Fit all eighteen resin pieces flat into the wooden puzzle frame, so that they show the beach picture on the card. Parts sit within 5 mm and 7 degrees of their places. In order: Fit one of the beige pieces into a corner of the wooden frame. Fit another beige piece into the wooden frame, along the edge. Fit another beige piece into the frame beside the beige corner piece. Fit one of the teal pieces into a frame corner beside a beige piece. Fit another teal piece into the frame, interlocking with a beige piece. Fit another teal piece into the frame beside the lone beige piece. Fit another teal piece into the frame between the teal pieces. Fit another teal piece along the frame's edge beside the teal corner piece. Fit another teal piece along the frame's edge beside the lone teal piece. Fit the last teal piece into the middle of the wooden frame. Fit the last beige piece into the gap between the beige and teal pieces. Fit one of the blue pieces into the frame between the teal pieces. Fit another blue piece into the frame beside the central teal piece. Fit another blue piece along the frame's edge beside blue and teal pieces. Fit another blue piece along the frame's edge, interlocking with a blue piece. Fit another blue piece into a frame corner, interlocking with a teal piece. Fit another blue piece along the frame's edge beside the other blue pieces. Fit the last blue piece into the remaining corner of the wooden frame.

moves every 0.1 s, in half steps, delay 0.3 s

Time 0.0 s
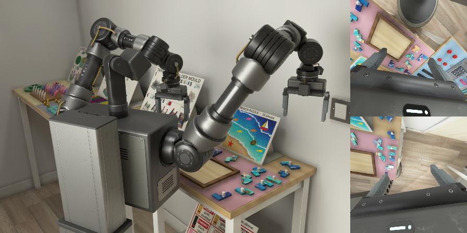C520 R600607534500600500588500452110e557541486 L491621582500600500412500548110e431542608

hold
R500498500 L500498500
R500492500e500492500 L500492500e500492500
R500482500e500482500 L500482500e500482500
R498472500e500472498 L498472500e500472502
R498464500e500464498 L498464500e500464502
R498454500e500456500 L498456500e500456500
R500446500e498450504 L500446500e498450498
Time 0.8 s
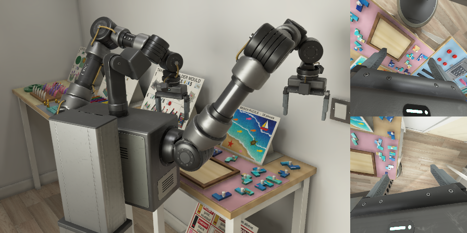C520 R601605534500600500588500452110e557538486 L491619582500600500412500548110e431539608

R500440500e493446507 L500440500e495448493
R500446500e495450505 L500444500e497450496
R498452500e498454502 L500454500e498454500
R500456500e500456500 L500458500e500456502
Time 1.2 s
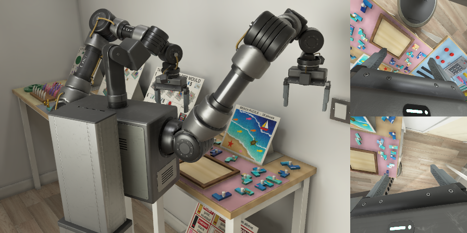C520 R600595534500600500588500452110e557529487 L491610582500600500412500548110e430530607

R500454500e500454500 L500456500e500454500
R500456500e502454498 L500456500e500454502
R498454500e502454498 L498454500e500454502
R500452500e500452500 L498452500e500452500
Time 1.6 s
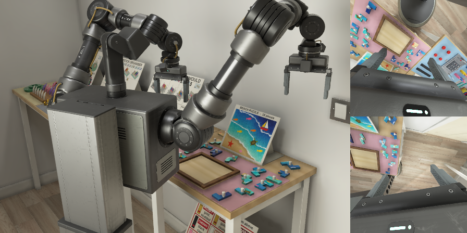C520 R600586534500600500588500452110e556519487 L491600582500600500412500548110e430521607

R500452500e500452500 L500452502e500452500
R500452500e500452500 L500452502e500452500
R500450500e500452502 L500452500e500452500
R500452502e500452500 L500452500e500452500
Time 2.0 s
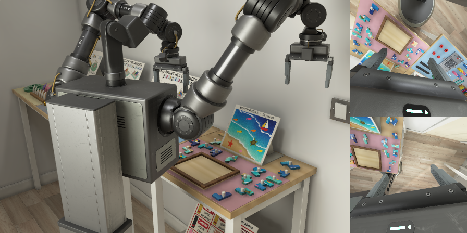C520 R600578534500600500588500452110e556513487 L491593582500600500412500548110e430514607

R498452500e500452500 L500452500e500452500
R498454500e502454498 L498454500e500454500
R500450500e500452500 L498452500e500452500
R500452500e500452500 L500450500e500452500
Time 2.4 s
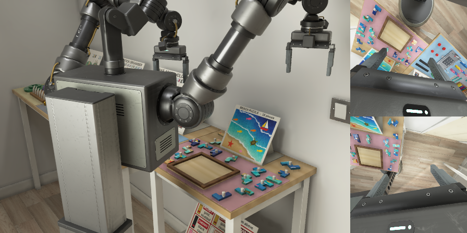C520 R601568534500600500588500452110e556503487 L491583583500600500412500548110e430505607

R500454500e500452500 L500452500e502454500
R498456500e500454498 L500456500e502454500
R500454500e502454498 L500456500e500454502
R500452500e500452500 L500452500e500452500
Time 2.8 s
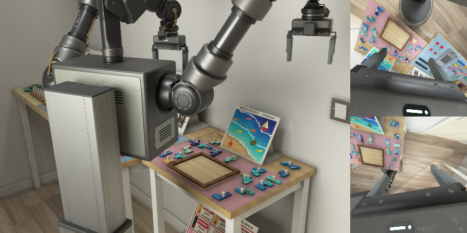C520 R600558534500600500588500452110e556492487 L491573583500600500412500548110e430494607

R500450500e500452502 L498450500e500452500
R498452500e500452500 L498452500e500452500
R498454500e502454500 L498454500e500454500
R500454500e500454500 L500454500e500454500
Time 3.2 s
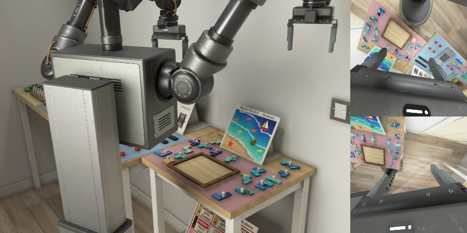C520 R600550534500600500588500452110e557485487 L491565583500600500412500548110e430487607

R500452500e500454500 L500454500e500454500
R500458500e502456498 L500458500e502456502
R500466502e507460493 L500466500e503460504
R500474500e507468493 L500474500e503468504
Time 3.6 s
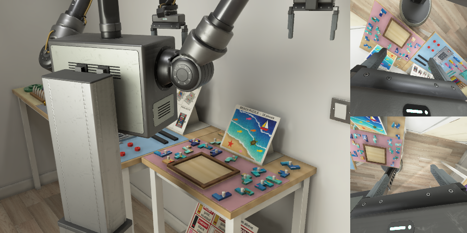C520 R600541534500600500588500452110e556476487 L491556582500600500412500548110e430478607

R500484500e504482497 L500484500e501480504
hold
hold
hold
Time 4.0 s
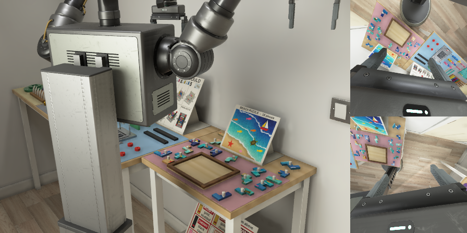C520 R600534534500600500588500452110e557468486 L491549582500600500412500548110e431470608

hold
R498498500 B500500499
B500500494
B500500484
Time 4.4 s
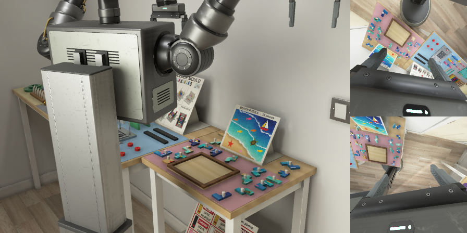C520 R601533534500600500588500452110e558467486 L491548582500600500412500548110e431469608

B500500473
R501500496 B500500463
R501500494 B500500454
B500500445
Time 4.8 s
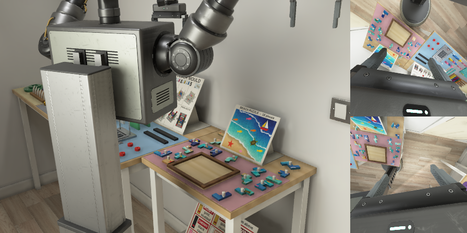C520 R600533530500600500586500449110e557467484 L493548581500600500414500551110e432469608

R501498496 B500500437
L500500498 B500500431
R498498498 B500500426
B500500422
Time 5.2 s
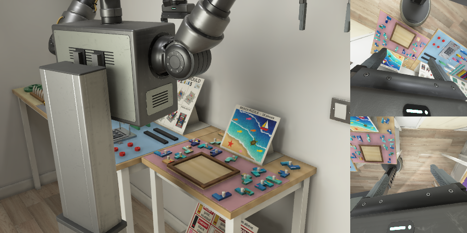C520 R600533503500600500577500436110e549467464 L502548572500600500423500564110e448469608

R498500498 B500500418
B500500417
B500500415
B500500417
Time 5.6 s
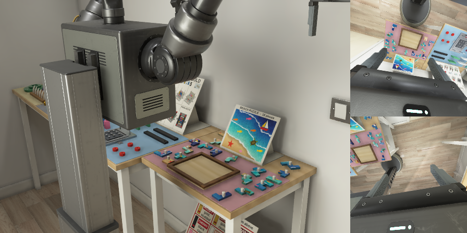C520 R592533468500600500560500420110e534467442 L513548557500600500439500579110e467469605

B500500420
B500500423
B500500428
B500500434
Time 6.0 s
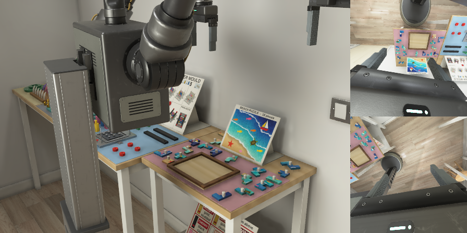C520 R578533437500600500542500409110e518467426 L519548541500600500458500591110e483469599

B500500441
B500500449
B500500459
R501498504 B500500467
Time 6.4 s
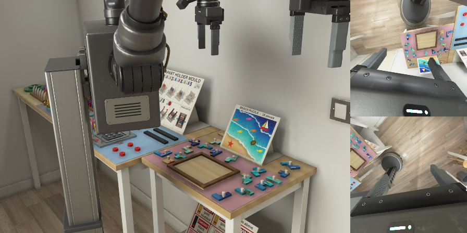C520 R558533411500600500523500403110e496467413 L522548525500600500477500597110e498469588

B500500477
R503498504 L499500504 B500500488
R503500504 L501500506
hold
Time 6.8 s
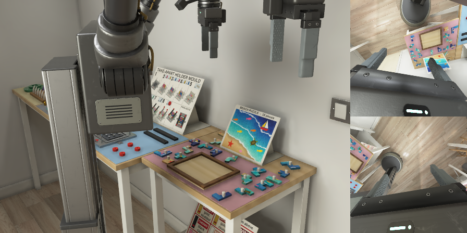C520 R544533398500600500511500401110e481467406 L522548516500600500489500599110e508469580

hold
hold
L498498498
hold
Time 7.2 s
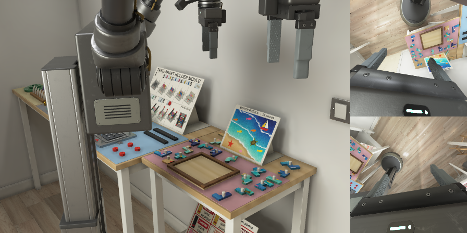C520 R544533398500600500510500401110e480467406 L522548516500600500490500599110e508469580

hold
hold
hold
L497510510500498500460
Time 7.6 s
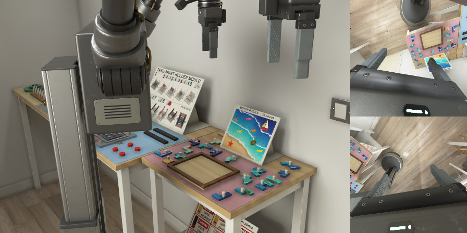C520 R544533398500600500510500401110e480467406 L522548516500600500490500599110e508469580

L492522517500494502460
L486540530500488502460
L482554542499484504460
L476572557499480504460
L473586567498476504460
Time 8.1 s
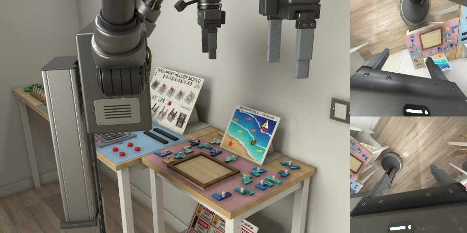C520 R544533398500600500510500401110e480467406 L521550517500600500488500599090e509470581

L472596573498472504463
L473600571497472506500
L479602566499470506500e549560545
L490602561499470506500e546564536
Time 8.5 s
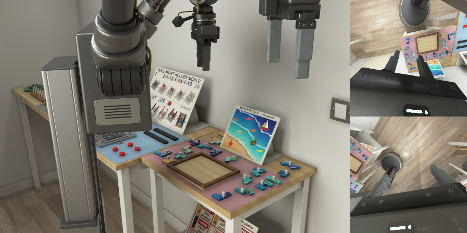C520 R544533398500600500510500401110e480467406 L516565528497600499473500596033e520479593

L507600555499470506500e548570534
L518602551497472506500e549582539
L526600552498472504500
L529602558498472504500
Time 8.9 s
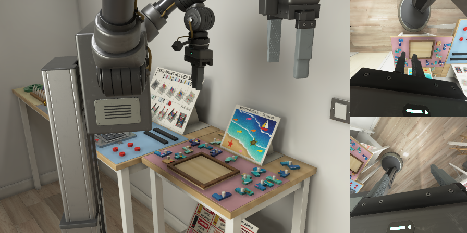C520 R544533398500600500510500401110e480467406 L513583540494600497456500590017e527488599

L527600570496472501500
L520602579496470501500
L510602592496470501500e495600600
L501602603498470504500e478598612
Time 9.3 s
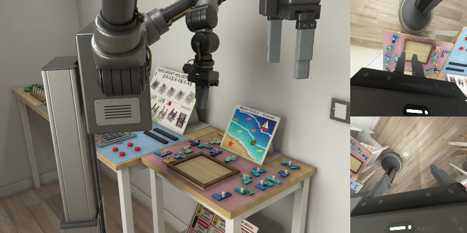C520 R544533398500600500510500401110e480467406 L518605551491599494438499579017e538511612

L486600611496472503500e455598629
L469600617496472501500
L446602618496470501500
L427602616496470501500
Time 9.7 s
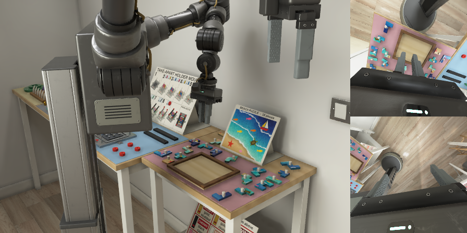C520 R544533398500600500510500401110e480467406 L520622567491599490426500567017e537525627

L404600601496470501500
L389598582496472501500e348606603
L385596560498474502500e353600580
L400588540498478502500e364584557
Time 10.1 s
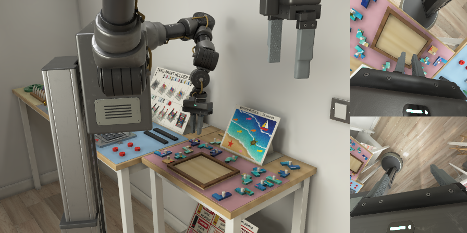C520 R544533398500600500510500401110e480467406 L509645592491598484413500549017e513551660

L426572523498482500500e397558535
L450558516498486500500
L475538509498490500500
L491524505
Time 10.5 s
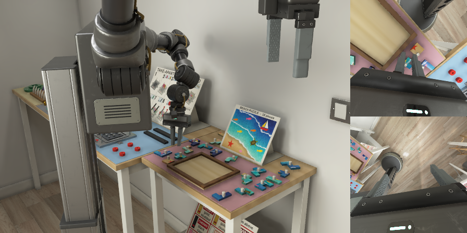C520 R544533398500600500510500401110e480467406 L488663603493598481406499534017e488568672

L500512502
hold
hold
hold
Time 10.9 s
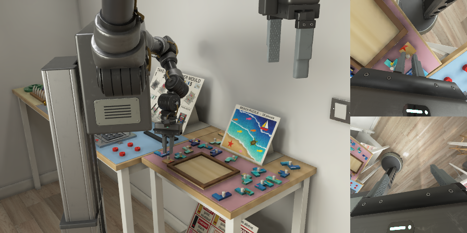C520 R544533398500600500510500401110e480467406 L483670605494598480404500528017e482571674

L502498500494490501500
L501498504490480503500
L501498506486474502500
L499498504484472502500
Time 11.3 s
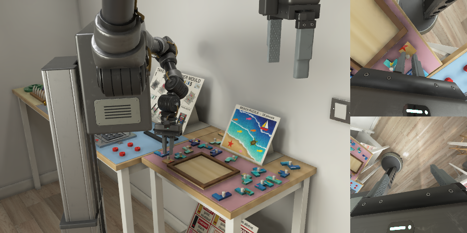C520 R544533398500600500510500401110e480467406 L484670605494598479404500527017e481570674

L499500504482470502500
L501500504484470502500
L501500504488478500500
L502500502492486499500
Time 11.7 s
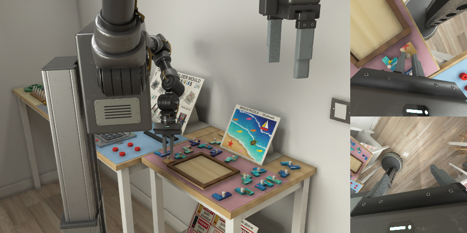C520 R544533398500600500510500401110e480467406 L484670606497595468400500508017e471567677

hold
L502502500
L500502500
hold
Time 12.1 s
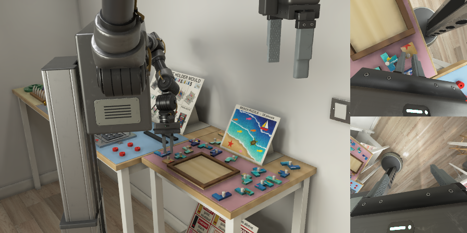C520 R544533398500600500510500401110e480467406 L484670606501593462400500497017e467566678

hold
L500508500
L502514500500502500500
L502520500
L502520500
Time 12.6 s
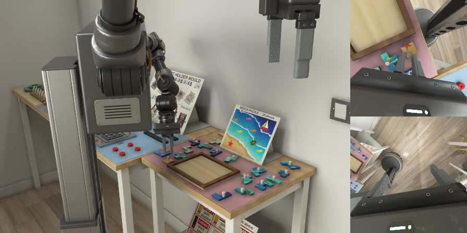C520 R544533398500600500510500401110e480467406 L484671606501593462400500497017e466566678

L500518500
L500512500
hold
hold
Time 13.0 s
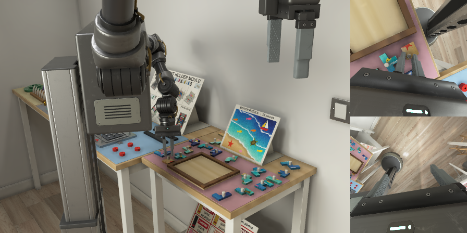C520 R544533398500600500510500401110e480467406 L484674606501593462400500498017e468568678

L500500500
L500500500500500500482
hold
hold
hold
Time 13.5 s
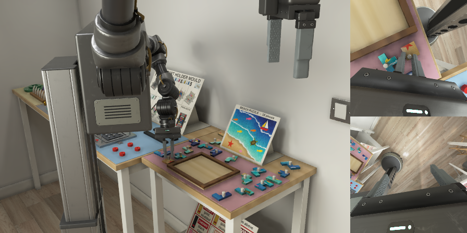C520 R544533398500600500510500401110e480467406 L484675606501593462400500498017e469569677

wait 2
L500492500
L500478500
L502464496
L507454489
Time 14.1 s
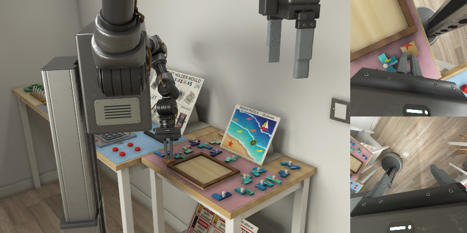C520 R544533398500600500510500401110e480467406 L484675606501593462400500498010e469569677

L517456478500502500500
L527466465500504500500
L536480454500506500500e565512484
L541492451
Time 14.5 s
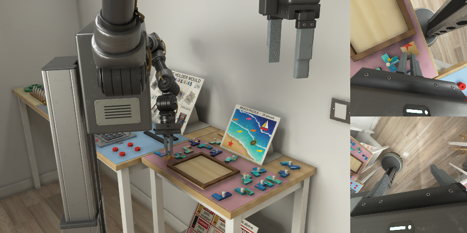C520 R544533398500600500510500401110e480467406 L485669605501593462400500498010e467566678

L538502453500504502500
L531510460500504502500
L522512471500504500500
L512512483
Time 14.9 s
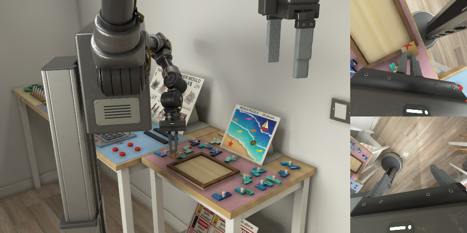C520 R544533398500600500510500401110e480467406 L491665598500593462400500501010e477567676

L505510493
L500508498
hold
hold
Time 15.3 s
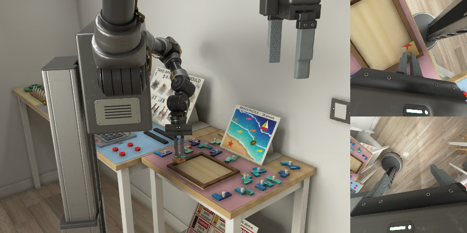C520 R544533398500600500510500401110e480467406 L496667591499593462400500503010e487572672

hold
L498510500
L496518499500498500500
L498524500
L498524500
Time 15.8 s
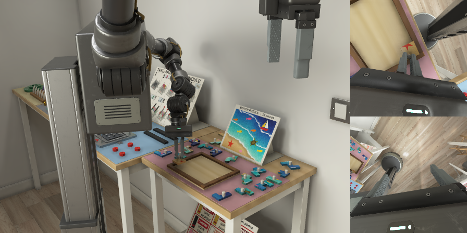C520 R544533398500600500510500401110e480467406 L496668591499593462400500503010e486572671

L500522500
L500518500
L500510500
hold
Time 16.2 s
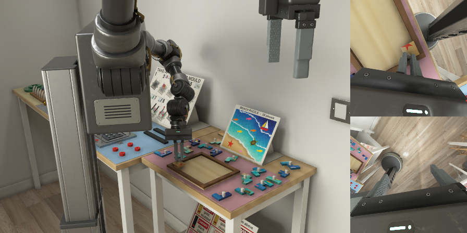C520 R544533398500600500510500401110e480467406 L496673591499593462400500502010e486575670

hold
hold
L500508502502500500510
L500508502502500500508
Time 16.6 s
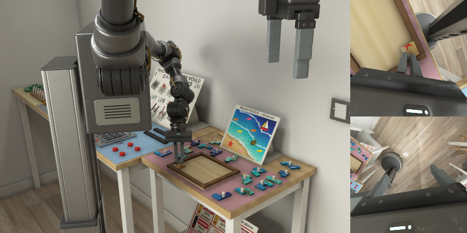C520 R544533398500600500510500401110e480467406 L496673591499592462400500502010e486576670

hold
hold
L500502500
L500490500
L502476500498498500500
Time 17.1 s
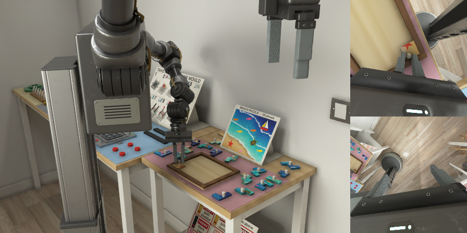C520 R544533398500600500510500401110e480467406 L496674591499593462400500502018e487576670

L507466509500496500500
L515470522502494500500
L527478540508490499500
L537486555510486499500
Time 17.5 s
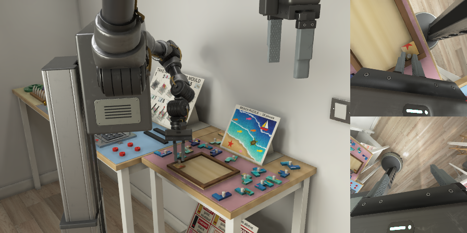C520 R544533398500600500510500401110e480467406 L496670592499593462400500501018e486574671

L551492573514480502500
L559498588516476502500e495464509
L566500599518474502500
L567500603520472503500
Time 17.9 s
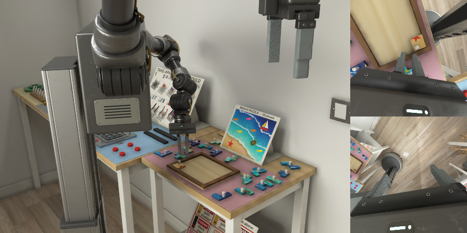C520 R544533398500600500510500401110e480467406 L503667602503595468400500492018e483568674

L569500606520472505500
L569500604519472507500
L571500606519472507500
L572500602519472507500
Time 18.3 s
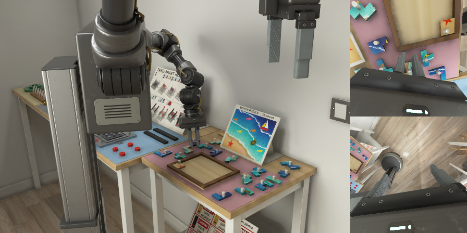C520 R544533398500600500510500401110e480467406 L516667621505598481403500474018e483562675

L567502591517474506500
L560506578515478506500
L551510561511484506500
L539514543509488505500
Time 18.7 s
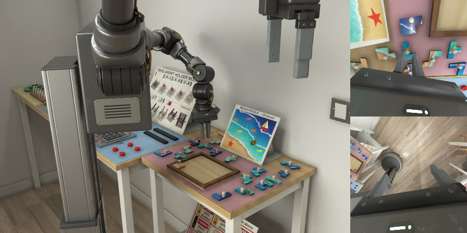C520 R544533398500600500510500401110e480467406 L528667639504600492409500458018e486560674

L525516525506492503500
L513516512504496501500
L503512504502498500500
L502508502
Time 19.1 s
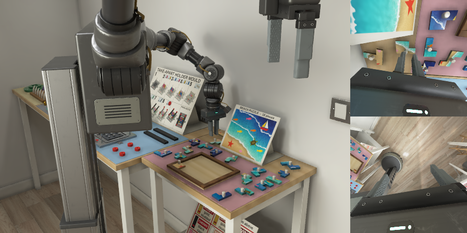C520 R544533398500600500510500401110e480467406 L537670650500600499414499448018e494562671

hold
hold
hold
L500508500
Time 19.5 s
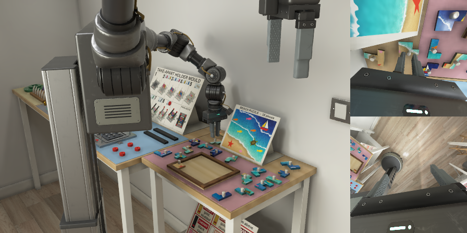C520 R544533398500600500510500401110e480467406 L538671651500600500415500448018e495563670

L502516500e509502495
L502522500
L502522500
L500518498
L500512498500500500482
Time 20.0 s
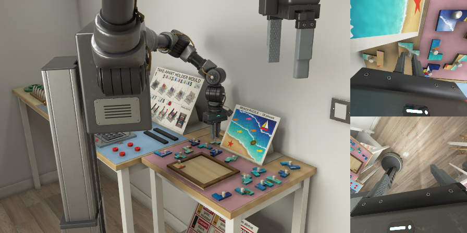C520 R544533398500600500510500401110e480467406 L538674651500600500415500448018e496563669

hold
L500502500
hold
L500498500
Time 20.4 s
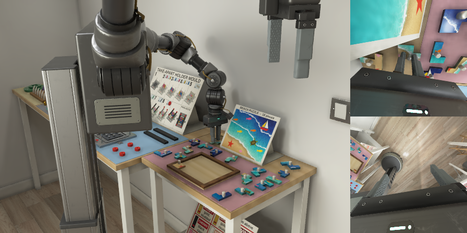C520 R544533398500600500510500401110e480467406 L538677651500600500415500448011e497565668

L500486500
L498470500
L489456493500494500500
L478452479500486500500
L462458463500476500500
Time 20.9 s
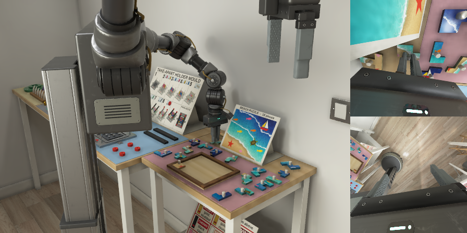C520 R544533398500600500510500401110e480467406 L538675651500600500415500448010e496564669

L451470443500466500500
L443484422500454500500
L442494400500446500500
L447500382498440502500e535520480
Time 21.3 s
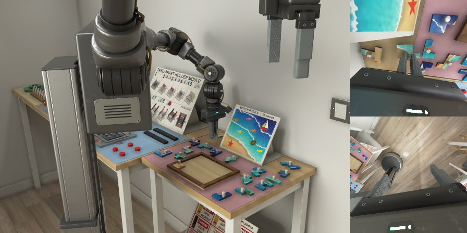C520 R544533398500600500510500401110e480467406 L533667646500600500421500438010e492560672

L456500371498438502500
L465500368500436502500
L471500367500436500500
L475500364500434500500
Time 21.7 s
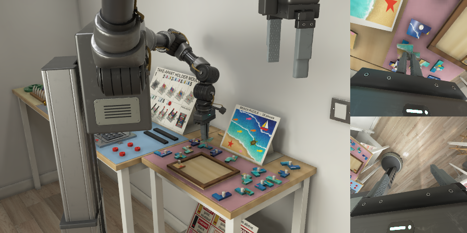C520 R544533398500600500510500401110e480467406 L524665629501600500444500417010e494563671

L477500364500434500500e610542395
L479500364500434500500e617530372
L479500366500436500500e617514356
L480500376500442502500e604502348
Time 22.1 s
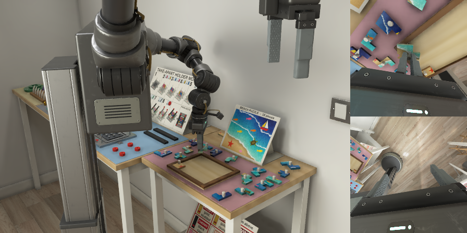C520 R544533398500600500510500401110e480467406 L518665604500600500483500401010e510570659

L480504393500448502500e583498357
L480508419500460500500e551508390
L481510441500468500500e527516419
L488512464500480500500e510520453
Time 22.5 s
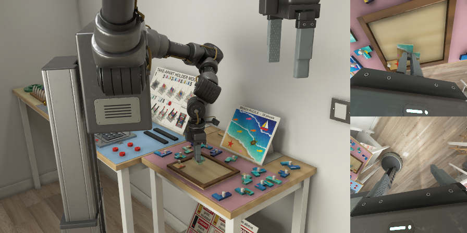C520 R544533398500600500510500401110e480467406 L514666578500600500525500403010e532574632

L494512483500490500500e505512478
L497510494
L500506498
hold
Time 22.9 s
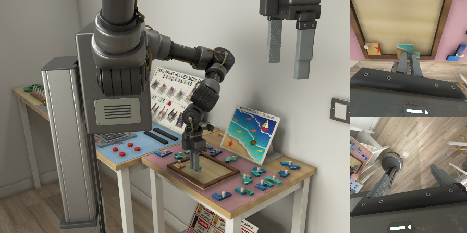C520 R544533398500600500510500401110e480467406 L511667565500600501545500411010e539576614

hold
hold
L498500502
hold
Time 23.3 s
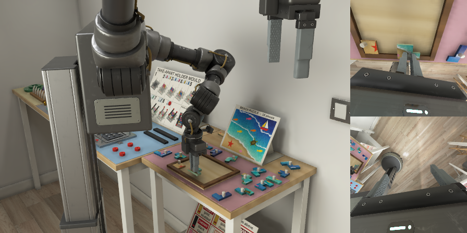C520 R544533398500600500510500401110e480467406 L510669564500600500546500411010e539578613

L498504502500498500500
L500512502
L498520502
L498524502
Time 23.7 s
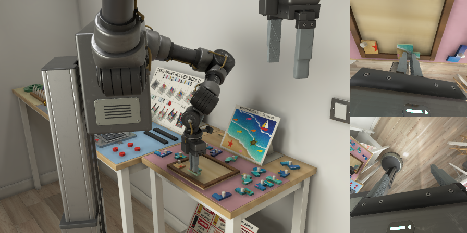C520 R544533398500600500510500401110e480467406 L510669565500600500547500412010e539578613

L500522500
L502520500
L500514500
L500508500
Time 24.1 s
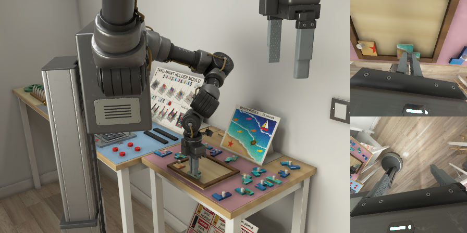C520 R544533398500600500510500401110e480467406 L510673565500600501547500412010e538580614

hold
hold
hold
L500506500500500500510
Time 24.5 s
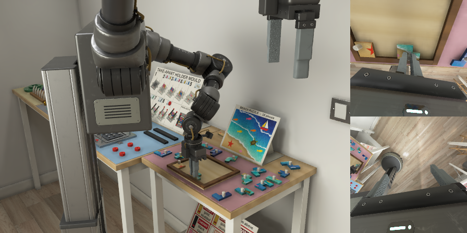C520 R544533398500600500510500401110e480467406 L510674565500600500547500412010e537582615

L500506500500500500507
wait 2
L500494502
L500480502
L499470508500504500500
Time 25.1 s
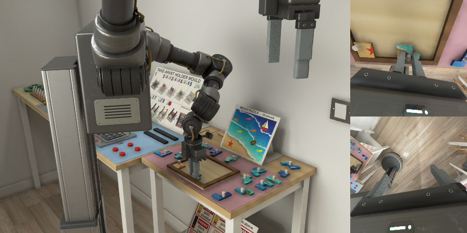C520 R544533398500600500510500401110e480467406 L510675565500600500547500412017e537583615

L497468520500510500500
L495474540500522500500
L496482562500532500500
L495490586500544500500
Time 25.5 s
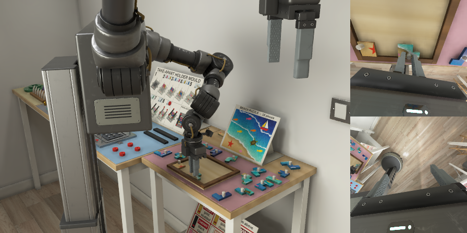C520 R544533398500600500510500401110e480467406 L510671566500600500546500411017e538579616

L494496610500556500500
L492500624500564500500e415470646
L491500632500568500500
L491500634500572500500
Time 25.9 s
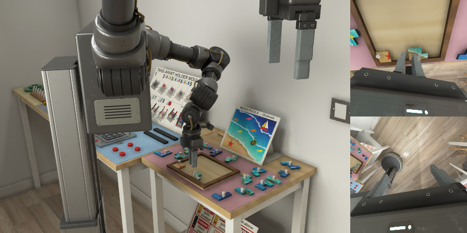C520 R544533398500600500510500401110e480467406 L509668576500600500528500404017e534576627

L488500638500574500500
L489500630500568500500
L491502616500562500500
L494504596500552500500
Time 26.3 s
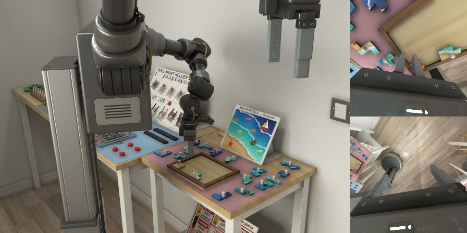C520 R544533398500600500510500401110e480467406 L508668604500600500478500402017e507568661

L496508574500542500500e431478535
L498510550500528500500e457486521
L498510528500516498500e479494507
L498510512
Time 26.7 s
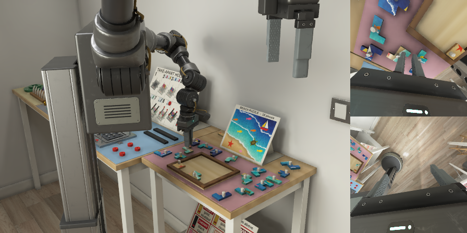C520 R544533398500600500510500401110e480467406 L506668625500600500443500418017e488562673

L499506504500502500500
L500504500
hold
hold
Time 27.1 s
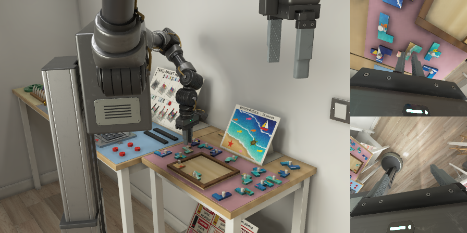C520 R544533398500600500510500401110e480467406 L506670630500600500435500424017e485562675

hold
L500508500
L498516500
L498522500
L500522498
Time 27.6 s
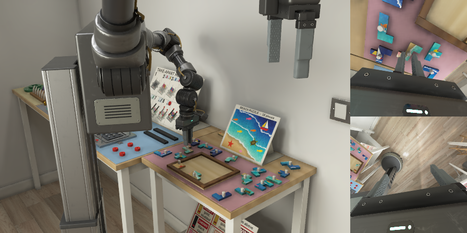C520 R544533398500600500510500401110e480467406 L506671630500600500435500424017e485562674

L500518500
L500514500500500500482
hold
hold
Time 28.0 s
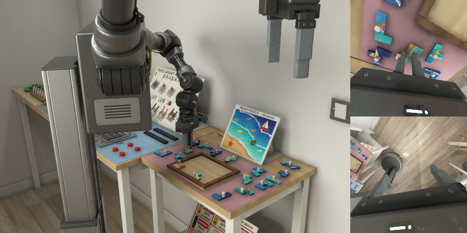C520 R544533398500600500510500401110e480467406 L505674630500600500435500424017e486564674

hold
hold
hold
L500498500
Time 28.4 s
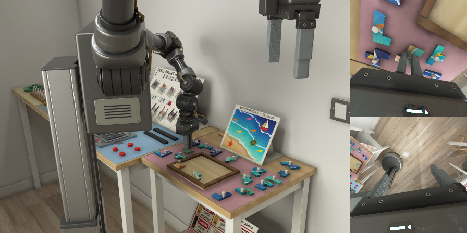C520 R544533398500600500510500401110e480467406 L505676630500600500435500424011e486565673

L500484500
L500470498
L499458496500490500500
L497454490500478500500
L498460482500460500500
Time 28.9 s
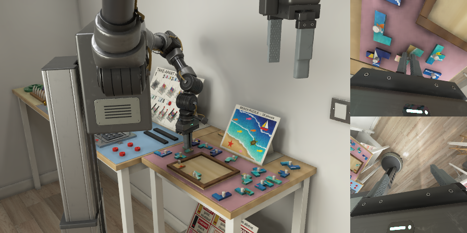C520 R544533398500600500510500401110e480467406 L506673630500600500435500424010e486564674

L497470475500444500500
L498484467500426500500
L499494462500412500500e538506485
L498500455500402502500e547512480
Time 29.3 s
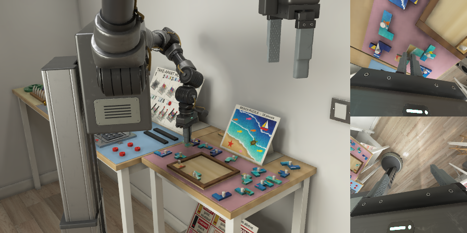C520 R544533398500600500510500401110e480467406 L505666628500600500450500413010e485561675

L498500455500398502500e549512476
L496500453500394500500e547516476
L496500455500396500500e548516472
L496500453500394500500e550518468
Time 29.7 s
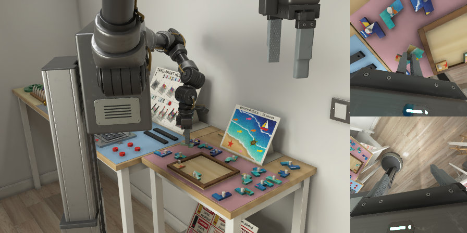C520 R544533398500600500510500401110e480467406 L505665620500600500507500400010e491562672

L496500455500394502500e548518468
L498500453500394500500e553516462
L498500453500394500500e553516461
L496500453500394500500e556514457
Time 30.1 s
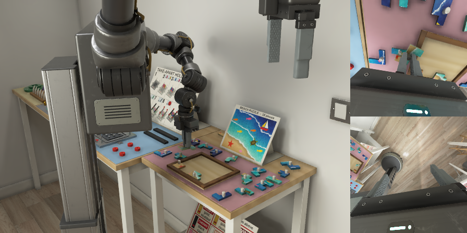C520 R544533398500600500510500401110e480467406 L504665612500600500570500428010e500565667

L496500455500394502500
L496500455500396502500
L498500455500396500500
L495502457500404500500
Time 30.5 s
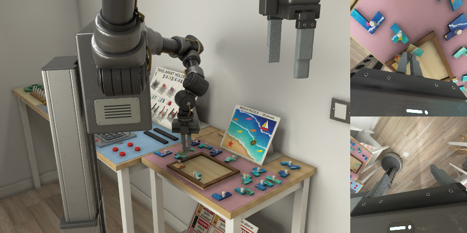C520 R544533398500600500510500401110e480467406 L503665603500600500600500490010e510568659

L497504463500418500500
L498508471500434500500e531508464
L499510480500448500500
L500512488500468500500
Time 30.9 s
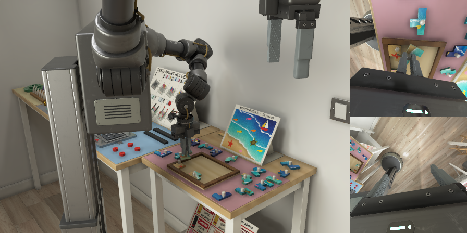C520 R544533398500600500510500401110e480467406 L503666594500600500581500558010e521572648

L499512494500484500500
L500508498500494500500
L500506500
hold
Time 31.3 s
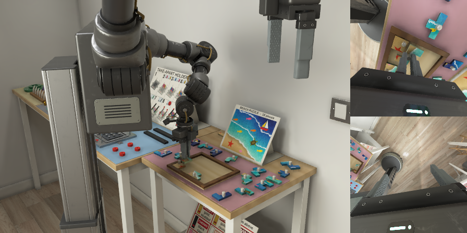C520 R544533398500600500510500401110e480467406 L503668591500600500565500576010e524574644

hold
hold
L498508500500498500500
L498516500
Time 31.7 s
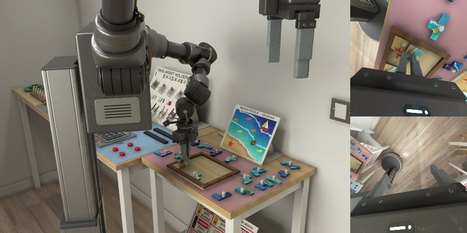C520 R544533398500600500510500401110e480467406 L503669591500600500563500577010e524575643

L500522500
L502522500
L500522500
L498518500
L500510500
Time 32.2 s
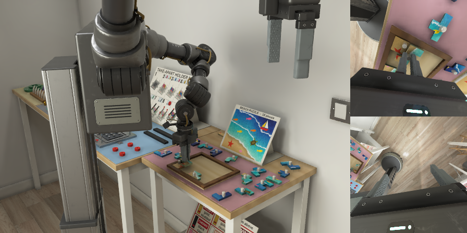C520 R544533398500600500510500401110e480467406 L503672590500600501563500578010e522577644

L500504500
hold
hold
L500506500500498500510
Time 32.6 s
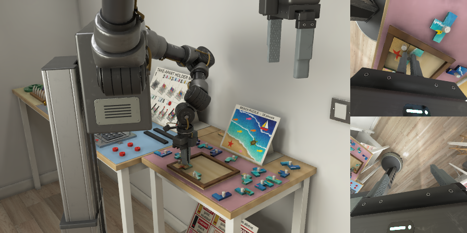C520 R544533398500600500510500401110e480467406 L503674590500600500563500578010e521579644

L500506500500498500507
hold
L500502500
L500498500
L500486500
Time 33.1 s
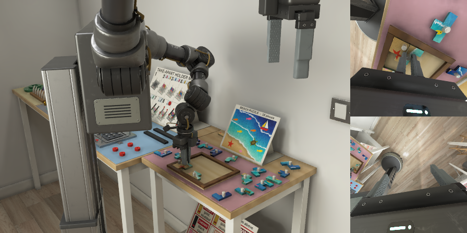C520 R544533398500600500510500401110e480467406 L503675590500600501562500578020e521579644

L502474500500502500500
L512468504500510500500
L528470506500522500500
L551478513500536500500
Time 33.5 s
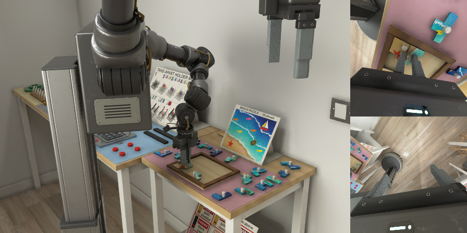C520 R544533398500600500510500401110e480467406 L503673590500600500562500578017e522578644

L570486517500550500500
L594494524500568500500e502456514
L611498528500580500500
L627498530500590500500
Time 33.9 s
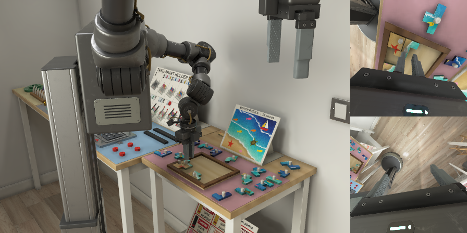C520 R544533398500600500510500401110e480467406 L509668592500600500575500567017e522571646

L629498531500592500500
L617500527500586500500
L604502523500578498500e523476479
L582506519500562498500
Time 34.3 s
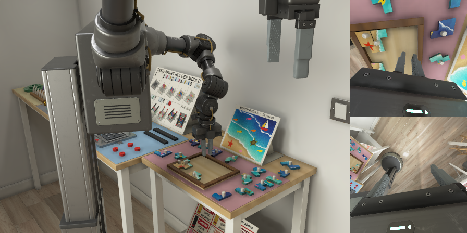C520 R544533398500600500510500401110e480467406 L528668597499600500596500527017e523565648

L560510516500546498500
L537510509500528500500
L519510507500514500500
L506508503
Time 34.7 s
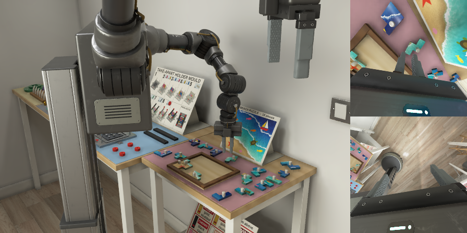C520 R544533398500600500510500401110e480467406 L550669602500600501596501471017e528561643

L500506502
L500504500500500498500
L500502500
hold
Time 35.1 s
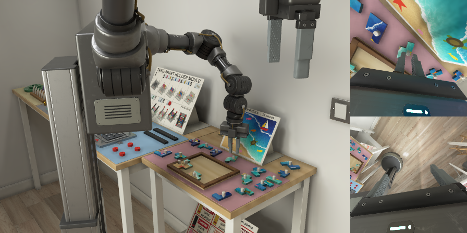C520 R544533398500600500510500401110e480467406 L554670603499600500593501462017e529561642

hold
L498508500
L498516500
L498522500
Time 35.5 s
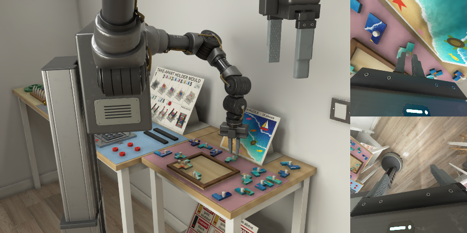C520 R544533398500600500510500401110e480467406 L554671603500600500593500462017e529562642

L500522500
L500518500500502500500
L500512500500502500482
hold
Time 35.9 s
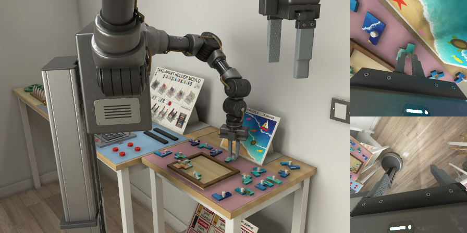C520 R544533398500600500510500401110e480467406 L553674603500600500593500462017e529564641

L498502500
hold
L500498502
L500486502
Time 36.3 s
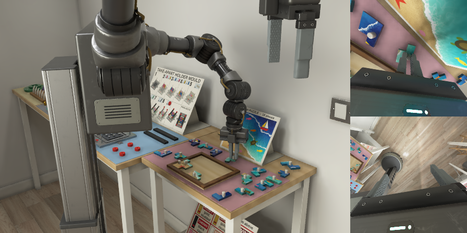C520 R544533398500600500510500401110e480467406 L553676603500600500592500461010e529565641

L498470498500498500500
L491458489500490500500
L481454475500482500500
L467460457500470500500e507484495
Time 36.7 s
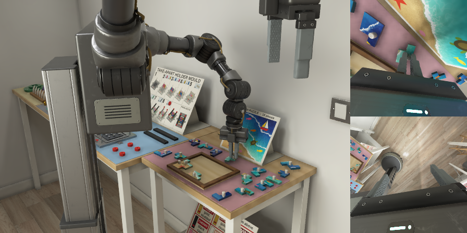C520 R544533398500600500510500401110e480467406 L553675603500600500592500461010e529565641

L455470440500456500500e514492484
L440484420500442502500e523510465
L427494406500430502500e526530451
L417500393500422502500e535536432
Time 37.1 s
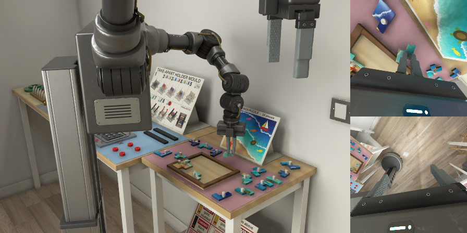C520 R544533398500600500510500401110e480467406 L548666595501600500598499480010e530560641

L415502392500420500500
L422502399500424500500
L433504413500434500500
L444508430498446500500
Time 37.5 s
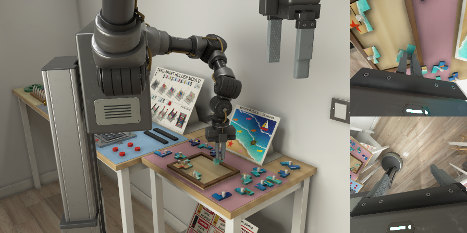C520 R544533398500600500510500401110e480467406 L535665579500600500598500522010e534565634

L459510446498460500500
L474512468500476502500
L488512484500488502500
L495510495
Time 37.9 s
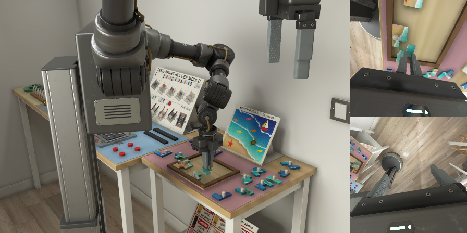C520 R544533398500600500510500401110e480467406 L522667562500600500579500562010e540574615

L498506500500498500500
L500502500
hold
hold
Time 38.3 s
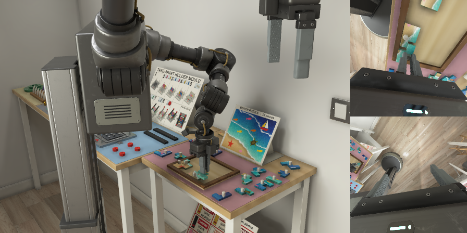C520 R544533398500600500510500401110e480467406 L520668560500600500575500566010e540576612

L500508502
L502518502500498500500
L501524504
L500522502
L500520500
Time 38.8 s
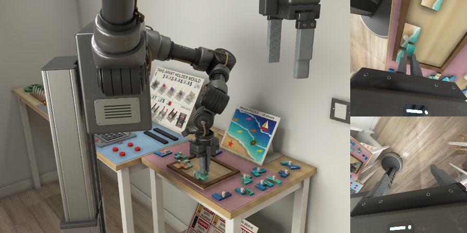C520 R544533398500600500510500401110e480467406 L520669560500600500575500566010e539577612

L500518500
L500512500
hold
hold
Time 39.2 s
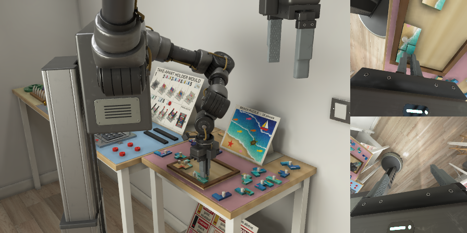C520 R544533398500600500510500401110e480467406 L520674560499600500575500566010e538580613

hold
L500506500500500500510
L500506500500500500508
hold
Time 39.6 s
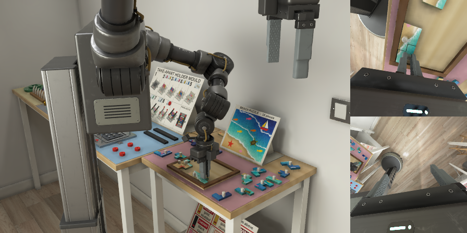C520 R544533398500600500510500401110e480467406 L520674560500600500575500567010e538580613

hold
L500498500
L500486500
L502472500500502500500e512472498
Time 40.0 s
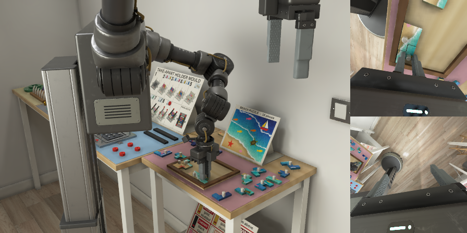C520 R544533398500600500510500401110e480467406 L520675560500600500575500567018e538581613

L512466500500510500500
L529472498500522500500
L551480498500540500500
L573486497500554500500
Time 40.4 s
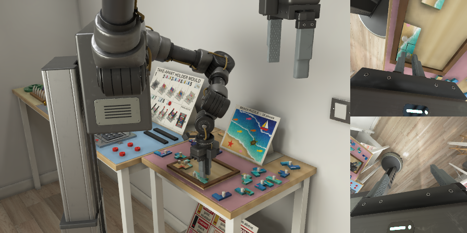C520 R544533398500600500510500401110e480467406 L521672560500600500575500566018e539579612

L597492498500572500500
L615496497500588500500
L628500496500598500500e517458474
L632500493500602500500e519458462
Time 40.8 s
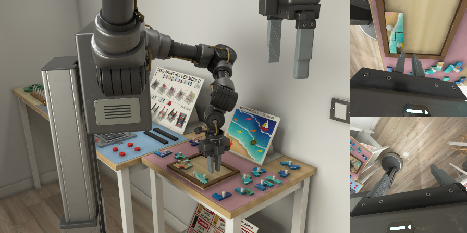C520 R544533398500600500510500401110e480467406 L531668559500600501591500542018e541573613

L638500494500606498500e521456446
L632500495498604498500
L624500496498596498500
L605502497500582500500
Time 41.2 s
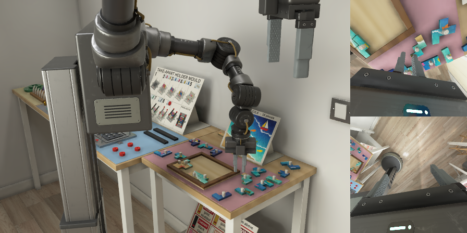C520 R544533398500600500510500401110e480467406 L559668558499600501596501470018e545563605

L585506497500566498500
L563510498500550498500
L538514499500532498500
L518514500500516498500e498524486
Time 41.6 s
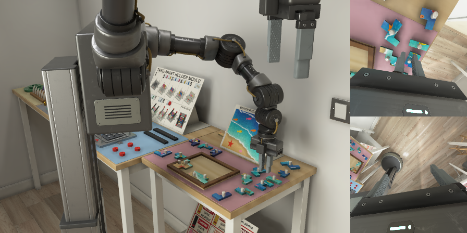C520 R544533398500600500510500401110e480467406 L580668557499600500564501424018e547561592

L506510501
L500508502
L500502502500500500500
hold
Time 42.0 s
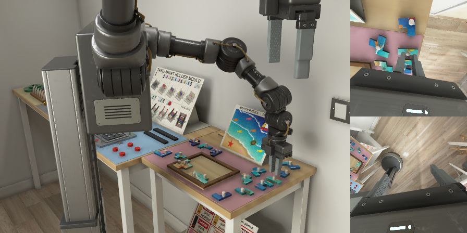C520 R544533398500600500510500401110e480467406 L586671557500600500552500415018e547564588

hold
L500500500
hold
L498504502
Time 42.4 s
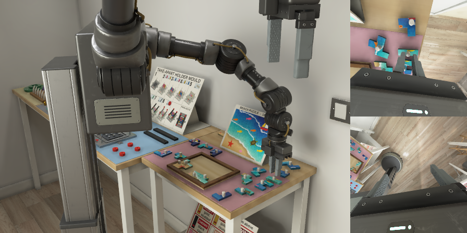C520 R544533398500600500510500401110e480467406 L586671557500600500552500415018e547564588

L496512501
L496518501
L498522500
L498520500
L500516500
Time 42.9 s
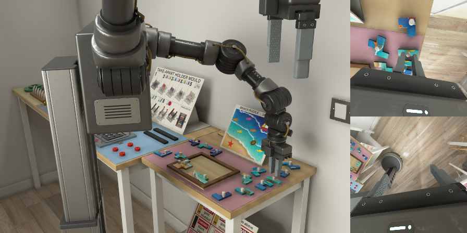C520 R544533398500600500510500401110e480467406 L586672557500600500552500415018e547565588

L500508500500500500482
hold
L500500500
hold
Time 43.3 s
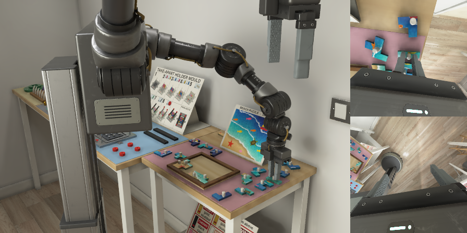C520 R544533398500600500510500401110e480467406 L585676557500600500552500415018e546568587

L500492500
L500478500
L494464503
L479454507
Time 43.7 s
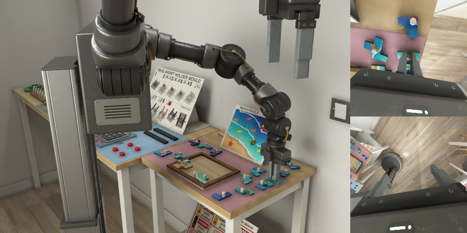C520 R544533398500600500510500401110e480467406 L585676557500600500552500415010e546568587

L460454517
L440462525500502500500
L417478538
L397490545500504502500e487478587
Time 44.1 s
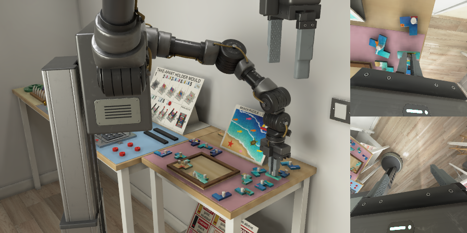C520 R544533398500600500510500401110e480467406 L583669558500600500552500415010e547561594

L382500551e483484585
L374500554500504502500
L368500556500504502500
L368500556e462524590
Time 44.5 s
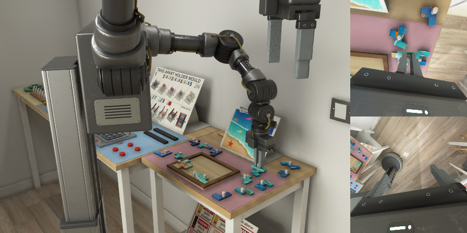C520 R544533398500600500510500401110e480468406 L566665565501600500551500414010e545556610

L366502557500504500500
L370502556500504500500
L376502553e457534567
L389504546500504502500e454542563
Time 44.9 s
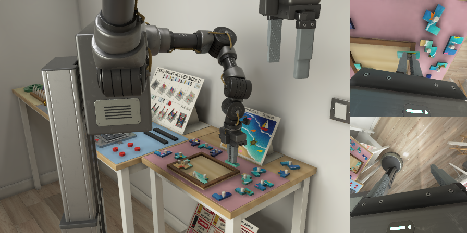C520 R544533398500600500510500401110e480468406 L545665575500600500549500413010e541557623

L408506539
L427510531
L451512520
L472514513
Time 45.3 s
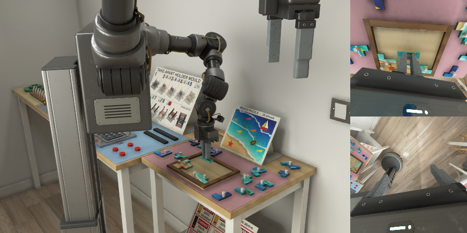C520 R544533398500600500510500401110e480467406 L521665585501600500547500412010e532564637

L487512506
L498508502
L500504500500502500500
hold
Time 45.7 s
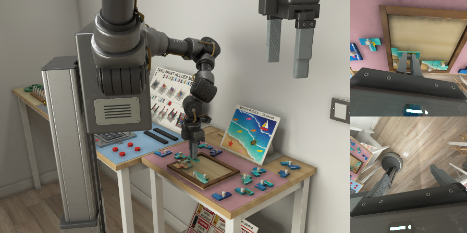C520 R544533398500600500510500401110e480467406 L510668590500600500546500411010e527570642

hold
hold
L500508500
L502516500
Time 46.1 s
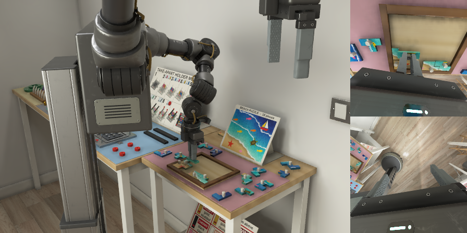C520 R544533398500600500510500401110e480467406 L510669590500600500546500411010e526570642

L502522500
L502522500
L500522500
L500518500
L500512500
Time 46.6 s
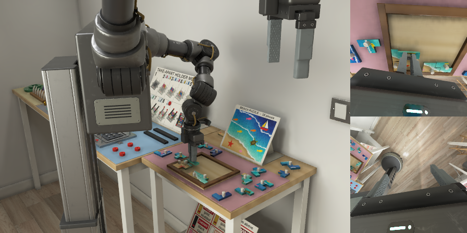C520 R544533398500600500510500401110e480467406 L510671590500600500546500411010e526572642

hold
hold
hold
L500506500500500500510
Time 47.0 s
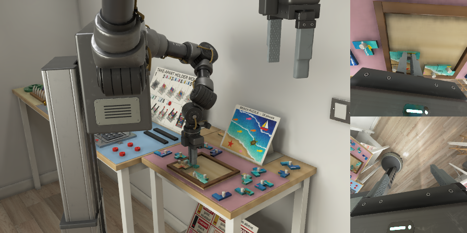C520 R544533398500600500510500401110e480467406 L510674590500600500545500411010e525574642

L500506500500500500507
hold
hold
L500496500
L500486500e497498506
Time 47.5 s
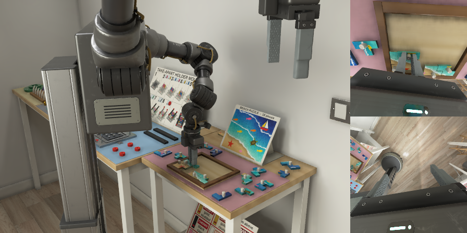C520 R544533398500600500510500401110e480467406 L510675590500600500545500411017e525575642

L500474498e495498507
L509468495500506500500
L522472489500512500500
L539478477500522500500
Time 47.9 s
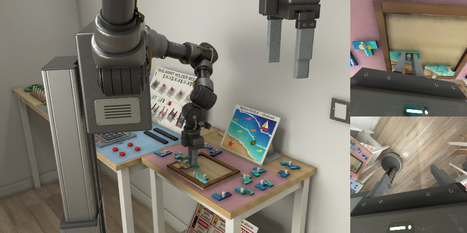C520 R544533398500600500510500401110e480467406 L510673590500600500545500411017e524575643

L555486467500530500500
L572492457500542500500
L587498451500550500500
L596500444500554500500
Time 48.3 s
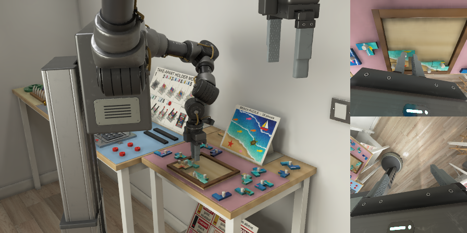C520 R544533398500600500510500401110e480467406 L514669588500600500539500408017e527572641

L602500443500556498500
L602498441500558498500e542478427
L598498442500556500500
L591500447500552500500
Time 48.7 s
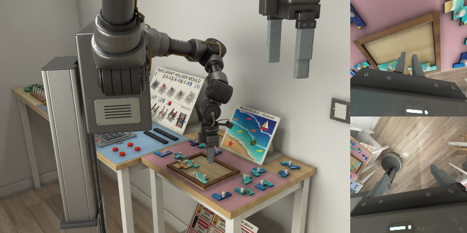C520 R544533398500600500510500401110e480467406 L532668577500600500504500400017e536568628

L579504454500544500500
L563506464500536498500
L546508474500526498500
L528510483498518498500
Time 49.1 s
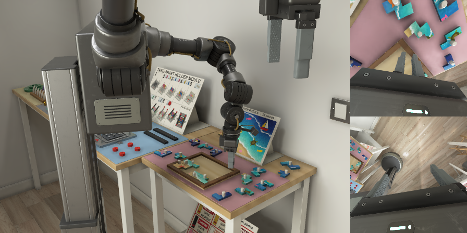C520 R544533398500600500510500401110e480467406 L550668566499600500468500405017e542565615

L515512492
L504510499500504500500
L500506500
L500502500
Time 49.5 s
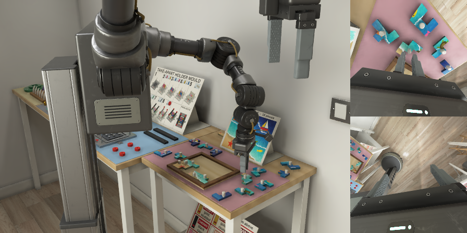C520 R544533398500600500510500401110e480467406 L559670561500600500453500412017e544565609

hold
hold
L500508502500498500500
L498516502
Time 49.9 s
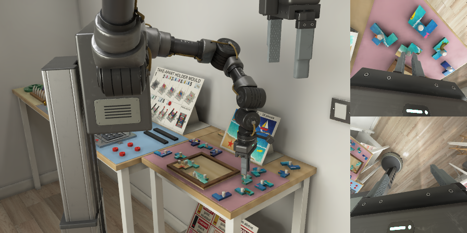C520 R544533398500600500510500401110e480467406 L559671561500600500452500412017e544566608

L498524502
L498524500
L500520500
L502512500500500500482
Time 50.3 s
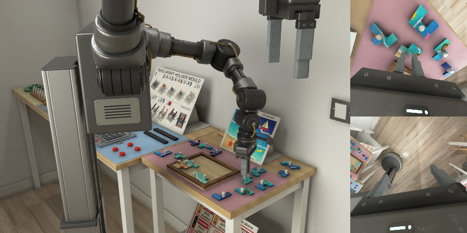C520 R544533398500600500510500401110e480467406 L559673561500600500453500412017e544567608

L500506500
hold
hold
L500498500
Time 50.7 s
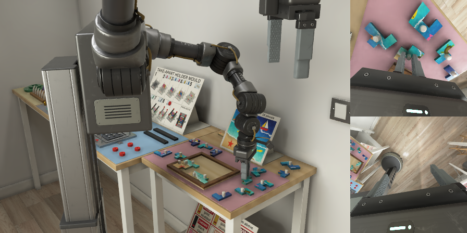C520 R544533398500600500510500401110e480467406 L559676561500600500453500412012e543570607

L500486500
L498470500500498500500
L492456503500490498500
L481452508500480500500
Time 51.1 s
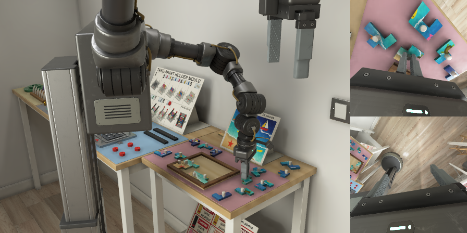C520 R544533398500600500510500401110e480467406 L559676561500600500453500412010e543570607

L464458512500466500500
L450470516500452502500e491490535
L435484522500436500500e487502539
L424494525500422500500e482514542
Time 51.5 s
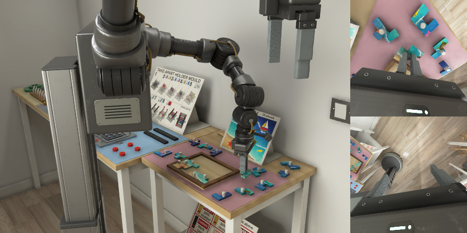C520 R544533398500600500510500401110e480467406 L556668562500600500461500408010e543566610

L414500527500414500500e479526542
L410502527500408502500e479526540
L408502526500408502500
L410500527500410502500
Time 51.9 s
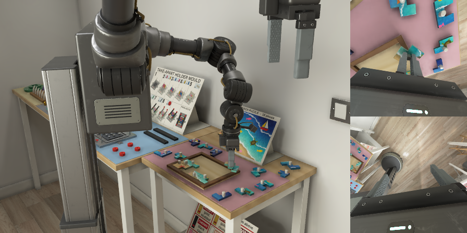C520 R544533398500600500510500401110e480467406 L544665566501600500504500400010e541566618

L418502526500416500500
L428504523500426500500
L443508517500442502500
L456512512500456502500
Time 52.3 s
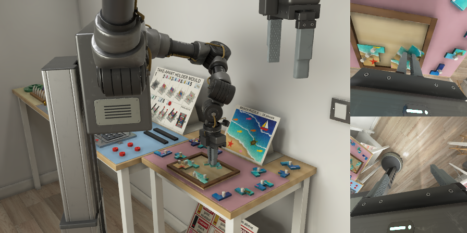C520 R544533398500600500510500401110e480467406 L526665571500600500560500420010e537571625

L473514509500472500500
L485512504500486500500
L496508501
L500506500
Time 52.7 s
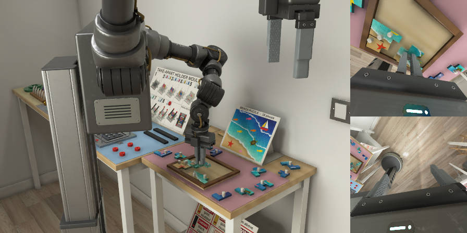C520 R544533398500600500510500401110e480467406 L515667575500600500586500449010e533577629

hold
hold
hold
L500508500
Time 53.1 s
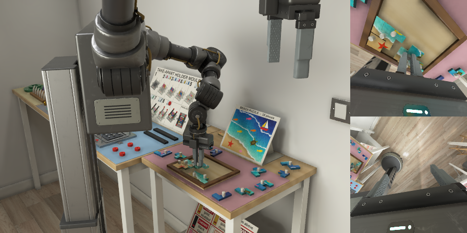C520 R544533398500600500510500401110e480467406 L515669575500600500587500450010e532578629

L500518500
L500524500
L500522502
L500520500
L500518500e497508496
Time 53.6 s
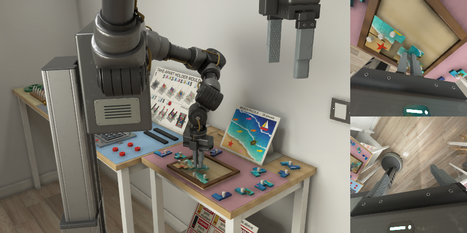C520 R544533398500600500510500401110e480467406 L515671575500600500587500450010e531580629

L500512500
hold
hold
hold
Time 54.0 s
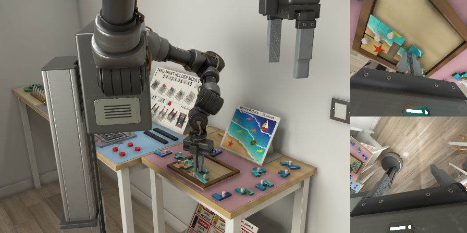C520 R544533398500600500510500401110e480467406 L515674575500600500587500450010e531581629

L500506500500500500510
L500506500500500500507
hold
hold
L500498502
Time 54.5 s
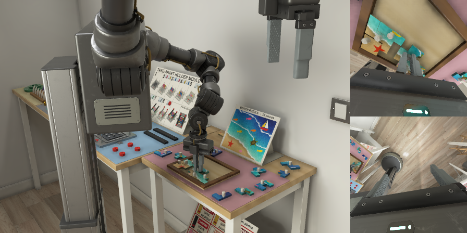C520 R544533398500600500510500401110e480467406 L515674575500600500587500450016e531581629

L500486500
L502474498
L509468489
L521470478
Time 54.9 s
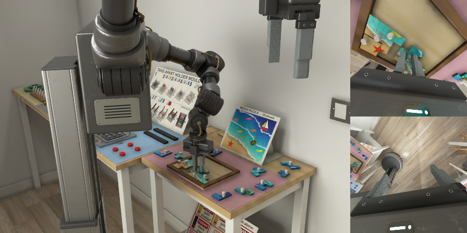C520 R544533398500600500510500401110e480467406 L515674575500600500587500450017e531581629

L537478462500498500500
L553484448
L569492430
L583496416
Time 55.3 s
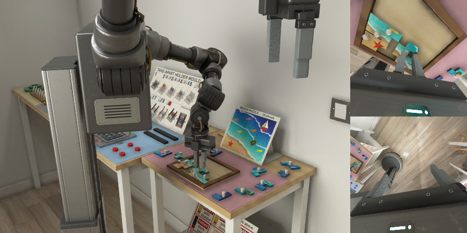C520 R544533398500600500510500401110e480467406 L518669571500600500587500451017e534577626

L591500407500498500500
L595500405e531486403
L586500412
L576502423500498498500
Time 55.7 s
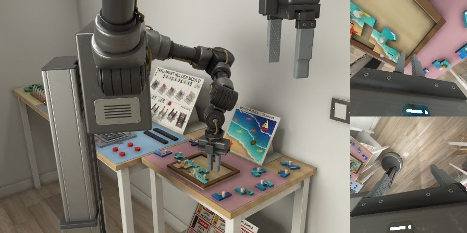C520 R544533398500600500510500401110e480467406 L534668556500600500587500451017e540575611

L558506441
L544510457
L528512473
L514510486
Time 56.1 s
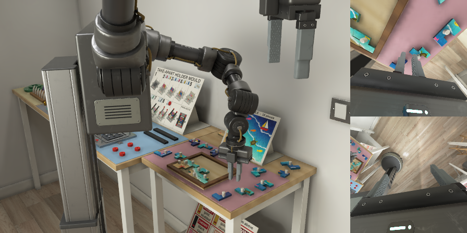C520 R544533398500600500510500401110e480467406 L549668540500600500588501452017e544573595

L504508497
L502506500
L500504502
hold
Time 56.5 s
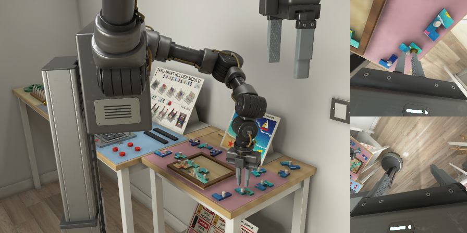C520 R544533398500600500510500401110e480467406 L553670537500600500588500453017e544575590

hold
hold
L498508502
L498516502
L498522502
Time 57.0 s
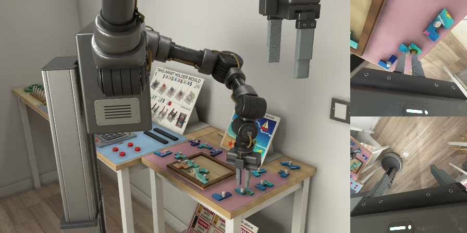C520 R544533398500600500510500401110e480467406 L553671537500600500588500453017e544575590

L498522502500502500500
L500518502
L500514500500500500482
hold
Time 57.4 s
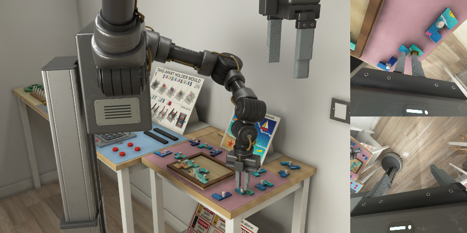C520 R544533398500600500510500401110e480467406 L552674537500600500588500452017e543577590

hold
hold
L500496500
L500484502
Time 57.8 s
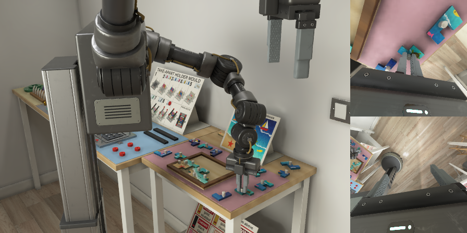C520 R544533398500600500510500401110e480467406 L552676537500600500588500452010e543578590

L500470502500502500500
L497458506500510500500
L493454507500522500500
L488458515500538500500
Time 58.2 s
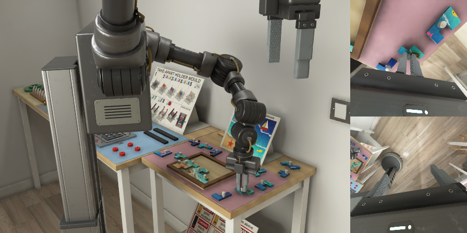C520 R544533398500600500510500401110e480467406 L552675537500600500588500452010e543578590

L481470520500554500500
L476484527500572500500e505470521
L472494533500586500500e505470523
L471500535500596500500
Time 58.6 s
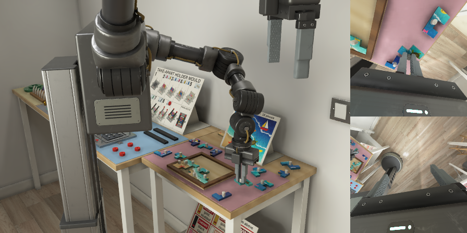C520 R544533398500600500510500401110e480467406 L550666540501600500574500433010e545571594

L469500538500600500500
L469500538502602500500
L469500538502602500500
L469500538502602502500
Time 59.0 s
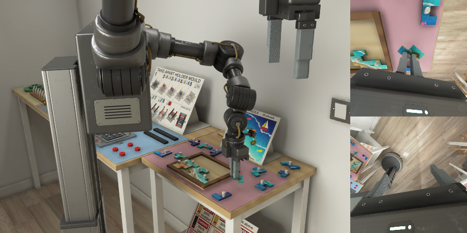C520 R544533398500600500510500401110e480468406 L545665545501600500530499405010e546567597

L469500536500602502500e499480526
L469500536500602500500e499478522
L469500538500602500500e499478522
L469500538500600500500
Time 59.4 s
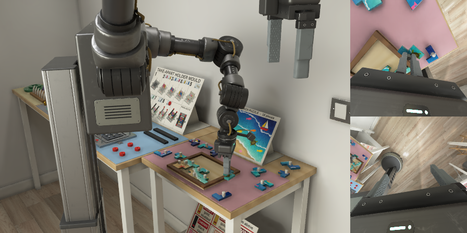C520 R544533398500600500510500401110e480468406 L539665552500600500463500407010e546563602

L469498538500600502500e491502541
L469500538500602502500e487512541
L469502536500600500500e489508539
L471502535500594500500e487512539
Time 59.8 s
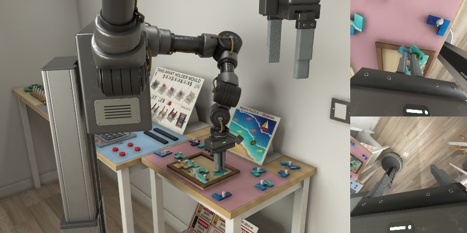C520 R544533398500600500510500401110e480467406 L533665561500600500409500458010e545559609

L476502529500580500500e485516536
L481508524500564500500
L484512516500548500500
L491514511500530500500
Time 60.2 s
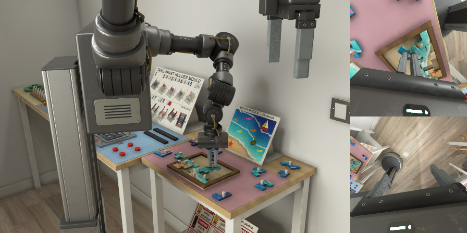C520 R544533398500600500510500401110e480467406 L528665567500600500401500513010e543561614

L495512505500516500500
L498508502
L500506500
hold
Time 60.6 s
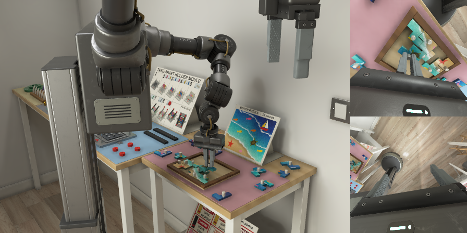C520 R544533398500600500510500401110e480467406 L525668570500600500409500542010e541564619

hold
hold
L500508500
L502516498
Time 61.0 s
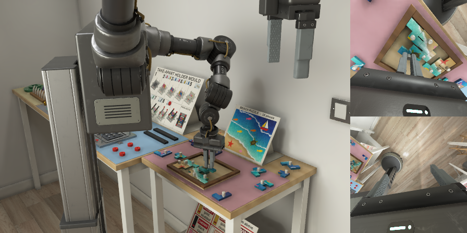C520 R544533398500600500510500401110e480467406 L525669570500600500410500543010e541565619

L502522498
L502522500e492526503
L500522500e489532509
L498520502e487532510
L500512502e491520507
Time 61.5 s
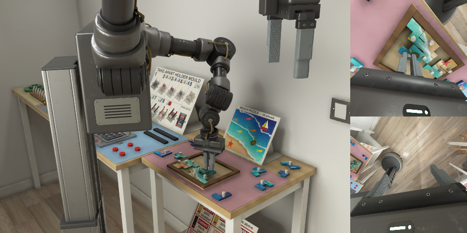C520 R544533398500600500510500401110e480467406 L525671570500600500410500543010e540567619

hold
hold
hold
hold
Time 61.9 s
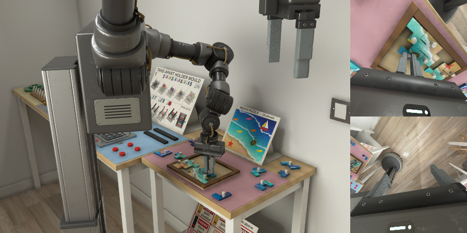C520 R544533398500600500510500401110e480467406 L525674570500600500410500543010e538572620

L500504502500500500510
L500504502500500500507
hold
hold
L500492500
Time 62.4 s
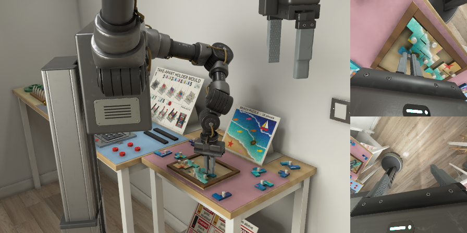C520 R544533398500600500510500401110e480467406 L525674570500600500410500543010e538572620

L500480500
L495470505500494500500
L488468517500488500500
L477474535500476500500
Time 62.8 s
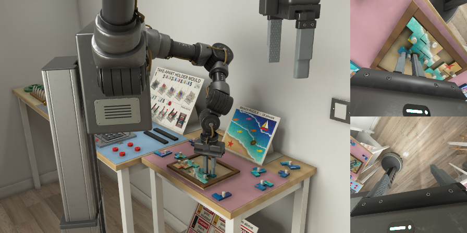C520 R544533398500600500510500401110e480467406 L525675570500600500410500543017e538572620

L467482552500464500500
L454490575500448500500
L444496594500436500500
L434500606500426500500e414510622
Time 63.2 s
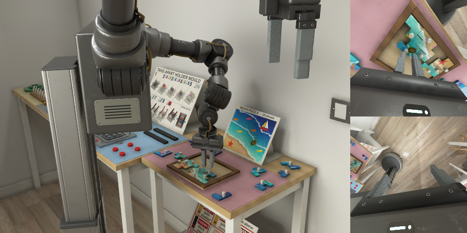C520 R544533398500600500510500401110e480467406 L522669574500600500405500533017e536568627

L429500614500422500500e386512633
L429500612500424500500e374502629
L436502603500430500500
L449506582500444500500
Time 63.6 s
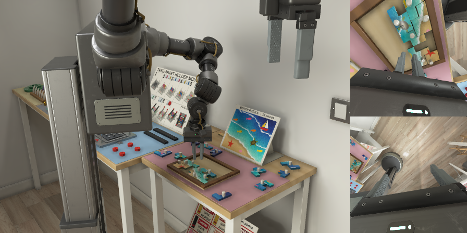C520 R544533398500600500510500401110e480467406 L513668589500600500400500496017e527569642

L460510563500456500500
L474512543500470500500
L485512524502482500500
L495510509
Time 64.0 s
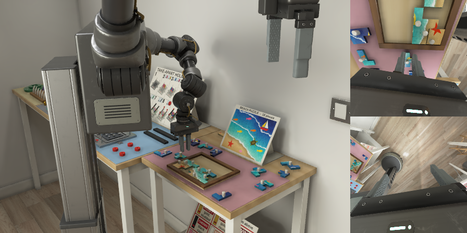C520 R544533398500600500510500401110e480467406 L501668609500600499413500451017e503568664

L500508502500498500500
hold
hold
L498500500
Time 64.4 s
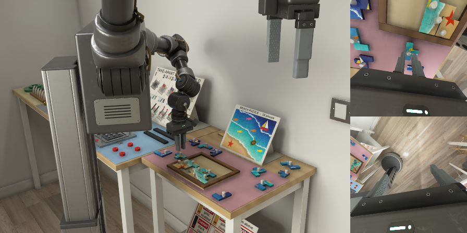C520 R544533398500600500510500401110e480467406 L497670615500600500421500439017e495568669

hold
hold
L500508500
L500516500
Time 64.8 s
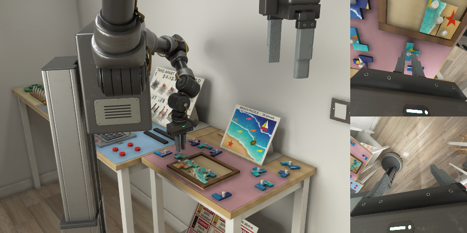C520 R544533398500600500510500401110e480467406 L497671615500600500421500439017e494569669

L500522500500502500500
L498522500
L498520500
L500514500500500500482
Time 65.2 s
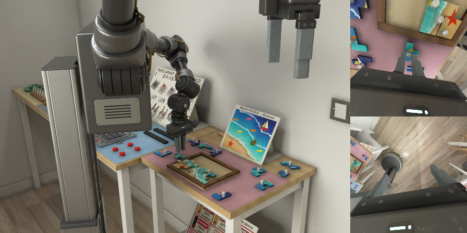C520 R544533398500600500510500401110e480467406 L497673615500600500421500439017e494570669

hold
hold
hold
L500496500
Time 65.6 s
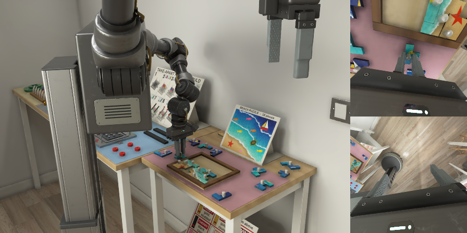C520 R544533398500600500510500401110e480467406 L497676615500600500420500440017e494572668

L500484500
L500470498
L506458489500510500500
L513454475500520500500
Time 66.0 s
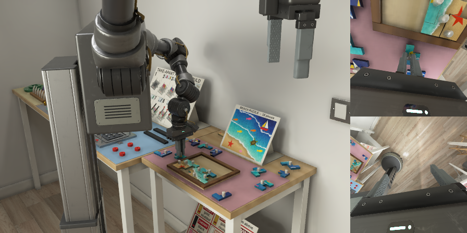C520 R544533398500600500510500401110e480467406 L497676615500600500420500440010e494572668

L524458455500538500500e574484461
L534470438502552500500
L547484417502570500500
L555494400502582502500
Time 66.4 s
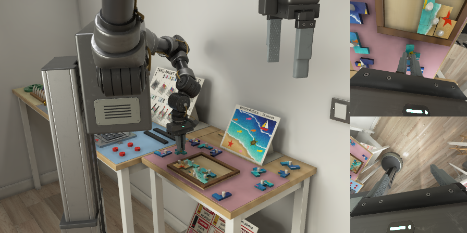C520 R544533398500600500510500401110e480467406 L498669613501600500417500444010e496568668

L561500389500592502500
L561500385500596500500e605506372
L561500385500596500500e591498373
L561498387500596500500e577492375
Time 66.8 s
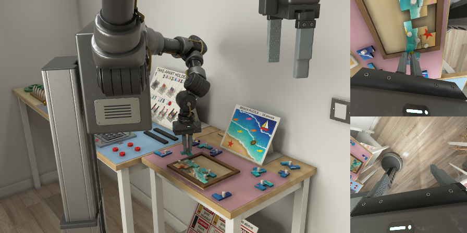C520 R544533398500600500510500401110e480467406 L506665598500600500401500484010e517569653

L556500394500588500500
L548504409498576500500
L538508426498560500500
L529510447498546500500
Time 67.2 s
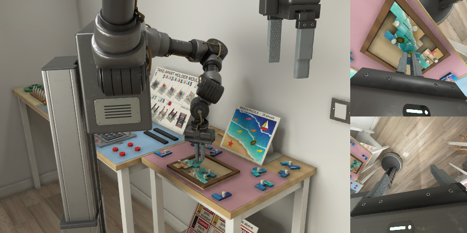C520 R544533398500600500510500401110e480467406 L518665576499600500412499547010e536569628

L516512468500528498500
L510512485500514498500
L503510494
L500506500500502500500
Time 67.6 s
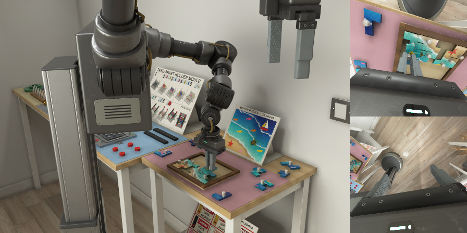C520 R544533398500600500510500401110e480467406 L527667560499600500442500581010e542570612

hold
hold
L500508500
L500518500500502500500
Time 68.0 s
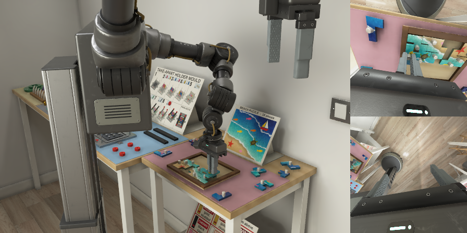C520 R544533398500600500510500401110e480467406 L527668559500600500445500584010e542571610

L500524500
L500524500
L498522500
L500518500
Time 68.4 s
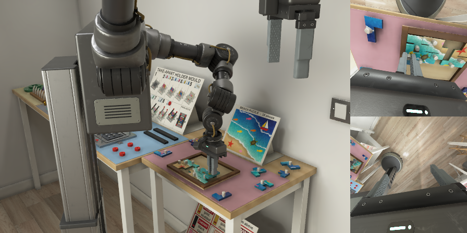C520 R544533398500600500510500401110e480467406 L527671559500600500446500584010e541573610

L500514500
hold
hold
L500504500500500500510
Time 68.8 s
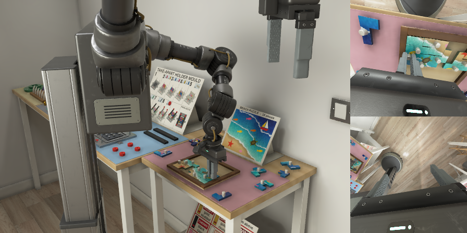C520 R544533398500600500510500401110e480467406 L527674559500600500446500584010e541575610

L500504500500500500507
hold
hold
L500492500
L500480500
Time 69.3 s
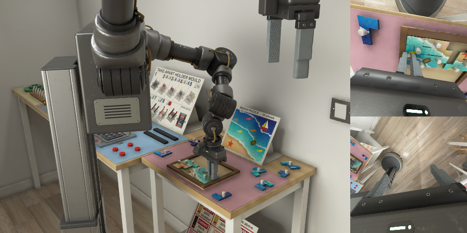C520 R544533398500600500510500401110e480467406 L527675559500600500446500584017e541576610

L501470508498496500500
L499468520498490500500
L501474542500478500500
L498482562500468500500
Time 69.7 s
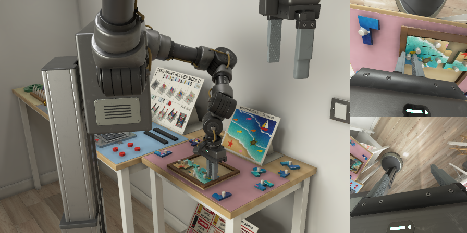C520 R544533398500600500510500401110e480467406 L527673559500600500446500584017e541573611

L499490587500456500500
L500496607500444500500
L500498623500434500500e438480621
L499500631500432500500e426476624
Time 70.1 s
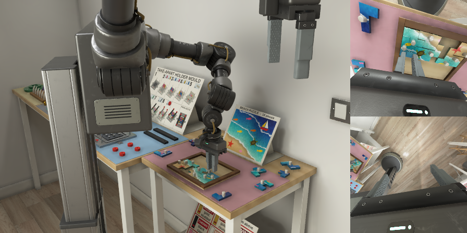C520 R544533398500600500510500401110e480467406 L527668568500600500433500575017e538570623

L499500635500430500500
L498500637500428502500
L499500633500428500500
L501500635500428500500
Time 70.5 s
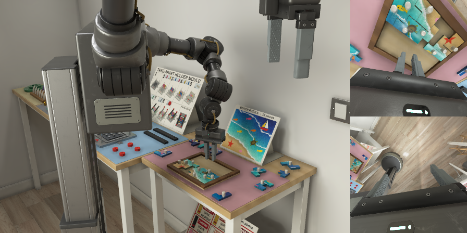C520 R544533398500600500510500401110e480467406 L527668588500600500411500545017e528567641

L500502627500432500500
L499502615500440500500
L500504595500450500500
L500508575500462500500
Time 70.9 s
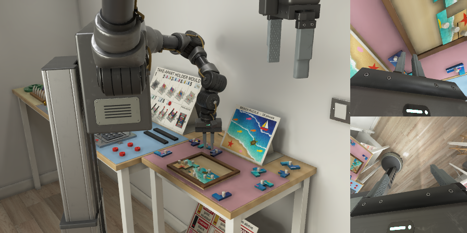C520 R544533398500600500510500401110e480467406 L527668614500600500400500498017e509563661

L500512550502474500500e476492515
L500512528502484500500
L503508510
L499506504
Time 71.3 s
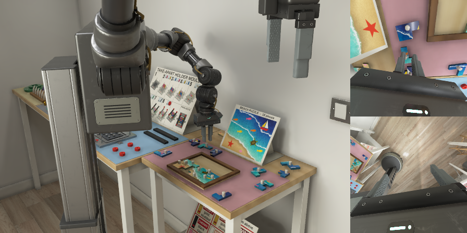C520 R544533398500600500510500401110e480467406 L527669633500600499407500463017e495561670

L498504500
hold
hold
L500500500
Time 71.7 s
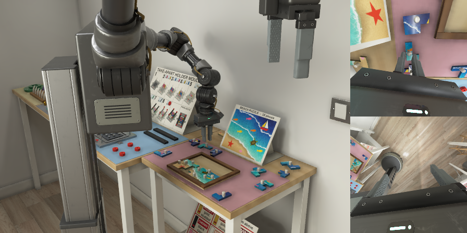C520 R544533398500600500510500401110e480467406 L527670637500600500410500457017e495561671

hold
L500502500
L500508500
L498516498
L500522498
L500522500
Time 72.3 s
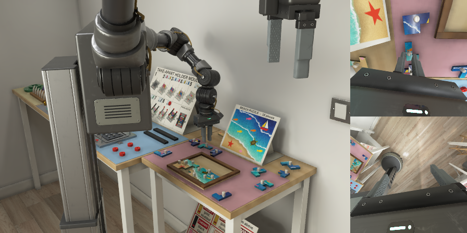C520 R544533398500600500510500401110e480467406 L527671637500600500410500457017e495561670

L500518502
L500512500500500500482
L500506500
L500502500
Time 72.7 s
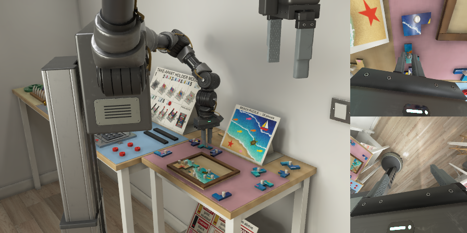C520 R544533398500600500510500401110e480467406 L527675637500600500410500457017e496564669

hold
L500498500
L500486500
L500470500500498500500
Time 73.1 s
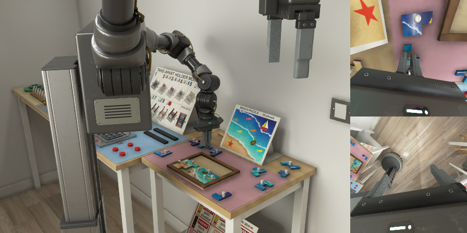C520 R544533398500600500510500401110e480467406 L527676637500600500410500457010e496564669

L497458494500492500500
L492452485500482500500
L487460472500466500500
L485470462500452500500
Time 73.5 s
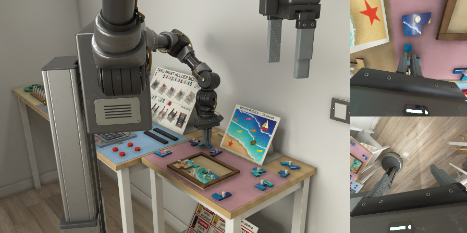C520 R544533398500600500510500401110e480467406 L527671637500600500411500455010e495562670

L476486451500438500500
L471494442500426500500
L468500433500416500500e528516483
L469500431500414500500e537516479
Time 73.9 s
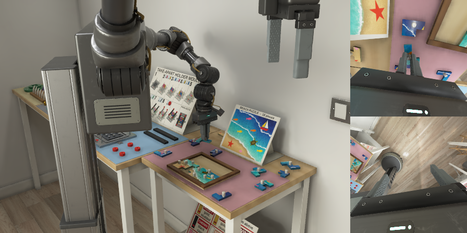C520 R544533398500600500510500401110e480467406 L524665631500600500424500436010e494560671

L467500429498412502500e540518473
L469500431498412502500
L472502438500420500500
L475504446500430500500
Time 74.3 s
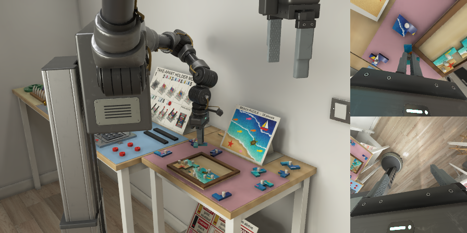C520 R544533398500600500510500401110e480467406 L519665619501600500469500405010e499563668

L479508457500444500500
L484510468500458500500
L490512481500472500500
L493512489
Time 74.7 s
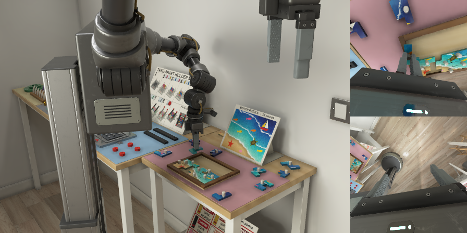C520 R544533398500600500510500401110e480467406 L513666607500600500519500402010e506568662

L499510496500494500500
L500506500
hold
L500502500
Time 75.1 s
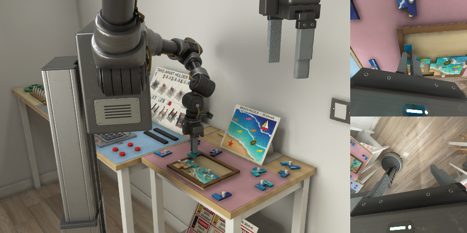C520 R544533398500600500510500401110e480467406 L511668603500600500535500406010e509572659

hold
hold
hold
L500506502
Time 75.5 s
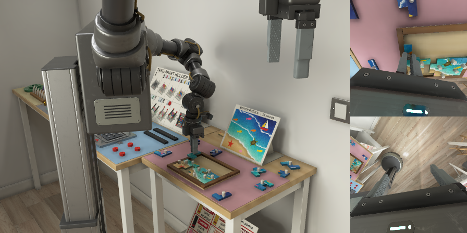C520 R544533398500600500510500401110e480467406 L512669604500600500536500407010e509572659

L500514502500502500500
L500520500
L500522500
L502522500
L500518500
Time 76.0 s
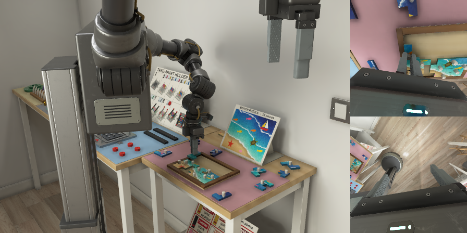C520 R544533398500600500510500401110e480467406 L512670604500600500535500406010e509573659

L500510500
L500504500
hold
hold
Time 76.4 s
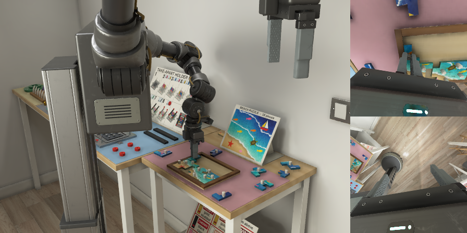C520 R544533398500600500510500401110e480467406 L512674604500600500535500406010e508576658

hold
L500504500500500500510
L500504500500500500508
hold
hold
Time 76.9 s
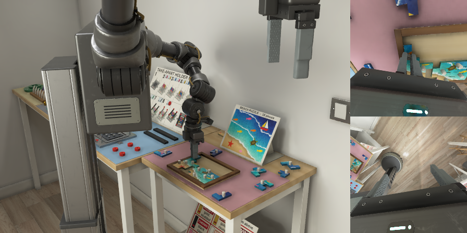C520 R544533398500600500510500401110e480467406 L512674604500600500535500406010e508576658

L500492500
L500480500e508482501
L506470497500494500500
L519468490500484500500
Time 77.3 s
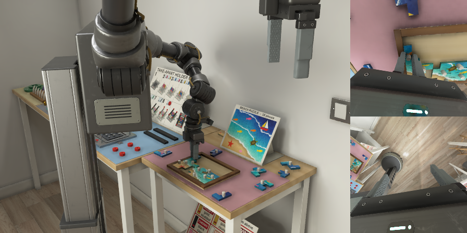C520 R544533398500600500510500401110e480467406 L512674604500600500535500406018e508576658

L539474481500470500500
L560482473500454500500
L581490464500436500500
L603496453500418500500
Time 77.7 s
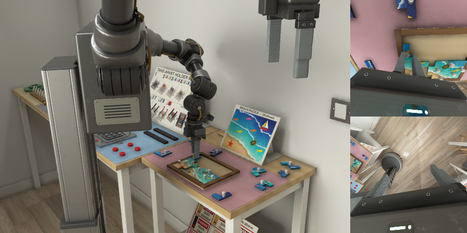C520 R544533398500600500510500401110e480467406 L515669602500600500544500410018e512572657

L618500445500404500500
L625500441500400500500e564500426
L628498442500396500500e561500421
L631498440500394500500e558504413
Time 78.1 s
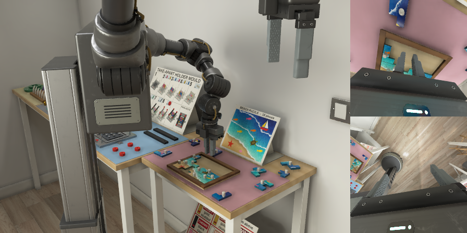C520 R544533398500600500510500401110e480467406 L534668594500600500582500443018e522571646

L622500443500400500500
L607502449500412498500
L590504459500426498500
L569508469500442498500
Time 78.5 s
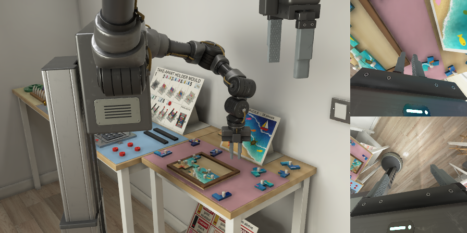C520 R544533398500600500510500401110e480467406 L558668582499600500600501509018e534572630

L547510478500460498500
L526512489500478498500
L513510496
L504508501500498500500
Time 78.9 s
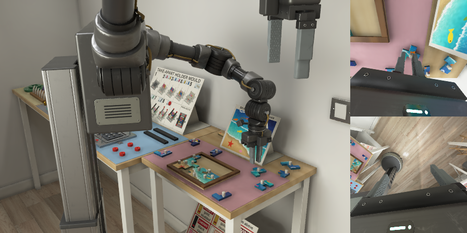C520 R544533398500600500510500401110e480467406 L573669575499600500587500549018e538575617

hold
hold
hold
L500508500
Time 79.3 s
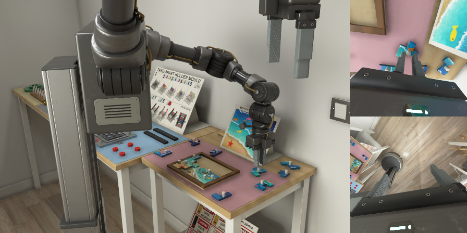C520 R544533398500600500510500401110e480467406 L575670575500600500585500552018e539576615

L500518502
L498524502
L500524500
L500520500
L500514500500500500482
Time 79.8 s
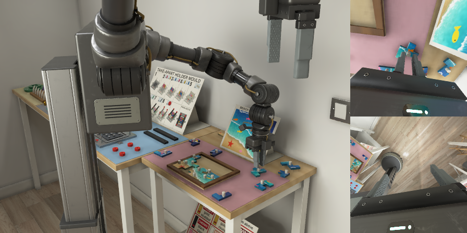C520 R544533398500600500510500401110e480467406 L574673575500600500585500552018e538577615

hold
hold
hold
L500498500
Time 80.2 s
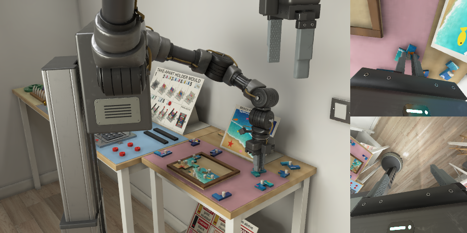C520 R544533398500600500510500401110e480467406 L574676575499600500585500552011e538579614

L500486500
L498470500
L486456502500510500500
L469452504500520500500
L449460507500536500500e492472545
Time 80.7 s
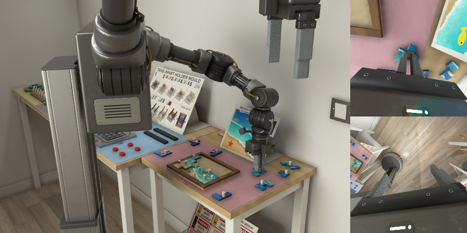C520 R544533398500600500510500401110e480467406 L575675575500600500585500552010e538578615

L428472509500548500500e488476549
L406486512500566502500e481484554
L387494514500578502500e477492553
L373500514500588502500
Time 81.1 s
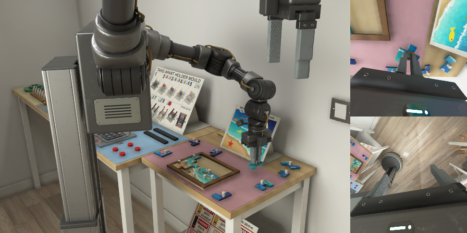C520 R544533398500600500510500401110e480467406 L569667575500600500591500541010e538574620

L369500513500590500500e481490540
L377502514500584500500e489484525
L394504513500572502500
L416508509500558502500
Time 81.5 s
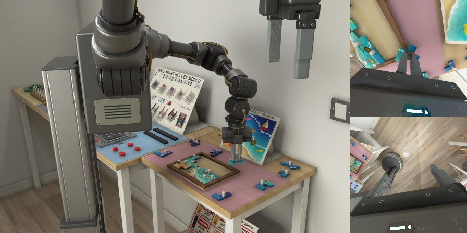C520 R544533398500600500510500401110e480467406 L546665578501600500599499486010e533571633

L437512506500544502500
L461514505502528500500
L481512504500514500500
L492510501
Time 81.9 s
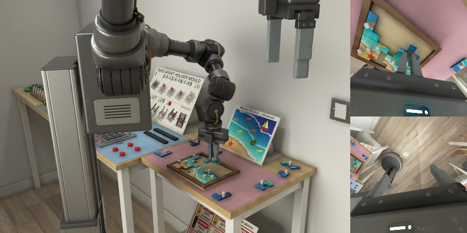C520 R544533398500600500510500401110e480467406 L527666580500600500582499443010e531572636

L498506500
hold
hold
L500500500
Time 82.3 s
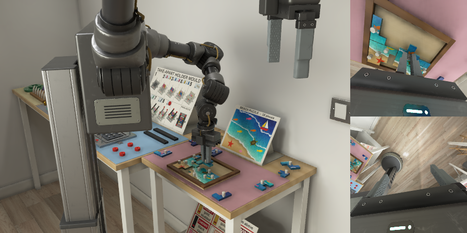C520 R544533398500600500510500401110e480467406 L523668581500600500576500435010e530573636

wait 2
L500508502500498500500
L500516502
L500522502
L500522500
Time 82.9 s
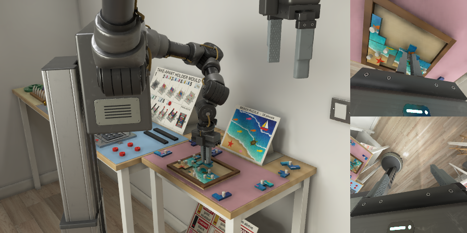C520 R544533398500600500510500401110e480467406 L523669581500600500577500436010e530574636

L500522500
L500518500
L498512500
hold
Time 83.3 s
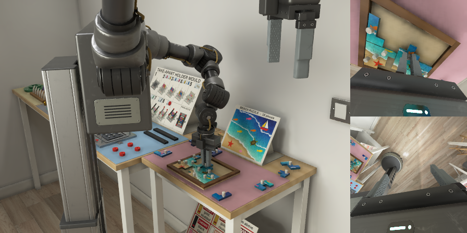C520 R544533398500600500510500401110e480467406 L523673581500600500577500436010e529576636

hold
hold
L498506500500498500510
L498506500500498500507
hold
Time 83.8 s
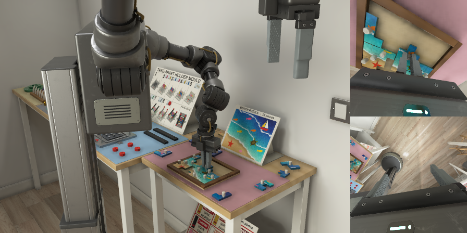C520 R544533398500600500510500401110e480467406 L523674581500600500577500436010e528578636

hold
L502490500
L502476500
L503466506500496500500
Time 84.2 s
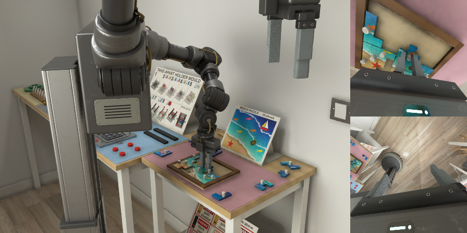C520 R544533398500600500510500401110e480467406 L523675581500600500577500437017e528578636

L504466517500486502500
L506472533498472502500
L510482550496456503500
L515490571494438503500e446474578
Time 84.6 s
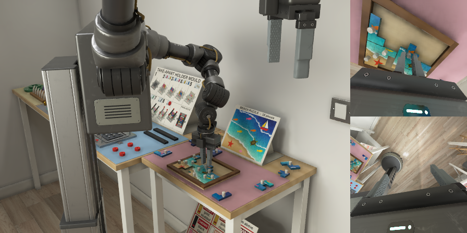C520 R544533398500600500510500401110e480467406 L523670581500600500579500438017e529576636

L521496589492420503500e426474589
L521498602490410503500e407476597
L522500608488404500500e395480593
L524500610488402498500e392480585
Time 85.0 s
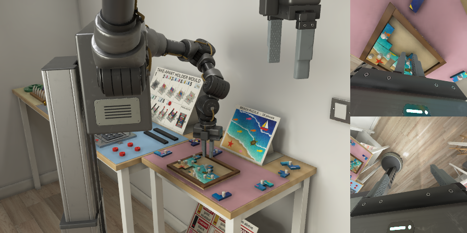C520 R544533398500600500510500401110e480467406 L526667594499600496597500474017e519570651

L524500608488402496500e399484568
L526500610489400494500e404484556
L526500608491400493500e414484545
L528498609493402491500e425486535
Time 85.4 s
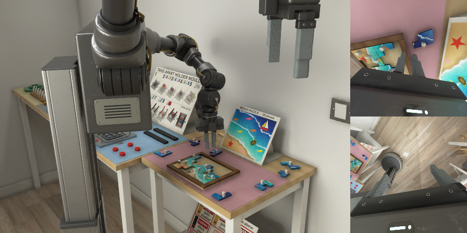C520 R544533398500600500510500401110e480467406 L530667612503599489595500531017e504567664

L530498609493402489500e436488526
L533500607495402489500
L537500608498400488500
L539500606500400488500
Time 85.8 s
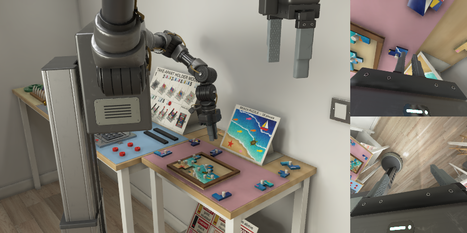C520 R544533398500600500510500401110e480467406 L535667634516598490556500583017e487564673

L543500604500400488500
L546500597502406488500
L548502583503416490500
L542506564505430493500e540510485
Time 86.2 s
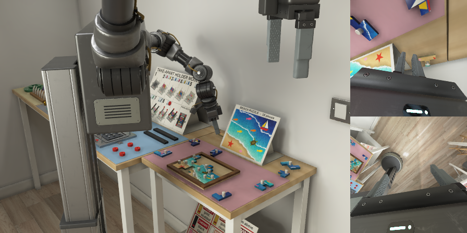C520 R544533398500600500510500401110e480467406 L543667657527596505483500599017e479564676

L537510545505446495500
L528512530504462497500
L516514516502478498500
L507512507
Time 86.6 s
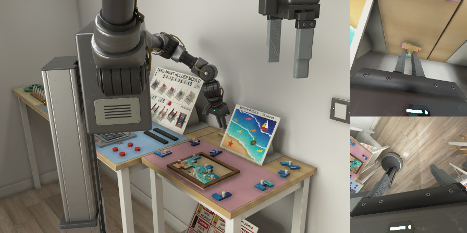C520 R544533398500600500510500401110e480468406 L552668671526594520438500579017e486566673

L502508502
hold
hold
hold
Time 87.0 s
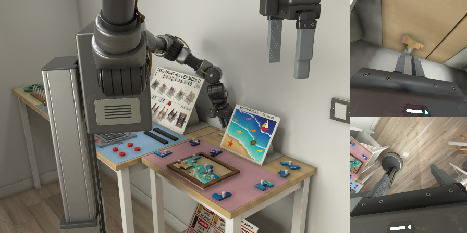C520 R544533398500600500510500401110e480467406 L554670673525594523431500572017e489568672

L498508500
L498516500
L498524500
L500524500
L500520500
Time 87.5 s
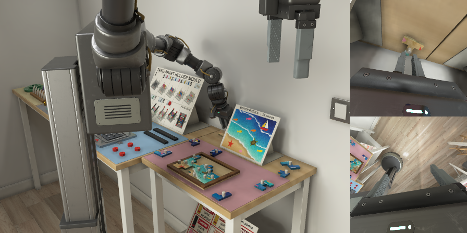C520 R544533398500600500510500401110e480467406 L554671673525594523431500572017e489568672

L500514500500500500482
hold
hold
hold
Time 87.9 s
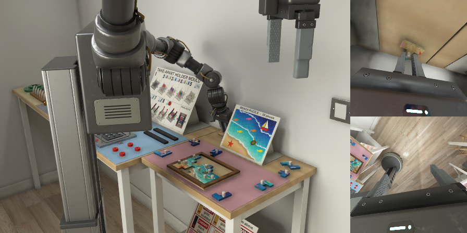C520 R544533398500600500510500401110e480467406 L554675673525594523431500572017e490571671

L500498500
L500484500
L500468500500502500500
L497454496500510500500
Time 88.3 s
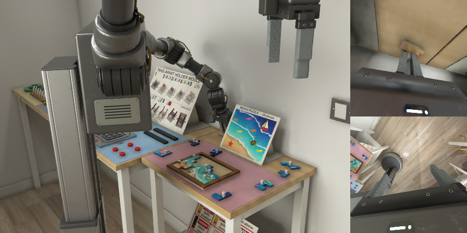C520 R544533398500600500510500401110e480467406 L554676673525594523431500572010e490571670

L492450487500522500500
L489456478500540500500
L484468470500558500500
L477484461500576500500e457474519
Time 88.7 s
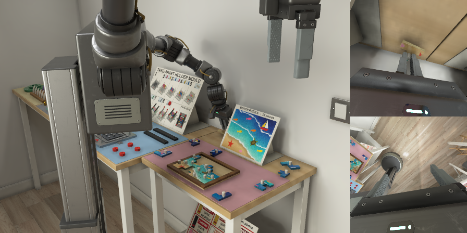C520 R544533398500600500510500401110e480467406 L554670672526594522434500575010e488568672

L474494452500590500500
L470500448500600500500
L469500444498606500500
L467500443498608500500
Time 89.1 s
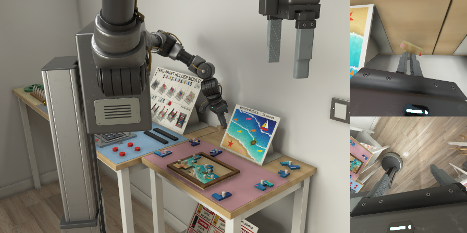C520 R544533398500600500510500401110e480467406 L549664665533594508478500597010e479562676

L467500445500608500500
L467500445500610500500
L469500446500608500500e529494494
L467500443500608500500e539492491
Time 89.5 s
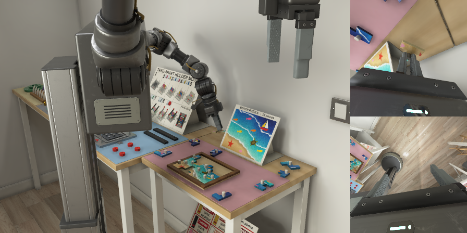C520 R544533398500600500510500401110e480467406 L543664654530594484547500588010e475561678

L467500445500608500500
L467500445500608500500
L467500445500608500500
L465500443502608500500
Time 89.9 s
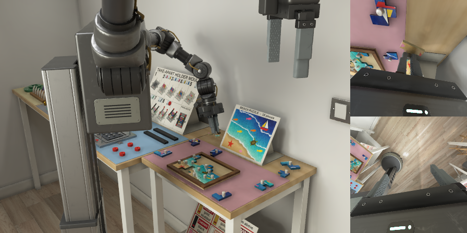C520 R544533398500600500510500401110e480467406 L537665643512594468594500535010e481560676

L467500445502608502500e579492466
L467500443502608502500e582490460
L467498443500608502500e585490454
L465500443500608500500e583494450
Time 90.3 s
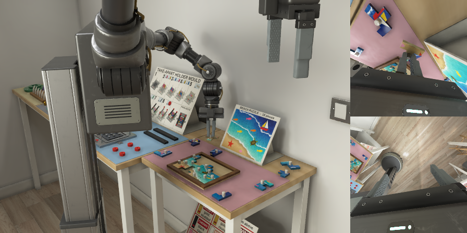C520 R544533398500600500510500401110e480467406 L531665634491594467596500473010e490560673

L467500445500608500500
L467500445500608500500
L469498446500608500500
L467500443500606500500
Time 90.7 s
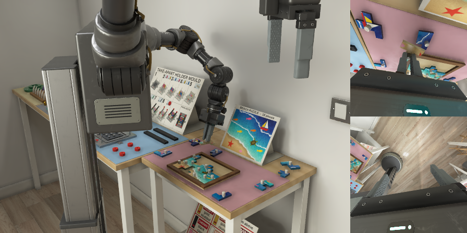C520 R544533398500600500510500401110e480467406 L524665623471594482554500416010e505558665

L467500443502606500500e579504415
L467500441500608500500e579508403
L471498444500606500500
L469498442500608500500
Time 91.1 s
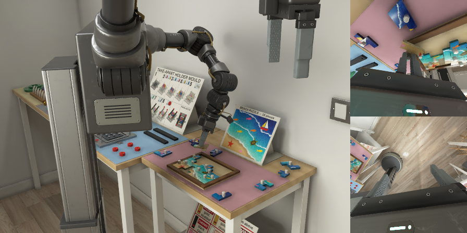C520 R544533398500600500510500401110e480467406 L518665613467594505484500401010e521559652

L471500442500606500500
L469500442502608500500
L473500440500606500500e551522339
L475500440500606500500e541516320
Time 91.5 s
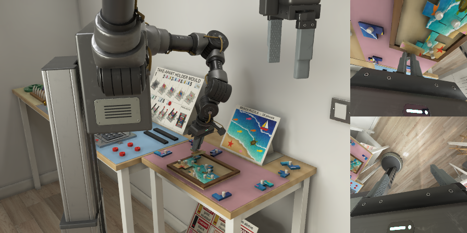C520 R544533398500600500510500401110e480467406 L513664602479594526423500437010e535561633

L477500441500602500500e527512310
L479502445502594502500e506522327
L486502452502582500500e492528356
L491508463500566500500e484538407
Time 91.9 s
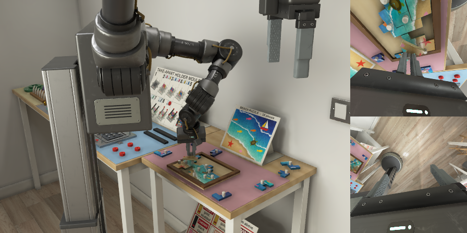C520 R544533398500600500510500401110e480467406 L507665589505594533401500513010e546567594

L495512473500550500500e482540449
L498514486500530500500e488532482
L501512492500516500500
L501510496
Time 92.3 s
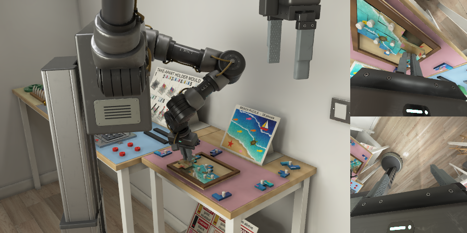C520 R544533398500600500510500401110e480468406 L505665581518594529416500554010e544572575

hold
L500502500
hold
hold
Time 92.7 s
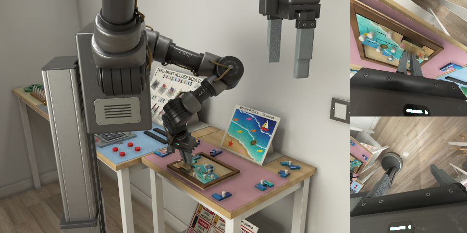C520 R544533398500600500510500401110e480467406 L505668579521594527422500563010e542576573

hold
L500500500
hold
L500508500
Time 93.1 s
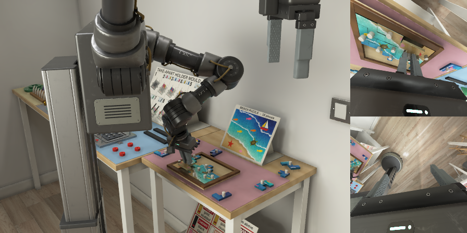C520 R544533398500600500510500401110e480467406 L505668579521594527422500563010e543576573

L500516500
L500522502
L498522502e494524517
L498520502498502500500
L500518500
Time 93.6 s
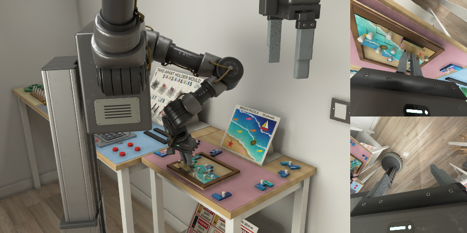C520 R544533398500600500510500401110e480467406 L505670579521594527422500562010e542578574

hold
L500504500
hold
hold
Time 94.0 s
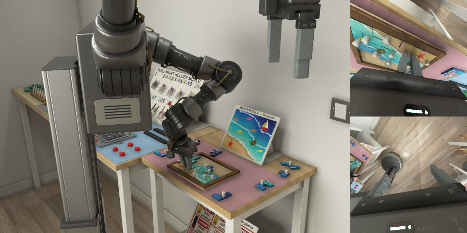C520 R544533398500600500510500401110e480467406 L505673580521594526422500563010e541581577

L500504500500498500510
L500504500500498500507
hold
hold
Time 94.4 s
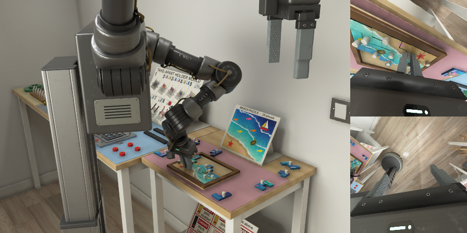C520 R544533398500600500510500401110e480467406 L505673580521594526422500563010e541581577

L500496500
L500486500
L500474500
L508470497500490500500e512458483
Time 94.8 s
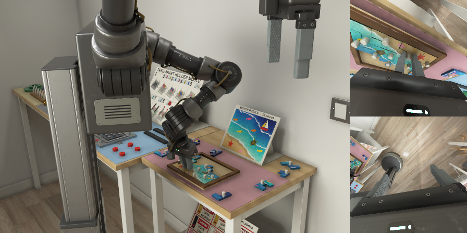C520 R544533398500600500510500401110e480468406 L505674580521594527422500563017e541582577

L517472492500478500500e518442488
L534478486500460500500e521434513
L547486480500446500500e521438539
L564494474500426500500e519442557
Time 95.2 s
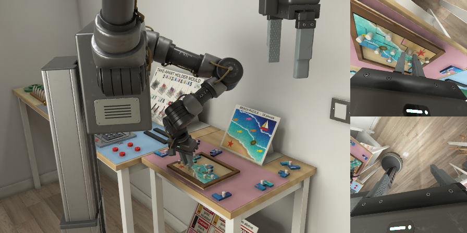C520 R544533398500600500510500401110e480467406 L506669579520594527420500559017e542578575

L575498469500412500500
L583500464498402500500
L585498463498400500500
L588500461498396500500
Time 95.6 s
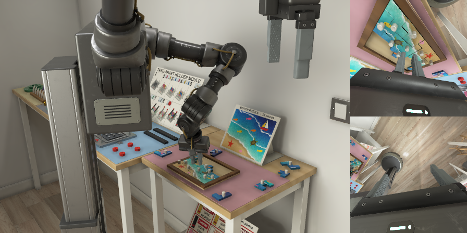C520 R544533398500600500510500401110e480467406 L518667574506594534401500515017e547564583

L588500461500396500500
L587500463500398500500
L587500463498398500500
L585500465498396500500
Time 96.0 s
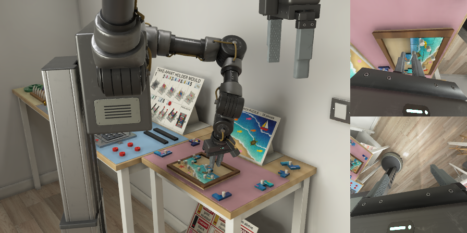C520 R544533398500600500510500401110e480467406 L534667567483594530414501448017e547561591

L587500463500396500500
L587500463500396500500
L585500463500398498500
L579502466500406498500
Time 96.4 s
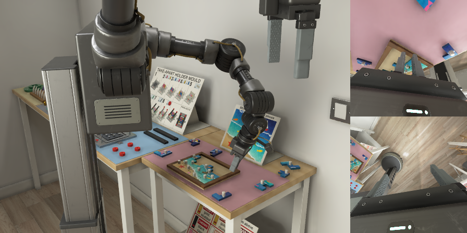C520 R544533398500600500510500401110e480467406 L549667560468594514460500409017e547564592

L570504471500420498500
L555508477500436498500
L540510483500452498500
L524512489500470500500
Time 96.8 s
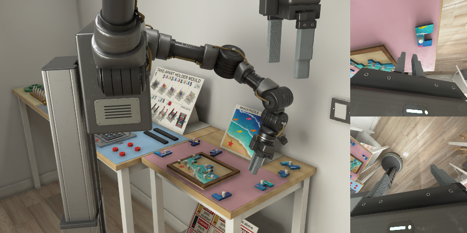C520 R544533398500600500510500401110e480467406 L565667553466594492524501403017e546569590

L513512496500484500500
L506508499
L502506500
hold
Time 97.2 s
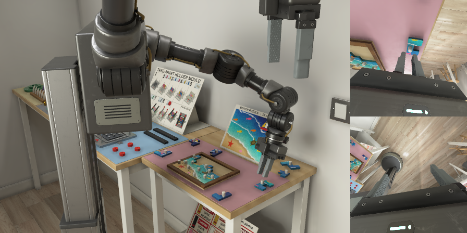C520 R544533398500600500510500401110e480467406 L572669550470594483552501415017e544574585

hold
hold
L500508500
L500516500
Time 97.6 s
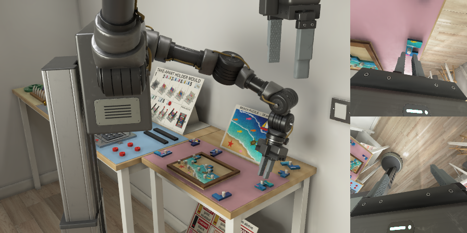C520 R544533398500600500510500401110e480467406 L573670550471594483553501415017e544574585

L500522500
L500522502
L500518500
L500514500500500498482
hold
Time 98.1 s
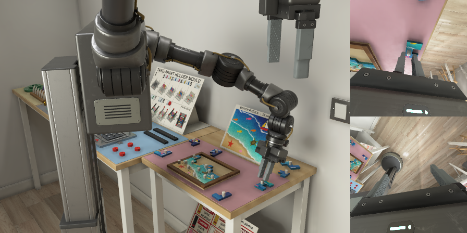C520 R544533398500600500510500401110e480467406 L573672550471594483552501415017e544576583

hold
hold
L500500502
L500486500
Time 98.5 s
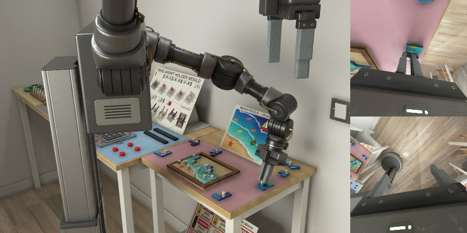C520 R544533398500600500510500401110e480467406 L573675550471594483553500415010e543578582

L498470502500502500500
L493456505498512500500
L486452512500522502500
L478458517500538502500
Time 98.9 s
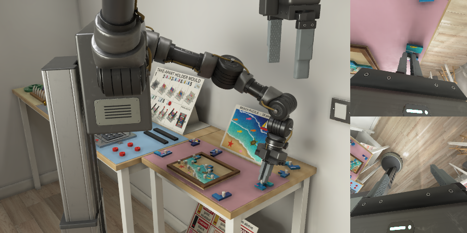C520 R544533398500600500510500401110e480467406 L573673550471594483552500415010e544576584

L469470524500554500500
L455486533500572500500
L449494540500586500500e509464507
L442498545502596502500
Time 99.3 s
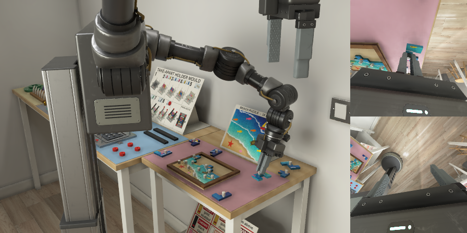C520 R544533398500600500510500401110e480467406 L570666553468594488536500407010e545571588

L439498549502602502500
L439500549500602500500
L441500549500602500500
L439500549500600500500
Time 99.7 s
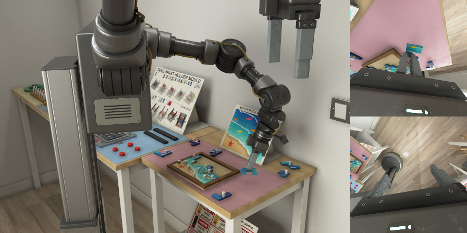C520 R544533398500600500510500401110e480467406 L558664562468594511470500405010e547563590

L439498549502600500500
L439498549500602500500
L440500547500602502500e500494518
L440500547500602502500e497504520
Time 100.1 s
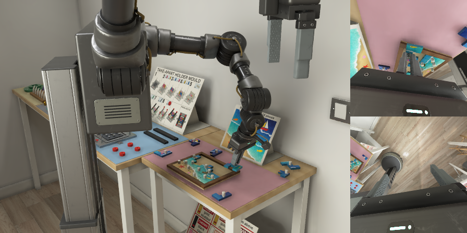C520 R544533398500600500510500401110e480467406 L547664571482594529416501445010e548557593

L440500547502602500500e498508514
L442498547502602500500
L442500547500600500500
L446502541500590500500
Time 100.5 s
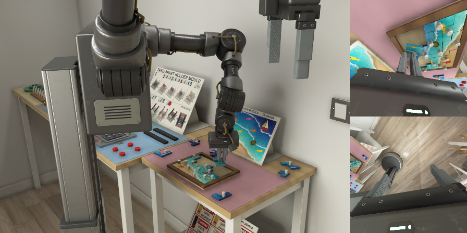C520 R544533398500600500510500401110e480468406 L537664579501594534400500503010e547556596

L453504538500578500500
L462508529502562500500e489542539
L473512523500548500500e481544552
L482514514500528500500e484538542
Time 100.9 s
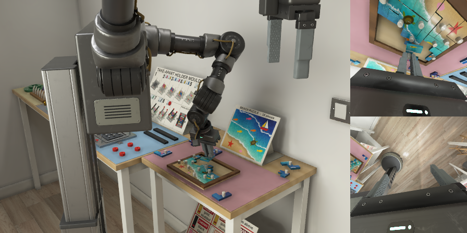C520 R544533398500600500510500401110e480467406 L526665587522594526422500563010e547559599

L491512509500514500500
L498508502
L500506500500502500500
L500504498
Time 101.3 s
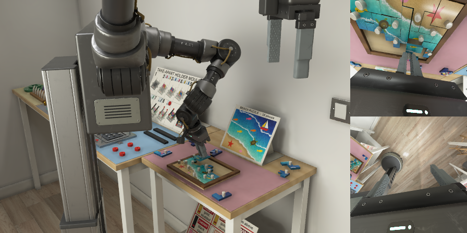C520 R544533398500600500510500401110e480468406 L521667592528594519444500583010e544567608

hold
hold
hold
L500508500
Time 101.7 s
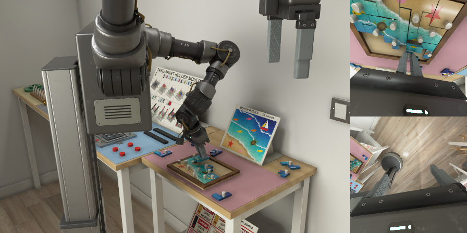C520 R544533398500600500510500401110e480468406 L521668592528594519445500583010e543568609

L500516500500502500500
L500522500
L500522500e485526522
L500520500e485526526
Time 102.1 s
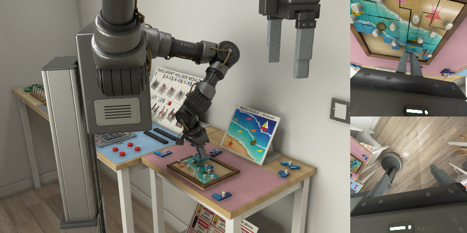C520 R544533398500600500510500401110e480468406 L521669592528594519445500583010e543569610

L500518500e483526522
Le488518515
hold
hold
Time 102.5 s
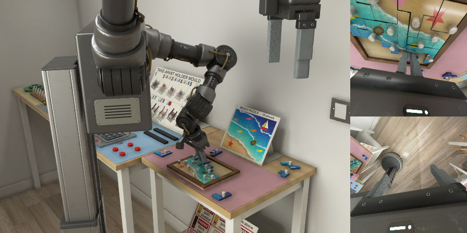C520 R544533398500600500510500401110e480467406 L521673592528594519445500584010e540574614

hold
hold
L498506500500500500510
L498506500500500500507
hold
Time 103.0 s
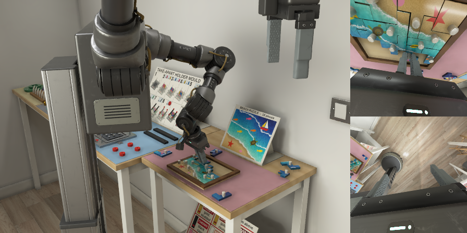C520 R544533398500600500510500401110e480467406 L521673592529594519445500584010e540575614

hold
L500492500
L500478500
L506470499498494502500
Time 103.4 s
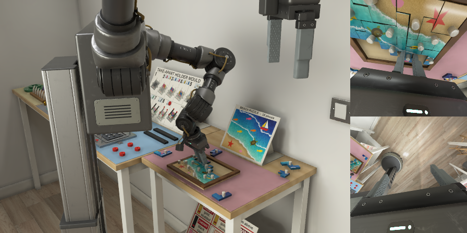C520 R544533398500600500510500401110e480467406 L521674591529594519445500584018e539576614

L519470494498486504500
L536476490495472505500
L552484487493460507500
L573490481489444511500
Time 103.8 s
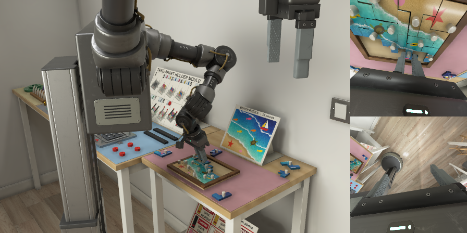C520 R544533398500600500510500401110e480467406 L521671591528594519445500583017e540573614

L594494476484428512500
L607498469480416512500
L615498466479410509500e499484510
L615500466477410505500e499494504
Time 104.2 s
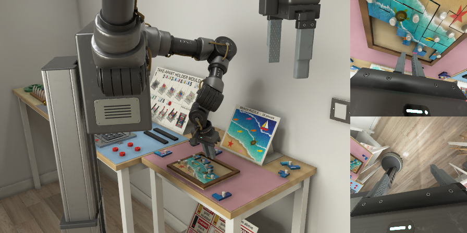C520 R544533398500600500510500401110e480467406 L532667588517596520422500562017e541563620

L617498469476410501500
L615500468476410499500
L615500468476408495500
L615500468477408491500
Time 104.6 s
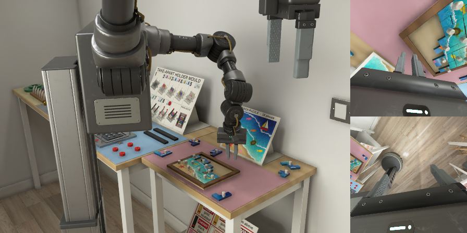C520 R544533398500600500510500401110e480467406 L555667582501599511400500506017e541561620

L615500468479410487500
L611500468482414484500
L598504472486422484500
L582506476490436485500
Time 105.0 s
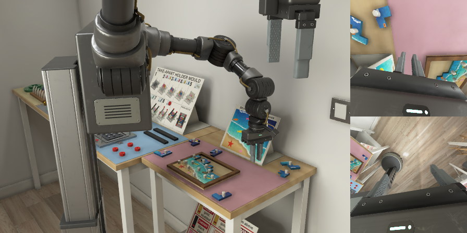C520 R544533398500600500510500401110e480467406 L574667577501600498411500454017e541565618

L563512484494450487500
L544514488497466490500
L525514493499480494500
L511510495501492496500
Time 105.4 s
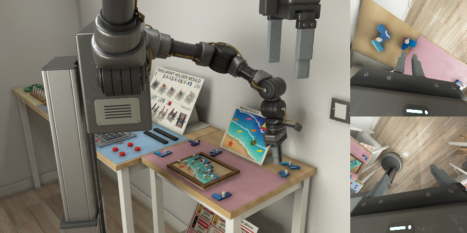C520 R544533398500600500510500401110e480467406 L594667571513599491447499415017e542570611

L502508498
L500506500
hold
hold
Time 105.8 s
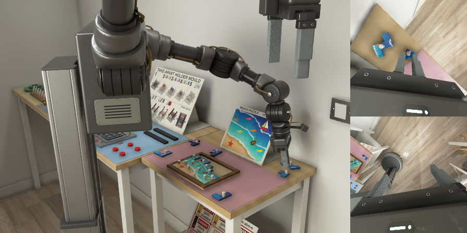C520 R544533398500600500510500401110e480467406 L600670569519598492462500408017e542574606

hold
L500508500
L500516502
L500524502
L502522502
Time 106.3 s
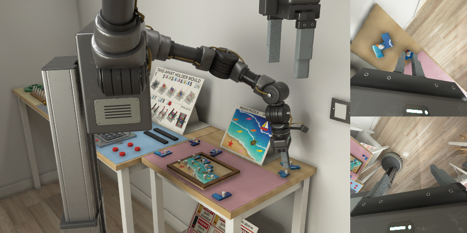C520 R544533398500600500510500401110e480467406 L600670569519598492462500408017e542574606

L502518500
L500512500500500500482
L498508500
hold
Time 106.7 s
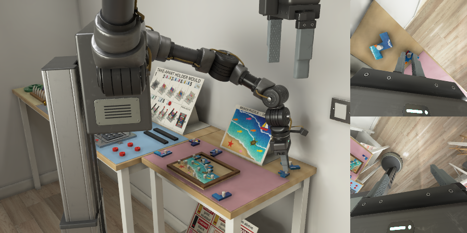C520 R544533398500600500510500401110e480467406 L601674570519598492462500408017e542577604

hold
hold
L500500500
L500498500
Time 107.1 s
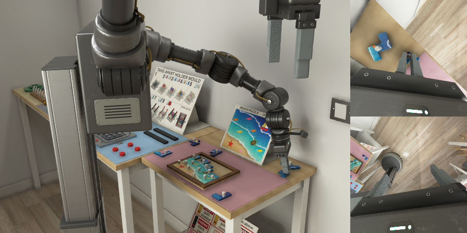C520 R544533398500600500510500401110e480467406 L600676570519598492462500408011e542578603

L500486500
L498470500
L486456502
L469452504500502500500
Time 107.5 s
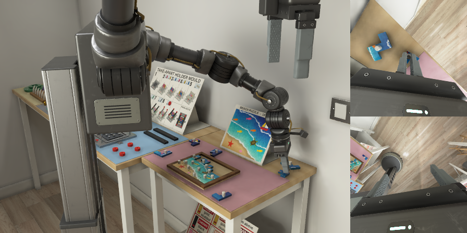C520 R544533398500600500510500401110e480467406 L600676570519598492462500408010e542577603

L447458507500504500500
L427470507500506500500
L402484510500508500500
L382494509500508502500
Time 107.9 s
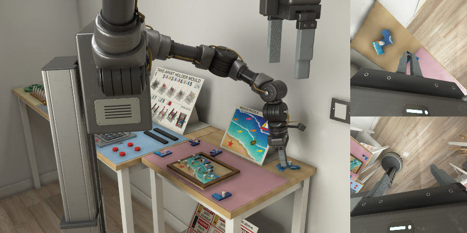C520 R544533398500600500510500401110e480467406 L597668570520598492461501408010e542573609

L365502513500510502500e464504576
L361502512498510502500e463504568
L359502512500510502500
L359502512500510502500
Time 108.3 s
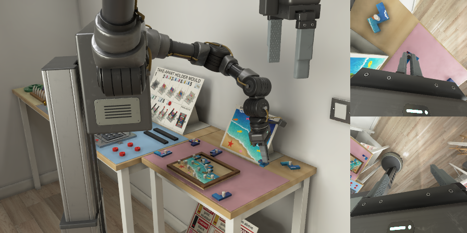C520 R544533398500600500510500401110e480467406 L574664572519598491456501410010e535572628

L372504510500510502500
L390506510500508502500
L412508507500506502500
L435512506500506502500
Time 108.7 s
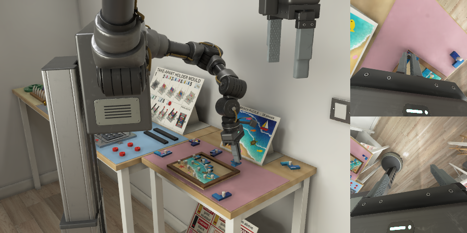C520 R544533398500600500510500401110e480467406 L550665574519598490450501413010e530573636

L459514503
L480514501500502500500
L492510501
L498506502
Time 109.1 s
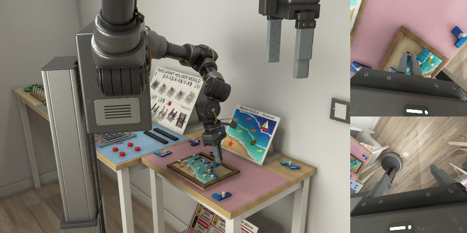C520 R544533398500600500510500401110e480467406 L535666575518598489447500415010e525576641

hold
hold
hold
L500508500
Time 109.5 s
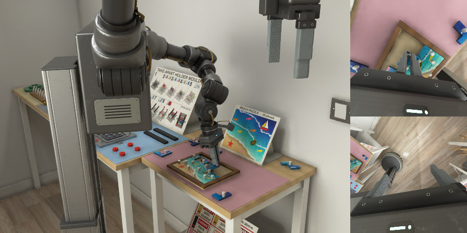C520 R544533398500600500510500401110e480467406 L533668576518598489446500416010e523579642

L498518502
L498524502
L500522502
L500520502
L500518500
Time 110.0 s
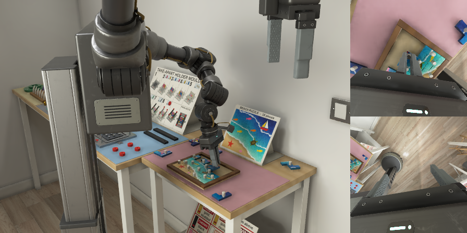C520 R544533398500600500510500401110e480467406 L533670576518598489446500416010e523580642

L500512500
hold
hold
hold
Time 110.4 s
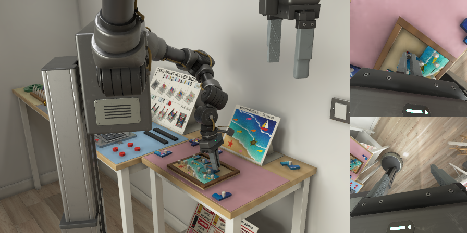C520 R544533398500600500510500401110e480467406 L533673576518598489446500416010e521582642

L500508500500500500510
L500508500500500500508
L500506500
hold
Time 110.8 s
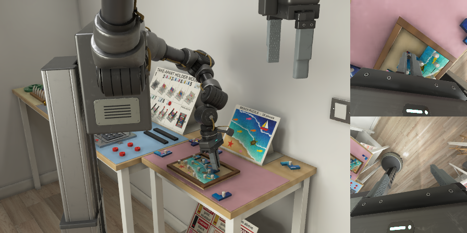C520 R544533398500600500510500401110e480468406 L533674576518598489446500416014e521583642

L500498500
L500484500
L500472498
L500468488500506500500e522474487
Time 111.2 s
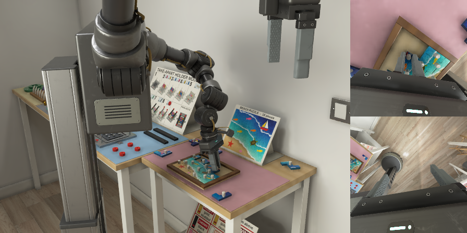C520 R544533398500600500510500401110e480468406 L533674576518598489446500416018e521583642

L501472476502512502500
L502480456503522504500
L504486436505530507500
L505492416509540509500
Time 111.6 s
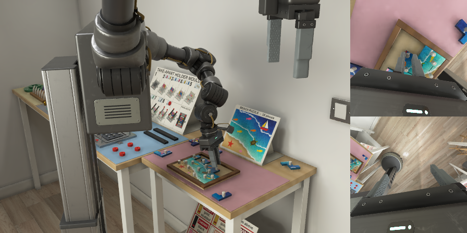C520 R544533398500600500510500401110e480467406 L533669574517598488443500418018e524579640

L507496402511548509500
L506500392513554510500
L504500388513554510500
L503500396513550508500e542482358
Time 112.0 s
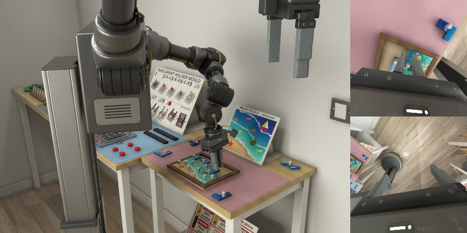C520 R544533398500600500510500401110e480467406 L534667559509599490425500434018e535578623

L502502409511544506500e533468369
L503508428510536503500e520474392
L503510446506528503500e508488422
L502514468504516501500
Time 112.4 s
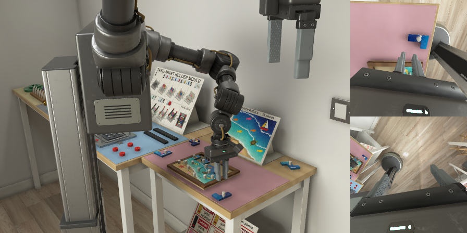C520 R544533398500600500510500401110e480467406 L534668541502600496408500460018e542577603

L502512486502508500500
L501510496
L500506500
hold
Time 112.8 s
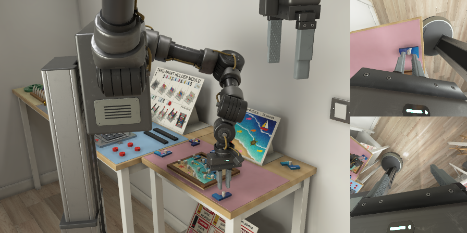C520 R544533398500600500510500401110e480467406 L535670531500600500403500476018e544573586

hold
hold
L500508500500502500500
L498516502
L498524502
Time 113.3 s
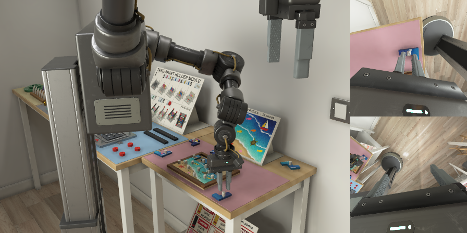C520 R544533398500600500510500401110e480467406 L535671531500600500403500476018e544574585

L500524502
L502520500
L500512500
L500506500
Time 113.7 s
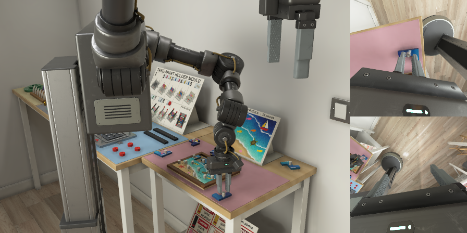C520 R544533398500600500510500401110e480467406 L535673531500600500403500477018e544576584

hold
hold
L498500500500500500482
hold
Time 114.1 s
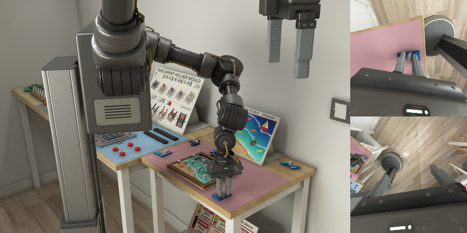C520 R544533398500600500510500401110e480467406 L535676531500600500403500477018e543578584

hold
L500500500
hold
hold
L500498500
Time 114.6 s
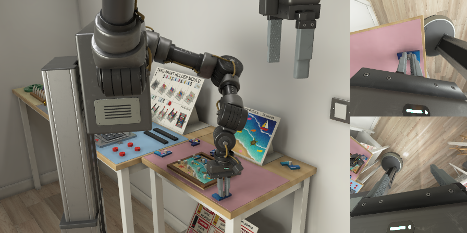C520 R544533398500600500510500401110e480467406 L535676531500600500403500477010e543578584

L500484500
L500468502
L502456514
L502454529500498500500
L506460549
L507470568500498500500
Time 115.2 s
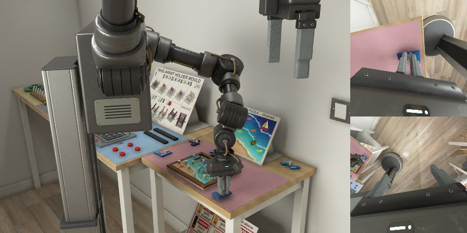C520 R544533398500600500510500401110e480467406 L535673531500600500403500477010e544575585

L510484592500496500500
L510494608
L510502610500496500500
L510506598500496500500
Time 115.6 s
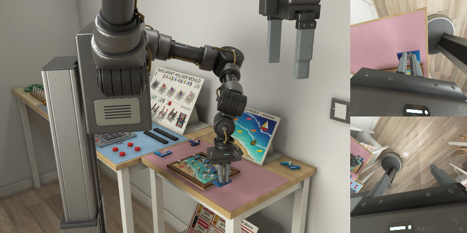C520 R544533398500600500510500401110e480467406 L536665541500600500403500476010e545570598

L508508578
L506510559
L504512535500498500500
L502512518
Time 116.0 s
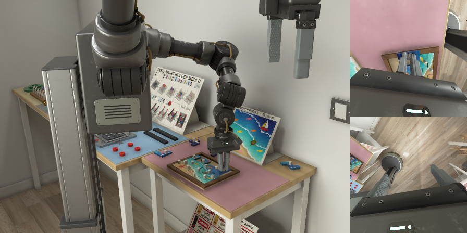C520 R544533398500600500510500401110e480467406 L538666562500600500404500473010e541568617

L501510506
hold
L500504500
hold
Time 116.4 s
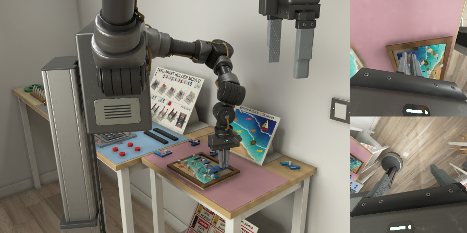C520 R544533398500600500510500401110e480467406 L539668568500600500404500472010e539569622

hold
hold
L500506498
L501514496
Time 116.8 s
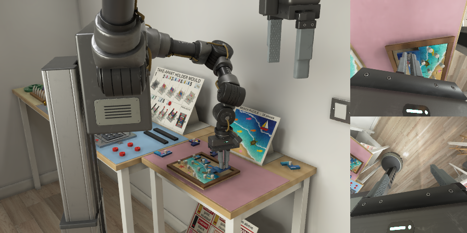C520 R544533398500600500510500401110e480467406 L539669568500600500404500472010e539570622

L498522498500502500500
L498522500
L500522500
L500518500
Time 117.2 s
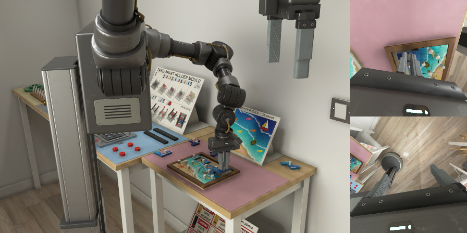C520 R544533398500600500510500401110e480467406 L539671568500600500404500472010e538571621

L500512500
hold
hold
L500502500500500500510
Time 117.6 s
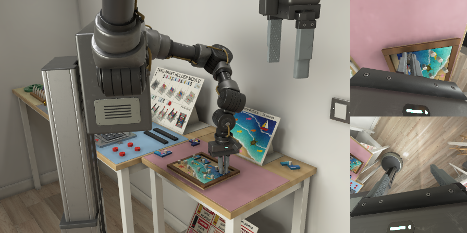C520 R544533398500600500510500401110e480467406 L539674568500600500404500473010e538574620

L500502500500500500508
hold
hold
L500492500
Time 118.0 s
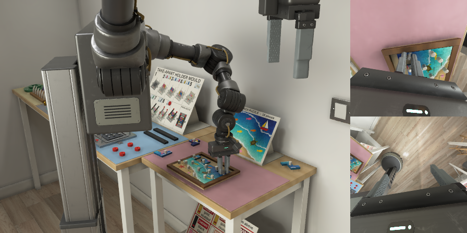C520 R544533398500600500510500401110e480468406 L539675568500600500404500473020e538574620

L500480500
L495470505
L484468514
L468474528e494476529
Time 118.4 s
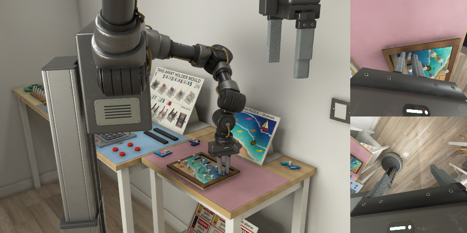C520 R544533398500600500510500401110e480467406 L539674568500600500404500473018e538574620

L454482542
L438490559
L420498572500502502500
L407500583
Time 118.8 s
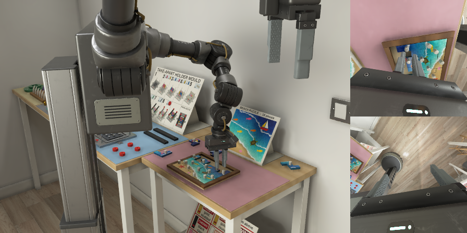C520 R544533398500600500510500401110e480467406 L534668572501600500404501473018e537569626

L400500590
L399500592500502500500
L399502592
L400500590500502500500
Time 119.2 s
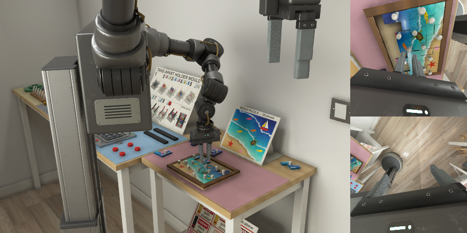C520 R544533398500600500510500401110e480467406 L517667587500600499404500474018e527570642

L397500592e374492601
L404502586500502500500e355492594
L413504578e346492581
L429506565502502500500e358492566
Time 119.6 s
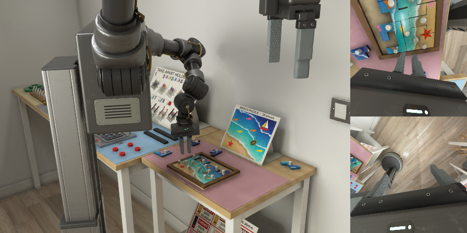C520 R544533398500600500510500401110e480467406 L498667605500600499403500475018e506571662

L445508551e387488544
L463510534e426488525
L479512520e458492513
L491510509
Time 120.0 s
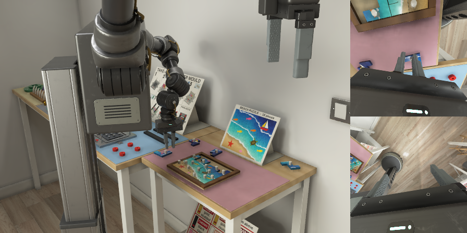C520 R544533398500600500510500401110e480467406 L483669618500600500403500476018e480569675

L498508502
hold
L500502500
hold
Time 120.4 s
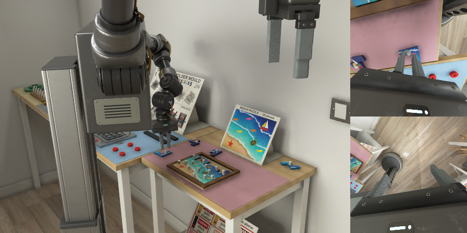C520 R544533398500600500510500401110e480467406 L480671621500600500403500476018e474568676

hold
hold
L500508500
L500516500500502500500
L500524500
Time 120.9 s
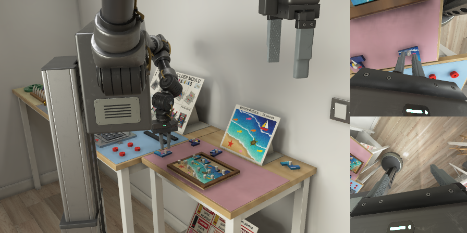C520 R544533398500600500510500401110e480467406 L480671621500600500403500476018e474568676

L500524500
L500520500
L500512498498500500482
hold
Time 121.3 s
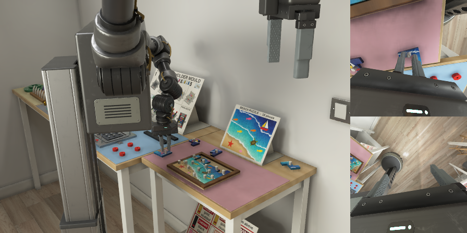C520 R544533398500600500510500401110e480467406 L480674621500600500403500477018e474570676

L500502500500500500500
hold
L500498500
L500484500
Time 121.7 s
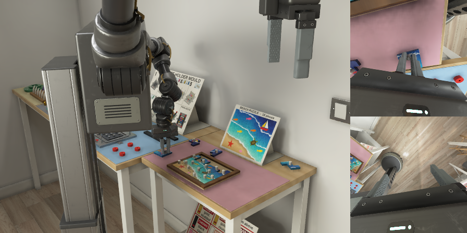C520 R544533398500600500510500401110e480467406 L480676621500600500403500477011e474571676

L502470500500498500500
L511456495500490500500
L522452489500482500500
L537458483500468500500
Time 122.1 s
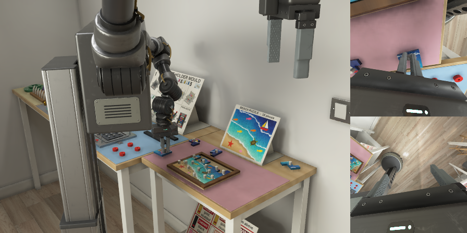C520 R544533398500600500510500401110e480467406 L480675621500600500403500477010e474571676

L554470475500454500500
L571486467500438502500e602502461
L586496459500424502500e620500449
L594500456502416502500e616502446
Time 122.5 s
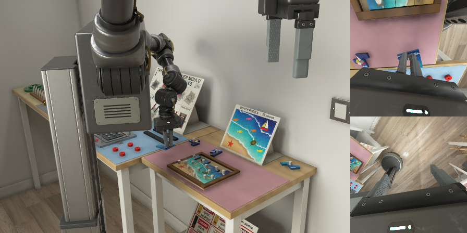C520 R544533398500600500510500401110e480467406 L485666618501600499407500462010e478567676

L599500452502412500500e604502443
L599498450500412500500e592496441
L597498452500412500500
L588500457500420500500
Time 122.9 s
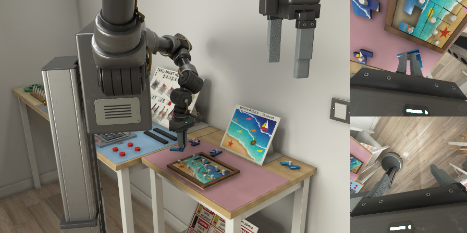C520 R544533398500600500510500401110e480467406 L504665610500600500443500418010e502568665

L577504464500430498500
L560508471500446498500
L545510478500458498500
L526512485500474500500
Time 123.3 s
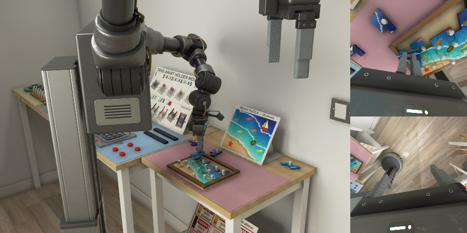C520 R544533398500600500510500401110e480467406 L522665601500600500493500400010e516567655

L515512494500486500500
L504510499
L502506500
hold
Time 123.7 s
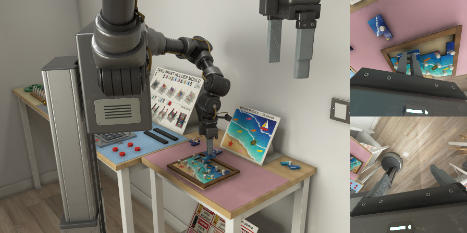C520 R544533398500600500510500401110e480467406 L528668598500600500514500401010e520569650

hold
hold
L500508500
L500516502500498500500
L500522502
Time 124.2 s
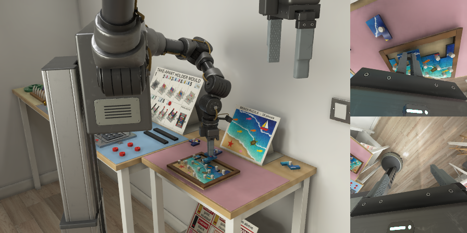C520 R544533398500600500510500401110e480467406 L529668598500600500514500401010e520569650

L500524502
L500522500
L500518500
L500512500
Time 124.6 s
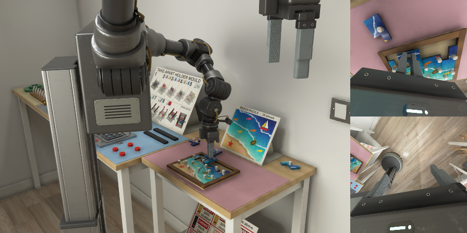C520 R544533398500600500510500401110e480467406 L529672598500600500515500401010e519572650

hold
hold
hold
L500502500500500500510
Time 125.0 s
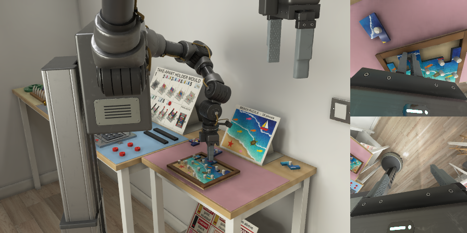C520 R544533398500600500510500401110e480467406 L528674598500600501515501401010e519573649

L500502500500500500507
hold
hold
L500492500
L500478500
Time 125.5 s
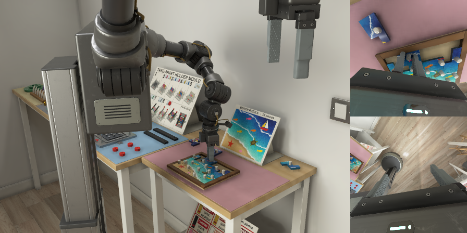C520 R544533398500600500510500401110e480468406 L529675598500600501515501401020e519574649

L508466499500500498500
L521464497501496496500
L541472491501492494500e519474490
L563480484501488492500
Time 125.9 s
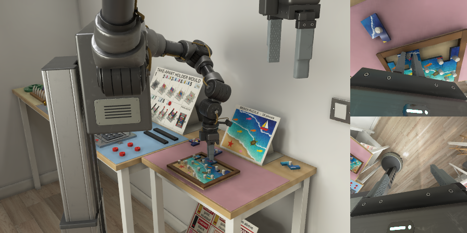C520 R544533398500600500510500401110e480467406 L529672598500600500515500401017e519573650

L588488475503486490500
L610496464504482486500
L627498454504478482500
L634500449504476482500
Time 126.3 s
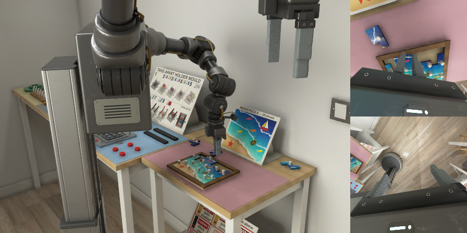C520 R544533398500600500510500401110e480467406 L538667596505600501521500402017e522568648

L636498449506474483500e556500406
L637500453509474481500e553500400
L642498464509476481500
L644500476509476481500
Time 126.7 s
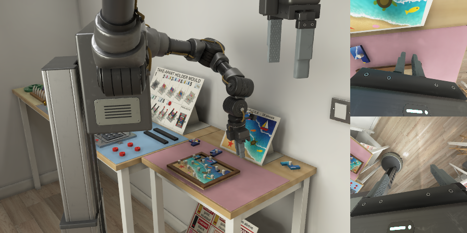C520 R544533398500600500510500401110e480467406 L562667587514599505535500406017e532569635

L638500496510476483500
L621502514510478485500
L597504527508482487500
L573508532506488489500
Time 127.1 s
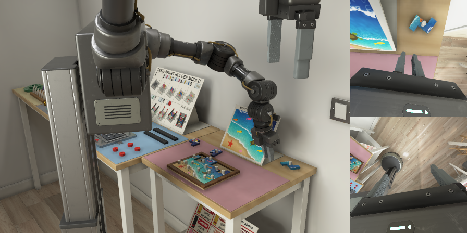C520 R544533398500600500510500401110e480468406 L592667581524596515552501414017e542570611

L549512528505492491500
L526514519
L511514509502498496500
L503510504
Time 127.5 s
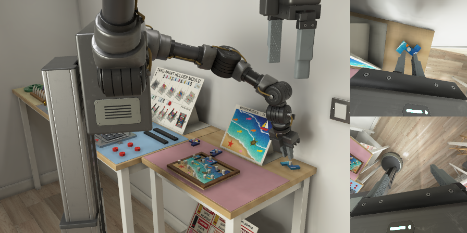C520 R544533398500600500510500401110e480468406 L607668585528594521559500420017e544572602

hold
hold
hold
L500508502
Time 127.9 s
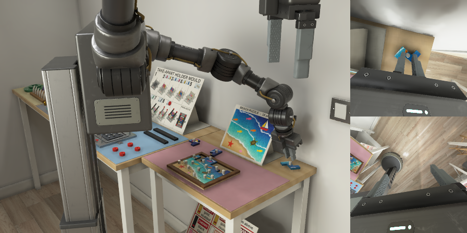C520 R544533398500600500510500401110e480468406 L609670587530593523561500420017e543574598

L502516502
L502524502
L500524500500498500500
L500520500
L500514500500500500482
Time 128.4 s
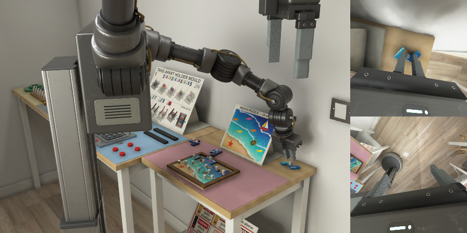C520 R544533398500600500510500401110e480468406 L609672587530593523561500420017e543576597

hold
hold
hold
hold
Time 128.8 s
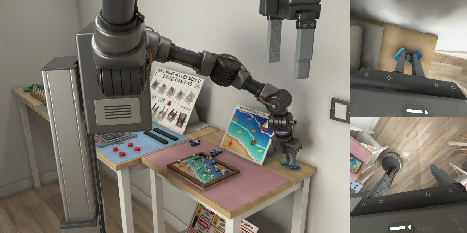C520 R544533398500600500510500401110e480468406 L609676587530593523561500421017e542579594

hold
L500498500
L500484500
L498468500500498500500
L487454492500490500500
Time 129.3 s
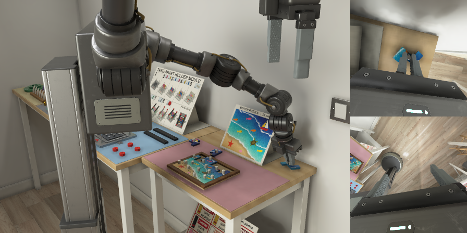C520 R544533398500600500510500401110e480468406 L609676587530593523561500421010e542579594

L472450482500480500500
L453456470500466500500
L432468461500454502500e506484485
L404484459500438502500e503498476
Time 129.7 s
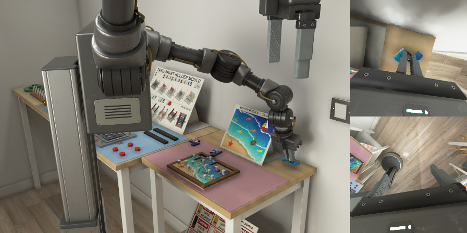C520 R544533398500600500510500401110e480468406 L608670586529592524564500423010e543575597

L382494463500426502500e503498474
L365502481500416502500e504492484
L358500504500412502500e506478503
L355500530500408502500e504472529
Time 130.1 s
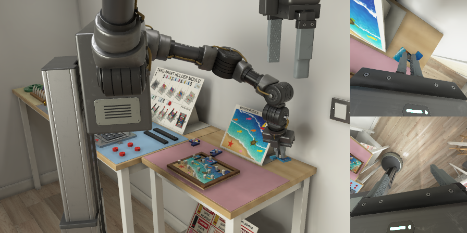C520 R544533398500600500510500401110e480467406 L591664578518593533589499454010e544572596

L359500548499410504500e502468549
L361502563499408504500e498462566
L366500569499408504500e492456578
L366500571499408504500e480470596
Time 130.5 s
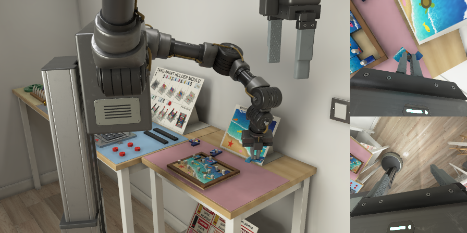C520 R544533398500600500510500401110e480467406 L568664580500593537600498503010e545569598

L368500570499410504500e463492616
L375502559499418504500e450512621
L391506546500430502500e446516610
L411510533500442502500e453516583
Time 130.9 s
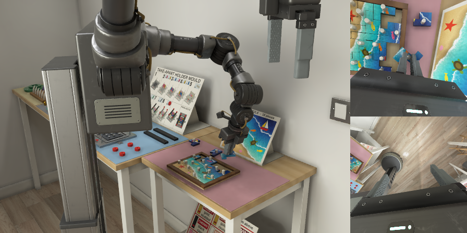C520 R544533398500600500510500401110e480467406 L539664595476593529576499565010e541561619

L433512522500456502500
L458512511500472502500
L479512503500486500500
L492508499
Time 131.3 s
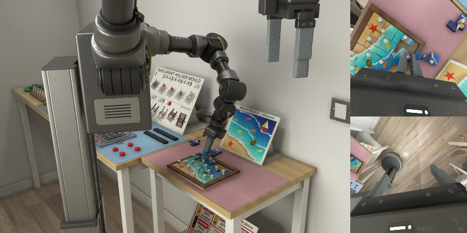C520 R544533399500600500510500401110e480467406 L521666602466593517545500589010e532564636

L496506499
hold
hold
hold
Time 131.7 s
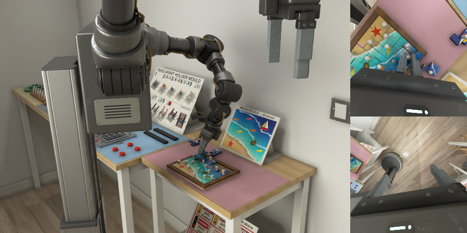C520 R544533398500600500510500401110e480467406 L519667603465593515539500592010e530566638

hold
L498508502
L496518501
L496524501
L498524502
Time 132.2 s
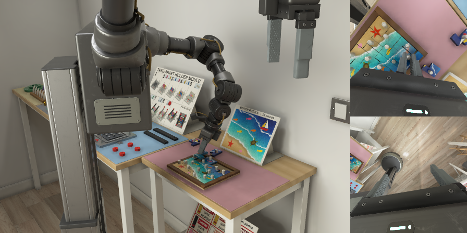C520 R544533398500600500510500401110e480467406 L518668603465593515539500592010e530566638

L500522502
L500518500
L500510500
L500504500
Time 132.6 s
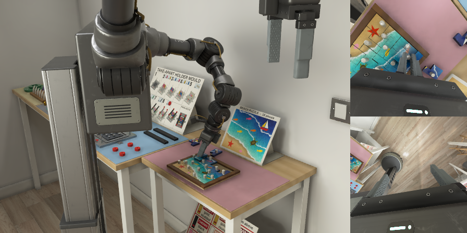C520 R544533398500600500510500401110e480467406 L518672603465593515539500592010e530569638

hold
hold
L500504500500500500510
L500504500500500500507
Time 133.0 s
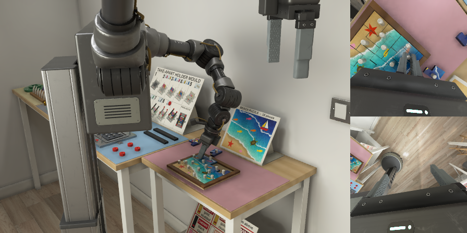C520 R544533398500600500510500401110e480467406 L518673603465593515539500592010e530571637

hold
hold
L498498500
L498488500
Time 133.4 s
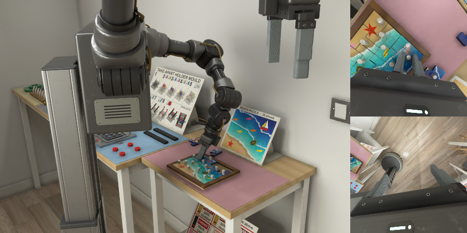C520 R544533398500600500510500401110e480468406 L518674603465592515539500592017e530571637

L500474500500502500500
L506468503498510498500
L509470507497522496500
L514478514495540493500
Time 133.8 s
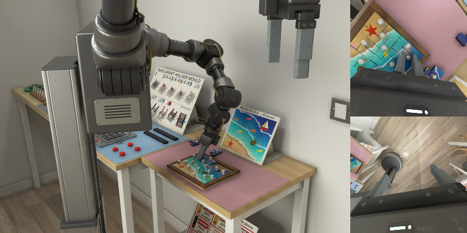C520 R544533398500600500510500401110e480467406 L518673603465593515539500592017e530570637

L520484519493556491500
L527492524489574489500e501476506
L533498528486588486500e491476519
L538500531481600488500e479474536
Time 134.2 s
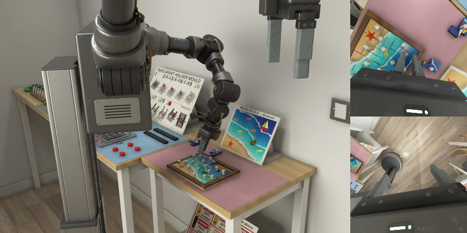C520 R544533398500600500510500401110e480467406 L521667605473594519560501580017e530565639

L538500533479604489500e454490561
L538500535479604493500e436498576
L536500535478604497500
L536500531480596499500
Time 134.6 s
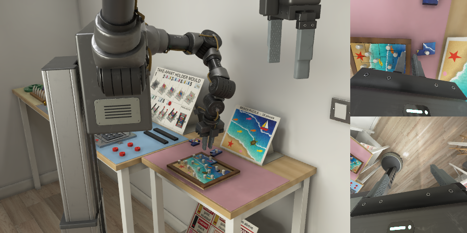C520 R544533398500600500510500401110e480467406 L526667610491598520593501537017e529562642

L533504526482584502500
L526508519485566504500
L518512514489552505500
L511514507494532503500
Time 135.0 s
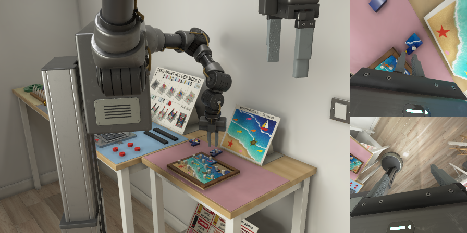C520 R544533398500600500510500401110e480468406 L534667617502600506594500467017e515560657

L505516505496516501500
L502512502
L500508500500502500500
L498502500
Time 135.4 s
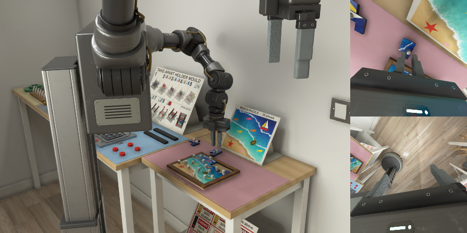C520 R544533398500600500510500401110e480468406 L537669619500600501583500444017e513560659

hold
hold
L500500500
hold
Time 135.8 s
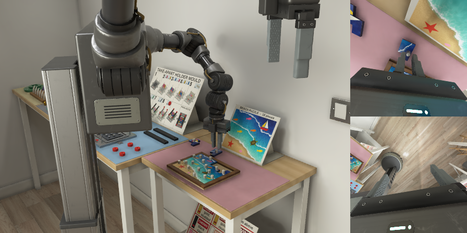C520 R544533398500600500510500401110e480468406 L537671619500600500582500443017e513561659

L500504500
L498512500500498500500
L498520500e505508495
L498524500
L500520500
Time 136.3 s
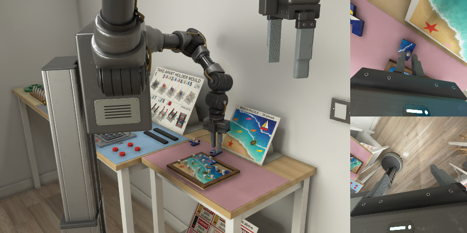C520 R544533398500600500510500401110e480468406 L537672619500600500582500443017e513562659

L500516500
L500508500500500500482
L500504500
hold
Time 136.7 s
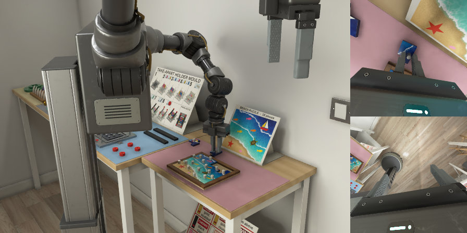C520 R544533398500600500510500401110e480468406 L537675619500600500583500444017e514563658

hold
hold
hold
L500492500
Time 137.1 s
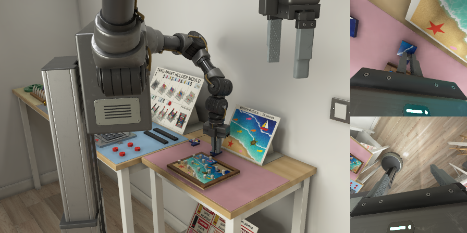C520 R544533398500600500510500401110e480468406 L537676619500600500583500444010e514564657

L500478500
L501462496500494500500
L500454488500484500500
L499456476500468500500
L499466462500452500500
L503478446500434500500e530500474
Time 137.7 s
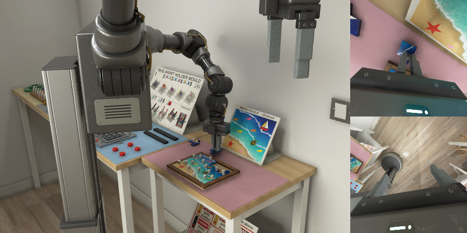C520 R544533398500600500510500401110e480468406 L537671618500600500584500446010e514561658

L503488432500416500500e541506461
L504496424500404502500
L501500417500396502500
L502502420500398500500
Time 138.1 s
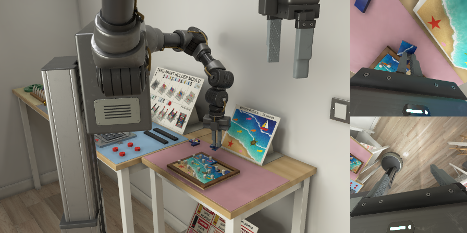C520 R544533398500600500510500401110e480467406 L537665610500600500598500478010e518560654

L501504428500408500500
L502506440498424500500e530518457
L500510454498440500500
L500512470500460500500
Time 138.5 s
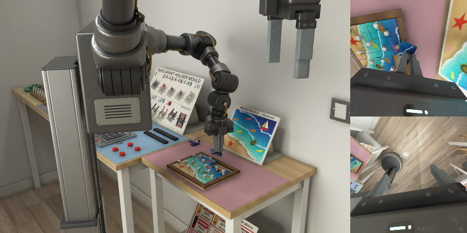C520 R544533398500600500510500401110e480467406 L537665597500600500593500537010e525564647

L500512484500476500500
L501510492
L501506496500496500500
L500504500
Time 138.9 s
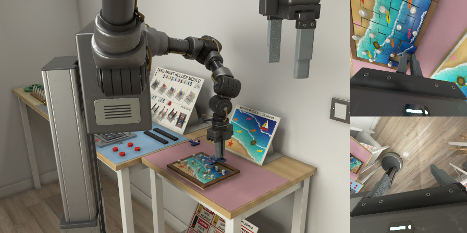C520 R544533398500600500510500401110e480468406 L537667587500600500570500571010e529568639

hold
hold
hold
L500508500500498500500
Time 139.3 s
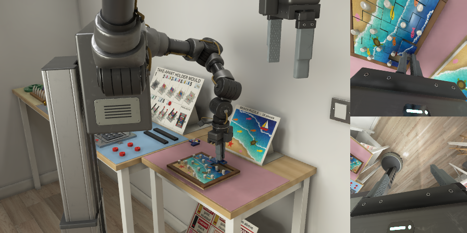C520 R544533398500600500510500401110e480467406 L538668586500600500566500575010e530569638

L500516500500496500500
L500522500
L500522500
L500522500
L500518500
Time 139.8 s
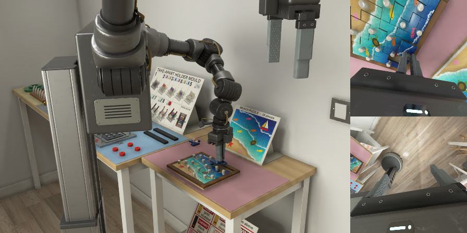C520 R544533398500600500510500401110e480468406 L538671586499600500565500576010e529571638

L500512500
L500504500
hold
hold
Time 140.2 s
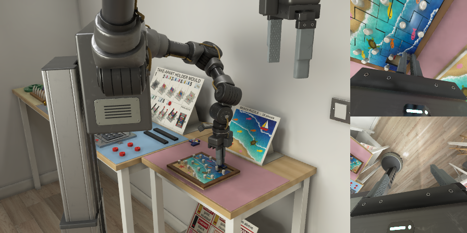C520 R544533398500600500510500401110e480467406 L538674586499600500565500576010e529573637

L500504500500500500510
L500504500500500500507
hold
hold
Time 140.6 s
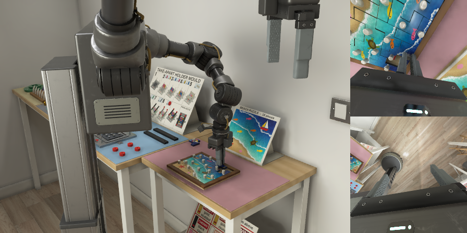C520 R544533398500600500510500401110e480468406 L538674586500600500565500576010e529573637

L500498500
L500486500
L500472502
L494468513500510500500
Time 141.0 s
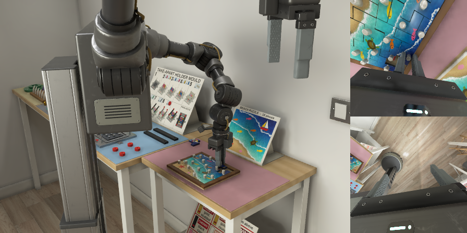C520 R544533398500600500510500401110e480468406 L538675586499600500565500576017e529574637

L488472529500522500500
L479480552500540500500
L472486573500556500500e460470561
L463494598500576500500e439468579
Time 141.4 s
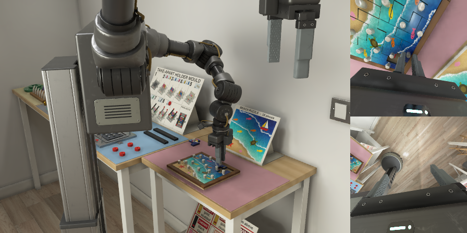C520 R544533398500600500510500401110e480467406 L537671587500600500566500575017e529571639

L457496615500590500500
L451500629500600500500
L451500631500604500500
L448500635500606500500
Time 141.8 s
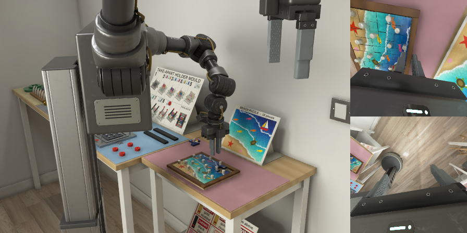C520 R544533398500600500510500401110e480468406 L533668599500600500588500547017e521565650

L449500631500604500500
L454502621500596500500
L462504606500586500500
L469506583500568500500
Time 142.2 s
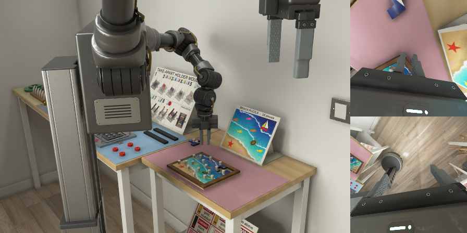C520 R544533398500600500510500401110e480468406 L522668628500600500596500473017e495559671

L476510563502552500500
L487512539502532498500
L493510519500516500500e479508505
L497508508500506500500e488510502
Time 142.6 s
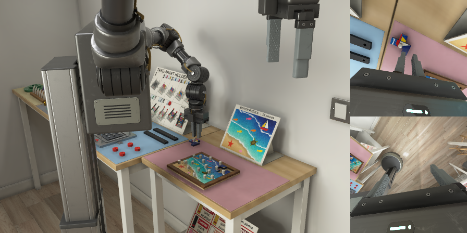C520 R544533398500600500510500401110e480468406 L515669647500600500569500428017e480556677

Le496510499
L500504498
hold
hold
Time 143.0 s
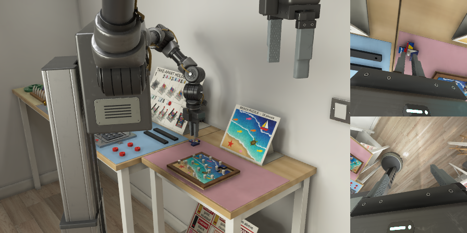C520 R544533398500600500510500401110e480467406 L513670651500600500561500421017e478558677

hold
L500508500
L500516500
L500522500
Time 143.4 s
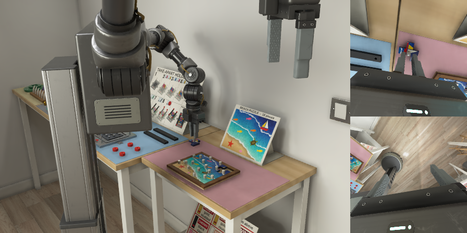C520 R544533398500600500510500401110e480468406 L513671651500600500561500421017e478558677

L500522500
L500518500
L500512500500500500482
L500506500
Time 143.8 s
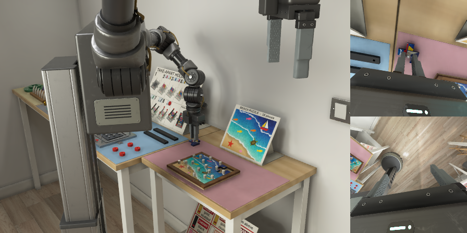C520 R544533398500600500510500401110e480468406 L513674651500600500561500421017e479560677

hold
hold
L500498500
L500486500
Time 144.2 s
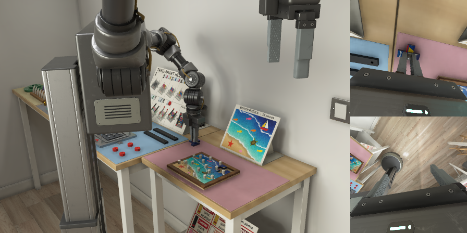C520 R544533398500600500510500401110e480468406 L513676651500600500561501421010e480561676

L500470498
L504456486500492500500
L510452471500482500500
L517458450500470500500
L525470431500460500500
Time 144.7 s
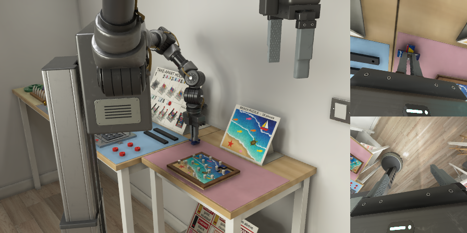C520 R544533398500600500510500401110e480468406 L513674651500600500561500421010e479560677

L532484405500446500500
L541494388500434500500
L542500374500426502500e616526442
L547500369500422500500e622528429
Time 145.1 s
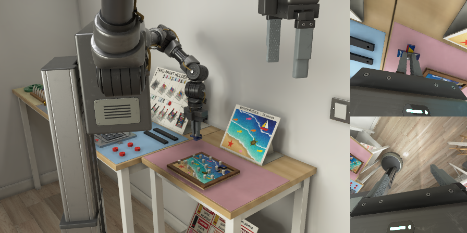C520 R544533398500600500510500401110e480468406 L517665640500600500577500436010e486559675

L547500367500422500500e622526417
L545500369498422500500e610526409
L545500371498422500500
L543500370500422500500
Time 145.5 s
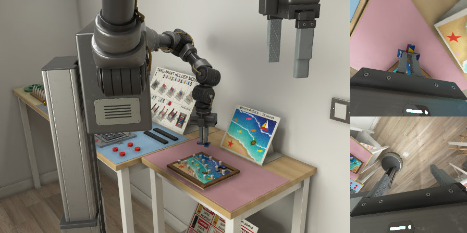C520 R544533398500600500510500401110e480468406 L524665620500600501596500473010e502563666

L539502382500428500500
L536504396500438500500
L529506419498450500500
L520510438498462500500
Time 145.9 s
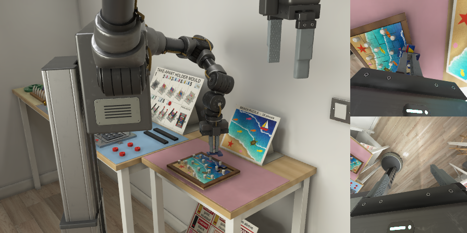C520 R544533398500600500510500401110e480467406 L534665591500600500595500530010e527569642

L511512463498476500500
L504512482500488500500e511506477
L503508494
L502506498
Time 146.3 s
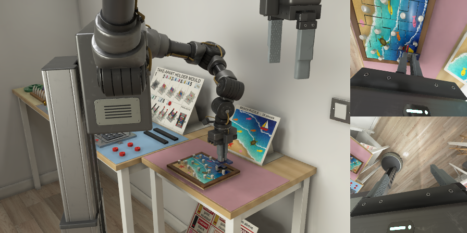C520 R544533398500600500510500401110e480467406 L539666577500600500582500557010e532573632

hold
hold
hold
L498508502
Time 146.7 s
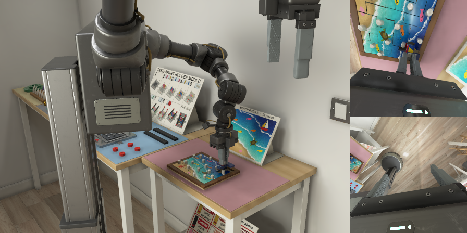C520 R544533398500600500510500401110e480468406 L540668575500600500579500561010e534574629

L500516502
L500522502
L500522500
L498522500
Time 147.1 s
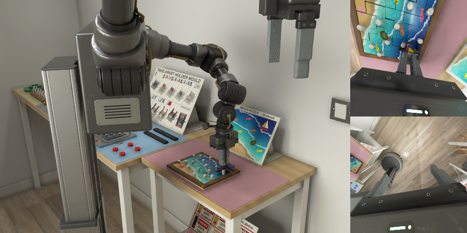C520 R544533398500600500510500401110e480468406 L540670575500600500579500561010e533575629

L500518500
L500510500
L500504500
hold
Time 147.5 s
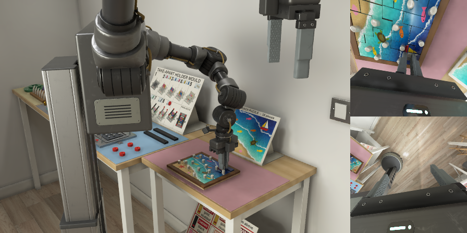C520 R544533398500600500510500401110e480468406 L540674575500600500579500561010e533577629

hold
L500504500500498500510
L500504500500498500508
hold
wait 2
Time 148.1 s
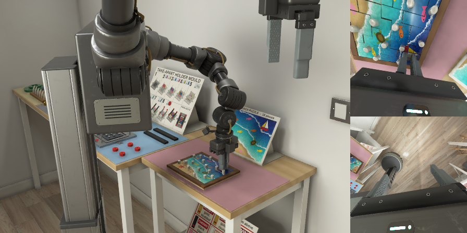C520 R544533398500600500510500401110e480468406 L540674575500600500579500561010e532578629

hold
L498490500
L498476500
L498466502
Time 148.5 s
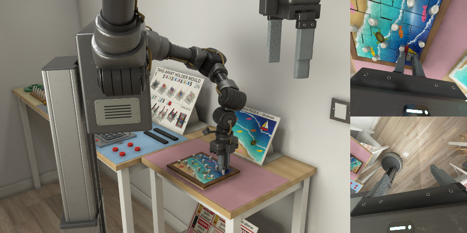C520 R544533398500600500510500401110e480468406 L540675575500600500579500561018e532578629

L495466507
L488468513500500500540
L481470520500500500540
L477454525500500500540e501450526
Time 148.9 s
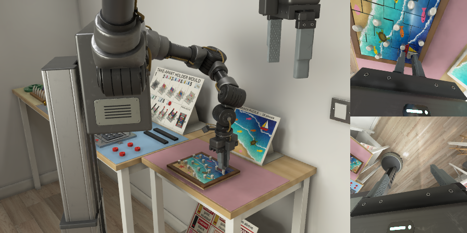C520 R544533398500600500510500401110e480468406 L539670575500600500579500561018e533575630

L470428532500500500540e502424529
L467410534500502500540e502404531
L468410530500500502540e498404528
L472422527502500502540e497420524
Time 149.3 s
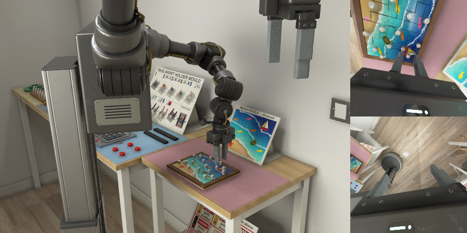C520 R544533398500600500510500401110e480468406 L536663579500600500579500561042e532566635

L477438521502500502532e493442519
L484458516e492466515
L493476509500500500500e495478509
L497492506
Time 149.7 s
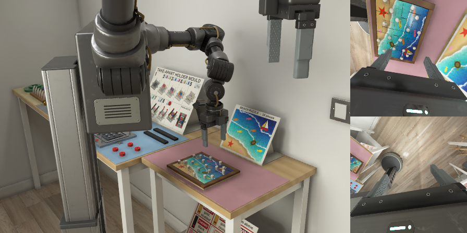C520 R544533398500600500510500401110e480468406 L531648584500600500579500561093e532553639

hold
hold
hold
hold
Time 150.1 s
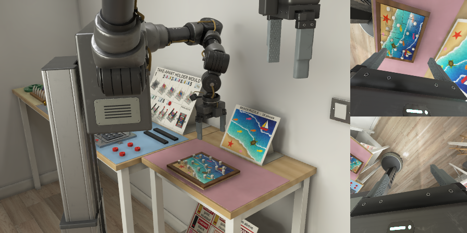C520 R544533398500600500510500401110e480468406 L529642587500600500579500561110e531548641

hold
hold
hold
hold
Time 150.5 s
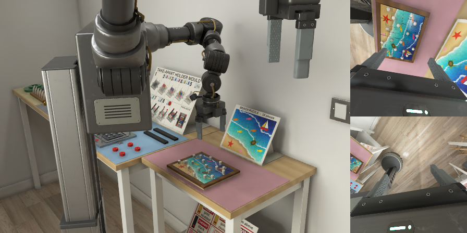C520 R544533398500600500510500401110e480467406 L529642587500600500579500561110e531548641

hold
hold
hold
hold
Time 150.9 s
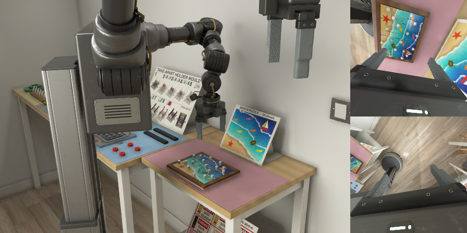C520 R544533398500600500510500401110e480467406 L529642587500600500579500561110e531548641

done
